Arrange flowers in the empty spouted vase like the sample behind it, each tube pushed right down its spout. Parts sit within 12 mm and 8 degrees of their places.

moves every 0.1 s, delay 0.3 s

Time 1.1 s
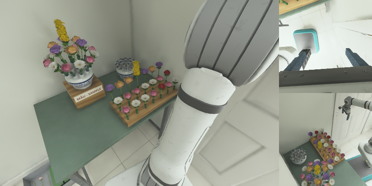C545 R583594362501600500590499544110e527518290

hold
R500498500
R500492500e500493500
R500485500e500484500
R500478500e500478500
R500473500e500477499
R500473500e500478499
R500477500e500479500
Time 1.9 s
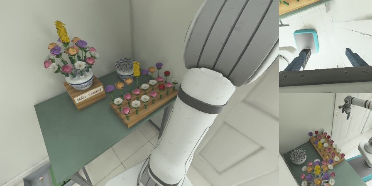C545 R583594362501600500590499544110e527518290

R500480500e500479500
R500480500e500479500
R500478500e500479500
R500479500e500479500
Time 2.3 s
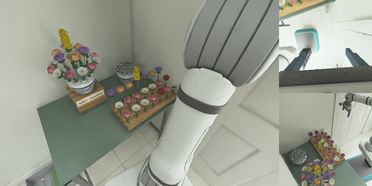C545 R583593362501600501590499544110e527517290

R500479500e500479500
R500480500e500479500
R500481500e500479500
R500485500e501479501
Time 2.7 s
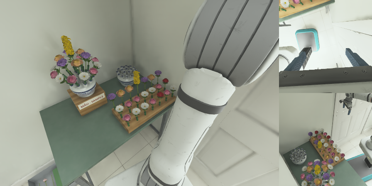C545 R583592362501600501590499544110e527518290

R500492500e501486501
hold
hold
hold
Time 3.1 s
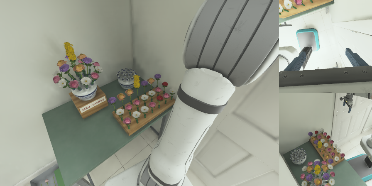C545 R583594362501600500590499544110e527518290

hold
R500499500
B504500496
B513500487
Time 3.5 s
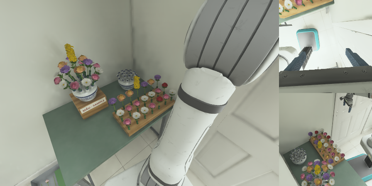C545 R583594362501600500590499544110e527518290

B525499473
B535499458
R500501502 B542499448
B546499439
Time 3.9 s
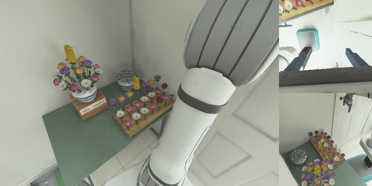C545 R583594363501600501590499544110e527518290

R501499499 B545498436
B540498439
B531498445
B521497460
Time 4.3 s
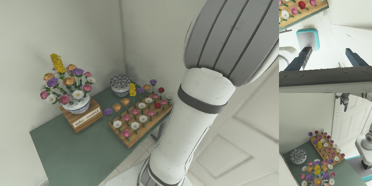C545 R583594362501600501590499544110e528518288

hold
R500500500
hold
hold
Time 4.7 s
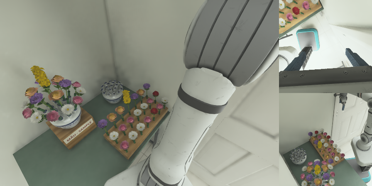C545 R584594362501600500590499544110e528518289

hold
hold
hold
R491503504499500501486 B500500500
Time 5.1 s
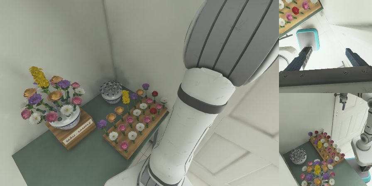C545 R583594362501600500590499544110e527518290

R481508511497501502500
R470514517496502504500
R463517520495503504500
R457520523494503505500
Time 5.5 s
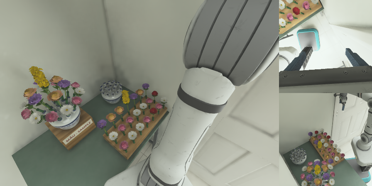C545 R581595364500600500590501544110e527518291

R454521524494503505500
R454521525493504505500
R454521525493505504500
R453521526493505504500
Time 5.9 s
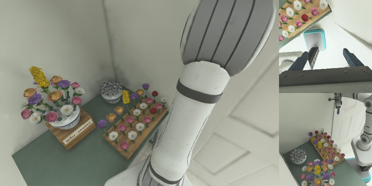C545 R565602372494599492591509540096e528519297

R453521525493505503500
R454521525494506503500
R454520525494506502500
R454520525494506502500
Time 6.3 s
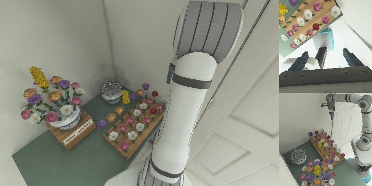C545 R546611383487598482593518533096e527522308

R454521526494506501500
R454521526496506500500
R454521525497506498500
R454521525498506497500
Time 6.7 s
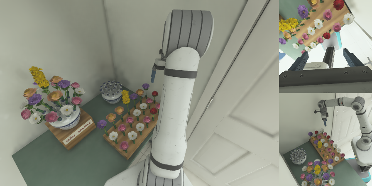C545 R527620394483595475595523523096e524528322

R454521526499505496500
R455521526501505496500
R455521526502505496500
R455521526503505496500
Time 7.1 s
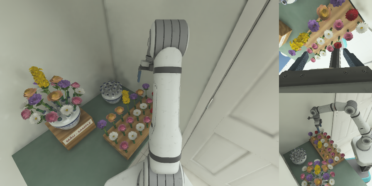C545 R507629404484594471597520513096e517536335

R455522527504505496500
R455522527504506496500
R455522526505506496500
R455522527506506496500
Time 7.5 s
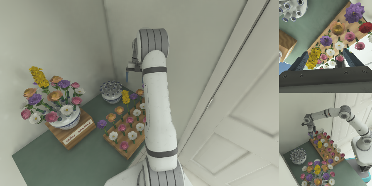C545 R489638416488596475599514507096e508544345

R455522527506506497500
R455523528507507497500
R456523528507507497500
R458523526508507497500
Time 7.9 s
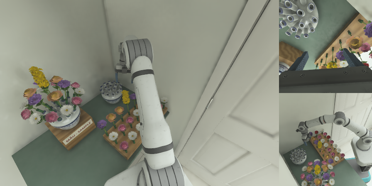C545 R470647427493598482600507499096e497555353

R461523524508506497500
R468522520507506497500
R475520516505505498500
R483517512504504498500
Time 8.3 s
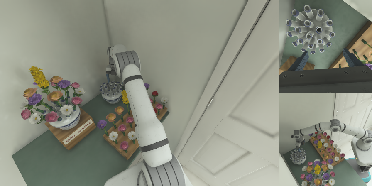C545 R451657438496600492599503490096e486570359

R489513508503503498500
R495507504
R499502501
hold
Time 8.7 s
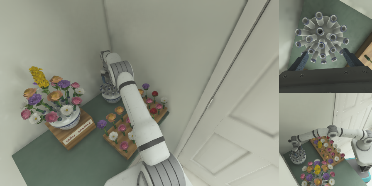C545 R442665444499600499599500483096e479583362

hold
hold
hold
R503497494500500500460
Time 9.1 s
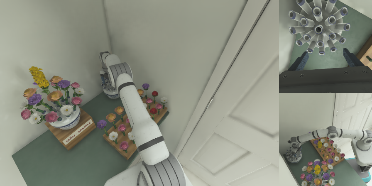C545 R441666445500600500598500482096e477585363

R505494488500500499460
R509489480499500499460
R511485476499500500460
R513483473500500500460
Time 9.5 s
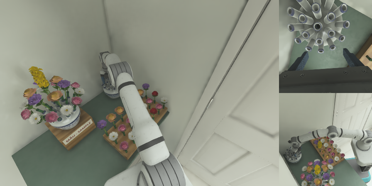C545 R442665443500600500598500482096e478584362

R513483471500500500460
R511485473500500500464
R510487478
R508490483500500500500
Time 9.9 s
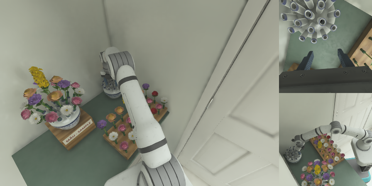C545 R446660434501600499598499482062e480569356

R506492488
hold
R501499498500500500500
R500500500
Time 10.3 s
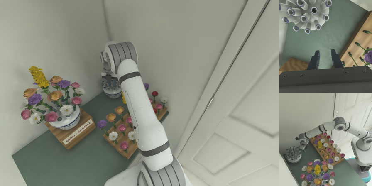C545 R450655425500600500598500482031e483557349

hold
hold
hold
B503500503
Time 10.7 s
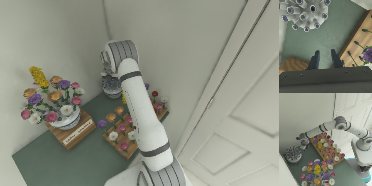C545 R450654424500600500598500482031e484555348

B510500512
B517500522
R498501501 B517501528
B511501525
hold
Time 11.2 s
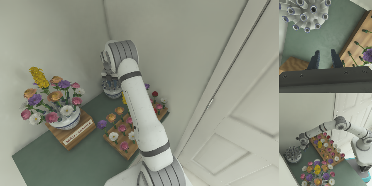C545 R450654424500600500598500482031e483555349

R503499499
hold
R500500500
hold
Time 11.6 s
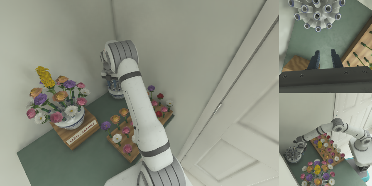C545 R450654424500600500598500482031e484555348

hold
hold
hold
R500502510502501499500 B500500500
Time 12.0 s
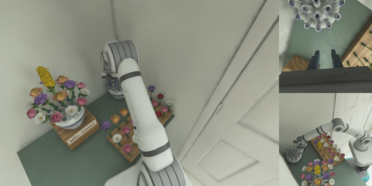C545 R450654424500600500598500482031e484555348

R501504522504503499500
R501506534506505498500
R501508541507506498500
R500510545509507498500
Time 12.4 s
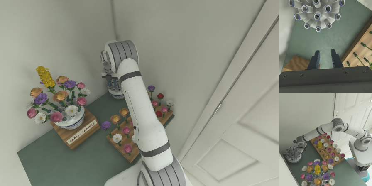C545 R450654425501600501598499482031e484556349

R501511544509508498500
R501512539508508498500
R501512531506507499500
R501511522504505499500
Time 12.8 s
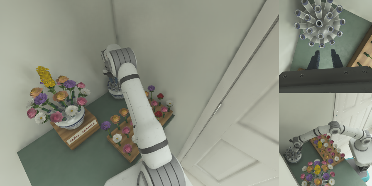C545 R451657441504599510596499473031e482566355

R501509515503504499500
R501505508
hold
hold
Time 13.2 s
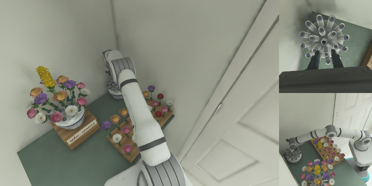C545 R451662454507598518593499464031e481579361

R500500499
R500501500
R501505503
R502510506501500501500
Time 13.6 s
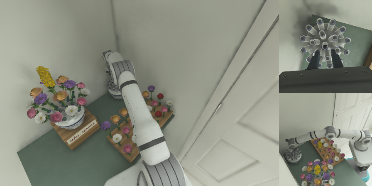C545 R451664457508598519592500462031e480582363

R503515507
R502517506
R502517504
R501516503
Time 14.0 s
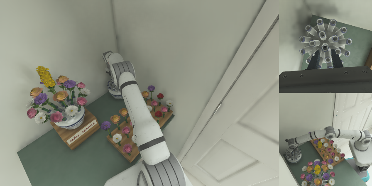C545 R452666458508598519593500462031e481584363

R501513502
R501509502500501500469
R501506501
R500503500500500500500
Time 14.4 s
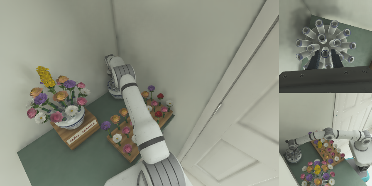C545 R453673460507598520592501462031e481589365

hold
hold
hold
hold
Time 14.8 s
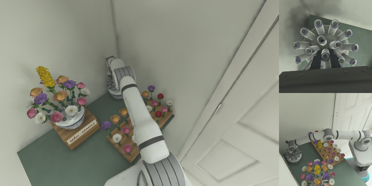C545 R453676460508598519592501461020e481592366

R500496499
R500493499
R500488499
R500482499
R500477499
R500474500
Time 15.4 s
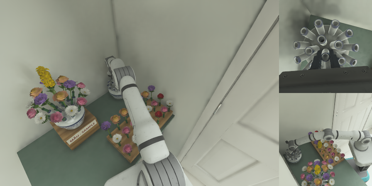C545 R453676460508598520592501462020e481591366

R500477500
R500475499
hold
hold
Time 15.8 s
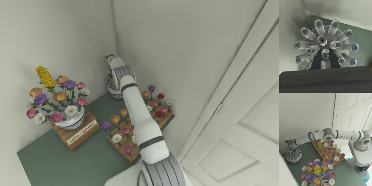C545 R453672460508598518592500462020e481590365

hold
hold
hold
R500489497501500500500
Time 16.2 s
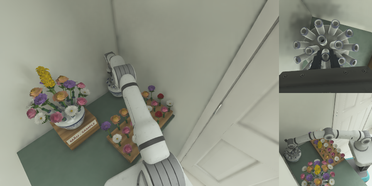C545 R453669460508598519592500462020e481588364

R501489495
R502490491501499500500
R504490483500498500500
R505489476500496500500
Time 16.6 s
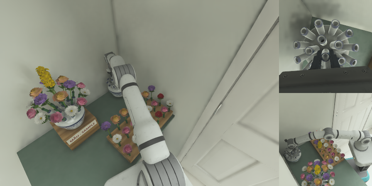C545 R453669460508598519592500462020e481588364

R506488469500495500500
R507489465500495500500
R509489460500495500500
R509490457500493500500
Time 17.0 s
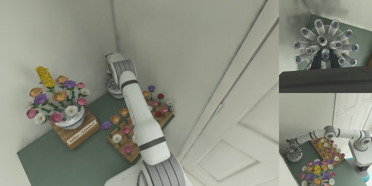C545 R454669455507598520593501465020e482580361

R509489455500493499500
R507489453499493499500
R507488454500493500500
R508487456500493500500
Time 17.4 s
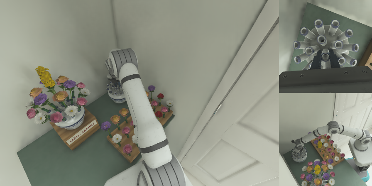C545 R457670440505598521596501473020e484564354

R513488463500494500500
R515494475500493500500
R514502487501494500500
R508506495500496499500
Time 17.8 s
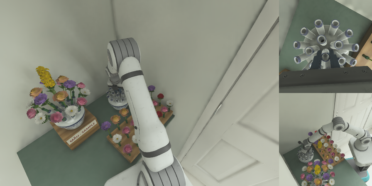C545 R460669422503598521599501483020e486551345

R502505497500498500500
R499501498
R501498499
R501498498
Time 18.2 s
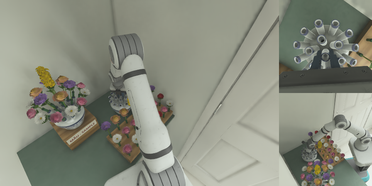C545 R464673416502598521600500492020e488548343

R501497498
hold
hold
R501492498
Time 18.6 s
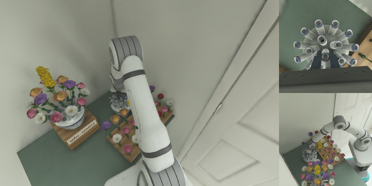C545 R464676416501598521600500492020e488551345

hold
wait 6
R501492498500500500510
R501499498
hold
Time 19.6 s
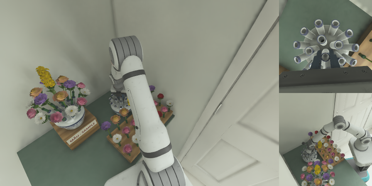C545 R464676416501598521600501493020e488550345

R501501497
hold
R500496498
R500485496
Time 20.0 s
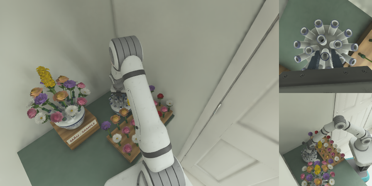C545 R464676416501598521600501493030e487550346

R500472494
R500461491
R500451492499501499500
R500445494
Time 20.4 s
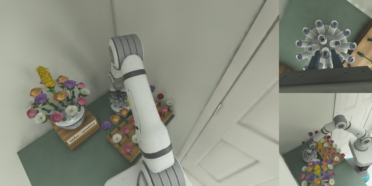C545 R464672415501598521600501493030e488549344

R499443498
R499442499
R500444501
R500446502
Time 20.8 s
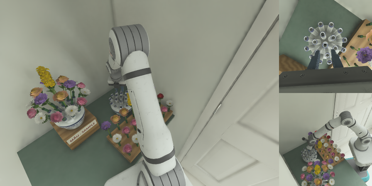C545 R464651412502598520600500492030e491539334

R500453503
R500460502500499501500
R500469501
R500476501501500500500
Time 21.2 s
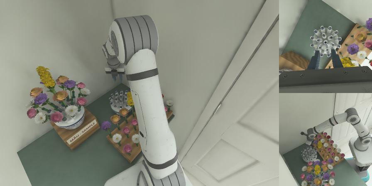C545 R464628413502598520600500492030e495532324

R500486501
hold
hold
R500500500
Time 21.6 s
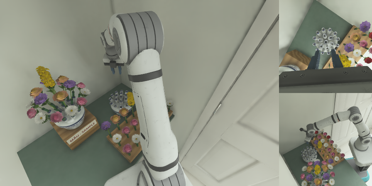C545 R464616413501598521600500492030e497529320

B498500495
B493500481
R501499500 B487500461
B482500442
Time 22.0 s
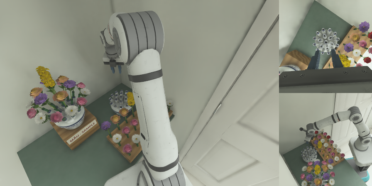C545 R464616413501598521600500492030e497529320

R502500500 B479500427
R502500501 B477499416
B478499413
B481497418
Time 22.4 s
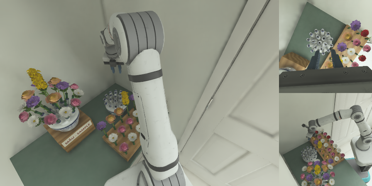C545 R464615413501598521600500492030e496529321

B487496430
B494496449
R499501500 B497496474
R498501500 B495496503
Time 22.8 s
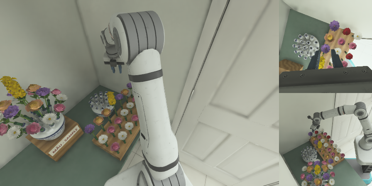C545 R464615414501598521600500492030e496529320

R497500498 B490496529
R499498497 B486496552
R499499498 B484497568
R498500499 B484497576
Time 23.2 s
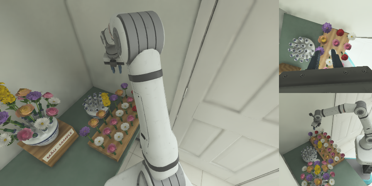C545 R464616413501598521600500492030e498529320

R498500499500499500500 B485498577
B488500569
B493501556
B497501539
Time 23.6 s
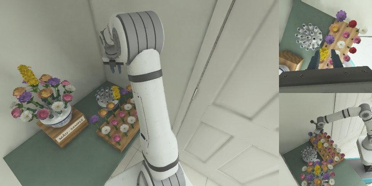C545 R463616413501598521600500492030e498529321

R501501502
R503500501
R502500501500501500500
hold
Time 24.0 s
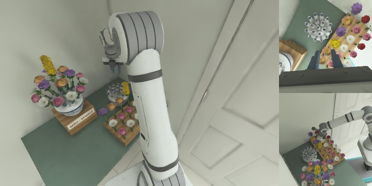C545 R463616413501598521600500493030e497529320

hold
hold
hold
hold
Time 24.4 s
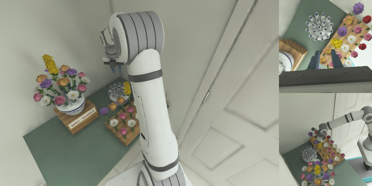C545 R464616413501598521600500492030e497529320

R508505496502498498500 B500500500
R516511491503495496500
R524517485504491495500
R530522483505488493500
R534525480506487492500
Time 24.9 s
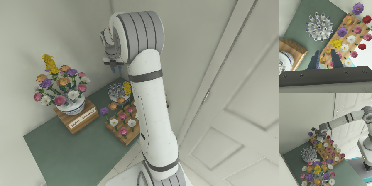C545 R465616413502598522600499493030e498528319

R535527478506485492500
R535528478505484492500
R535528478504484492500
R534528478503483493500
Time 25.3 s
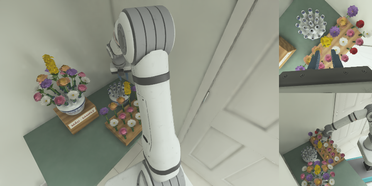C545 R476625406507595530599490508030e501525313

R533528476502483494500
R533528475501483494500
R533529475500482495500
R533531474499482497500
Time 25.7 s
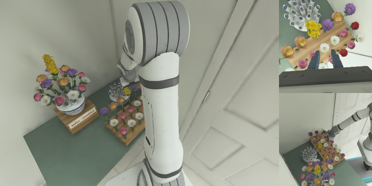C545 R491637397510592538593478530030e506522308

R533533473499482499500
R531534472498483501500
R528534471497484504500
R524535473497485508500
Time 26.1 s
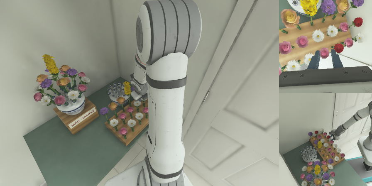C545 R505650387506591540580472553030e510522308

R518535474498487511500
R510532478499489514500
R502528483501491515500
R495523488502492516500
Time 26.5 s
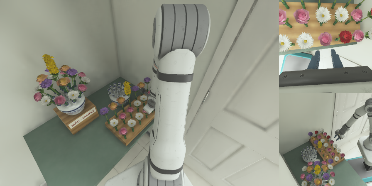C545 R518666374488592537565479573030e522527320

R491519492504494517500
R489515495505496517500
R488512497507497517500
R488510499508497516500
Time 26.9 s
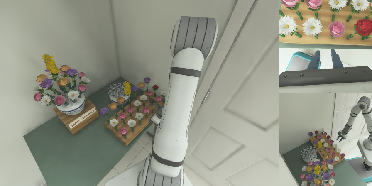C545 R518677368467588535559490580030e532534330

R488508500508498514500
R490506501507498512500
R491504502506499510500
R493503502505499507500
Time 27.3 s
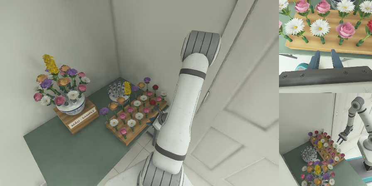C545 R513682366445574540556496583030e545546341

R495502501504499505500
R498501501
R500500500501500501500
R500500500
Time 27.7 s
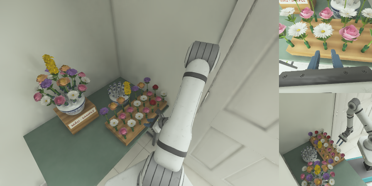C545 R509685367434560545554497584030e552557348

hold
R499501501
R497504502
R493509504500500501490
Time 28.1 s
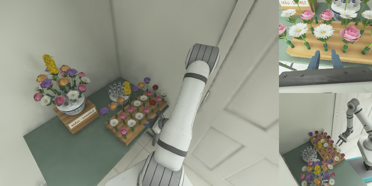C545 R509685367433559546554496584030e553558348

R488514508
R484516511
R482517512
R481517512
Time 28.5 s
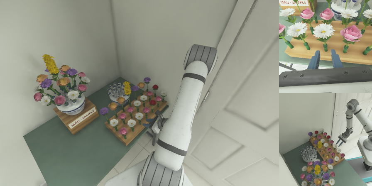C545 R508687368433558546554497584030e552560350

R485513510
R489509507
R495504503
R499502501
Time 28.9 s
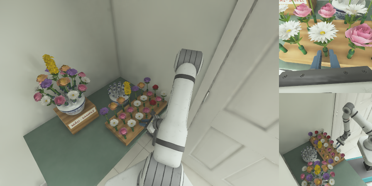C545 R500694373432558546554497584020e545568358

hold
R500500500501500500490
hold
R500499500500500500500
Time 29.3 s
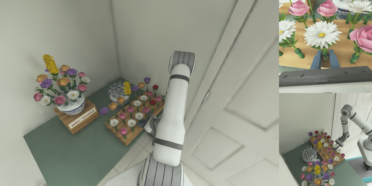C545 R498696375432558546554497584020e541571361

R500499500
hold
hold
R500490500
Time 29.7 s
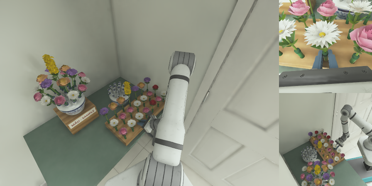C545 R497696375432558546554496584013e541571361

R499480500
R498469500
R497463500500501500500
R495457504500502500500
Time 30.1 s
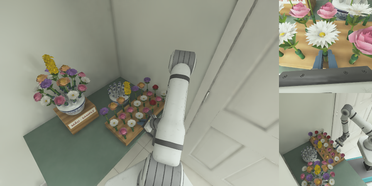C545 R497694375432558546554496584012e541569360

R493452509501503501500
R493449516503506500500
R495449522505509498500
R498452531507513497500
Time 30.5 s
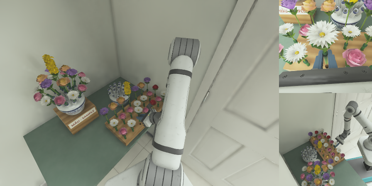C545 R496678376433558547556496583012e536554351

R502456540509515497500
R505462548509517497500
R506467551507518497500
R504470552505518498500
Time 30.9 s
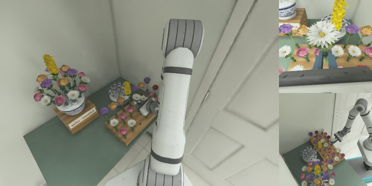C545 R494657387443555561567488573012e526535334

R502472553503518498500
R497475553500516499500
R489479552498514500500
R477485547495510499500
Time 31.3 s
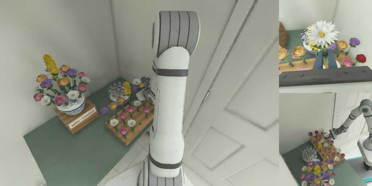C545 R496643407462550578583480553012e518529324

R466492542492506498500
R457500534490501496500
R453507528489498495500
R450512523488495493500
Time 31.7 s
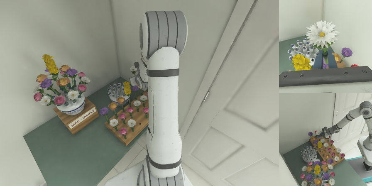C545 R489635428477554581590482538012e511529324

R448514520488494492500
R448517518489494492500
R449519517491494493500
R450521518493493494500
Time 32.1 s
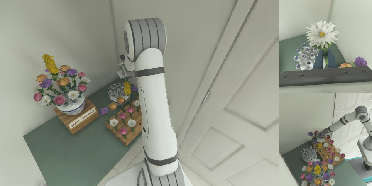C545 R470638439479569570587481545012e502534331

R452523520494493495500
R455525521496493496500
R460526520497494497500
R467524516497496497500
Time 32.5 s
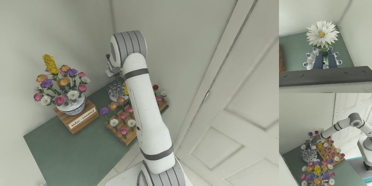C545 R448646447481579558581479555012e490545341

R474522513497497498500
R483518509497498498500
R490515506497499498500
R495508502
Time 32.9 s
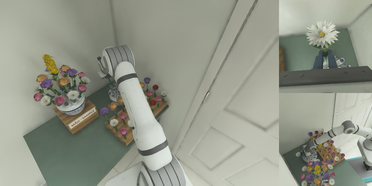C545 R433656455481583552576479562012e480560350

hold
hold
hold
hold
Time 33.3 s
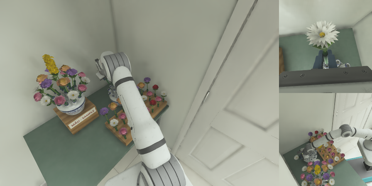C545 R429662457482585549574479563012e476569354

hold
R503504499
R505509497500499500500
R506512497
R505511497
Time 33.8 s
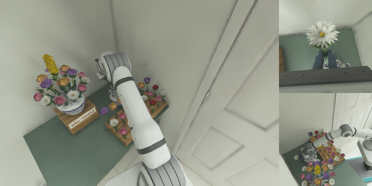C545 R429662457482585549574479563012e476569354

R506512496
R508514496
R509515496
R508514496
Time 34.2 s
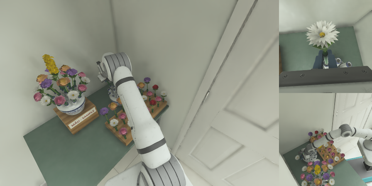C545 R431666456482585549574479564012e477570355

R506512496
R505509497
R503505498
hold
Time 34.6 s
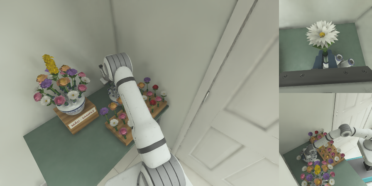C545 R434673454482585549574479564012e478570356

R501501499
hold
R501501500500500499519
hold
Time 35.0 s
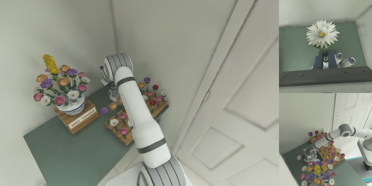C545 R435674454481585549574479564012e478571356

hold
hold
hold
hold
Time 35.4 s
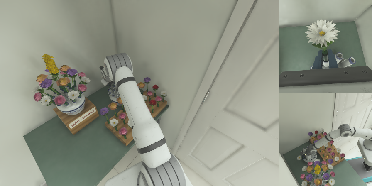C545 R435674454482585549574478564019e478571356

R500498499
R502490495
R505481489500501500500
R511470484500502501500
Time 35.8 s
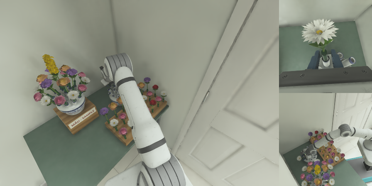C545 R435674454482585549574478564031e478571356

R518464481500503501500
R529462481500505500500
R538463482500506499500
R544467486501504498500
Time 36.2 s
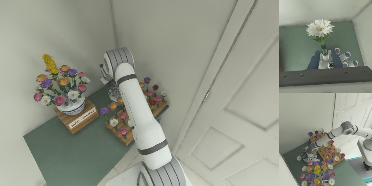C545 R438666449482585550575479563031e480563353

R548470489503502497500
R550473490505499496500
R551475490506498495500
R553479489506496494500
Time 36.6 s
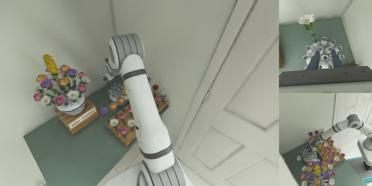C545 R454651442487584552578477558031e488548343

R553483488507494493500
R552490482507492492500
R550498475505489491500
R544507468503487492500
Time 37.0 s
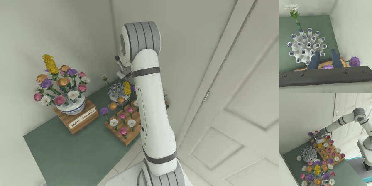C545 R476641438491580559574466558031e499537334

R539514464502487493500
R534518459500488495500
R530520457499489497500
R527522455498491500500
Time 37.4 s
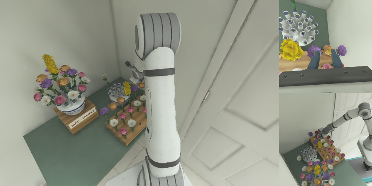C545 R495642426490577563559454566031e508530326

R526524455497493502500
R526525455496494504500
R525525455495496505500
R524528456494498507500
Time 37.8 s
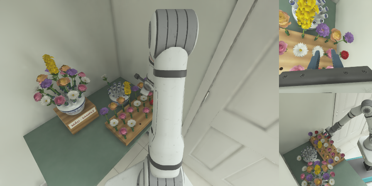C545 R508651408483578560547453575031e516528322

R522531459494499509500
R518536465494500513500
R514539472494502516500
R506538483495503518500
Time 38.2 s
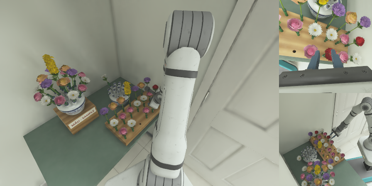C545 R518662390473580554547462580031e525529323

R499534492497503518500
R494529499499502518500
R491524503501502517500
R491518505502502515500
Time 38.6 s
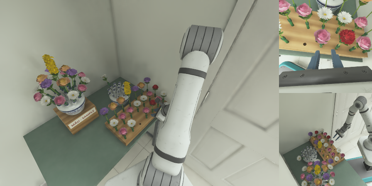C545 R522678380456575549555480581031e540540335

R491513505502501512500
R493509504502500509500
R495506503501500506500
R498503502
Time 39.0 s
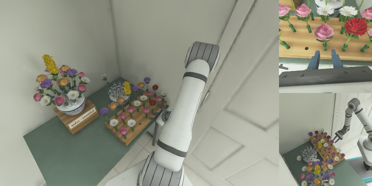C545 R519688381440562551561493579031e553559348

R499501501500500501500
hold
hold
R495504504500500500489
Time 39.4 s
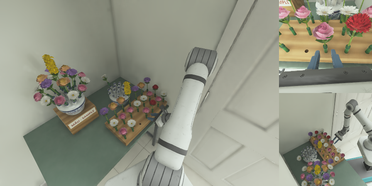C545 R517690382437558552561496579031e554563351

R489509509
R485513512
R486512512
R489510509
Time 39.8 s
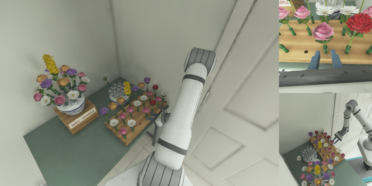C545 R516691383437557552561496579025e554564352

R492507506
R495504503
R499501501
hold
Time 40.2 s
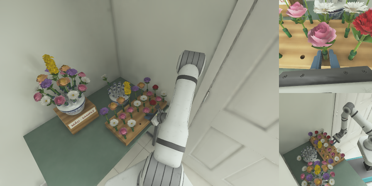C545 R511695388436557552561496579020e549568357

R500499500500500500491
hold
R500500500
hold
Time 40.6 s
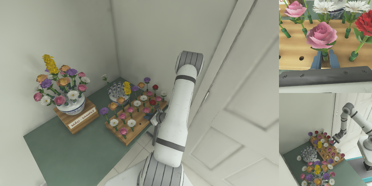C545 R510696388436557552561496579020e548570358

hold
R500500500500500500497
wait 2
R500490500
R499479500
R498467500501500498500
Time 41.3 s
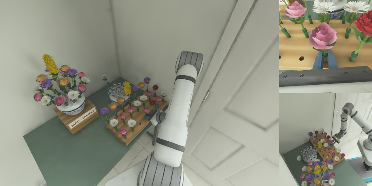C545 R510696388436557552561496579012e548570358

R496461501503500496500
R494457506506501491500
R491457512509501487500
R489458519510502485500
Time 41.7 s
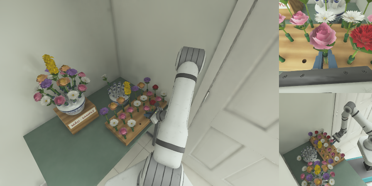C545 R510688388437558552561495579012e545562354

R489459525509504485500
R490459531508507486500
R490460535507509487500
R490463538505511489500
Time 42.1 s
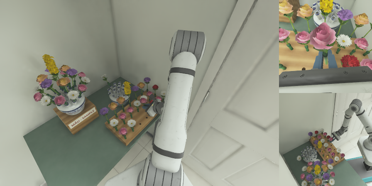C545 R506670393448561560560476577012e533543342

R490465541502513491500
R487469542499512493500
R483473541496511493500
R477480539493507492500
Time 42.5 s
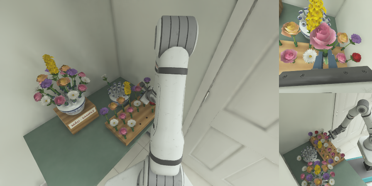C545 R501652409470563572563457564012e516530327

R471486536490503492500
R465493531488499494500
R459498525486495496500
R454504517485492498500
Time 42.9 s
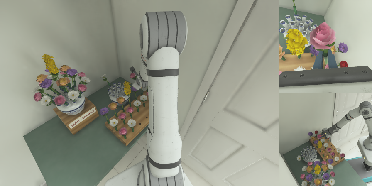C545 R495642424485569571567455559012e510529325

R450509511485490500500
R449513507486488501500
R449515505488486502500
R449516504490485503500
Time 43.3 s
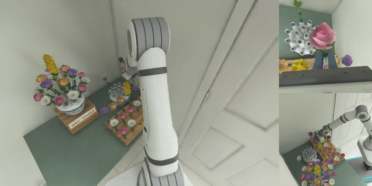C545 R478641435486582555561463570012e503535332

R450517503491484504500
R450518503492484505500
R451519503494484506500
R454519503495484506500
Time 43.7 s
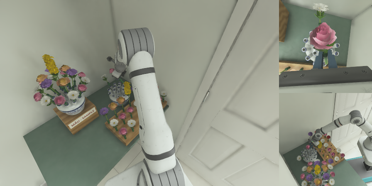C545 R457647437476590536546478586012e495544342

R460519503497485506500
R469517503498487505500
R478515503499489504500
R486512502499492503500
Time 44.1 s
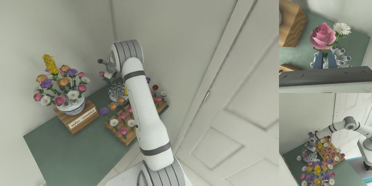C545 R436655439463591520526490596012e487557351

R492510502500495502500
R497505501500497501500
R499501500
hold
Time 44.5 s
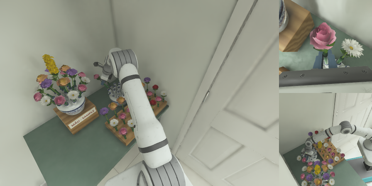C545 R426661440456589511510493599012e483568357

hold
R501502499
R503505499
R505508499
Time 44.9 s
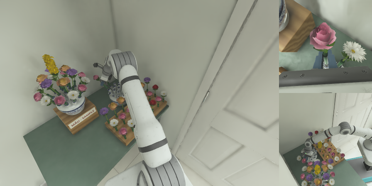C545 R425663440455589509507493600012e483569358

R506510500
R507512500
R509513500
R509514500
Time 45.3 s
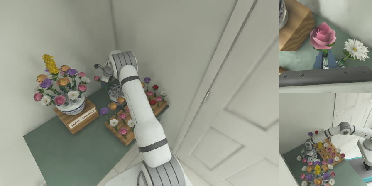C545 R426665440454589509507493599012e483570358

R508514500
R507512500
R506510500
R504505500
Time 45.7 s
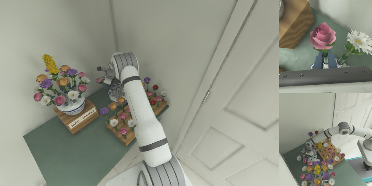C545 R429671440454589509507493599012e484572359

hold
R501501500500501499500
hold
hold
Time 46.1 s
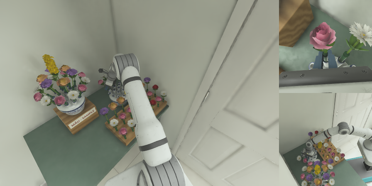C545 R431674440454588510507493599012e485573361

R501501500500500500519
hold
hold
hold
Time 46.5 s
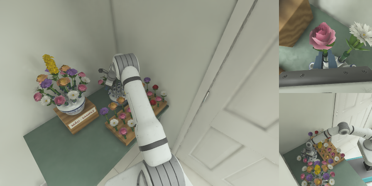C545 R431674440455589510508493599012e485573360

hold
hold
R501498500
R505490499
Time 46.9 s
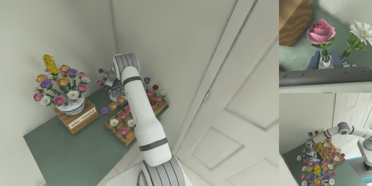C545 R431674440455589510508493599031e485573360

R511480498501499499500
R519470498503498497500
R527465498505497493500
R536463499508497489500
R544465500510496486500
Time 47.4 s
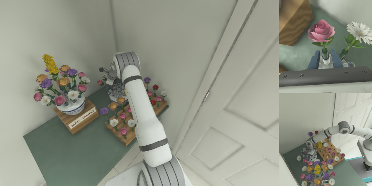C545 R433671440455589510508492599031e486570359

R550468500510498485500
R553471500510500486500
R554476498511503487500
R556480496511505488500
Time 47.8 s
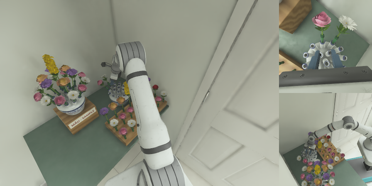C545 R448656439467593518501481598031e492556352

R556487492512507490500
R556494488513509493500
R551503479512509496500
R544511470511508500500
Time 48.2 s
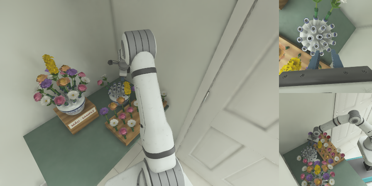C545 R470646439486593533500466594031e499544342

R532519462508506504500
R523523457506505507500
R516526456503502508500
R511527455501499509500
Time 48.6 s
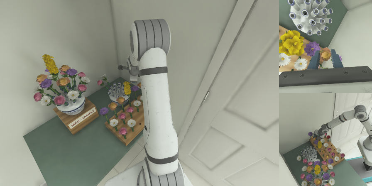C545 R493647428496586552510449585031e507533331

R508528454498496510500
R506530452496495511500
R504531450495493512500
R503530450494492513500
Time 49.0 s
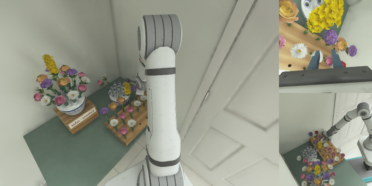C545 R499657413489582556517447583031e511532328

R502529451492492514500
R500528453490493515500
R498526456490494516500
R497523460490495516500
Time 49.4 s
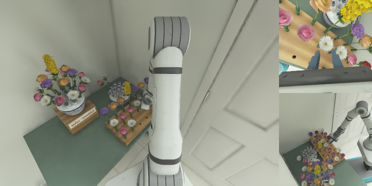C545 R501669392470582549517455587031e518534332

R496520464490497516500
R494517468490498517500
R492514473491499517500
R492511479492500515500
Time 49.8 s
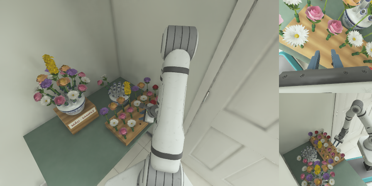C545 R500681374448578534518471594031e528542342

R492508485493500513500
R492506489494500511500
R494505492496500509500
R496503494497500506500
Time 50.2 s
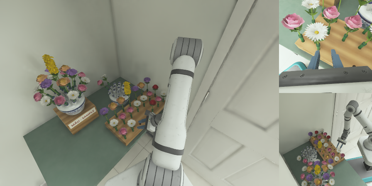C545 R497687362430568524521488597031e539554350

R498501497498500503500
hold
hold
R493506502501500500489
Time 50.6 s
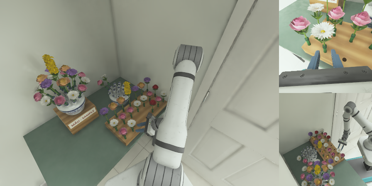C545 R494689358422559519522498598031e543562355

R486511504
R482514505
R482513504
R485511503
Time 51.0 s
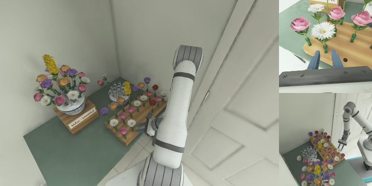C545 R493690359421559519522497598031e542563356

R489508502
R495504501
R499501500
hold
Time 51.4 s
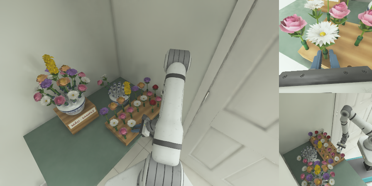C545 R486695360421559519522497598020e535569362

R500500500500500500491
hold
hold
hold
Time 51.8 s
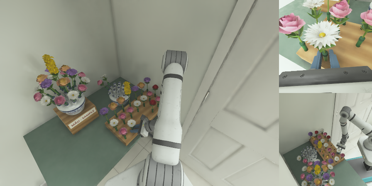C545 R485696361421559519522497598020e534570363

hold
hold
R500489500
R499478500
R499469500501499498500
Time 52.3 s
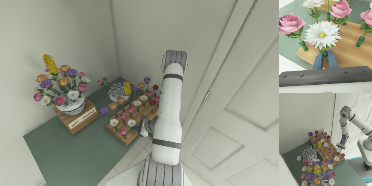C545 R485697361421559519522497598013e534570363

R498467500502499495500
R498472504504499490500
R499479506506498485500
R499483509507498483500
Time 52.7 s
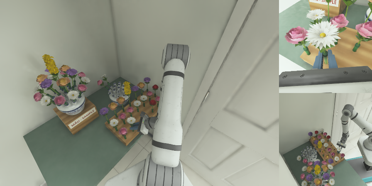C545 R485687361422560519521496598012e532562358

R498483512508499482500
R498482515508500482500
R497481517508502482500
R497479519507505483500
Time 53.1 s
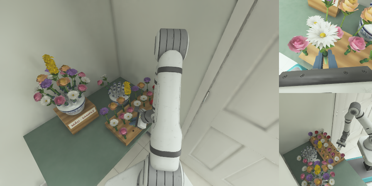C545 R484678364436573524517484597012e523544345

R495476520507508485500
R493474522506511487500
R490473522504512489500
R487474524503512493500
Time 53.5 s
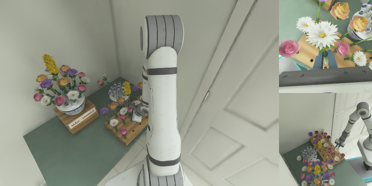C545 R483670371457584534516469594012e511532329

R483476525502512496500
R480478526501510497500
R476479527499508498500
R472481529498504499500
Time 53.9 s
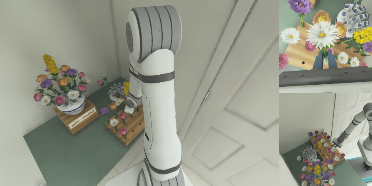C545 R478658381475586545527461588012e505525316

R467483532497500499500
R463488533495495500500
R460494532493490501500
R461500531493486501500
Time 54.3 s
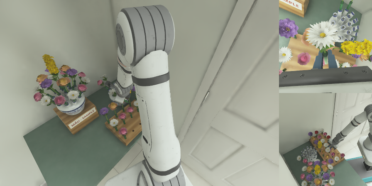C545 R467650392482587546534462586012e500525313

R463505530493484501500
R466509527494482501500
R470511524495482502500
R473513522496482503500
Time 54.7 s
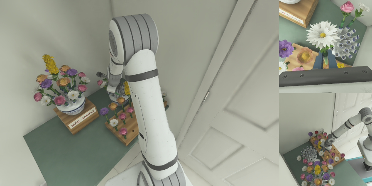C545 R451648405476591533520471594012e494530322

R476514521497481504500
R478515520497482505500
R481516518497484506500
R484516515497488507500
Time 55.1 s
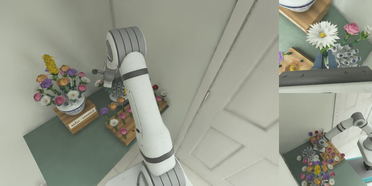C545 R439653415466592519495478598012e489541335

R488515512497491508500
R492512509497495507500
R496509506497497505500
R498505503499498503500
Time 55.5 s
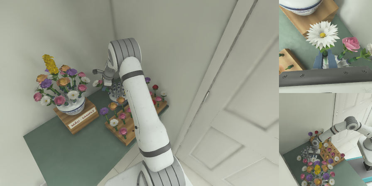C545 R431660422456589506477482595012e486553347

hold
hold
hold
R502502500499501500500
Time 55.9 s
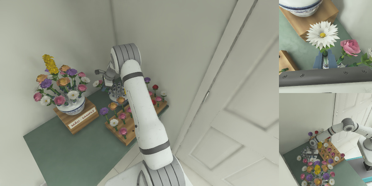C545 R429663425450587502473483595012e486559352

R504505501
R505507502499500500500
R505509503
R506512503
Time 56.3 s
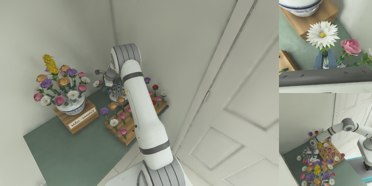C545 R430664425450587502474483595012e486560353

R508514504
R508515505
R507514505
R506512504
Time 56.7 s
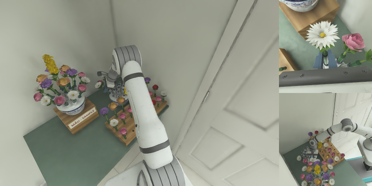C545 R432668426450587501473484595012e487562355

R505509503
R503505501
hold
hold
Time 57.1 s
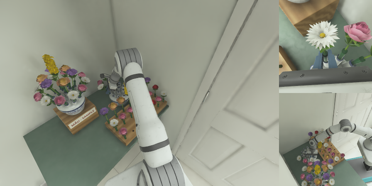C545 R435673428450587501473484595012e488566357

hold
R501501500500500500519
hold
hold
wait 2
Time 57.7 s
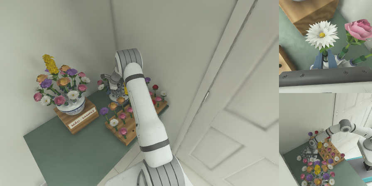C545 R435674428450586501473483595012e488567358

hold
R503495500
R508486500
R512479500501500498500
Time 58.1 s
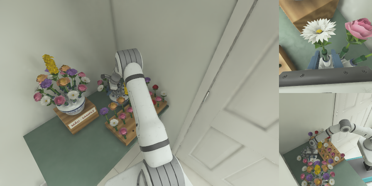C545 R435674428450587501473484595031e488567358

R514476499504498495500
R515479497508496492500
R516482494511495489500
R518483489512495487500
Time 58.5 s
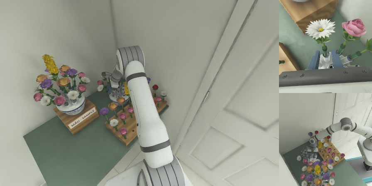C545 R439669428451587502473483595031e490563356

R521483483512497486500
R526483476512498486500
R530483468513500486500
R534485463513501488500
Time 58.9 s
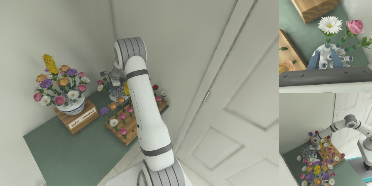C545 R446661425466593513464474589031e491553348

R536489460512503491500
R538496460509505495500
R539504461507507499500
R540510464506510503500
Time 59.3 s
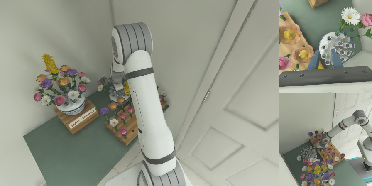C545 R459655412483594531459465584031e493538333

R538515468504513507500
R536517473502515509500
R533517479501515510500
R528517482500514512500
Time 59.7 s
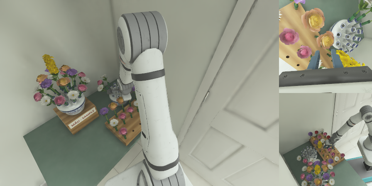C545 R475657396486590542469456584031e499529321

R523517484498514513500
R519517487498514513500
R516516489498514513500
R513517491497513514500
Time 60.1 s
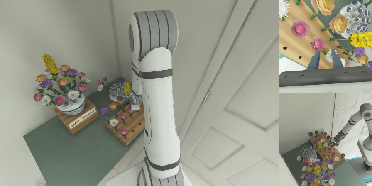C545 R487664387481586547494452587031e505528322

R510517493497512515500
R508518495497512515500
R505518496497511515500
R501517498497510516500
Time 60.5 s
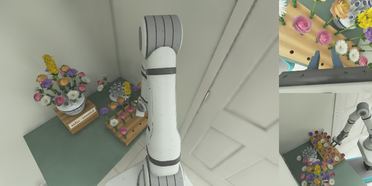C545 R494671383473584548521456588031e511532329

R498517499497508517500
R496517501498507518500
R494516502498506518500
R493514502498505518500
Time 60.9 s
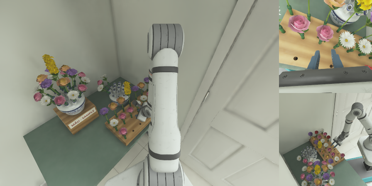C545 R495679381462578550543467584031e516540340

R492512502498504517500
R492511503498503515500
R492508503498502513500
R494506502499502510500
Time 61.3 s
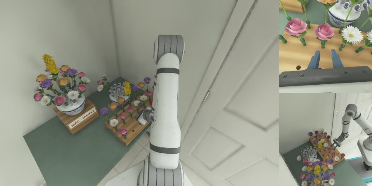C545 R493686382447568551556483581031e523551351

R496504502500501508500
R497503501500500505500
hold
hold
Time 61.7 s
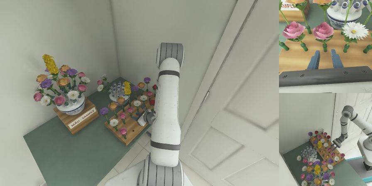C545 R490689383438559552561494579031e527561358

hold
R495504505500501500489
R489509510
R484512512
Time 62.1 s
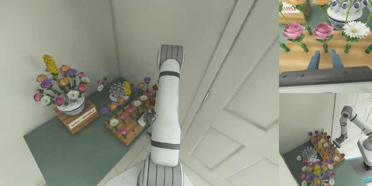C545 R489690383436557551560496580031e528563360

R485512512
R488510509
R492507506
R496503503
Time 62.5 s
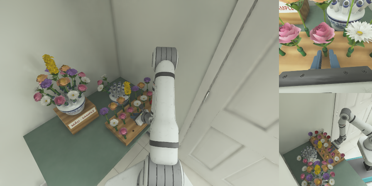C545 R485693387436557552561496579020e524566362

R499501501
hold
R500500500500500500490
hold
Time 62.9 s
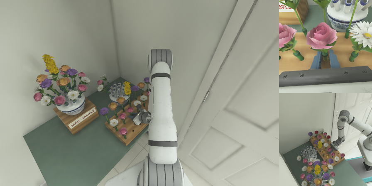C545 R482696389436557552561496579020e519569364

hold
hold
hold
hold
R500490500
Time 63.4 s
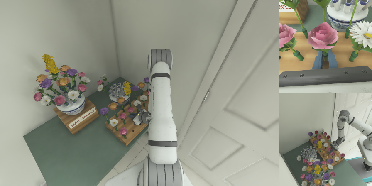C545 R482696390436557552561496579013e519570364

R499479500
R499469499500500498500
R499467499501500495500
R499469500502500489500
R498475500502500484500
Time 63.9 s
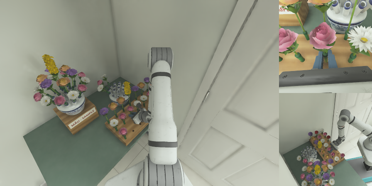C545 R481692390436557552561496579012e519565361

R497477499502499481500
R496476500502499481500
R495474502501500481500
R494473504500500481500
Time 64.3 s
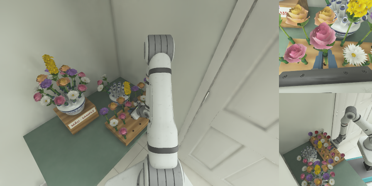C545 R481679390445565553560486579011e513549350

R492472506499499481500
R490471508498499482500
R488474509496498485500
R488477510495497488500
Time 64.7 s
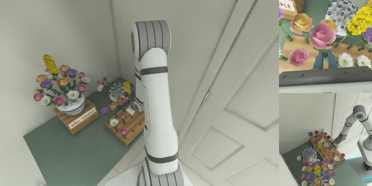C545 R479669390464576554553469579011e505535333

R487479512494495490500
R482478513492492492500
R478479514490489493500
R475483514489486495500
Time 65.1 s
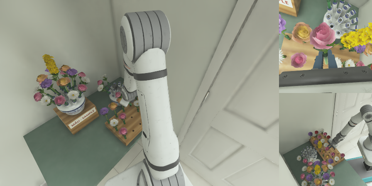C545 R474658394481585549544463582011e501528320

R477488513490485497500
R478493512491484499500
R480496511492483500500
R481499510493482501500
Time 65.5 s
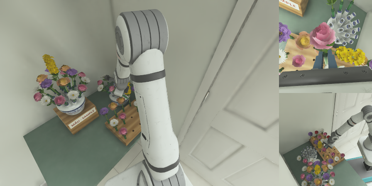C545 R464649400483593533524472593011e498529321

R483502510494482502500
R484504509494482502500
R485506508495482502500
R486507507495482503500
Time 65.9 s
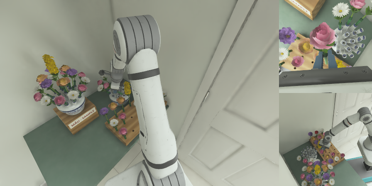C545 R457647404478596519504482598011e496532326

R487508507495482504500
R489510506495483504500
R490512506496483504500
R490512505496482505500
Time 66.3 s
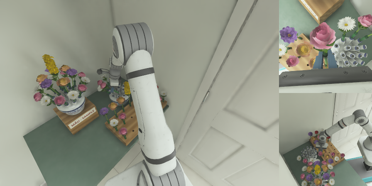C545 R450649407472596505478489597011e494538334

R491512505497482506500
R492512505497483506500
R493512504498483506500
R494512504498484506500
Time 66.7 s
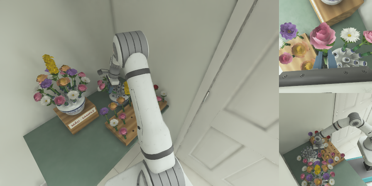C545 R446654410467594490454493589011e491547343

R496511504498486505500
R497509503499488504500
R497507502499490504500
R498505501499492503500
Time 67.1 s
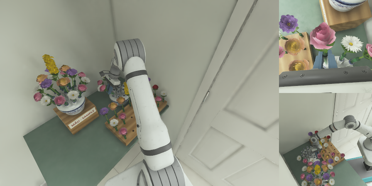C545 R443659412463591479435491575011e490555351

R499503502500495502500
hold
hold
hold
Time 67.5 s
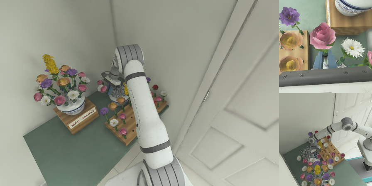C545 R442662413462588471425489565011e489562355

R501502500
R502505501
R503507503
R503509505
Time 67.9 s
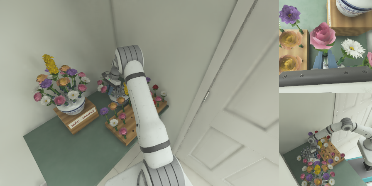C545 R442663413462588471423488563011e489562355

R504512506
R504515507
R504515508
R504514507
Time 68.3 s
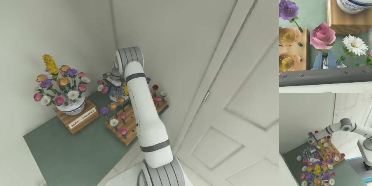C545 R443666415462588471423488563011e489564357

R503512506
R502509505
R502505502
hold
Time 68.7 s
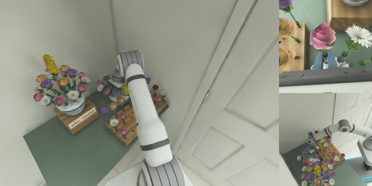C545 R444672418462588471423488563011e490570360

hold
hold
R500501501500500500519
hold
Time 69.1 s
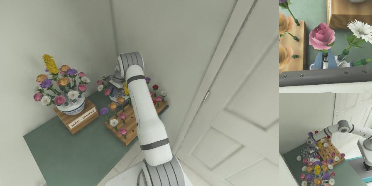C545 R445674419462588471423488563011e490572361

hold
R500500500
hold
hold
R501498500
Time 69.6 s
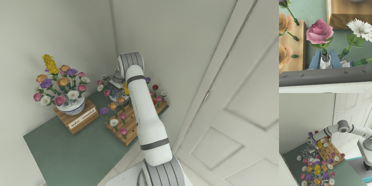C545 R445674419462588471423488563030e490572361

R504490503
R508481507
R512475511502500496500
R515473513504502491500
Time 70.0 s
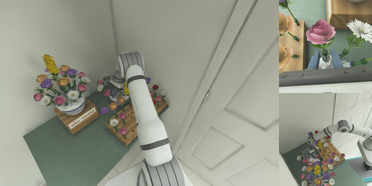C545 R445674419462588471423488563030e490572361

R518474516507504487500
R520476518509505486500
R523480518510507486500
R525482517510508486500
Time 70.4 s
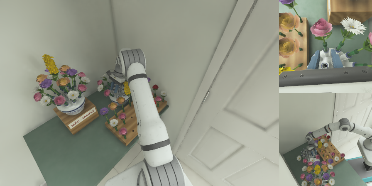C545 R451664423469592475424492564030e492568360

R527483515511509487500
R529485514513510488500
R531486511514511490500
R532487508514511492500
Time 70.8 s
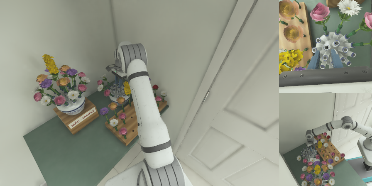C545 R460655431487599491430497571030e492561355

R533489505514510493500
R534491501514511494500
R533492494514512496500
R531494487514513499500
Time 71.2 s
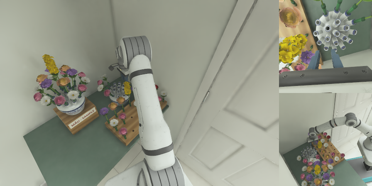C545 R473650435500599511441491580030e495552349

R526498481513514503500
R521502477511515505500
R516506474509515508500
R512508473507515510500
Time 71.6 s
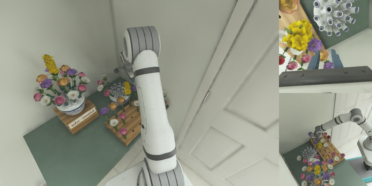C545 R487647432507595530456476586030e500542340

R508511470506514511500
R505515468506514512500
R503520463505512514500
R501523459503510516500
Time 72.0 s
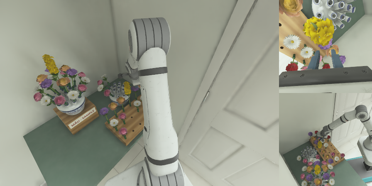C545 R493650421503591541479461589030e504534331

R497525457502507517500
R493527455500505518500
R490529455497502519500
R489529457496501519500
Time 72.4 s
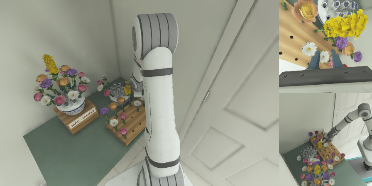C545 R494658406492588548502453588030e507531326

R489528462495501519500
R489526467494501519500
R490524473493501519500
R490523478493501519500
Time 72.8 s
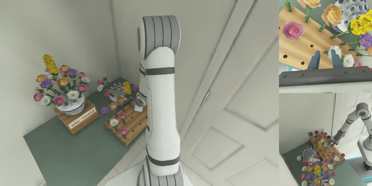C545 R489670388471584546517458589030e510533330

R489520483493502518500
R489518485493502518500
R489515488494502518500
R489513491494502517500
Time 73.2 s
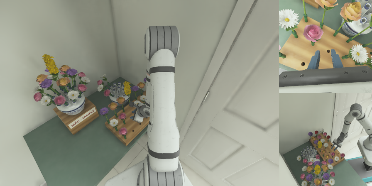C545 R485681377449577539529473592030e515542342

R490510494495502514500
R491508495496502512500
R494506497497501509500
R496504498498501507500
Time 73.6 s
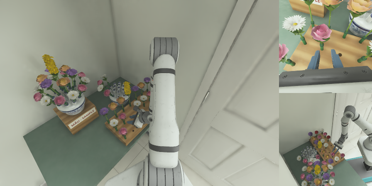C545 R480687373433566534536489593030e520554354

R497502499
hold
hold
hold
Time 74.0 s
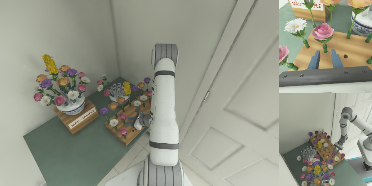C545 R478689371426558533539497592030e522562359

R494504503500499500489
R487509506
R483513508
R483513508
R486510506
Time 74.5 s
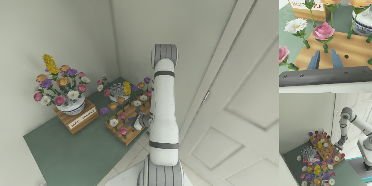C545 R477690372426558533538497592030e521563360

R490507504
R495504502
hold
hold
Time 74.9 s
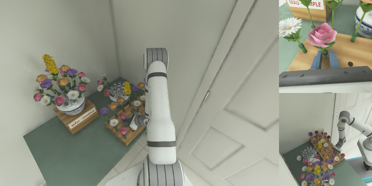C545 R470695375425558532538497593019e514568363

R501500500500500500491
hold
hold
hold
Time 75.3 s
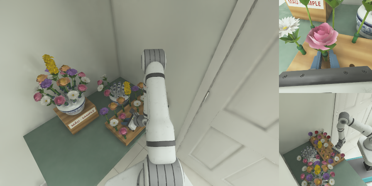C545 R469696376425558532538497592019e513569364

hold
hold
R499491500
R499482500
R499472500
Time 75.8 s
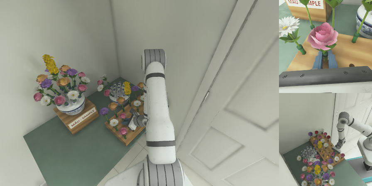C545 R469696376425558532538497592013e513569364

R500467501501501500500
R504462507502505497500
R509460513503509494500
R515459520504513492500
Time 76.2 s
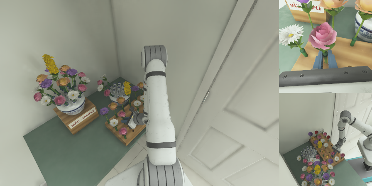C545 R469690376425558532538497592012e513563360

R520461526504515492500
R523464529503517493500
R524466530503518494500
R524469530502518495500
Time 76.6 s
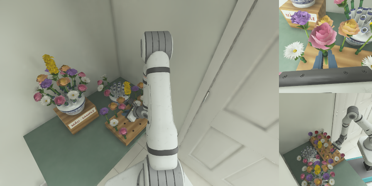C545 R472673381434562543548491587012e512545345

R524471531502518495500
R524475532500518496500
R523478533499519497500
R521480535498519497500
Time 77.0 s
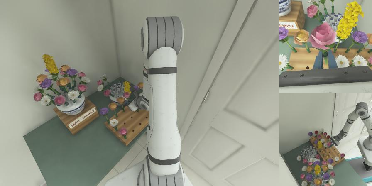C545 R482659393453565560567483572012e512532330

R518482538496518498500
R510485543494517499500
R501488547492516500500
R488491548491514502500
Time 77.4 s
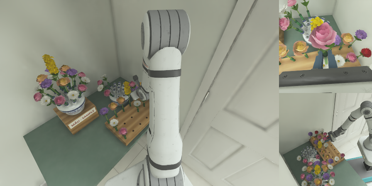C545 R492649406473567569583480552012e512528322

R478493546491511503500
R469497542491506503500
R463502538490502503500
R459507535491499503500
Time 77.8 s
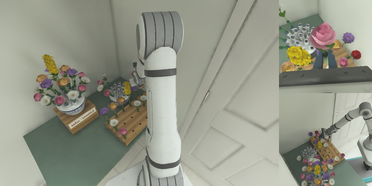C545 R492643425488575566593485534012e508530326

R457510534492496503500
R457512532493494502500
R456513531494492501500
R457515531496491501500
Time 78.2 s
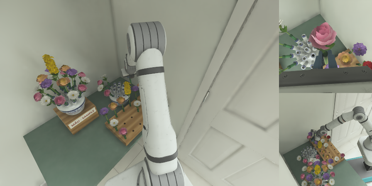C545 R478644441487583555595494531012e502539337

R457517531497491502500
R460519528498491502500
R464520525498490501500
R470519520499491501500
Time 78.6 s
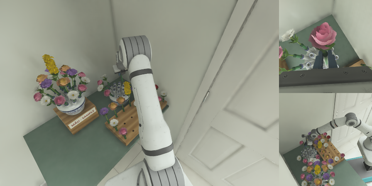C545 R460649455481587545591499541012e494553350

R476517516499492501500
R484514510499494500500
R490511506499495500500
R495506503499497500500
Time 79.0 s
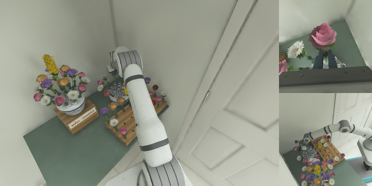C545 R444658465474588539585502553012e488571360

R499502501500499500500
hold
R500499499
hold
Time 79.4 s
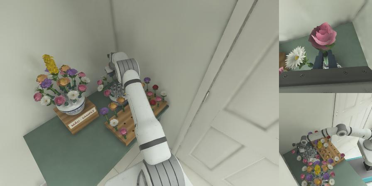C545 R439663468471589535581503559012e485581364

hold
R501502498
R502504496
R503507495
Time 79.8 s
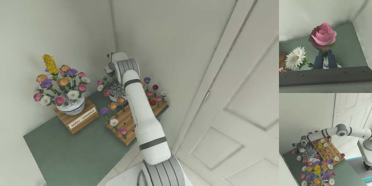C545 R439663468471589535581503558012e485581364

R504509494
R504511494
R505513493
R505514492
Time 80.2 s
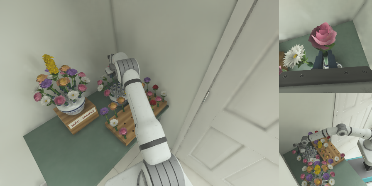C545 R440665467471589535581503558012e485580364

R505514492
R504512493
R504510495
R502505497
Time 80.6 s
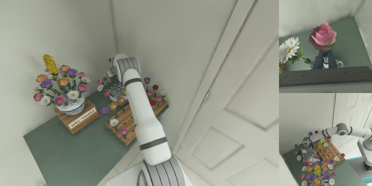C545 R442671464471589536581503558012e486579363

hold
hold
hold
R501501500499500500519
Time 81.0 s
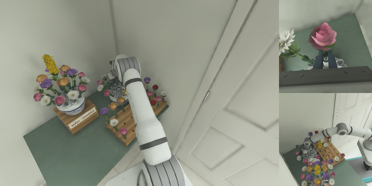C545 R443674462471589536581503558012e486578363

hold
hold
hold
hold
hold
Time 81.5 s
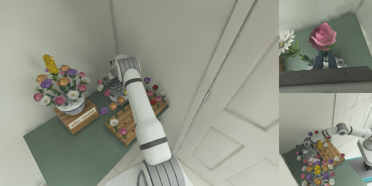C545 R443674462471589535581504558019e486579364

R500498499
R502490496
R506481492
R513470488498502500500
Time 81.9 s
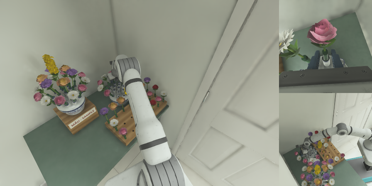C545 R443674462471589535581504558031e486579364

R519465484495504499500
R528464481494506498500
R536468477494508497500
R542473476496510497500
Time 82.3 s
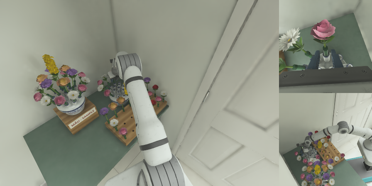C545 R446667459471589534582504558031e488572361

R546478476499510497500
R547482475502511498500
R548484474504511498500
R547487473506509497500
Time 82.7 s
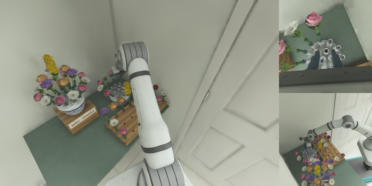C545 R459654450478592531588505548031e495557353

R546492472507507496500
R544499468508503495500
R540505464509499493500
R533513460509495492500
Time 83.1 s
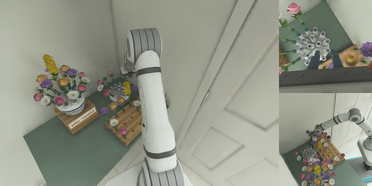C545 R479647440485591539594500535031e503542342

R525518457508492492500
R519523456506490494500
R514525455505490496500
R511527455504490498500
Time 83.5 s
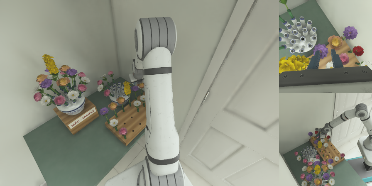C545 R495649425493586550593488534031e508533331

R508528455504490500500
R505529459504492503500
R503530465504494505500
R502529474504496507500
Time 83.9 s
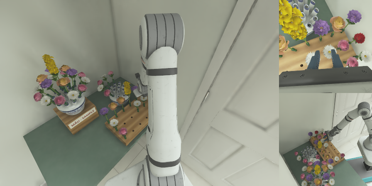C545 R502659407491582556587479545031e511531327

R500528483504498508500
R498526492505500509500
R496524498506502510500
R494522504507503511500
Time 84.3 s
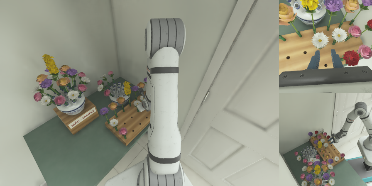C545 R503672392481578560583481552031e515536335

R493521508508503511500
R493517509508502510500
R493513508507501508500
R495509507506501506500
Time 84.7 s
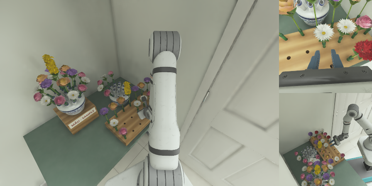C545 R502682390471569566586488549031e519549349

R497506505505501505500
R498503503
hold
hold
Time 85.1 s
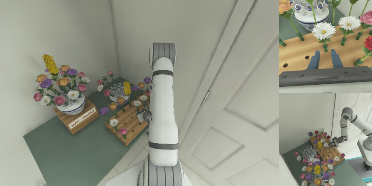C545 R499688394465558573588494547031e520562359

hold
R498505507500500500489
R494510513
R492513517
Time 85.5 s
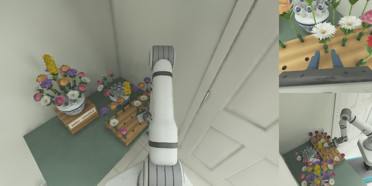C545 R498689395464555575589495546031e520564361

R492512516
R494509513
R496506510
R498504505
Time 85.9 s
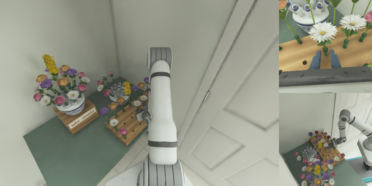C545 R497693399464555575589495546020e518568363

hold
hold
R500499500500500499491
hold
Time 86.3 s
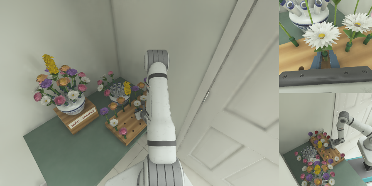C545 R495696403464555575589495546020e516570364

hold
hold
hold
hold
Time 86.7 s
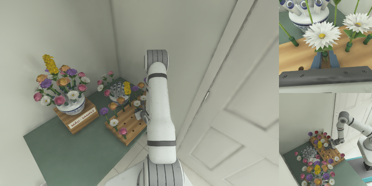C545 R495696404465556575589494546016e516570364

R499489500500500500497
R499477500
R498464499499502502500
R497456499497503504500
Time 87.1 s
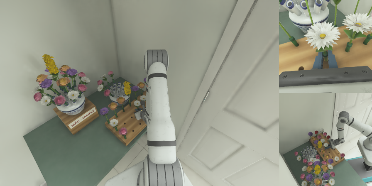C545 R494695403465556575589494546013e516570364

R498449504496507506500
R500446509495510506500
R503448517495509503500
R507451525497506499500
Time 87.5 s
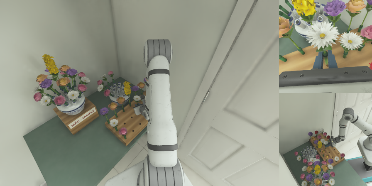C545 R494680403465556575590499543012e515557356

R509459530499501492500
R508468531500496486500
R505476531500493482500
R504481530499492482500
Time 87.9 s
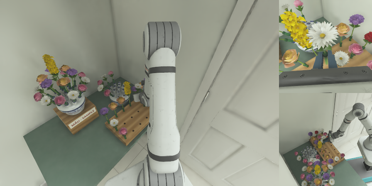C545 R496658412472560575594503533012e513538337

R500484533499491482500
R497485538499491483500
R490489545498493485500
R484492549496496487500
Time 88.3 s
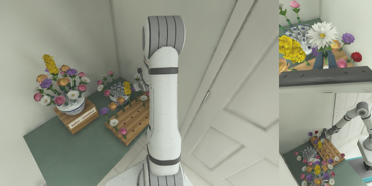C545 R498649424480566572589481542011e513533330

R477498549495499491500
R471504546495502496500
R466510542494505501500
R463513539493508504500
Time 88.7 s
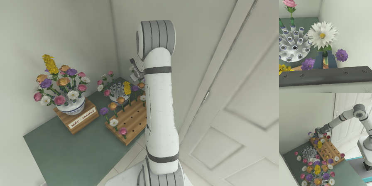C545 R493644443489573568579465551011e509536335

R460515535492510507500
R460517532491511509500
R463518526492512511500
R467517520492512512500
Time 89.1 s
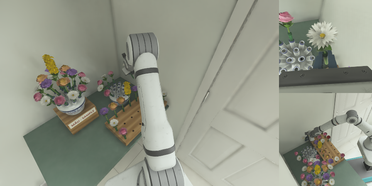C545 R478649460493579561584471547011e501549348

R472515514493512512500
R476514510493511511500
R482513507493510509500
R486511505494508507500
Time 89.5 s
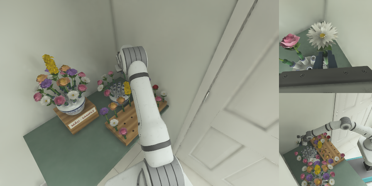C545 R462657471489585551594493532011e492568360

R491509503496506505500
R493506501497504504500
hold
R499500500
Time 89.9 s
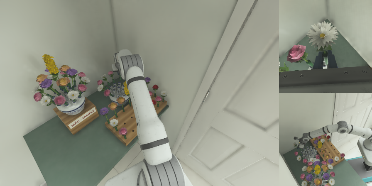C545 R456661473486588545598505521011e490575363

hold
hold
R501502499
R501504497
R501507495
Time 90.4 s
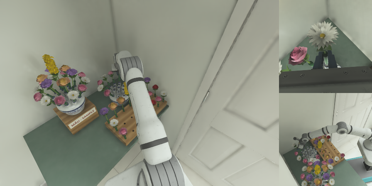C545 R455663473484588544598508519011e489578364

R500509494
R500512493499501500500
R501513491
R501514491
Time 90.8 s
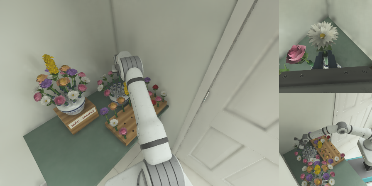C545 R455665472484588544598508519011e489578364

R500514491
R500512492
R500510494
R500504496
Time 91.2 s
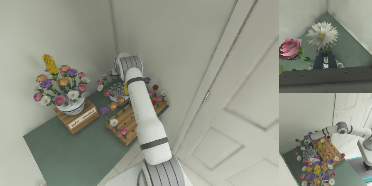C545 R455671468485589543598508518011e489577364

hold
R500501499
hold
R501501500500500500519
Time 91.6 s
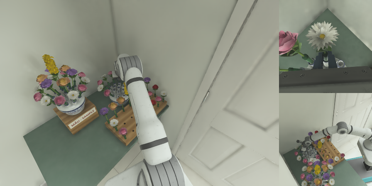C545 R455674466485589543598508518011e488577363

hold
hold
hold
hold
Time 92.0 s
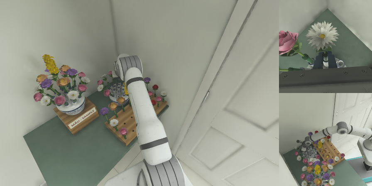C545 R455674467485589544598508518014e489577363

hold
R500498499
R501490495
R503481491500500501500
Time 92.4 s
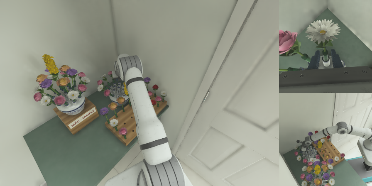C545 R455674466485589543598508518030e489577363

R503473486501502503500
R501470481501505506500
R495468473501508510500
R489468465502510512500
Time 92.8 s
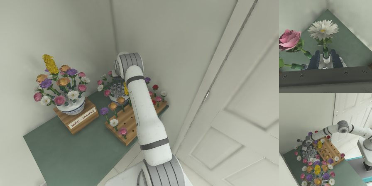C545 R456668463484588544598510517030e490570360

R485469459503509512500
R484473455503507510500
R485477453502506509500
R486480451502506507500
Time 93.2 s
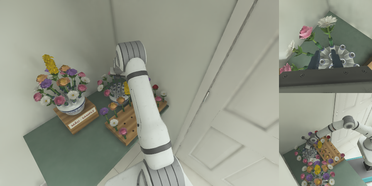C545 R453656452477584549597523507030e491557352

R488484450503507506500
R490487448503507505500
R491492447501507504500
R491496447500507504500
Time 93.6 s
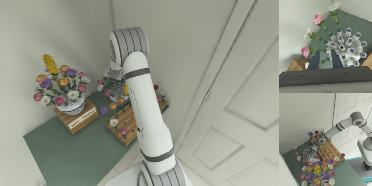C545 R447647432472579555594534499030e491542337

R490501447499508503500
R488504447498509502500
R487508448497510503500
R485511449497511503500
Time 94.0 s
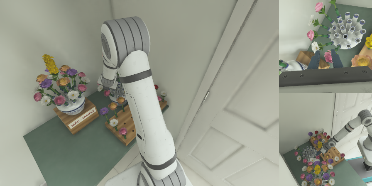C545 R442644410472576559591541490030e490532323

R483513451497511503500
R482515452496512502500
R483518454496513500500
R485522458497513498500
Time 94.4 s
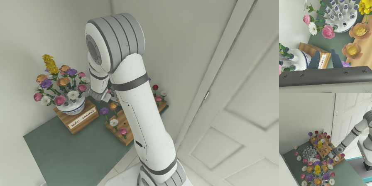C545 R435648386479577560586544474030e484528310

R489528466499512494500
R495533474501510491500
R501534485502508488500
R505532493503506485500
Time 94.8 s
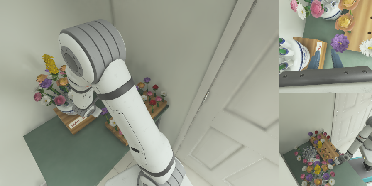C545 R429656370490579560581542458030e476530306

R508531498504504483500
R510531501505503483500
R511529503506502483500
R511526505506502482500
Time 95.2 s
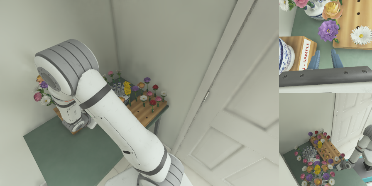C545 R430670365511577562582528450030e460539308

R511523506505502483500
R510521506505502485500
R509517506505502487500
R508513506504502489500
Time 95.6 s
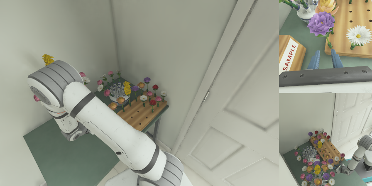C545 R434682366532567567585511449030e446554311

R506509505503501492500
R504506504502501495500
R502503502501501497500
R501501500
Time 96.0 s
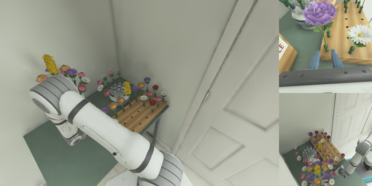C545 R438688369545556570585499447030e438567314

hold
hold
hold
R504504506501499500489
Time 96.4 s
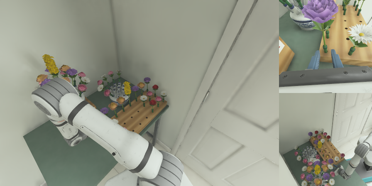C545 R438690369548553570584496446030e436571315

R507508512
R510512516500500500500
R510511516
R509509513
R506506508
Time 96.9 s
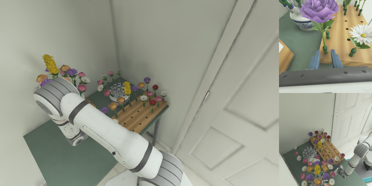C545 R440691372547552571584496446024e436572318

R503504504
hold
hold
R500499499500500500491
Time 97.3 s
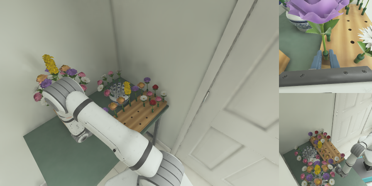C545 R443695377548552571584496446019e437575323

hold
hold
hold
hold
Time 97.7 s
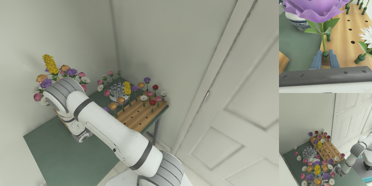C545 R444696377548553571584496446017e437576323

R500500500
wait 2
R499490500
R499478500
R498469500498499502500
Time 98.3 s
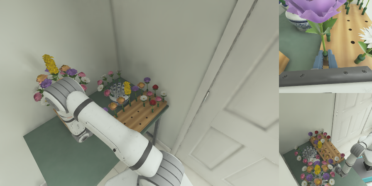C545 R444696377548552571584496446012e437576323

R497467500496497504500
R495472502493495507500
R493479504490493510500
R491483505488491512500
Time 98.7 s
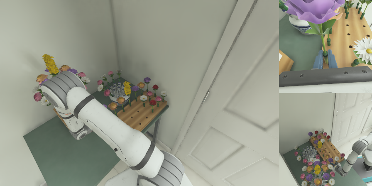C545 R443686377546555570585497447012e440569321

R490484506489491513500
R490485506489491513500
R490485507490490513500
R490484509490490513500
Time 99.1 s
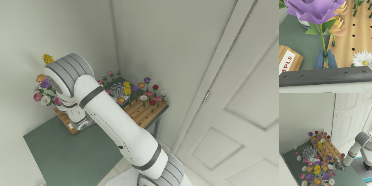C545 R439677379526571565591504458012e455550319

R492482510491490513500
R494480512491489513500
R497479515492488513500
R500476519493488514500
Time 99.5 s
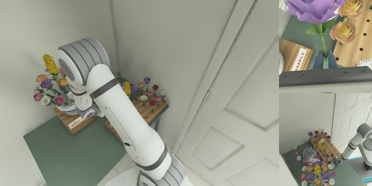C545 R436671382506582557594515469012e464543319

R502473523495487513500
R502470527497486512500
R502469530500485511500
R501468532502484510500
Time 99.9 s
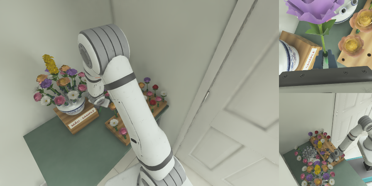C545 R435661389481586547594530483012e478535320

R499469534504483509500
R498471536505483508500
R497474536506483507500
R498478535506483505500
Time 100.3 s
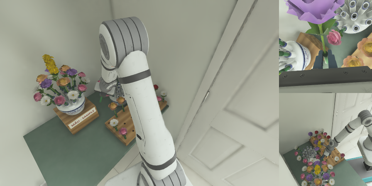C545 R436648401459581541590544504012e489532322

R499483532507483503500
R501488529508483501500
R502493526509483499500
R503497523509483497500
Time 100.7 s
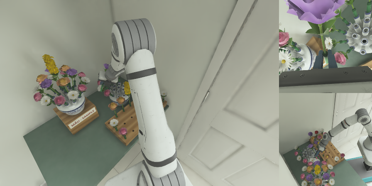C545 R436637418441573534581549533012e495535331

R503500521509484495500
R503503519510485495500
R503506518510485495500
R503508518510485494500
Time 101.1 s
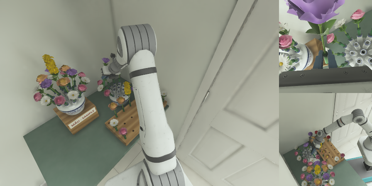C545 R437636426437572529573542555012e496539336

R503510519509485494500
R503512518509484494500
R504514518509484494500
R504517519509485495500
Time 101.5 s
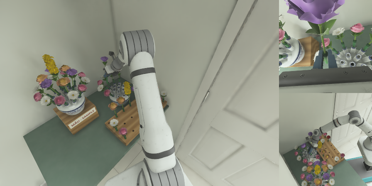C545 R438638434437573525561527574012e496545343

R503520519509487496500
R503523518507489498500
R503524516505491499500
R503522513504494500500
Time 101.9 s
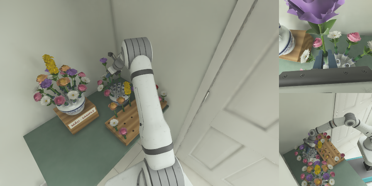C545 R439645442438576521544512589012e496553351

R502517508503496500500
R502508503
R501502501
hold
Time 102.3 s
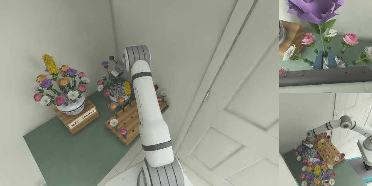C545 R441655448437575519534505594012e496564358

hold
R500502499
R501504499
R502508498
R503510498
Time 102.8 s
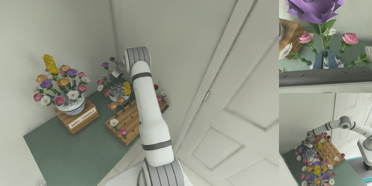C545 R441656449437575519533504594012e496566360

R504513498
R504516498
R504517498
R504516498
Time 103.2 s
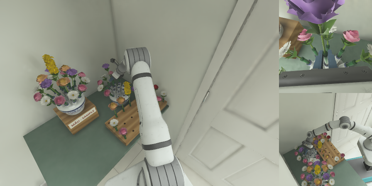C545 R441659448437575519533504594012e497566360

R504513498
R503511498
hold
R500502499
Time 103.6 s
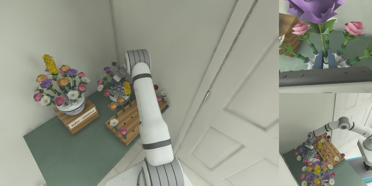C545 R443666448437575519533504594012e497569362

hold
hold
R500500500
hold
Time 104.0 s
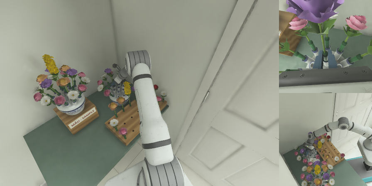C545 R444668447437575519533504594012e497570363

hold
hold
R500500500500500500519
hold
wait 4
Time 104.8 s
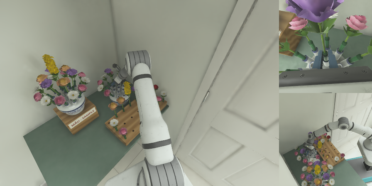C545 R444668447437575519533504594019e497570362

R503496499
R509489497
R516481494500501498500
R521475492501504495500
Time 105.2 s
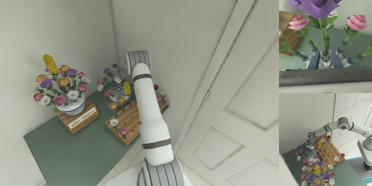C545 R444668447437575519533504594031e497570362

R523471489501507491500
R523468483502511489500
R522465478503514488500
R521463472504515489500
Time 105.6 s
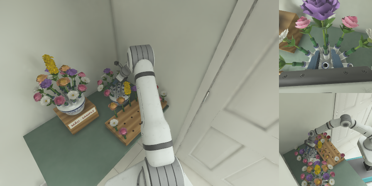C545 R451660445441578522537502593031e500563359

R520463468505516490500
R521463465507515491500
R521464463510514493500
R520469462511511495500
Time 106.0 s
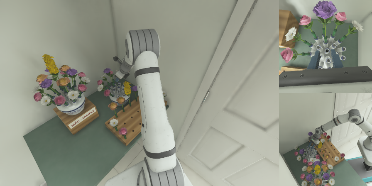C545 R460646435459584535554491584031e501545344

R520477463510509496500
R521488465508507497500
R521499467506505497500
R521511468504504498500
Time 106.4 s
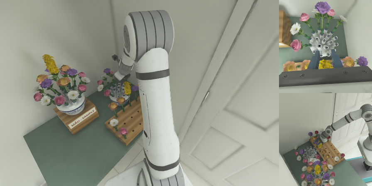C545 R469631418476580555568473568031e504526317

R519522471503502498500
R517532475
R514539479500498500500
R509544483499496501500
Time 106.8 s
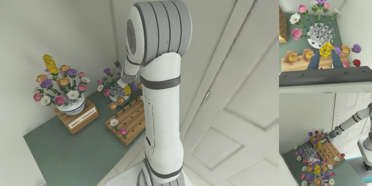C545 R476633406482577562571467562031e506522308

R504548486499494502500
R500552489499493505500
R497555492499493508500
R492555495499494513500
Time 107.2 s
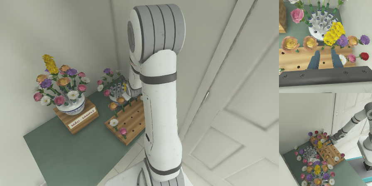C545 R481650398480576561568466565031e505524314

R488550498499496516500
R487542502500497518500
R487533504500498517500
R489525504500499515500
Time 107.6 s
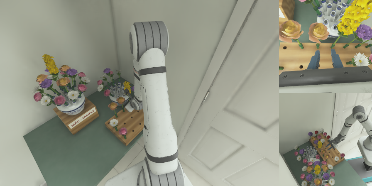C545 R478675395461572558567479572031e505542342

R491518504501499512500
R493513503501499509500
R495508502500499506500
hold
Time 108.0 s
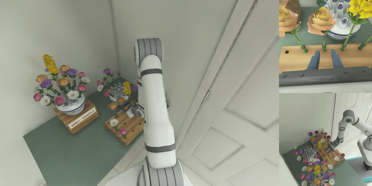C545 R474686396447563557568492573031e506555354

hold
hold
R495505505501501499489
R491511510
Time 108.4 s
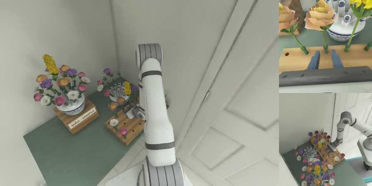C545 R472689397442558556568496574031e507562359

R487514512
R488513513
R490510510
R492508507
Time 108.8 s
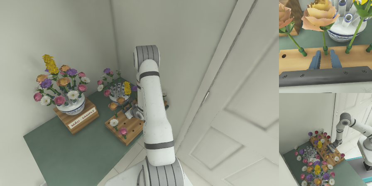C545 R470692400442558557568495573021e505564360

hold
R499501501
hold
R500500500500500500491
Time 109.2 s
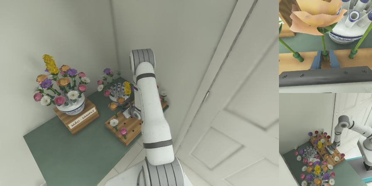C545 R466696404443558557568495573020e501569362

hold
hold
hold
hold
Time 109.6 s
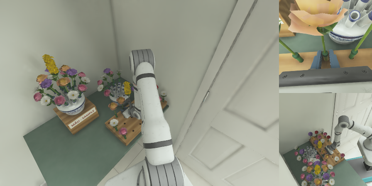C545 R466696404443558557568495573019e501569363

hold
R500489500500500500497
R499478500
R499468499501499498500
R501465497502498495500
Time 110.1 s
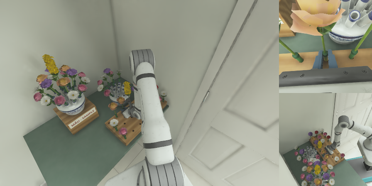C545 R466696404443558557568495573013e501569362

R507465496505497490500
R514468493506497485500
R521469492505499482500
R526468492504501482500
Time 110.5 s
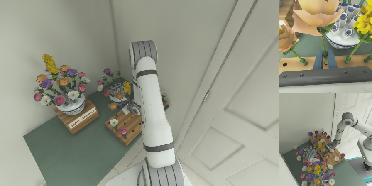C545 R466683403444560558567491574012e502558355

R530467495503504484500
R532466501503506485500
R532465509503508487500
R531465517503510489500
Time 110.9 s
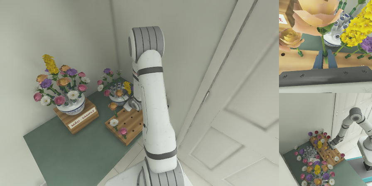C545 R475669400460568562561470573012e503542341

R530466527502511492500
R526467535500512493500
R516471543497510495500
R504476547494506497500
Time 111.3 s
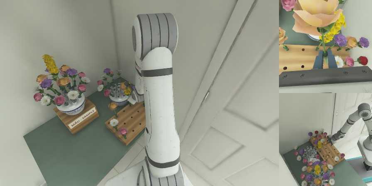C545 R488655405480570568563456564011e507531326

R488484547491501500500
R474489542489496503500
R465495532488491505500
R461499522488488507500
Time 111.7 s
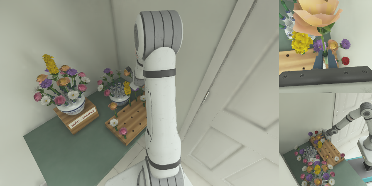C545 R493643422492575565568456559011e508529323

R460502513489486508500
R462504507490485507500
R465506502491484507500
R467507500492484507500
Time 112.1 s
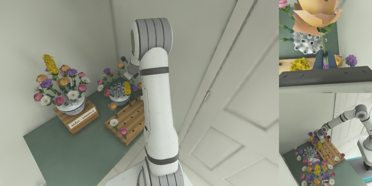C545 R479642434478584549561473574011e506534332

R470508499494484507500
R472508498495483506500
R474509498496482506500
R476509497497482506500
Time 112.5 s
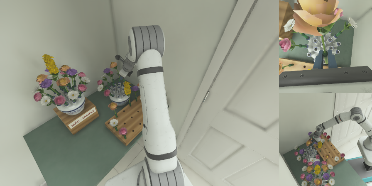C545 R464644435460586531544488589011e503541340

R478509497498482506500
R479509497499482506500
R481510497500482506500
R483510497500482506500
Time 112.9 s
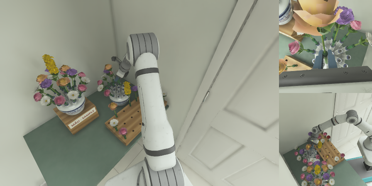C545 R454648434447584515521496598011e501549348

R485509497501483506500
R488509497502484505500
R491508497502487505500
R493506498502489504500
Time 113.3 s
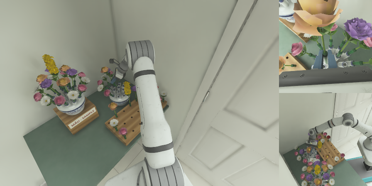C545 R445653433438579498492496600011e499559356

R495504499502492503500
R497503498501494503500
R498502499
hold
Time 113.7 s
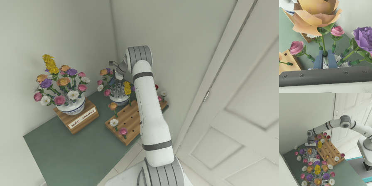C545 R442655432435575490477492597011e498564359

hold
hold
R501502500500499499500
R502506500
R502509500
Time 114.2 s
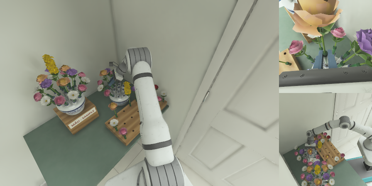C545 R442656432434574488474492596011e498566360

R503511501
R503513502
R504515503
R504516502
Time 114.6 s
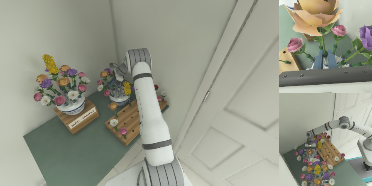C545 R442660432435575488473492596011e498568362

R504516502
R503514502
R503511501
R502506501
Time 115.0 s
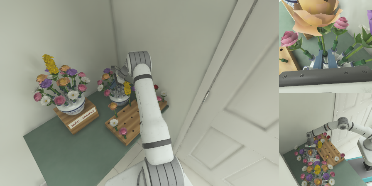C545 R444665433435575488473492596011e498572363

hold
hold
R500500500
hold
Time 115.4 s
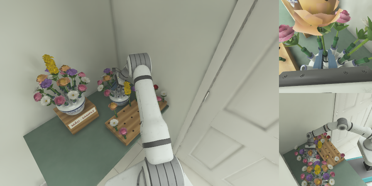C545 R444669434434575488473492596011e498575365

hold
hold
R500500500500500500519
hold
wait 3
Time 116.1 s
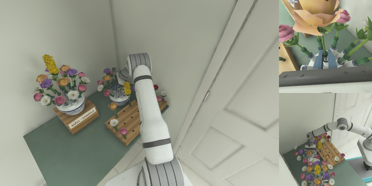C545 R444669434435575488473492596012e498574365

hold
R503497500
R509490501
R517483503500500498500
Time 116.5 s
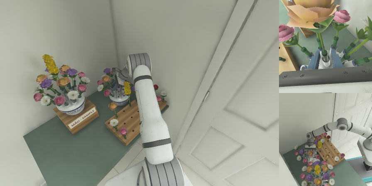C545 R444669434435575488473492596030e498575365

R524478506500501495500
R528478508499503491500
R531479509499506487500
R533483507499509485500
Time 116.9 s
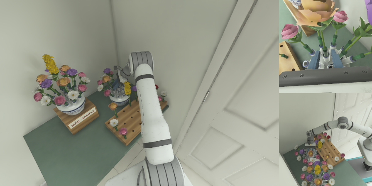C545 R451663435437577488473493596030e501571363

R532486504500511485500
R532488501500512486500
R531490499501513487500
R530492496502514488500
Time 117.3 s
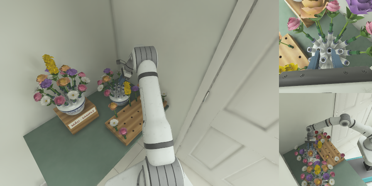C545 R462656438450586493482498598030e504565361

R529494494503515489500
R529495492504515490500
R529496490505515490500
R528497487506515491500
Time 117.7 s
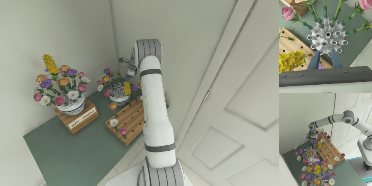C545 R475653437465594503501498600030e506556355

R526499485507516492500
R524502482508516493500
R521504480508516495500
R517506478509515497500
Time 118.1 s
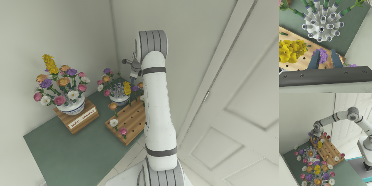C545 R487651433480597516522488597030e508546346

R513509477510515499500
R508513476510515501500
R503517475511514503500
R499520476512512505500
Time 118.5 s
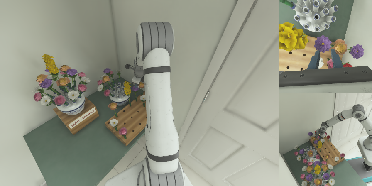C545 R495653424491594532543475587030e509538337

R493523479512510509500
R488525482511509511500
R484526486510508513500
R483525489510508514500
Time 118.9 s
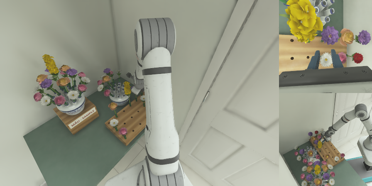C545 R496661415493587548560465572030e508534332

R485525492508508515500
R487525495507508515500
R489525497506509515500
R490524498506509515500
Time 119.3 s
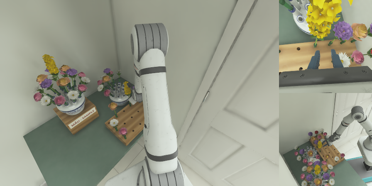C545 R489672409484577562574468559030e505539338

R491521499505508515500
R493518501505506513500
R495514502505505511500
R496511502504505509500
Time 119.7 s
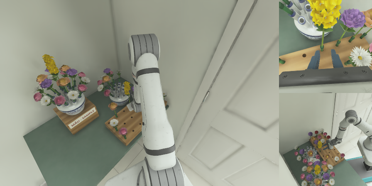C545 R485682408477567570586481547030e502550349

R497508502503504507500
R498505501502502505500
hold
hold
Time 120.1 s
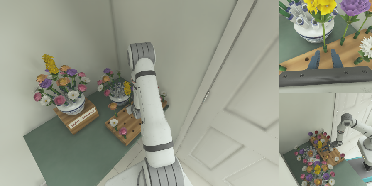C545 R482688408473559576592492539030e500560357

hold
R498505507500500500489
R495510514
R494513518
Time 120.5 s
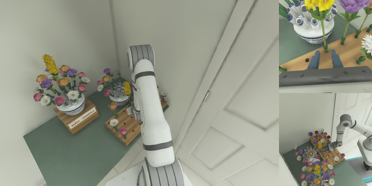C545 R482689409472557577592494538030e500563359

R494513517
R495510514
R496507510
R498503505
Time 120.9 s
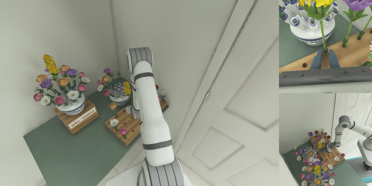C545 R480693414472557577592494538019e499566360

hold
R500500500
R500500500500500501491
hold
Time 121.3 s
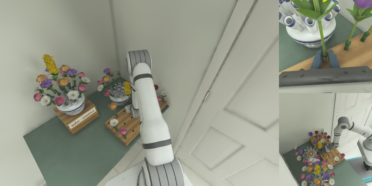C545 R479695418472557577592494538019e498570362

R500500500500500500500
hold
hold
hold
R500489499
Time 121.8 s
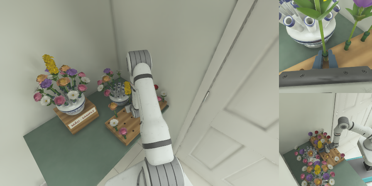C545 R479695418471557577592495538013e498570363

R499478499
R498465500500499499500
R496458501499498498500
R493452504500496496500
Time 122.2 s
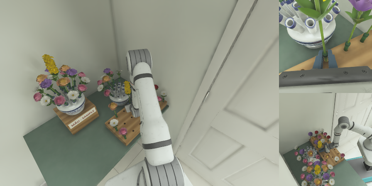C545 R479693418471557577592495538012e498569361

R490450508500494494500
R488452514501494494500
R486456519502495497500
R482462524503497500500
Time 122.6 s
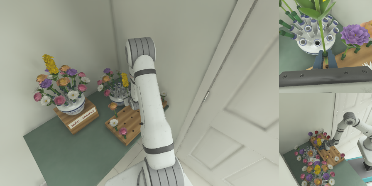C545 R477675419471558576590491542012e499554352

R478468527503499503500
R475476529502500506500
R474484530500501507500
R476493528499502507500
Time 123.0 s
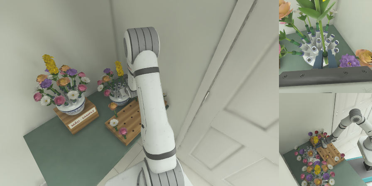C545 R470657427468557576587487547012e500542341

R478499524497502506500
R483504518497502504500
R489505513497502503500
R494504506
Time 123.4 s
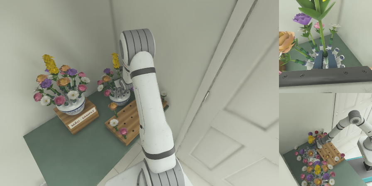C545 R460652439464554576589495545012e497544342

hold
hold
hold
R500501500
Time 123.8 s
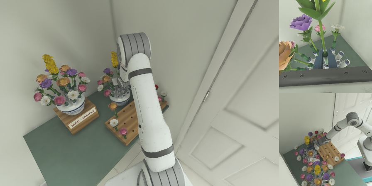C545 R456654444464556575590500543012e494548345

R500504501
R500508500
R500511500499500500500
R500515499
R501516500
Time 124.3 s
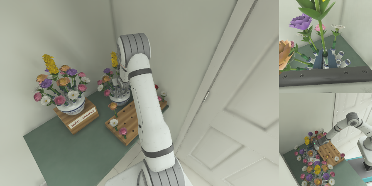C545 R455655444464555575590500543012e494548346

R501517500
R500516500
R500514499
R500511499
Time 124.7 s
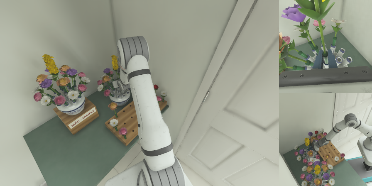C545 R456661444464556574590500543012e493552348

R500506500
R500502500
hold
hold
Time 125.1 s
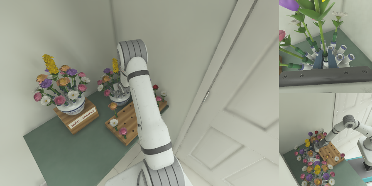C545 R456666444464556574590500543012e492556351

R500500500500500500519
hold
hold
hold
hold
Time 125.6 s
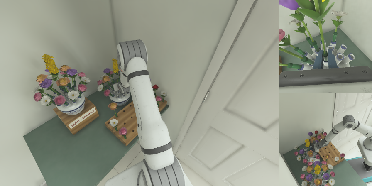C545 R455667444464556575590500543013e492556352

hold
R502497495
R506491488
R510486481500502501500
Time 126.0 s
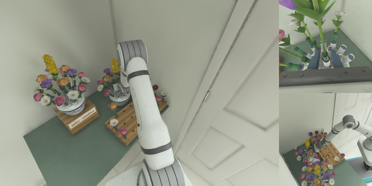C545 R455667444464556575590500543031e492556352

R513485478499506503500
R514491478497510506500
R515499479496513507500
R517506479495515508500
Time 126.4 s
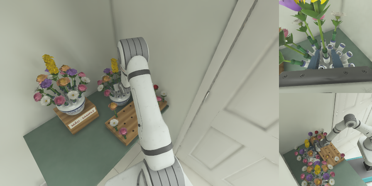C545 R458664440464556575591501543031e493552349

R518510478494517507500
R520514478494517506500
R522518478494517505500
R525520479494518504500
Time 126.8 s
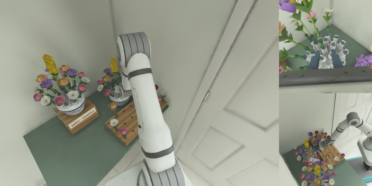C545 R464663430472557577596512526031e494547344

R527521479495518503500
R529523478497518500500
R532525479498519497500
R534525480499518494500
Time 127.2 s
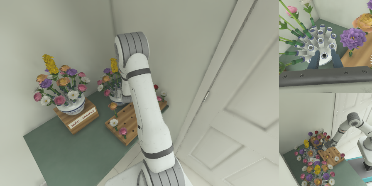C545 R473669421487562577598521500031e492547344

R535524483501517491500
R535521486502514489500
R531517490503512488500
R527512494503509487500
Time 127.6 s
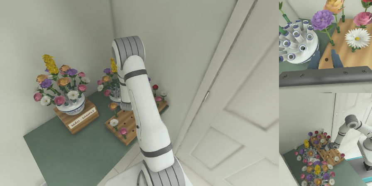C545 R488681412511564576594517471031e488554349

R521509497503506488500
R516506499503504491500
R511504500502503493500
R507502500501503495500
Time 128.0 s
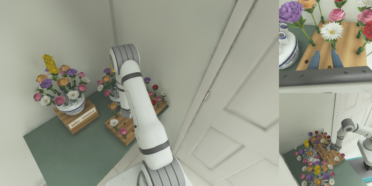C545 R499687408532558575591504458031e485561353

hold
hold
hold
R504504507501499500489
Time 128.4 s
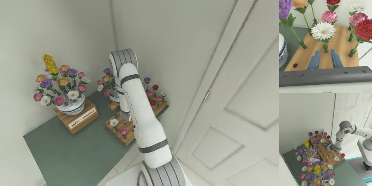C545 R504689408542552574588496454031e483566356

R507509514
R509512517501500500500
R509511516
R507509513
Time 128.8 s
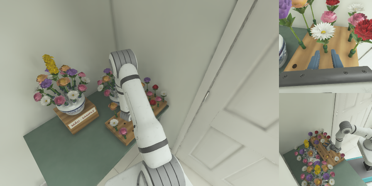C545 R504690409542552575588496454031e484567357

R505507510
R503504505
hold
R500499500
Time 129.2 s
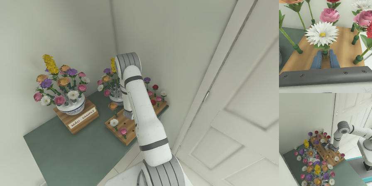C545 R508695416542551575588496453020e487573361

R500499500500500500490
hold
hold
hold
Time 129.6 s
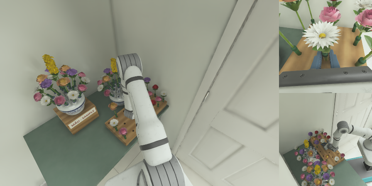C545 R509695417542551575588496453020e488574362

hold
hold
R499489500
R498479500
R497469499500498500500
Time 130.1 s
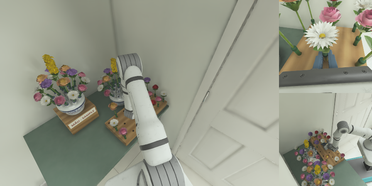C545 R509695417542551575588496453012e488573362

R497467499501495499500
R493469500502490498500
R489476500502485497500
R485482499501482497500
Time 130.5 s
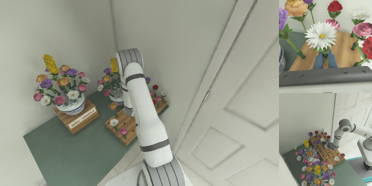C545 R508686417540551576589496455012e489567358

R482485498501481498500
R480486497501481498500
R479487497501482498500
R479488497501482498500
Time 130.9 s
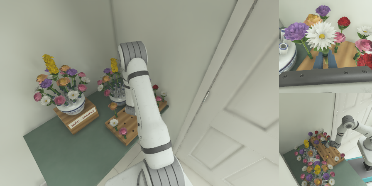C545 R503677416525548584597493475011e492558353

R478489496502481498500
R477490496502481498500
R477491497502482498500
R477491498503482498500
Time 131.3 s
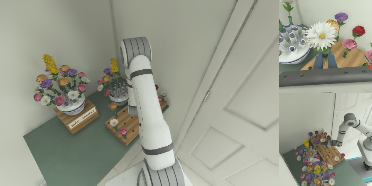C545 R494671415504546589599490501011e495553350

R477491497503482498500
R476491497503481498500
R477491497504481498500
R478491498505482498500
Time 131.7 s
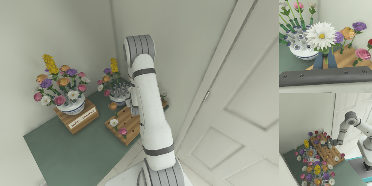C545 R483667414479543588594485529011e499550349

R478492498505482498500
R477493498505482498500
R479494498505482498500
R480494499506483497500
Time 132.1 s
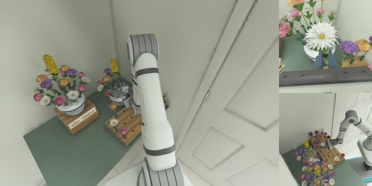C545 R475664413461539583585480549011e501550349

R481494499507483497500
R481496499507483497500
R483497499506483498500
R485499500506484497500
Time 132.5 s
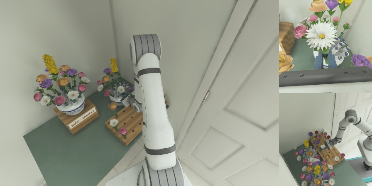C545 R466661412443535574569471567011e503550350

R487500500506485497500
R489501500506487498500
R492501500505490498500
R495501501504493498500
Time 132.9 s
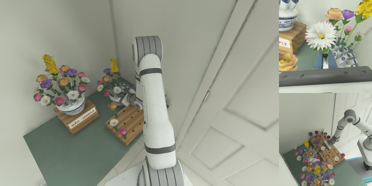C545 R459661412426531560548461579011e505553352

R496501501503495499500
R498501500501497499500
hold
hold
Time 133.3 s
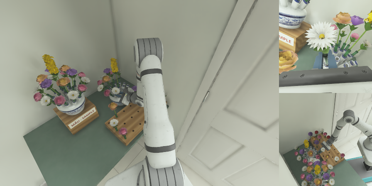C545 R456661413421530554538455581011e506555354

hold
R500502502
R500504504500500501500
R500507505
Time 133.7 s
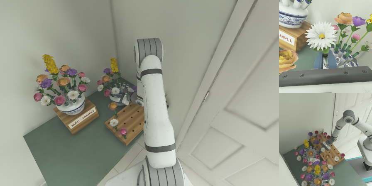C545 R456661413420530552536455581011e506555354

R499510506
R499513507
R499514508
R500515508
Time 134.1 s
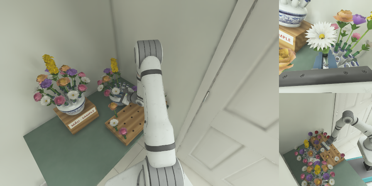C545 R456664414420530552537455581011e506557356

R500514508
R500512507
R500509505
R500505503
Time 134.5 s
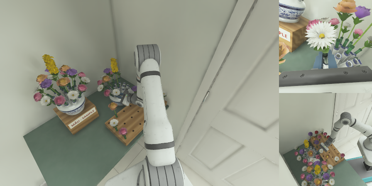C545 R456670417420529552537455581011e506563359

hold
hold
R500501500500500499520
hold
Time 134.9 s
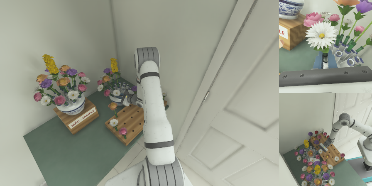C545 R455672419420529552537455581011e506567362

hold
hold
hold
hold
R504498497
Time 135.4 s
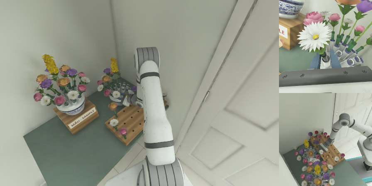C545 R456673419420530552536455581028e506567362

R512495492
R519493489499502501500
R522493489497505502500
R520496491494509502500
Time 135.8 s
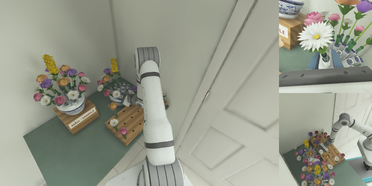C545 R457672418420530552536455581031e506566362

R518500495492513502500
R517503498491515502500
R517506500490516502500
R518507501491516501500
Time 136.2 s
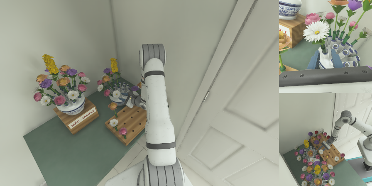C545 R465670414425531558545460580031e511562360

R518509502491516501500
R518510503491516502500
R518511503492516502500
R518512504492517501500
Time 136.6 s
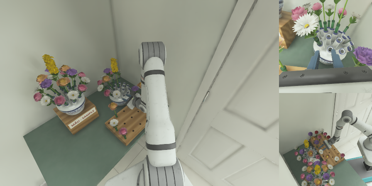C545 R472673414438538569563472572031e510560358

R518513504492517501500
R519514505493517502500
R520515506493517502500
R519514507493517502500
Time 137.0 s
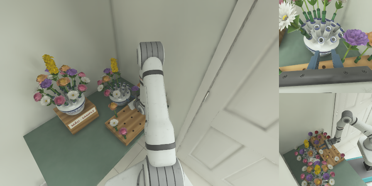C545 R480678416454545577579482558031e508559358

R517513507494516502500
R515513507495514501500
R512511507496512501500
R509509506497510501500
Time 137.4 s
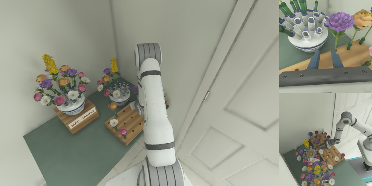C545 R488684418472552581592490539031e506561358

R507506505499507501500
R504504504499504501500
hold
R500500500500501500500
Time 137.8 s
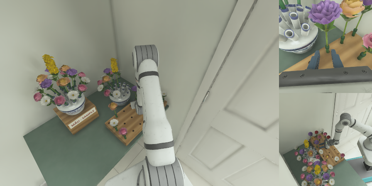C545 R492688421484555582597494524031e504563360

hold
hold
hold
R499505506499500500489
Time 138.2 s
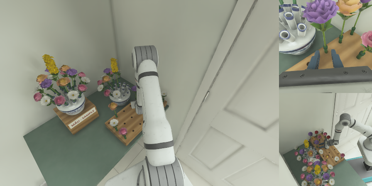C545 R493689422486556582598494521031e504564360

R498510513499500501500
R497513518
R497513518
R497510514
R498507510
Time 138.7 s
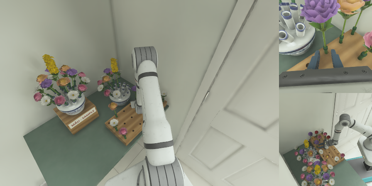C545 R493691425485556581598495521026e504566362

hold
hold
R500499500
R500500500500500500490
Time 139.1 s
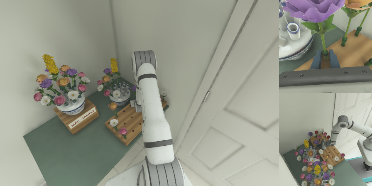C545 R491695431485556581598495521020e503571364

hold
R500500500
hold
hold
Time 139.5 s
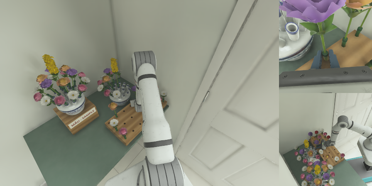C545 R491695431485556581598495521014e503572364

hold
R500488500
R499476500500499500500
R497466499500497500500
R495463498500493501500
R491463497500488501500
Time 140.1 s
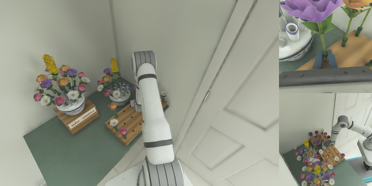C545 R491694431485556581598495521012e503570363

R488467494500483500500
R485471492500481499500
R484474492501480499500
R483475493502480498500
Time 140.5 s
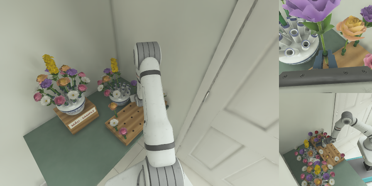C545 R489679430477556580595496530012e506558356

R482477494503480498500
R480479495504480498500
R480481496504481498500
R479482497504481499500
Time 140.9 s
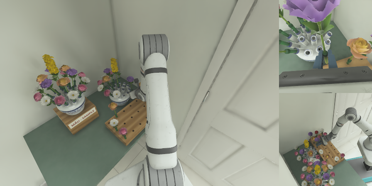C545 R483668427457556571583493555012e510550350

R478484498505481499500
R478488500505480499500
R478490501505480500500
R478493501504481500500
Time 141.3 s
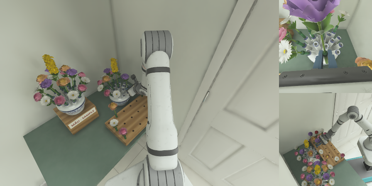C545 R473659426439553559562486577012e512546347

R478494500504481500500
R479496501503481500500
R482499501503482499500
R486501501502485499500
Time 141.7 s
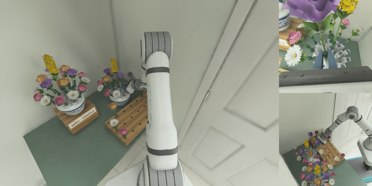C545 R465656426427551545541480589012e511548349

R489501500502488499500
R492501500501491499500
R495501500501493499500
R498501500500496500500
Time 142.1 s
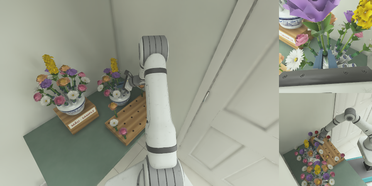C545 R458655426418551528518476595012e510553352

R499500500
hold
hold
hold
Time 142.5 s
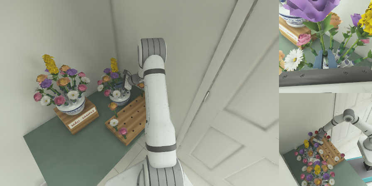C545 R455656426417552520507475596012e509555354

R501502501
R501505502501500499500
R501509503
R500511503
R500514503
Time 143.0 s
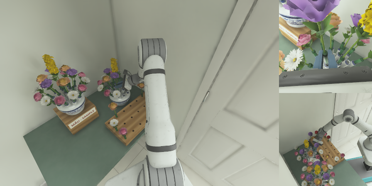C545 R455656427416551520507475596012e509556355

R500515504
R500517504
R500516504
R500514504
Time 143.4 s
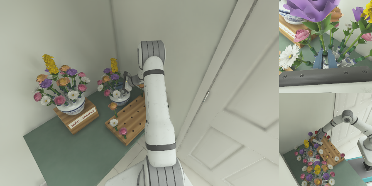C545 R455660428417552520507474596012e509559357

R500510503
R500506501
hold
hold
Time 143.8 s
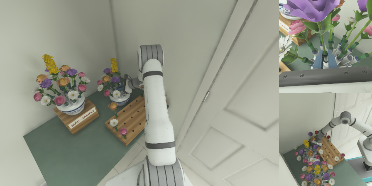C545 R455667430417552520507474596012e509564360

hold
R500500500
hold
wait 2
R500500500500500500519
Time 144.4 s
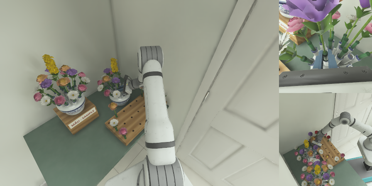C545 R455668430417552520507474596012e509565361

hold
hold
hold
hold
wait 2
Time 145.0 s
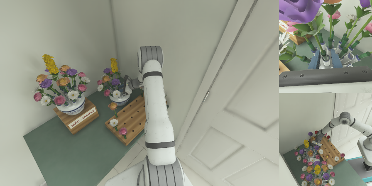C545 R455668430417552520507474596031e509565361

R507495498
R516490497500501500500
R521488496499504501500
R519489497498508502500
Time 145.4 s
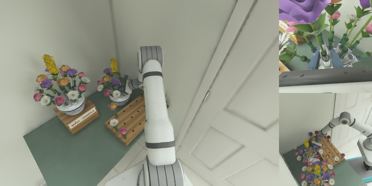C545 R456668430417552520507474596031e510564361

R514492499498513503500
R512495501497516503500
R512498502496518504500
R511499502496518504500
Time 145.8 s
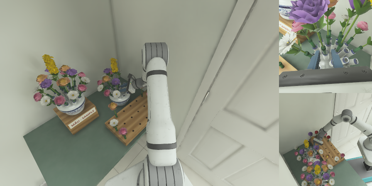C545 R463664429418551526515476596031e513561359

R511501502497519503500
R511501501497519503500
R512503501496519503500
R514504502496519502500
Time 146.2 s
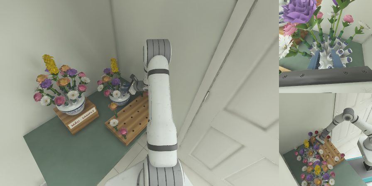C545 R468663429424548544540482590031e514556356

R514506501496519502500
R514506501496519502500
R514507501497518502500
R515508502497519501500
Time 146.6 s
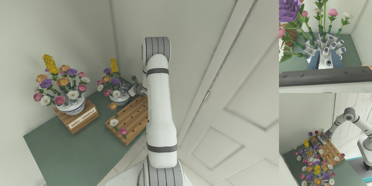C545 R473664430436548561564489576031e513554353

R516509501497519501500
R516509501497519500500
R515511501497519500500
R515512502497520500500
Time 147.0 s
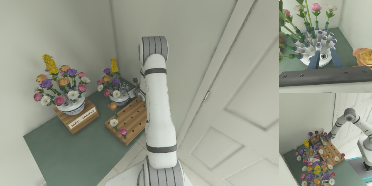C545 R479668431453549573582494557031e510553353

R515513502498520500500
R516513502498519499500
R515514503498519498500
R515514504499520498500
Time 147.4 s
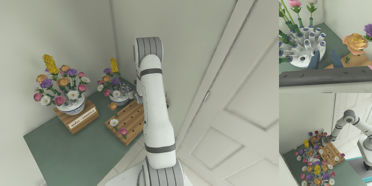C545 R485672431474552581595497532031e506554353

R513515503499520499500
R513514504500520499500
R513514504500519499500
R513514504500519499500
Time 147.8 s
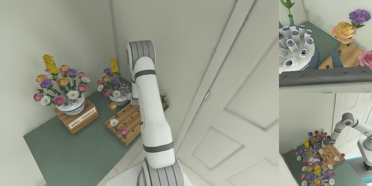C545 R492678432498554584600496505031e500557355

R511513504500519499500
R510511504501518499500
R508510503501516499500
R507508502501513500500
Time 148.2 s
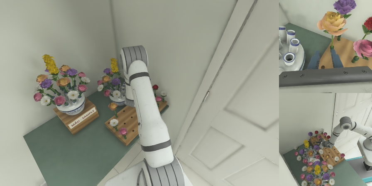C545 R497685434524554580597495475031e492565358

R505505502501510500500
R504504501500507500500
R503502501500504500500
hold
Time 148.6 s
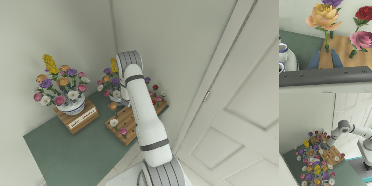C545 R500688435538554576591495458031e488570360

hold
hold
R503504507500500500489
R507508513
R510512517
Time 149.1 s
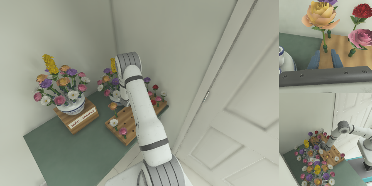C545 R500689436541553574588495454031e487571360

R509511516
R507509513
R505507509
R503504505
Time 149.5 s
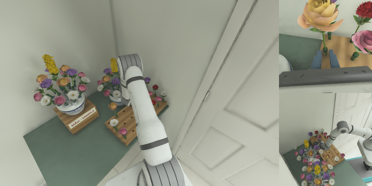C545 R503692440542553574588495453020e489575363

hold
hold
R500499500501500500491
hold
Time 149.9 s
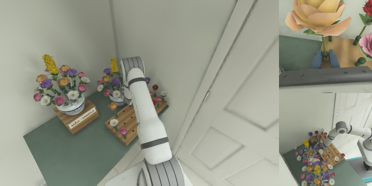C545 R505695444542553574588495453020e491579365

hold
hold
hold
hold
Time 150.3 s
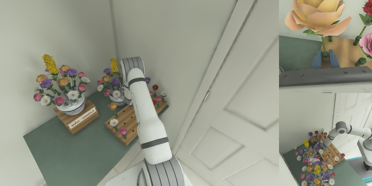C545 R505695445542553574588496453015e491579365

R499489500500500500497
R498477500499500500500
R497468499498498500500
R496467500495496501500
R494472502492492501500
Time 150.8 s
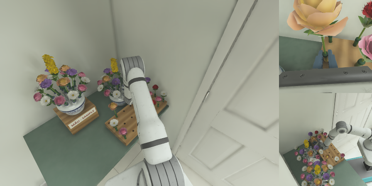C545 R505692444542553574588496453013e491578364

R491478504489488502500
R489483506488485502500
R488484508489484503500
R486485508490483503500
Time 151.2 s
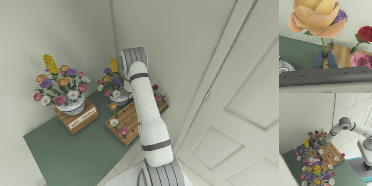C545 R503680445535559572592493462012e493566359

R485485508491482503500
R485486508492482503500
R484486509493482504500
R484486509494482504500
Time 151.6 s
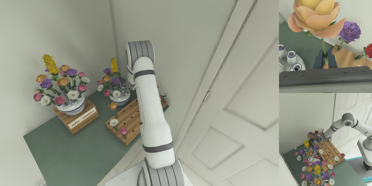C545 R497673448516571568599492486012e499557355

R483486508495482504500
R483487508495481503500
R482487508496481504500
R482488508497481505500
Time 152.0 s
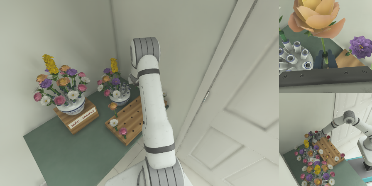C545 R491668451495578563599496512012e503554353

R482488507498481505500
R482488507498481505500
R481489506498481506500
R481490506498482506500
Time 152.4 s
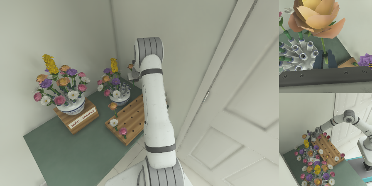C545 R484663455475580554592503539012e506554353

R481491505499482507500
R479492504499482508500
R479493503499482508500
R479494503500482508500
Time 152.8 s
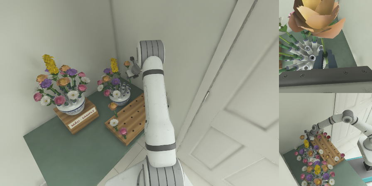C545 R476658457456579543578510562012e508558356

R479495502500482509500
R479496500500483509500
R479497499500483509500
R480498498500483509500
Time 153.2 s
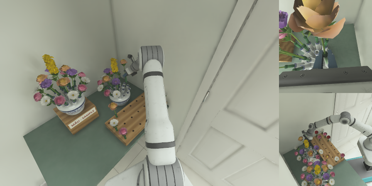C545 R467656458438573528558518580012e510565361

R482499498500484509500
R485501497500487507500
R487501497501489506500
R491501497501491504500
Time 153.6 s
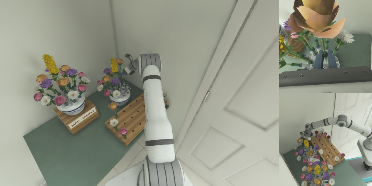C545 R459655458425565511534524591012e509576367

R494501498501494503500
R497500498500497502500
hold
hold
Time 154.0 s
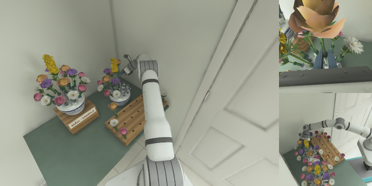C545 R454655456419559499517525595012e508587371

hold
R501502499
R501505498
R501509498
R500511497500500499500
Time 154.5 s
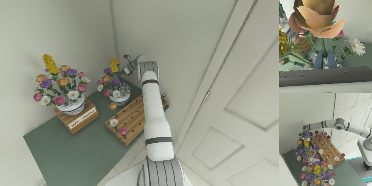C545 R453655456419558498516526595012e508588371

R500514496
R500515495
R501516495
R501516495
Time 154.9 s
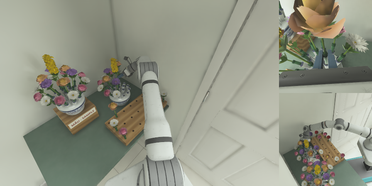C545 R454659455419559498516525595012e508588371

R500514496
R500511497
R500506498
hold
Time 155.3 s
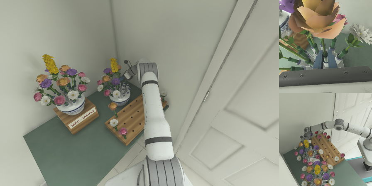C545 R454667453419559498516525595012e508590372

hold
hold
R500500500
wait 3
R500500500500500500519
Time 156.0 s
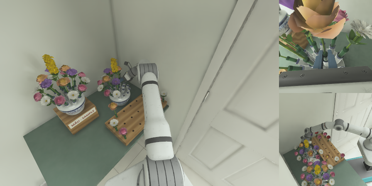C545 R454668453419559498516525595012e508591372

hold
hold
hold
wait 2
R503497499
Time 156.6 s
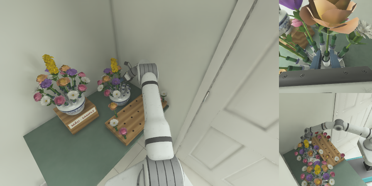C545 R454668453419559498516525595026e508591372

R512492499
R519487500500501500500
R521487501498505499500
R518489501496510497500
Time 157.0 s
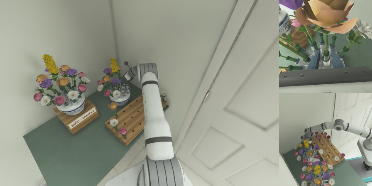C545 R455667453419559498516525595031e508590372

R514494499494515496500
R513496498494517495500
R513499497493518495500
R513500496493518495500
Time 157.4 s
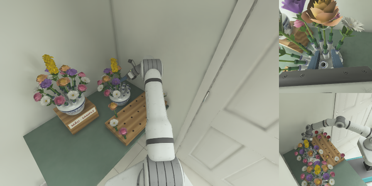C545 R462663453421561504526528592031e512584370

R512502495493518495500
R513502494494518495500
R513503493494518495500
R513505492494518495500
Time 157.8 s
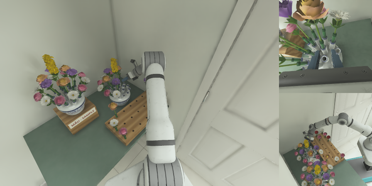C545 R468663452429568519553535577031e513570364

R513506492495518494500
R514506491495518494500
R514506490495518495500
R514507489496518495500
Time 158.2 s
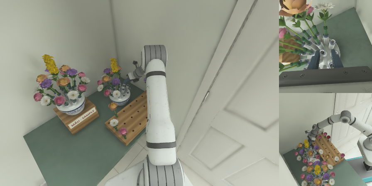C545 R473664449438573529571537560031e512564361

R514508489496518494500
R514508489497518494500
R515509489498518494500
R515509489498519494500
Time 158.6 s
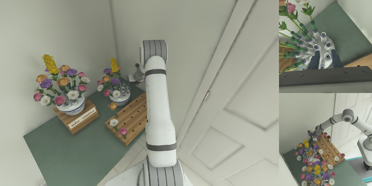C545 R479667445453579539587534537031e511557356

R515510488498519494500
R515510488499518494500
R516511487500518493500
R515511487501518493500
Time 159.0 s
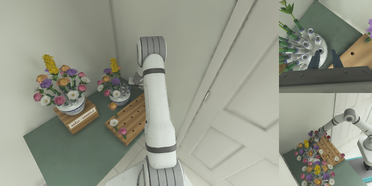C545 R486672440473584547596527507031e508552352

R515512487501518492500
R516513487502518492500
R517513486503518492500
R517512487503517491500
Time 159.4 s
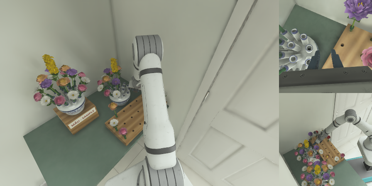C545 R491675436491586551597519485031e505551351

R517512487504517490500
R517512488505516490500
R517511488506516490500
R517510489507515489500
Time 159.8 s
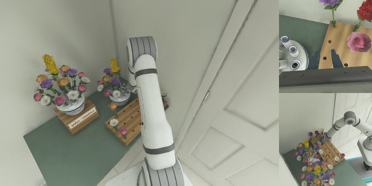C545 R498681431515583553592508461031e500553351

R517509491509514488500
R517508493509512488500
R517507494509511488500
R515505495509509489500
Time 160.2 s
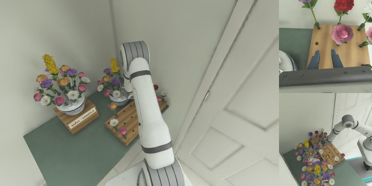C545 R506686425542572555580500440031e493560355

R512504497509507491500
R510503499508506493500
R508502499506504494500
R505501499504502496500
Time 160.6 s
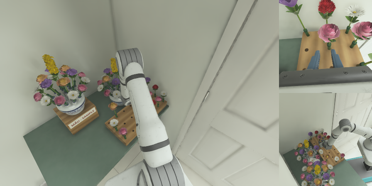C545 R511688423558559556571496430031e489566358

R502500500502501498500
hold
hold
hold
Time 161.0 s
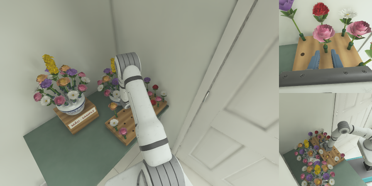C545 R514689423565551557567497426031e487572360

R505505504499500500489
R510510509
R514512512
R514511513
R512509510
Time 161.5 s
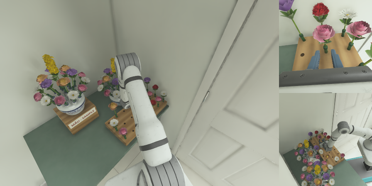C545 R515690424565551557567497426031e487573361

R509506507
R504503503
R501501501
hold
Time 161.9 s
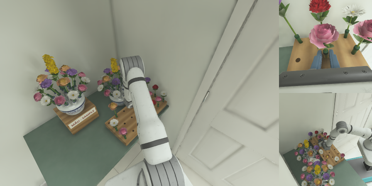C545 R520695429565551556567496426020e491578365

R500500500500500500491
hold
R500499500
hold
hold
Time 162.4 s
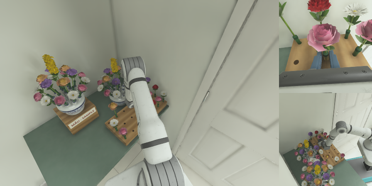C545 R521696429565551556567496426020e492579365

hold
R499492500
R499483500
R499475499
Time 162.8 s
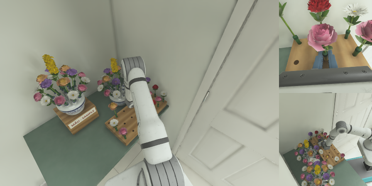C545 R522695430565551556567496426013e492579365

R498473500
R494472503498497502500
R490474508496493505500
R485477513495490508500
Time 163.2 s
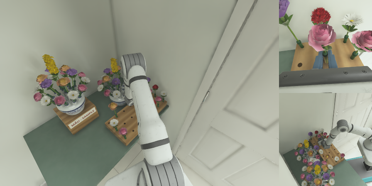C545 R521687430565551557567496426012e492571362

R480481518495488509500
R475484522495487509500
R473486524495485510500
R472487525496484510500
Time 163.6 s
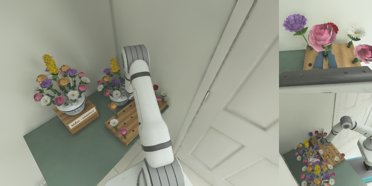C545 R516678434554559560575498434012e494563357

R473488525496484509500
R473489526497484508500
R473489527497483508500
R473489526497482508500
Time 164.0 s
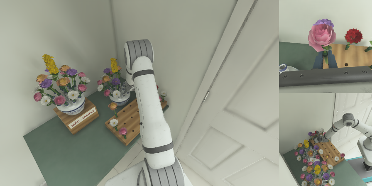C545 R505672444532568565587505451012e498556353

R474489526498482507500
R475489525499482506500
R475490525499482506500
R475491523498482507500
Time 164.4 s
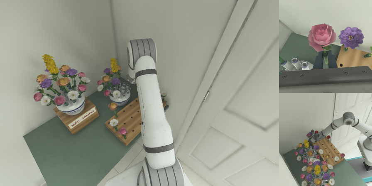C545 R494667454508573567596513474012e500555353

R475491521498482507500
R476492518498483507500
R476494514497483508500
R478496510497484508500
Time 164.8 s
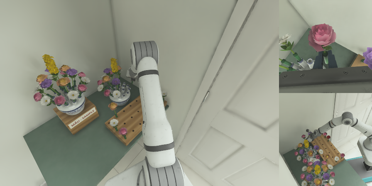C545 R484664464485575565598521498012e503558356

R481499507497486508500
R484500504497488506500
R487500502497490505500
R491501500498492504500
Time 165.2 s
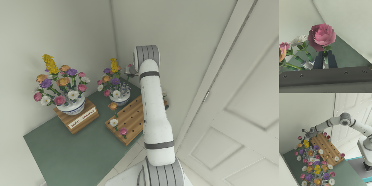C545 R474661469463574556593531520012e505564360

R494501500499494503500
hold
hold
hold
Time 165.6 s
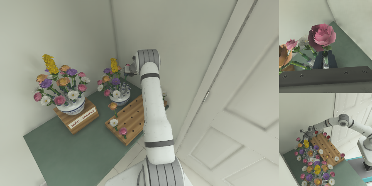C545 R469662470451574547587538531012e507570364

R500501497
R499504496
R497507495
R497510495
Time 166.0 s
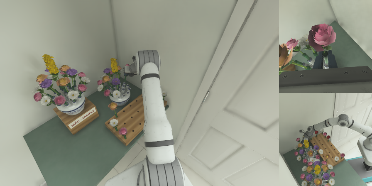C545 R469662470450573546586539532012e507571364

R497513493500499500500
R496514492
R496514491
R496514492
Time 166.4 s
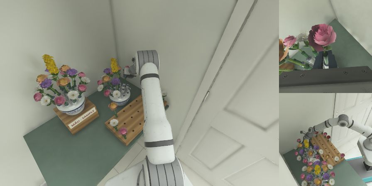C545 R468666467450573546586539533012e506571364

R497512493
R498510494
R499506496
hold
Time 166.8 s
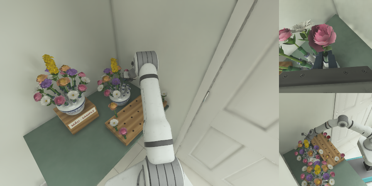C545 R466671465449573546586539533012e505572365

hold
R500501499500500500519
hold
hold
hold
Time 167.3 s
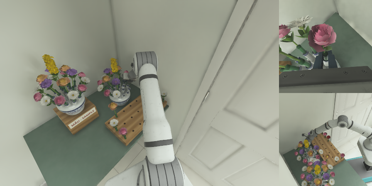C545 R466673464449573546586539533012e505573365

hold
hold
R503495498
R507488493
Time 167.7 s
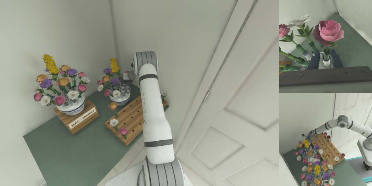C545 R466674463449573546586539533031e505573365

R513483489499502499500
R517482488499506498500
R519487488499510496500
R521495489499514493500
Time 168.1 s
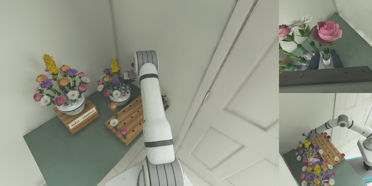C545 R467672462449573546586539533031e506570364

R522502491499516491500
R523507491499517491500
R524510491500516491500
R526512491501516490500
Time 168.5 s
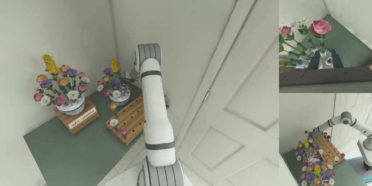C545 R475667458460576551592535521031e506561358

R527514491503516489500
R527515491504515489500
R528517491505514489500
R528518492506514489500
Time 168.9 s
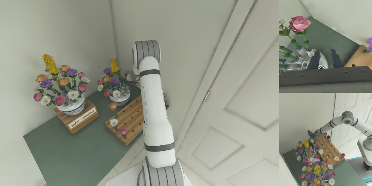C545 R485670454483580558597522498031e504558356

R527519493507514489500
R526518494508513489500
R526517495509512489500
R524516496510510490500
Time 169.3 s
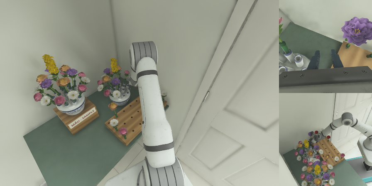C545 R498678450511576565597507476031e501561358

R520514498510508492500
R516510500509507493500
R512507500508505495500
R508505501506503496500
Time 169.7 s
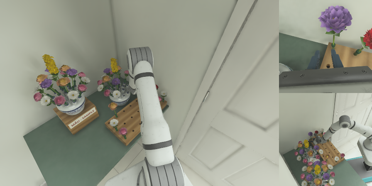C545 R507685449530565570592498462031e499567361

R505504501504502498500
hold
hold
hold
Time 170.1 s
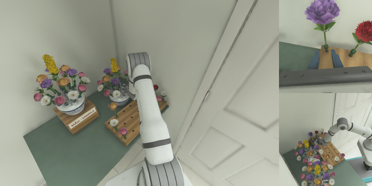C545 R512688449540555574589495455031e497574364

R504504506500500499489
R507509513499501499500
R510513516
R510512517
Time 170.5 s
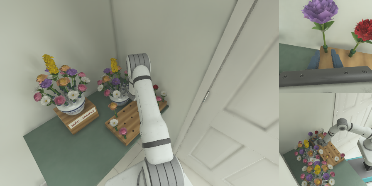C545 R513689449541553574589496454031e497575365

R508510513
R505506510
R502503505
hold
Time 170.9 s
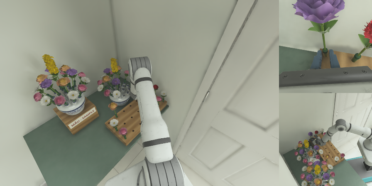C545 R516693455542553573588495453020e500581368

hold
R500500500500500500490
hold
hold
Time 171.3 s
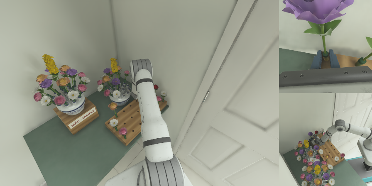C545 R518695458542553573588495453020e500584369

hold
hold
hold
R500489499
R499478499
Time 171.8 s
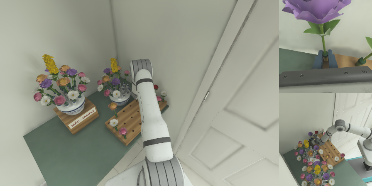C545 R518695458542553573588495453013e500584369

R497467500502498501500
R494464500503496502500
R489465502504491504500
R484470502505487506500
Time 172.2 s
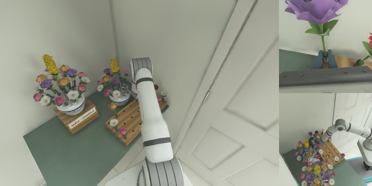C545 R517691458542553573588495453012e501580367

R479475501505485507500
R475477501505484508500
R472478500504484508500
R471478499503484508500
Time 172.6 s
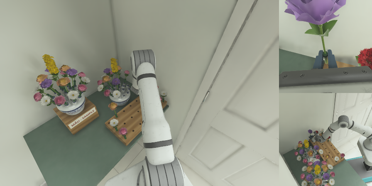C545 R513677458531551581593502464011e503569363

R470479499502483507500
R470481498501483507500
R470483497500483506500
R469484496499483506500
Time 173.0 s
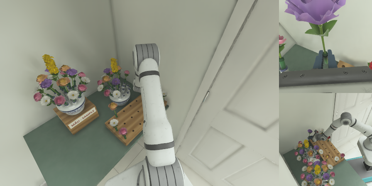C545 R502668458506548588598513486011e505561358

R469484496499482505500
R470486495499482504500
R471489494498483502500
R472491493497483501500
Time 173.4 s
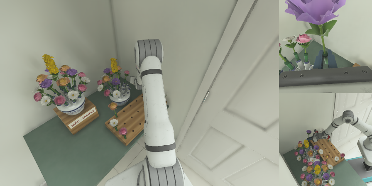C545 R490660457481547586597522509011e507556355

R475493493496484500500
R479496493496486500500
R482499494497488499500
R486501495497490498500
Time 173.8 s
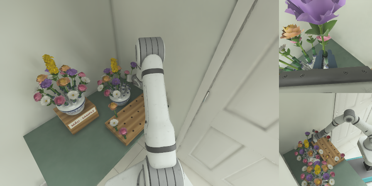C545 R478655455460548578591526532011e508554353

R490502496497492498500
R494502497498495498500
R497501498499497499500
hold
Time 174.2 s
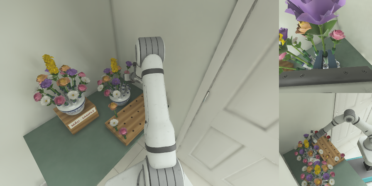C545 R470655453448553567585526546011e507554353

hold
hold
R500503499
R499507499
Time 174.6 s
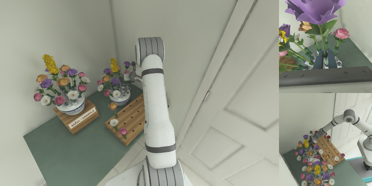C545 R468655452446555563583526549011e507554353

R498510499
R497510499
R497513498
R497516497
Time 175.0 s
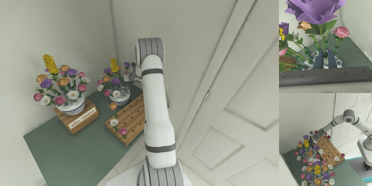C545 R468657452445555563583526549011e507555354

R497517497
R496515498
R497513498
R498510498
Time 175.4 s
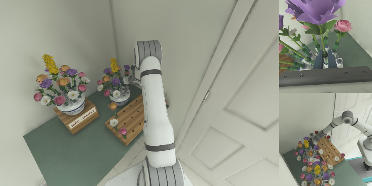C545 R467664451445555563583526549011e506559357

R499506499
hold
R500501499500500500500
hold
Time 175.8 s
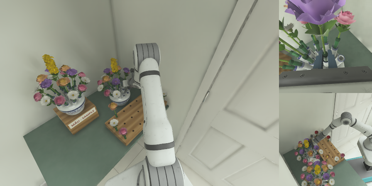C545 R466668450445555563583526549011e505561358

R500501500500500500519
hold
hold
hold
hold
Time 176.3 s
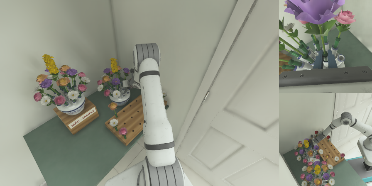C545 R465668450445554564583526549015e505561359

hold
R501499499
R506495493
R511489486
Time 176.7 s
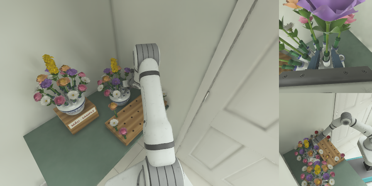C545 R465668450445555563583526549030e505562359

R515485478502498499500
R515486470504494497500
R511495462504490495500
R505505456504487494500
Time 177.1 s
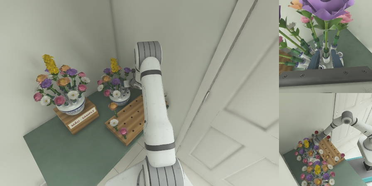C545 R468666446445554564583525550030e506559357

R499514453504484493500
R496518452504483493500
R494521452503483493500
R493523451502484494500
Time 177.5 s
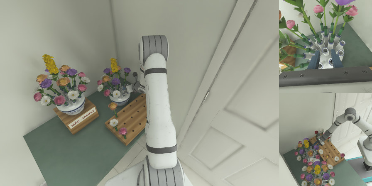C545 R472665430440555558576516563030e510552352

R491524452502483495500
R490525453502483496500
R490523457502484497500
R489522461502485498500
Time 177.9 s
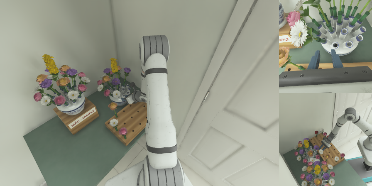C545 R469674410433559546560506580030e511552352

R490519469503487498500
R491516476503490499500
R492511483502492500500
R493508489501494501500
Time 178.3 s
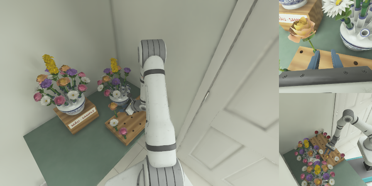C545 R465684393427561532541501591030e510557356

R496504495501497500500
R499502498
hold
hold
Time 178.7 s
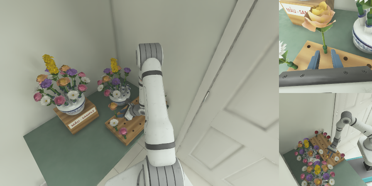C545 R462689387424560526531498595030e508561359

R494505503500500500489
R488511505
R484514506
R484513506499500500500
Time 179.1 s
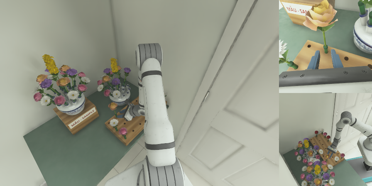C545 R461689387425560526531497595030e507562359

R487510505
R491508503
R496504502
hold
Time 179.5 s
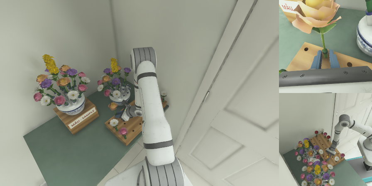C545 R455694389424560526531498595019e502567361

hold
R500500499500500500491
hold
hold
R500499500
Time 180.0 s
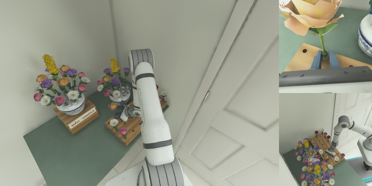C545 R453696390424560526531498595019e500569362

hold
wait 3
R499491500
R499481500
R499471500501499501500
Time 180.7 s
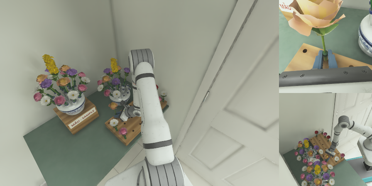C545 R453696390425560526531498595013e500569362

R500465501
R509462506503497502500
R520462511505496502500
R531466520505497501500
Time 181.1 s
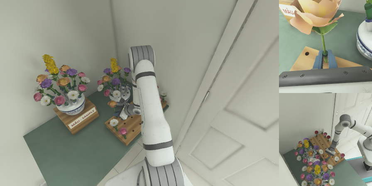C545 R453689390424560526530498595012e501563359

R535469527505500499500
R533473535505503499500
R528475541504505500500
R519476547503506504500
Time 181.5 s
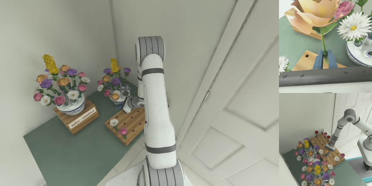C545 R460674394422557526527493596012e509552352

R510475549502505508500
R500478548502503511500
R494482546501501513500
R490489538500499513500
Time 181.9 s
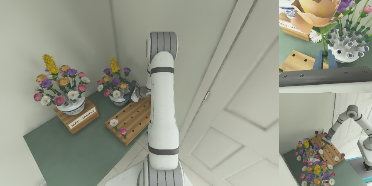C545 R472663411423555534532488594012e517548349

R490494529500498512500
R492498520500498509500
R494500514500498506500
R497501507
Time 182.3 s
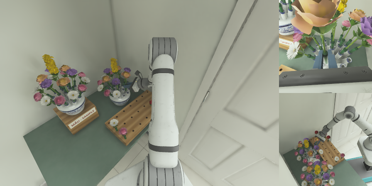C545 R471655429416541535535493593012e519555355

R499500502500499501500
R500499500
hold
hold
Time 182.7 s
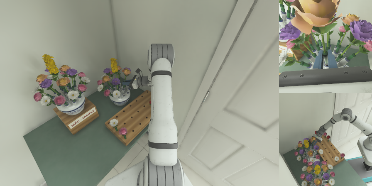C545 R468655435411533532533496594012e519562360

R499502500500501500500
R499505500
R498509501
R498511502
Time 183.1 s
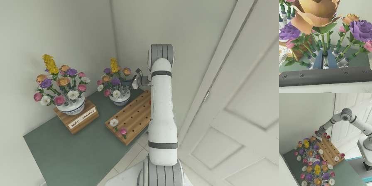C545 R468655436411533532533496594012e519563360

R497514501
R496516501
R496516501
R496516502
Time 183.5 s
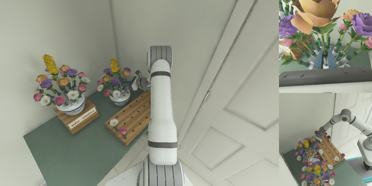C545 R467659436411533533533496594012e518565361

R497513502
R497511501
R499506500
hold
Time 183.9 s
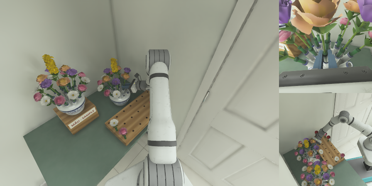C545 R466666437411533533533496594012e517570364

hold
hold
R499500500499500500519
hold
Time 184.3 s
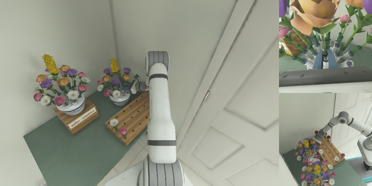C545 R465668437411533533533496594012e517572365

hold
R500500500
hold
hold
R502499499
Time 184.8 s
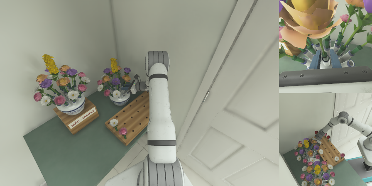C545 R465668437411533532533497594029e517572365

R510496496
R519493492501499500500
R524492488503496498500
R523494484505493495500
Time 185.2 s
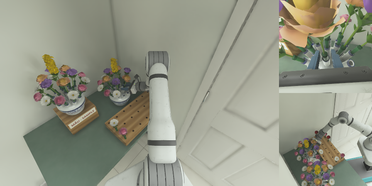C545 R466668437411533532533497594031e517572365

R515499478506489493500
R507503474507485492500
R501507472507483492500
R498509471506482493500
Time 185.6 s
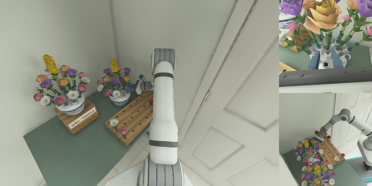C545 R475665431411536528527491596031e522568363

R495510469505482493500
R494511468504482494500
R493512466503481494500
R493513465502480495500
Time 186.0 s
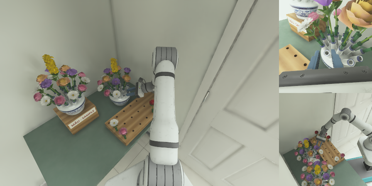C545 R475668420411544510501480598031e523566362

R492513462502480495500
R492514459500481496500
R492516454498482495500
R492518450495483494500
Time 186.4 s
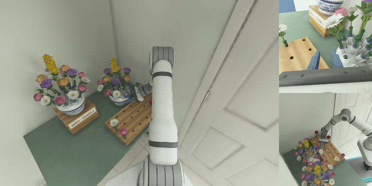C545 R472674405415551488473477594031e520566362

R492518447492485493500
R492518449491489493500
R493516456491493493500
R494514464492496493500
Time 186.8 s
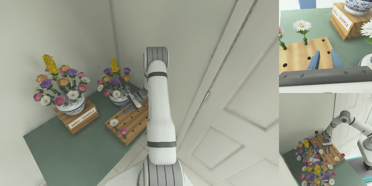C545 R468682383426557463447486584031e513566362

R495511474494498494500
R495508482496498496500
R497504491498499498500
hold
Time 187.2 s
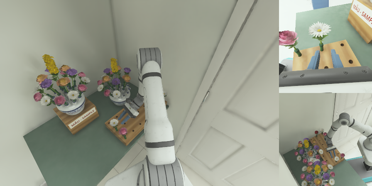C545 R465688369434558452441499581031e508567363

hold
hold
R495505495500499500489
R490510491
R486513488
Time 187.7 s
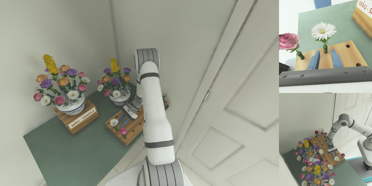C545 R464689365436558450440503580031e506568363

R486512489500500499500
R489510490
R492507493
R496504496
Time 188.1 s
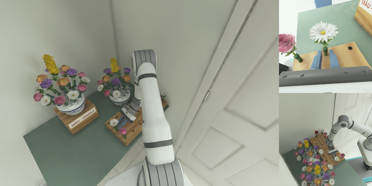C545 R461693362437558449439503579020e503570363

hold
hold
R500500500500500500491
hold
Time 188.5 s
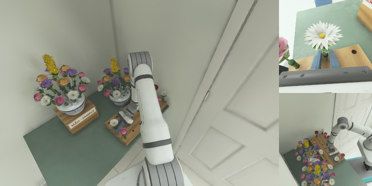C545 R457696359437559449439504579020e499572364

hold
hold
hold
R500500500500500500497
hold
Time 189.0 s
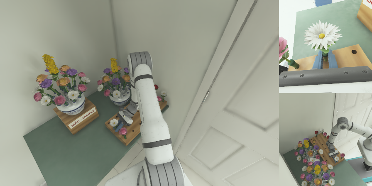C545 R457696359437559449439504579013e499572364

hold
R500489500
R499478500
R499468501498502500500
R499466502496505500500
R501470506493510500500
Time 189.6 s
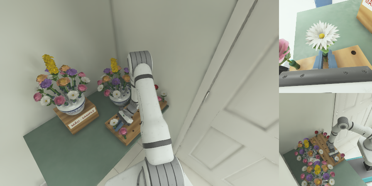C545 R457693359437559449439504579012e499571363

R503476510491514500500
R506481515491516499500
R509484518491517498500
R511487521492517498500
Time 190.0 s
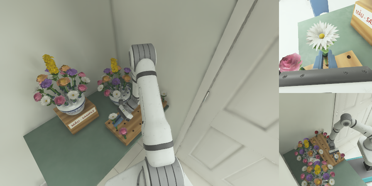C545 R457681361432556452448509585012e501562358

R512489523492517498500
R514490526492517498500
R515490527493518498500
R516490527493518498500
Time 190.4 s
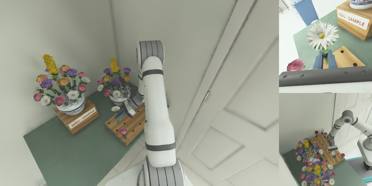C545 R461674369423552463470521593011e508558357

R516491528493518499500
R516492529493518500500
R517492530494518500500
R518492531494518500500
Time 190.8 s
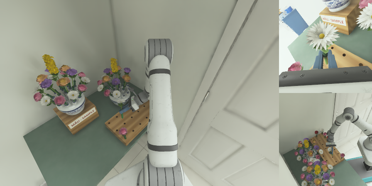C545 R468670382416551480498533594011e517556355

R518492531493518501500
R517492531493518502500
R517492532493518502500
R517492533494517502500
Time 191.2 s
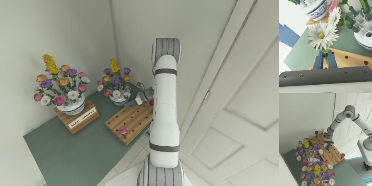C545 R475667393413549496519541589011e522555354

R517492533494517503500
R516492536494518504500
R514492540494518504500
R511491547496516504500
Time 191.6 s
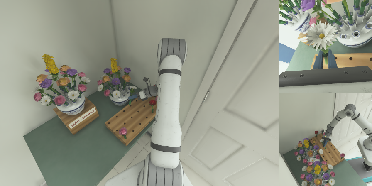C545 R482664406413547513538550578011e527555354

R507491553499514504500
R502493557502512504500
R496495558504509503500
R492498555506505502500
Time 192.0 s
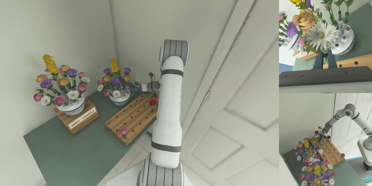C545 R487660424415543531552558563011e529557355

R489501550507503501500
R487504541507500500500
R486507531507498498500
R488508520506497497500
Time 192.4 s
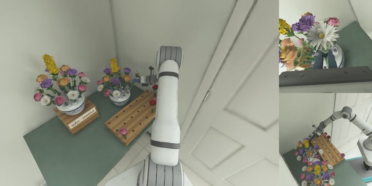C545 R486658447417537542556557560011e528565361

R491507511505497497500
R495503504503498498500
hold
hold
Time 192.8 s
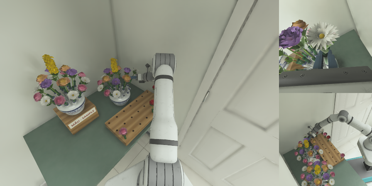C545 R481660459417536543555550566011e524575366

hold
R500502499
R499505499501501500500
R497508498
R495509497
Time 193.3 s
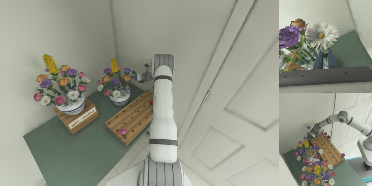C545 R480661459417536542555548568011e524577367

R494512495
R493514495
R493515495
R493514495
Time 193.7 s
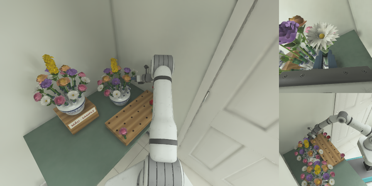C545 R479664459417535543556548568011e523578368

R494512496
R496510496
R498506498
hold
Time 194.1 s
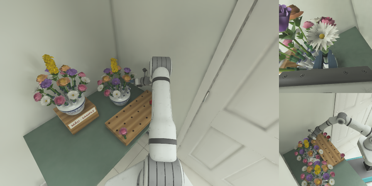C545 R476671456417535543556548568011e521581369

hold
R499500499499500500519
hold
hold
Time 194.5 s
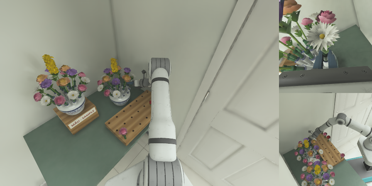C545 R475673456417535543556548568011e521582370

hold
hold
hold
R505498498
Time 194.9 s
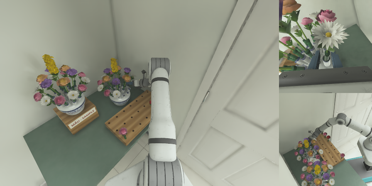C545 R475673456417536543556548567030e521582369

R514494493
R522490489502500498500
R525489487503499493500
R527489485505498488500
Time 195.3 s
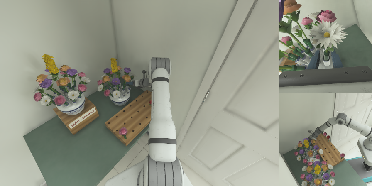C545 R476672455417536543556548568030e521582369

R531488481507498485500
R536488476508498485500
R542488472507499487500
R545490469506501491500
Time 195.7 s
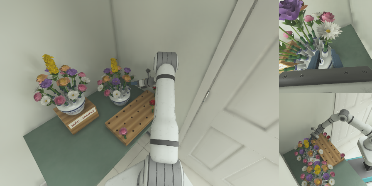C545 R487668449421543544560538571030e526573365

R546492467505503495500
R545494466505504498500
R545495466505506499500
R545498466504507499500
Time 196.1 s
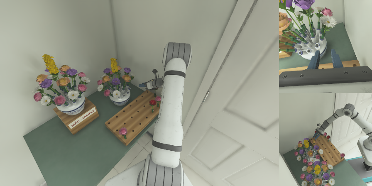C545 R504663437429551549565520573030e533560356

R545500466504507498500
R544504465504507497500
R543509464504507495500
R536519465502506492500
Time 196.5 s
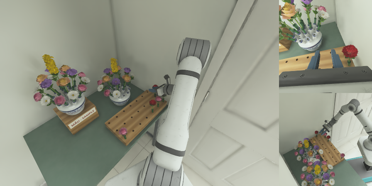C545 R523662423435549558572514568030e543553348

R527530469500504491500
R516537478499502491500
R506539489499501492500
R499536499499500494500
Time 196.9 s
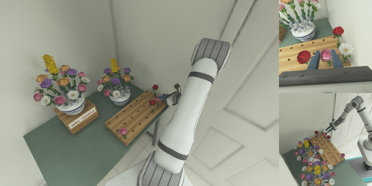C545 R540668408445551566578504562030e554551341

R495529506500500496500
R495522509501501498500
R495516509501501498500
R496510506
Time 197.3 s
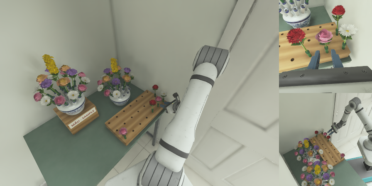C545 R542683404451557566579497561030e559559345

hold
R499500500501500500500
R500499500
hold
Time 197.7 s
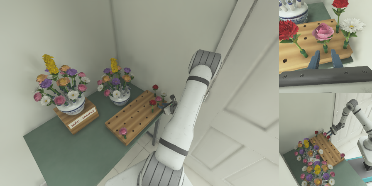C545 R540689407453557567580495560030e558565350

R498502504500500500489
R494507509500499500500
R491511513
R490513515
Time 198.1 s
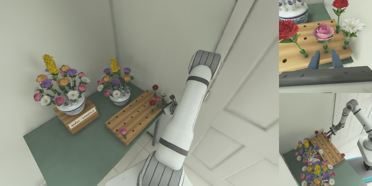C545 R540689408453556568580494560030e558565350

R491511513
R492509510
R496505506
R498502502
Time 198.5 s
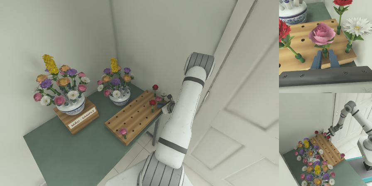C545 R536693413452556567579495561019e556569354

hold
hold
R500500500500500500491
hold
hold
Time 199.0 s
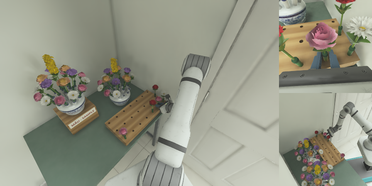C545 R535695415452556567579494561019e554572357

hold
hold
hold
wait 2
R500489500
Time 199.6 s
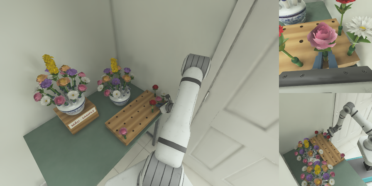C545 R535695415452556567579494561012e554572357

R499478500
R497465500499500500500
R494458501498501501500
R489453507498504503500
R481454513497507506500
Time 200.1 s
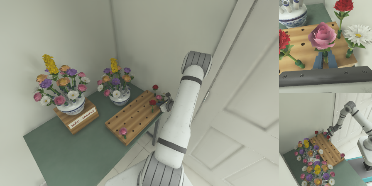C545 R534690415452557567579495561012e553568355

R471460520496510509500
R464468523496512511500
R460476525496512513500
R459482525496512514500
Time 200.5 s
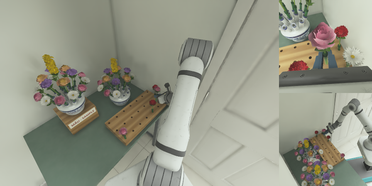C545 R529671419454556568583502555012e545553347

R459486526497511515500
R458489527498509515500
R458494527500507515500
R459497527502505515500
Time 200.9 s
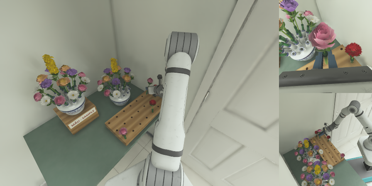C545 R512661429456552573590521539012e532547346

R465502522502503513500
R471504518502501510500
R479505512501501507500
R485505508501501505500
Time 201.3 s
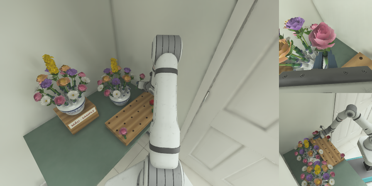C545 R495659441452542577586540531012e521551351

R492503504
R497501501500500501500
hold
hold
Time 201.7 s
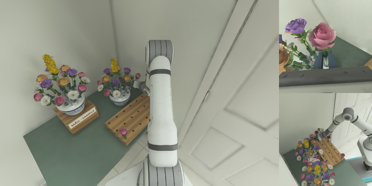C545 R486661446450536579582548531012e516557356

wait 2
R500502500
R499504500
R497507500
R495510499
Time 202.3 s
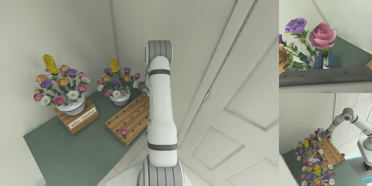C545 R486661446450536579582548531012e516558357

R493513499
R492514499
R491515499
R491514499501500500500
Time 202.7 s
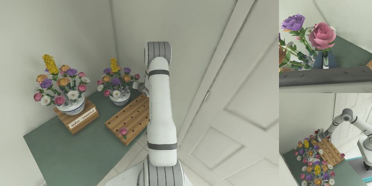C545 R485664446450536579582548531012e515560358

R493512500
R495510500
hold
R499501499
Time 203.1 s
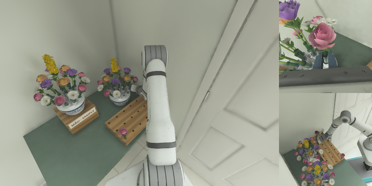C545 R481670445449535579582548531012e512565361

hold
hold
R499501500500500500519
hold
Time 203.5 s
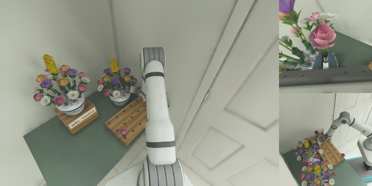C545 R480673445450535579582548531012e511567362

hold
R500499500
hold
hold
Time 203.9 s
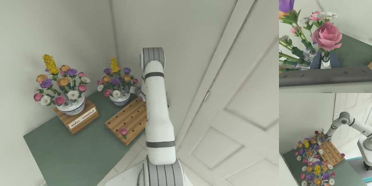C545 R480673445450535579582548531026e511567362

R501499498
R506496492
R511492484500499499500
R518489478499498496500
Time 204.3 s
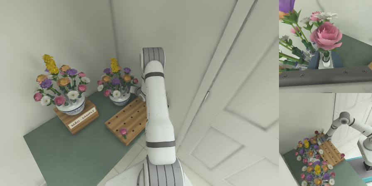C545 R480673445450535579582548531031e511567362

R524488474499498493500
R533488474498498489500
R542489475498499487500
R548491477497502489500
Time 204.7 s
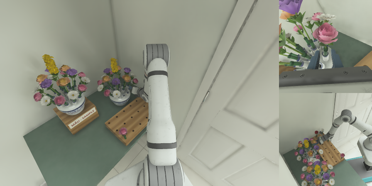C545 R485670438450538578583545532031e514562360

R551495479497505492500
R552498481496508495500
R552500481496510497500
R552503481496512499500
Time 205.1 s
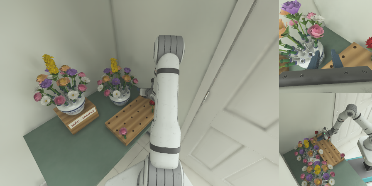C545 R503665428457548577590533530031e523552352

R551507480496511499500
R550513480495509497500
R547519480496505495500
R541527485497499491500
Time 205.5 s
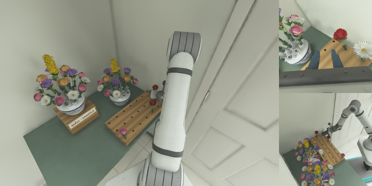C545 R527667419472554579594530513031e536547345

R534531493499493488500
R524529502502489488500
R516525508504488489500
R511520511505488490500
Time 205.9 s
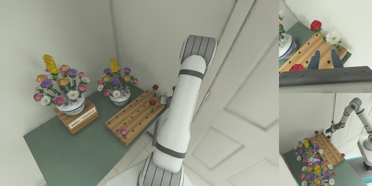C545 R543675413478559577597522510031e545550344

R507515512506488491500
R505511511506490492500
R503509509505492494500
R501506508504494496500
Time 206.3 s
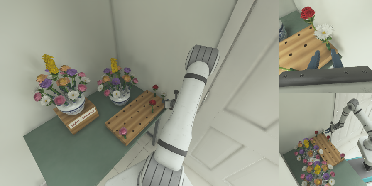C545 R550685416474559577596506528031e553560349

R500504506503496497500
hold
hold
R500500500500500500500
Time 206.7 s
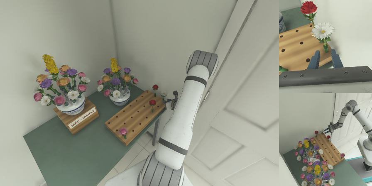C545 R551688420470556578592496538031e557566352

hold
R500501501500500500489
R498505506
R495509512
R493512517
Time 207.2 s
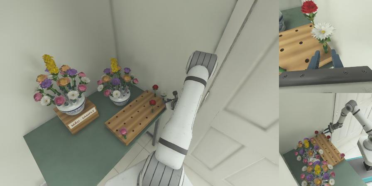C545 R551689420470555578592494539031e557567352

R494512518
R495510514
R496507509
R498504505
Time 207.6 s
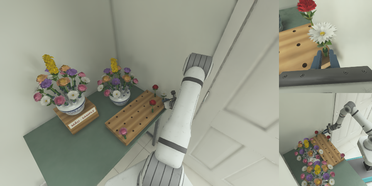C545 R549693425470556578592495539020e555570355

hold
hold
R500499499500500500491
hold
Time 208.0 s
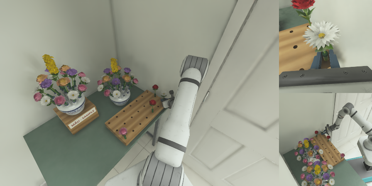C545 R548695429470555578592495539020e554574358

R500500500
hold
hold
R500500500500500500497
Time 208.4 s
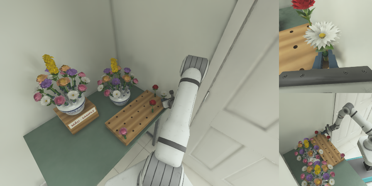C545 R548695429470555578592495539013e554574358

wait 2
R500490500
R499479500
R498468500500502501500
R496464499500504503500
R491464500500506508500
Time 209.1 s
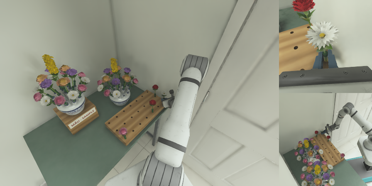C545 R547693429470555578592495539012e553573357

R485467500500509512500
R476469499501509515500
R467469498501508516500
R458473496501504514500
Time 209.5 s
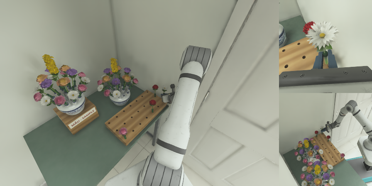C545 R545679429472553580595502533012e550562352

R452478495502501512500
R448482496504498510500
R446485497505495508500
R445488498506493506500
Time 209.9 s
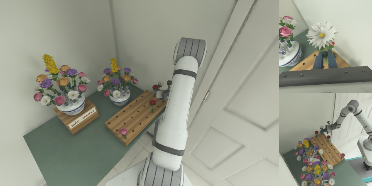C545 R530667428469546583595521524012e541553349

R445490500508492505500
R448493502510492505500
R452495504511492505500
R460498506510494505500
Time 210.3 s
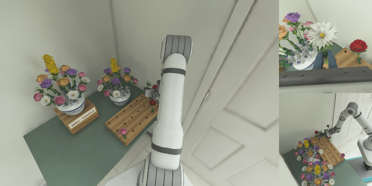C545 R507661427458536584590529532012e529551350

R468501506509495504500
R477503505507497504500
R484504504506498503500
R491502502
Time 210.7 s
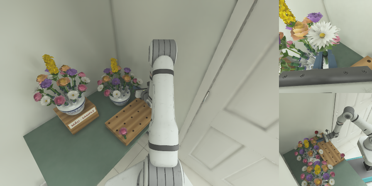C545 R489659429448521583584529545012e519557356

hold
hold
hold
R500502500500500501500
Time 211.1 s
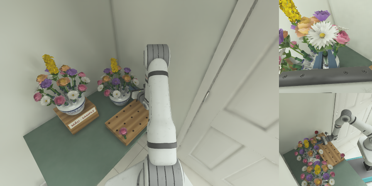C545 R482661430446513583582529549012e515563360

R498505501500501501500
R497508502
R495509502
R494512503
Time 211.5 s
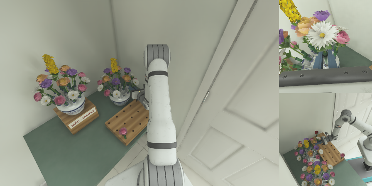C545 R482661430446513583582529549012e515563360

R493514504
R492515504
R492514503
R494512502
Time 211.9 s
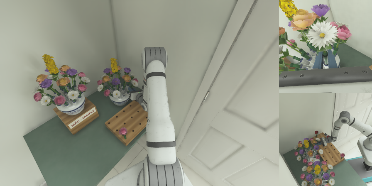C545 R480666432446513583582530549012e513567362

R495510502
hold
R499502500
hold
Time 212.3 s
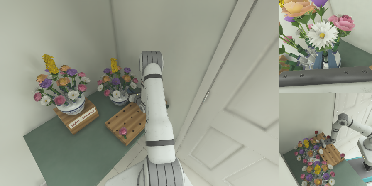C545 R477671433446513583582530549012e510572365

R500500500
R500500500499500500519
hold
hold
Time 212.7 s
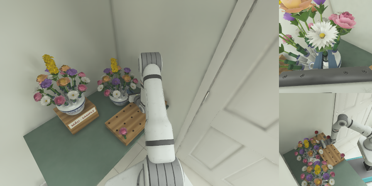C545 R477672433446513583582530549012e510574366

hold
R501499499
R506498491
R512497482
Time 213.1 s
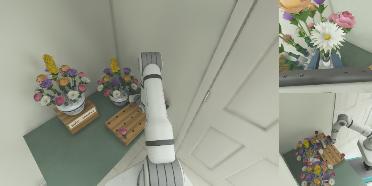C545 R477672433446513583582530548031e510574366

R514497472497501497500
R512499465493502493500
R508503458491499490500
R505507454490495488500
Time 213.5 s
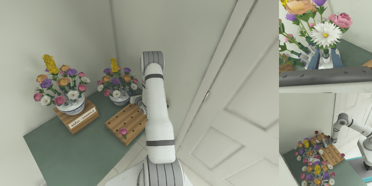C545 R480672426447515583583530547031e512571364

R504510455491490487500
R502510457493486488500
R501511459494484489500
R501510461495483490500
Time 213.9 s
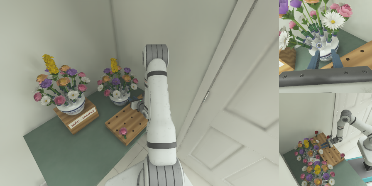C545 R483673411447532579585523547031e514563360

R501510461496483491500
R502510462498482492500
R502509464499482492500
R501509464499481493500
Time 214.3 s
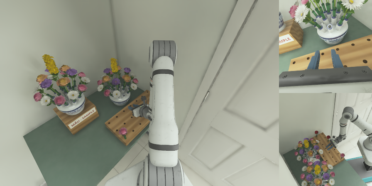C545 R484678394438547563575515564031e520558357

R501508465499481494500
R501509465500481494500
R501508466501481495500
R500508466501481496500
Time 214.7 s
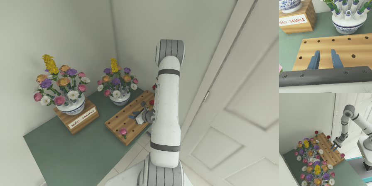C545 R484682378430555544558508581031e526557355

R500507467501481497500
R499507468501481498500
R498506471502481499500
R496506473502482500500
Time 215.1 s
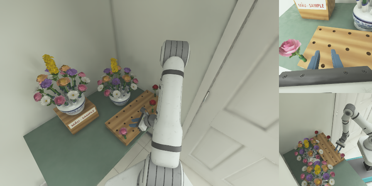C545 R485686364424560525534504594031e530557355

R495505477502485501500
R495504481501487502500
R495503487501490502500
R496502491500493501500
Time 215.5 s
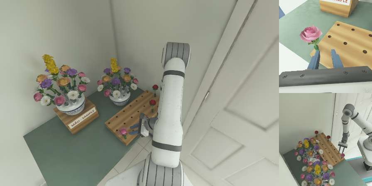C545 R483688352421561507509501600031e532560356

R498501495
R499500498500499500500
hold
R500500500
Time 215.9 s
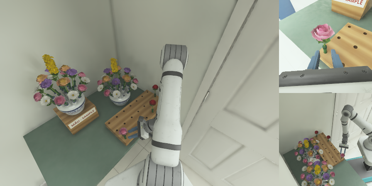C545 R482690347420559497496500600031e531562358

R499501500500500500489
R494505500501501500500
R487509500
R482513499
R482513500500501500500
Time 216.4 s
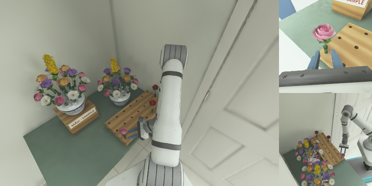C545 R481690347420559497496500600031e531563359

R485511500
R490507500
R495504499
hold
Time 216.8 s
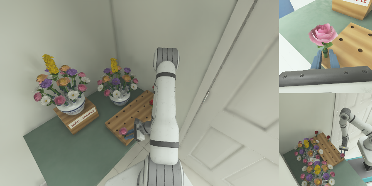C545 R475694347419559498497499600020e524568363

R500500500
R500499500500500500491
hold
R500500500
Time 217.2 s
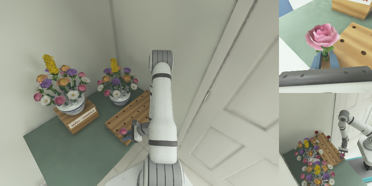C545 R472697347419559498497499600020e521571364

hold
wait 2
R500492500501500500497
R499483500
R498474499
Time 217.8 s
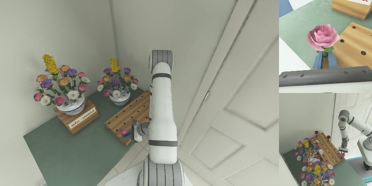C545 R472696347419559498497499600013e521571364

R498470500500501501500
R498468507500504504500
R498470516501509508500
R499474527503513509500
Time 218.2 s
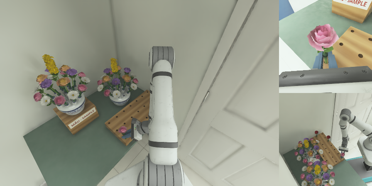C545 R472690347419559499497498600012e520564361

R500478534503515509500
R502482540504515508500
R503484544505516508500
R504486548505516507500
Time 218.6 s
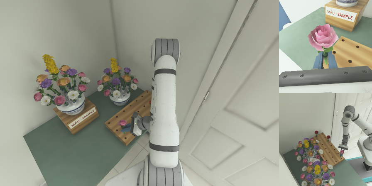C545 R471678353415552509509497600012e522555355

R504487549506516507500
R505487550506516507500
R505488550507516507500
R505488551507515508500
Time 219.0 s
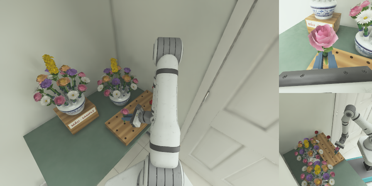C545 R472671371414541531531493595012e523554354

R504488552508514508500
R502489550508513508500
R499490546508512507500
R496492538507509507500
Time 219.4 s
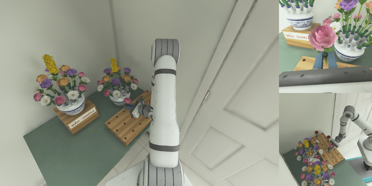C545 R474666392420528553552489585012e521556356

R493494531505506506500
R492498523504504505500
R493499516503503504500
R496500508
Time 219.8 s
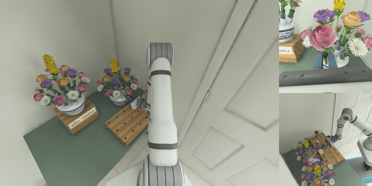C545 R474661411427513567566487574012e517561359

hold
hold
hold
R499502501
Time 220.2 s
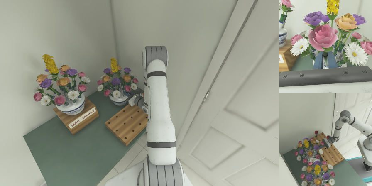C545 R472661418429507570570488571012e514565361

R498504503
R497507504
R497510504
R497513505
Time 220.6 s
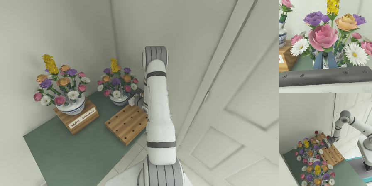C545 R471661418429506571570488571012e513565362

R496514507
R495515507
R495514507
R496513505
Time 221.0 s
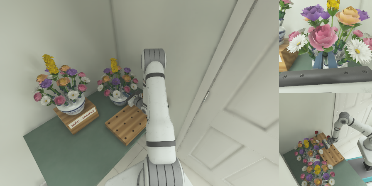C545 R470665420429506571570488571012e512569364

R497509505
R499506502
hold
R500501500
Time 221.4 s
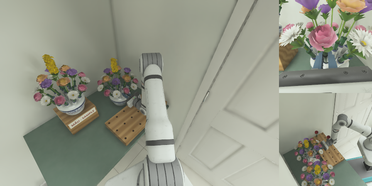C545 R468671423429506570570488571012e511575367

hold
R500500500
hold
hold
hold
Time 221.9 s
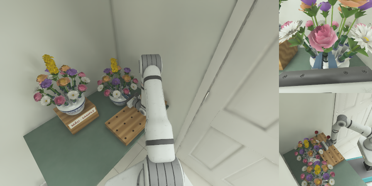C545 R468672424429506570570488571012e510577367

R500500500500500500519
hold
hold
hold
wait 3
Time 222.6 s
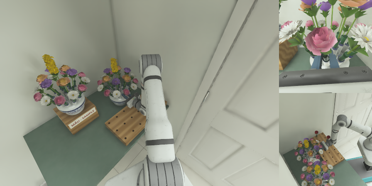C545 R468672423429506570570488571022e510577367

R505499495
R512498489
R519497480499501501500
R523496473498503502530
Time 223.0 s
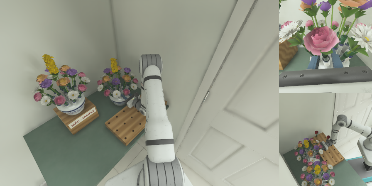C545 R468672423429506570570488571031e510577367

R523493465497504502500
R520490458497503501500
R517487457499501500500
R514486460501498499500
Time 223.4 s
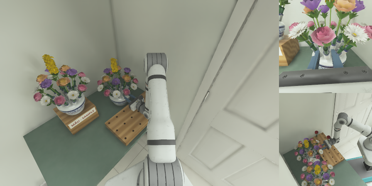C545 R476671414431507572572490569032e516575367

R511486467503497499500
R509487472503497499500
R507490479502497499500
R505493484502498500500
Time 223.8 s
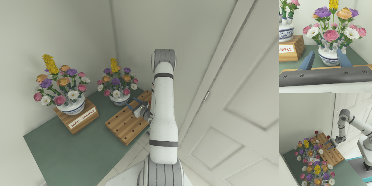C545 R483666397432508573572490569061e523569364

R503496491
hold
R500500500500499500500
hold
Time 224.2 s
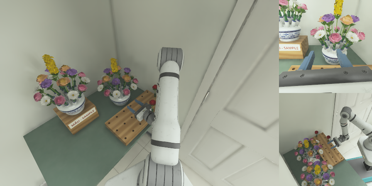C545 R485662389430506571570487571061e529567362

R500500500
hold
hold
hold
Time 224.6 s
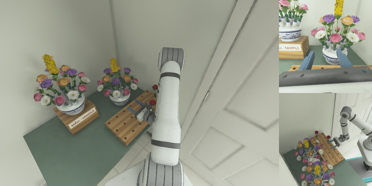C545 R485662388429506570569487571061e530567361

hold
hold
hold
hold
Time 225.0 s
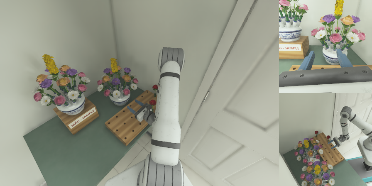C545 R485662388429506570569487571061e530567361

hold
hold
hold
hold
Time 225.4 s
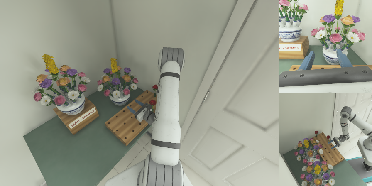C545 R485662388429506570569487571061e530567361

done
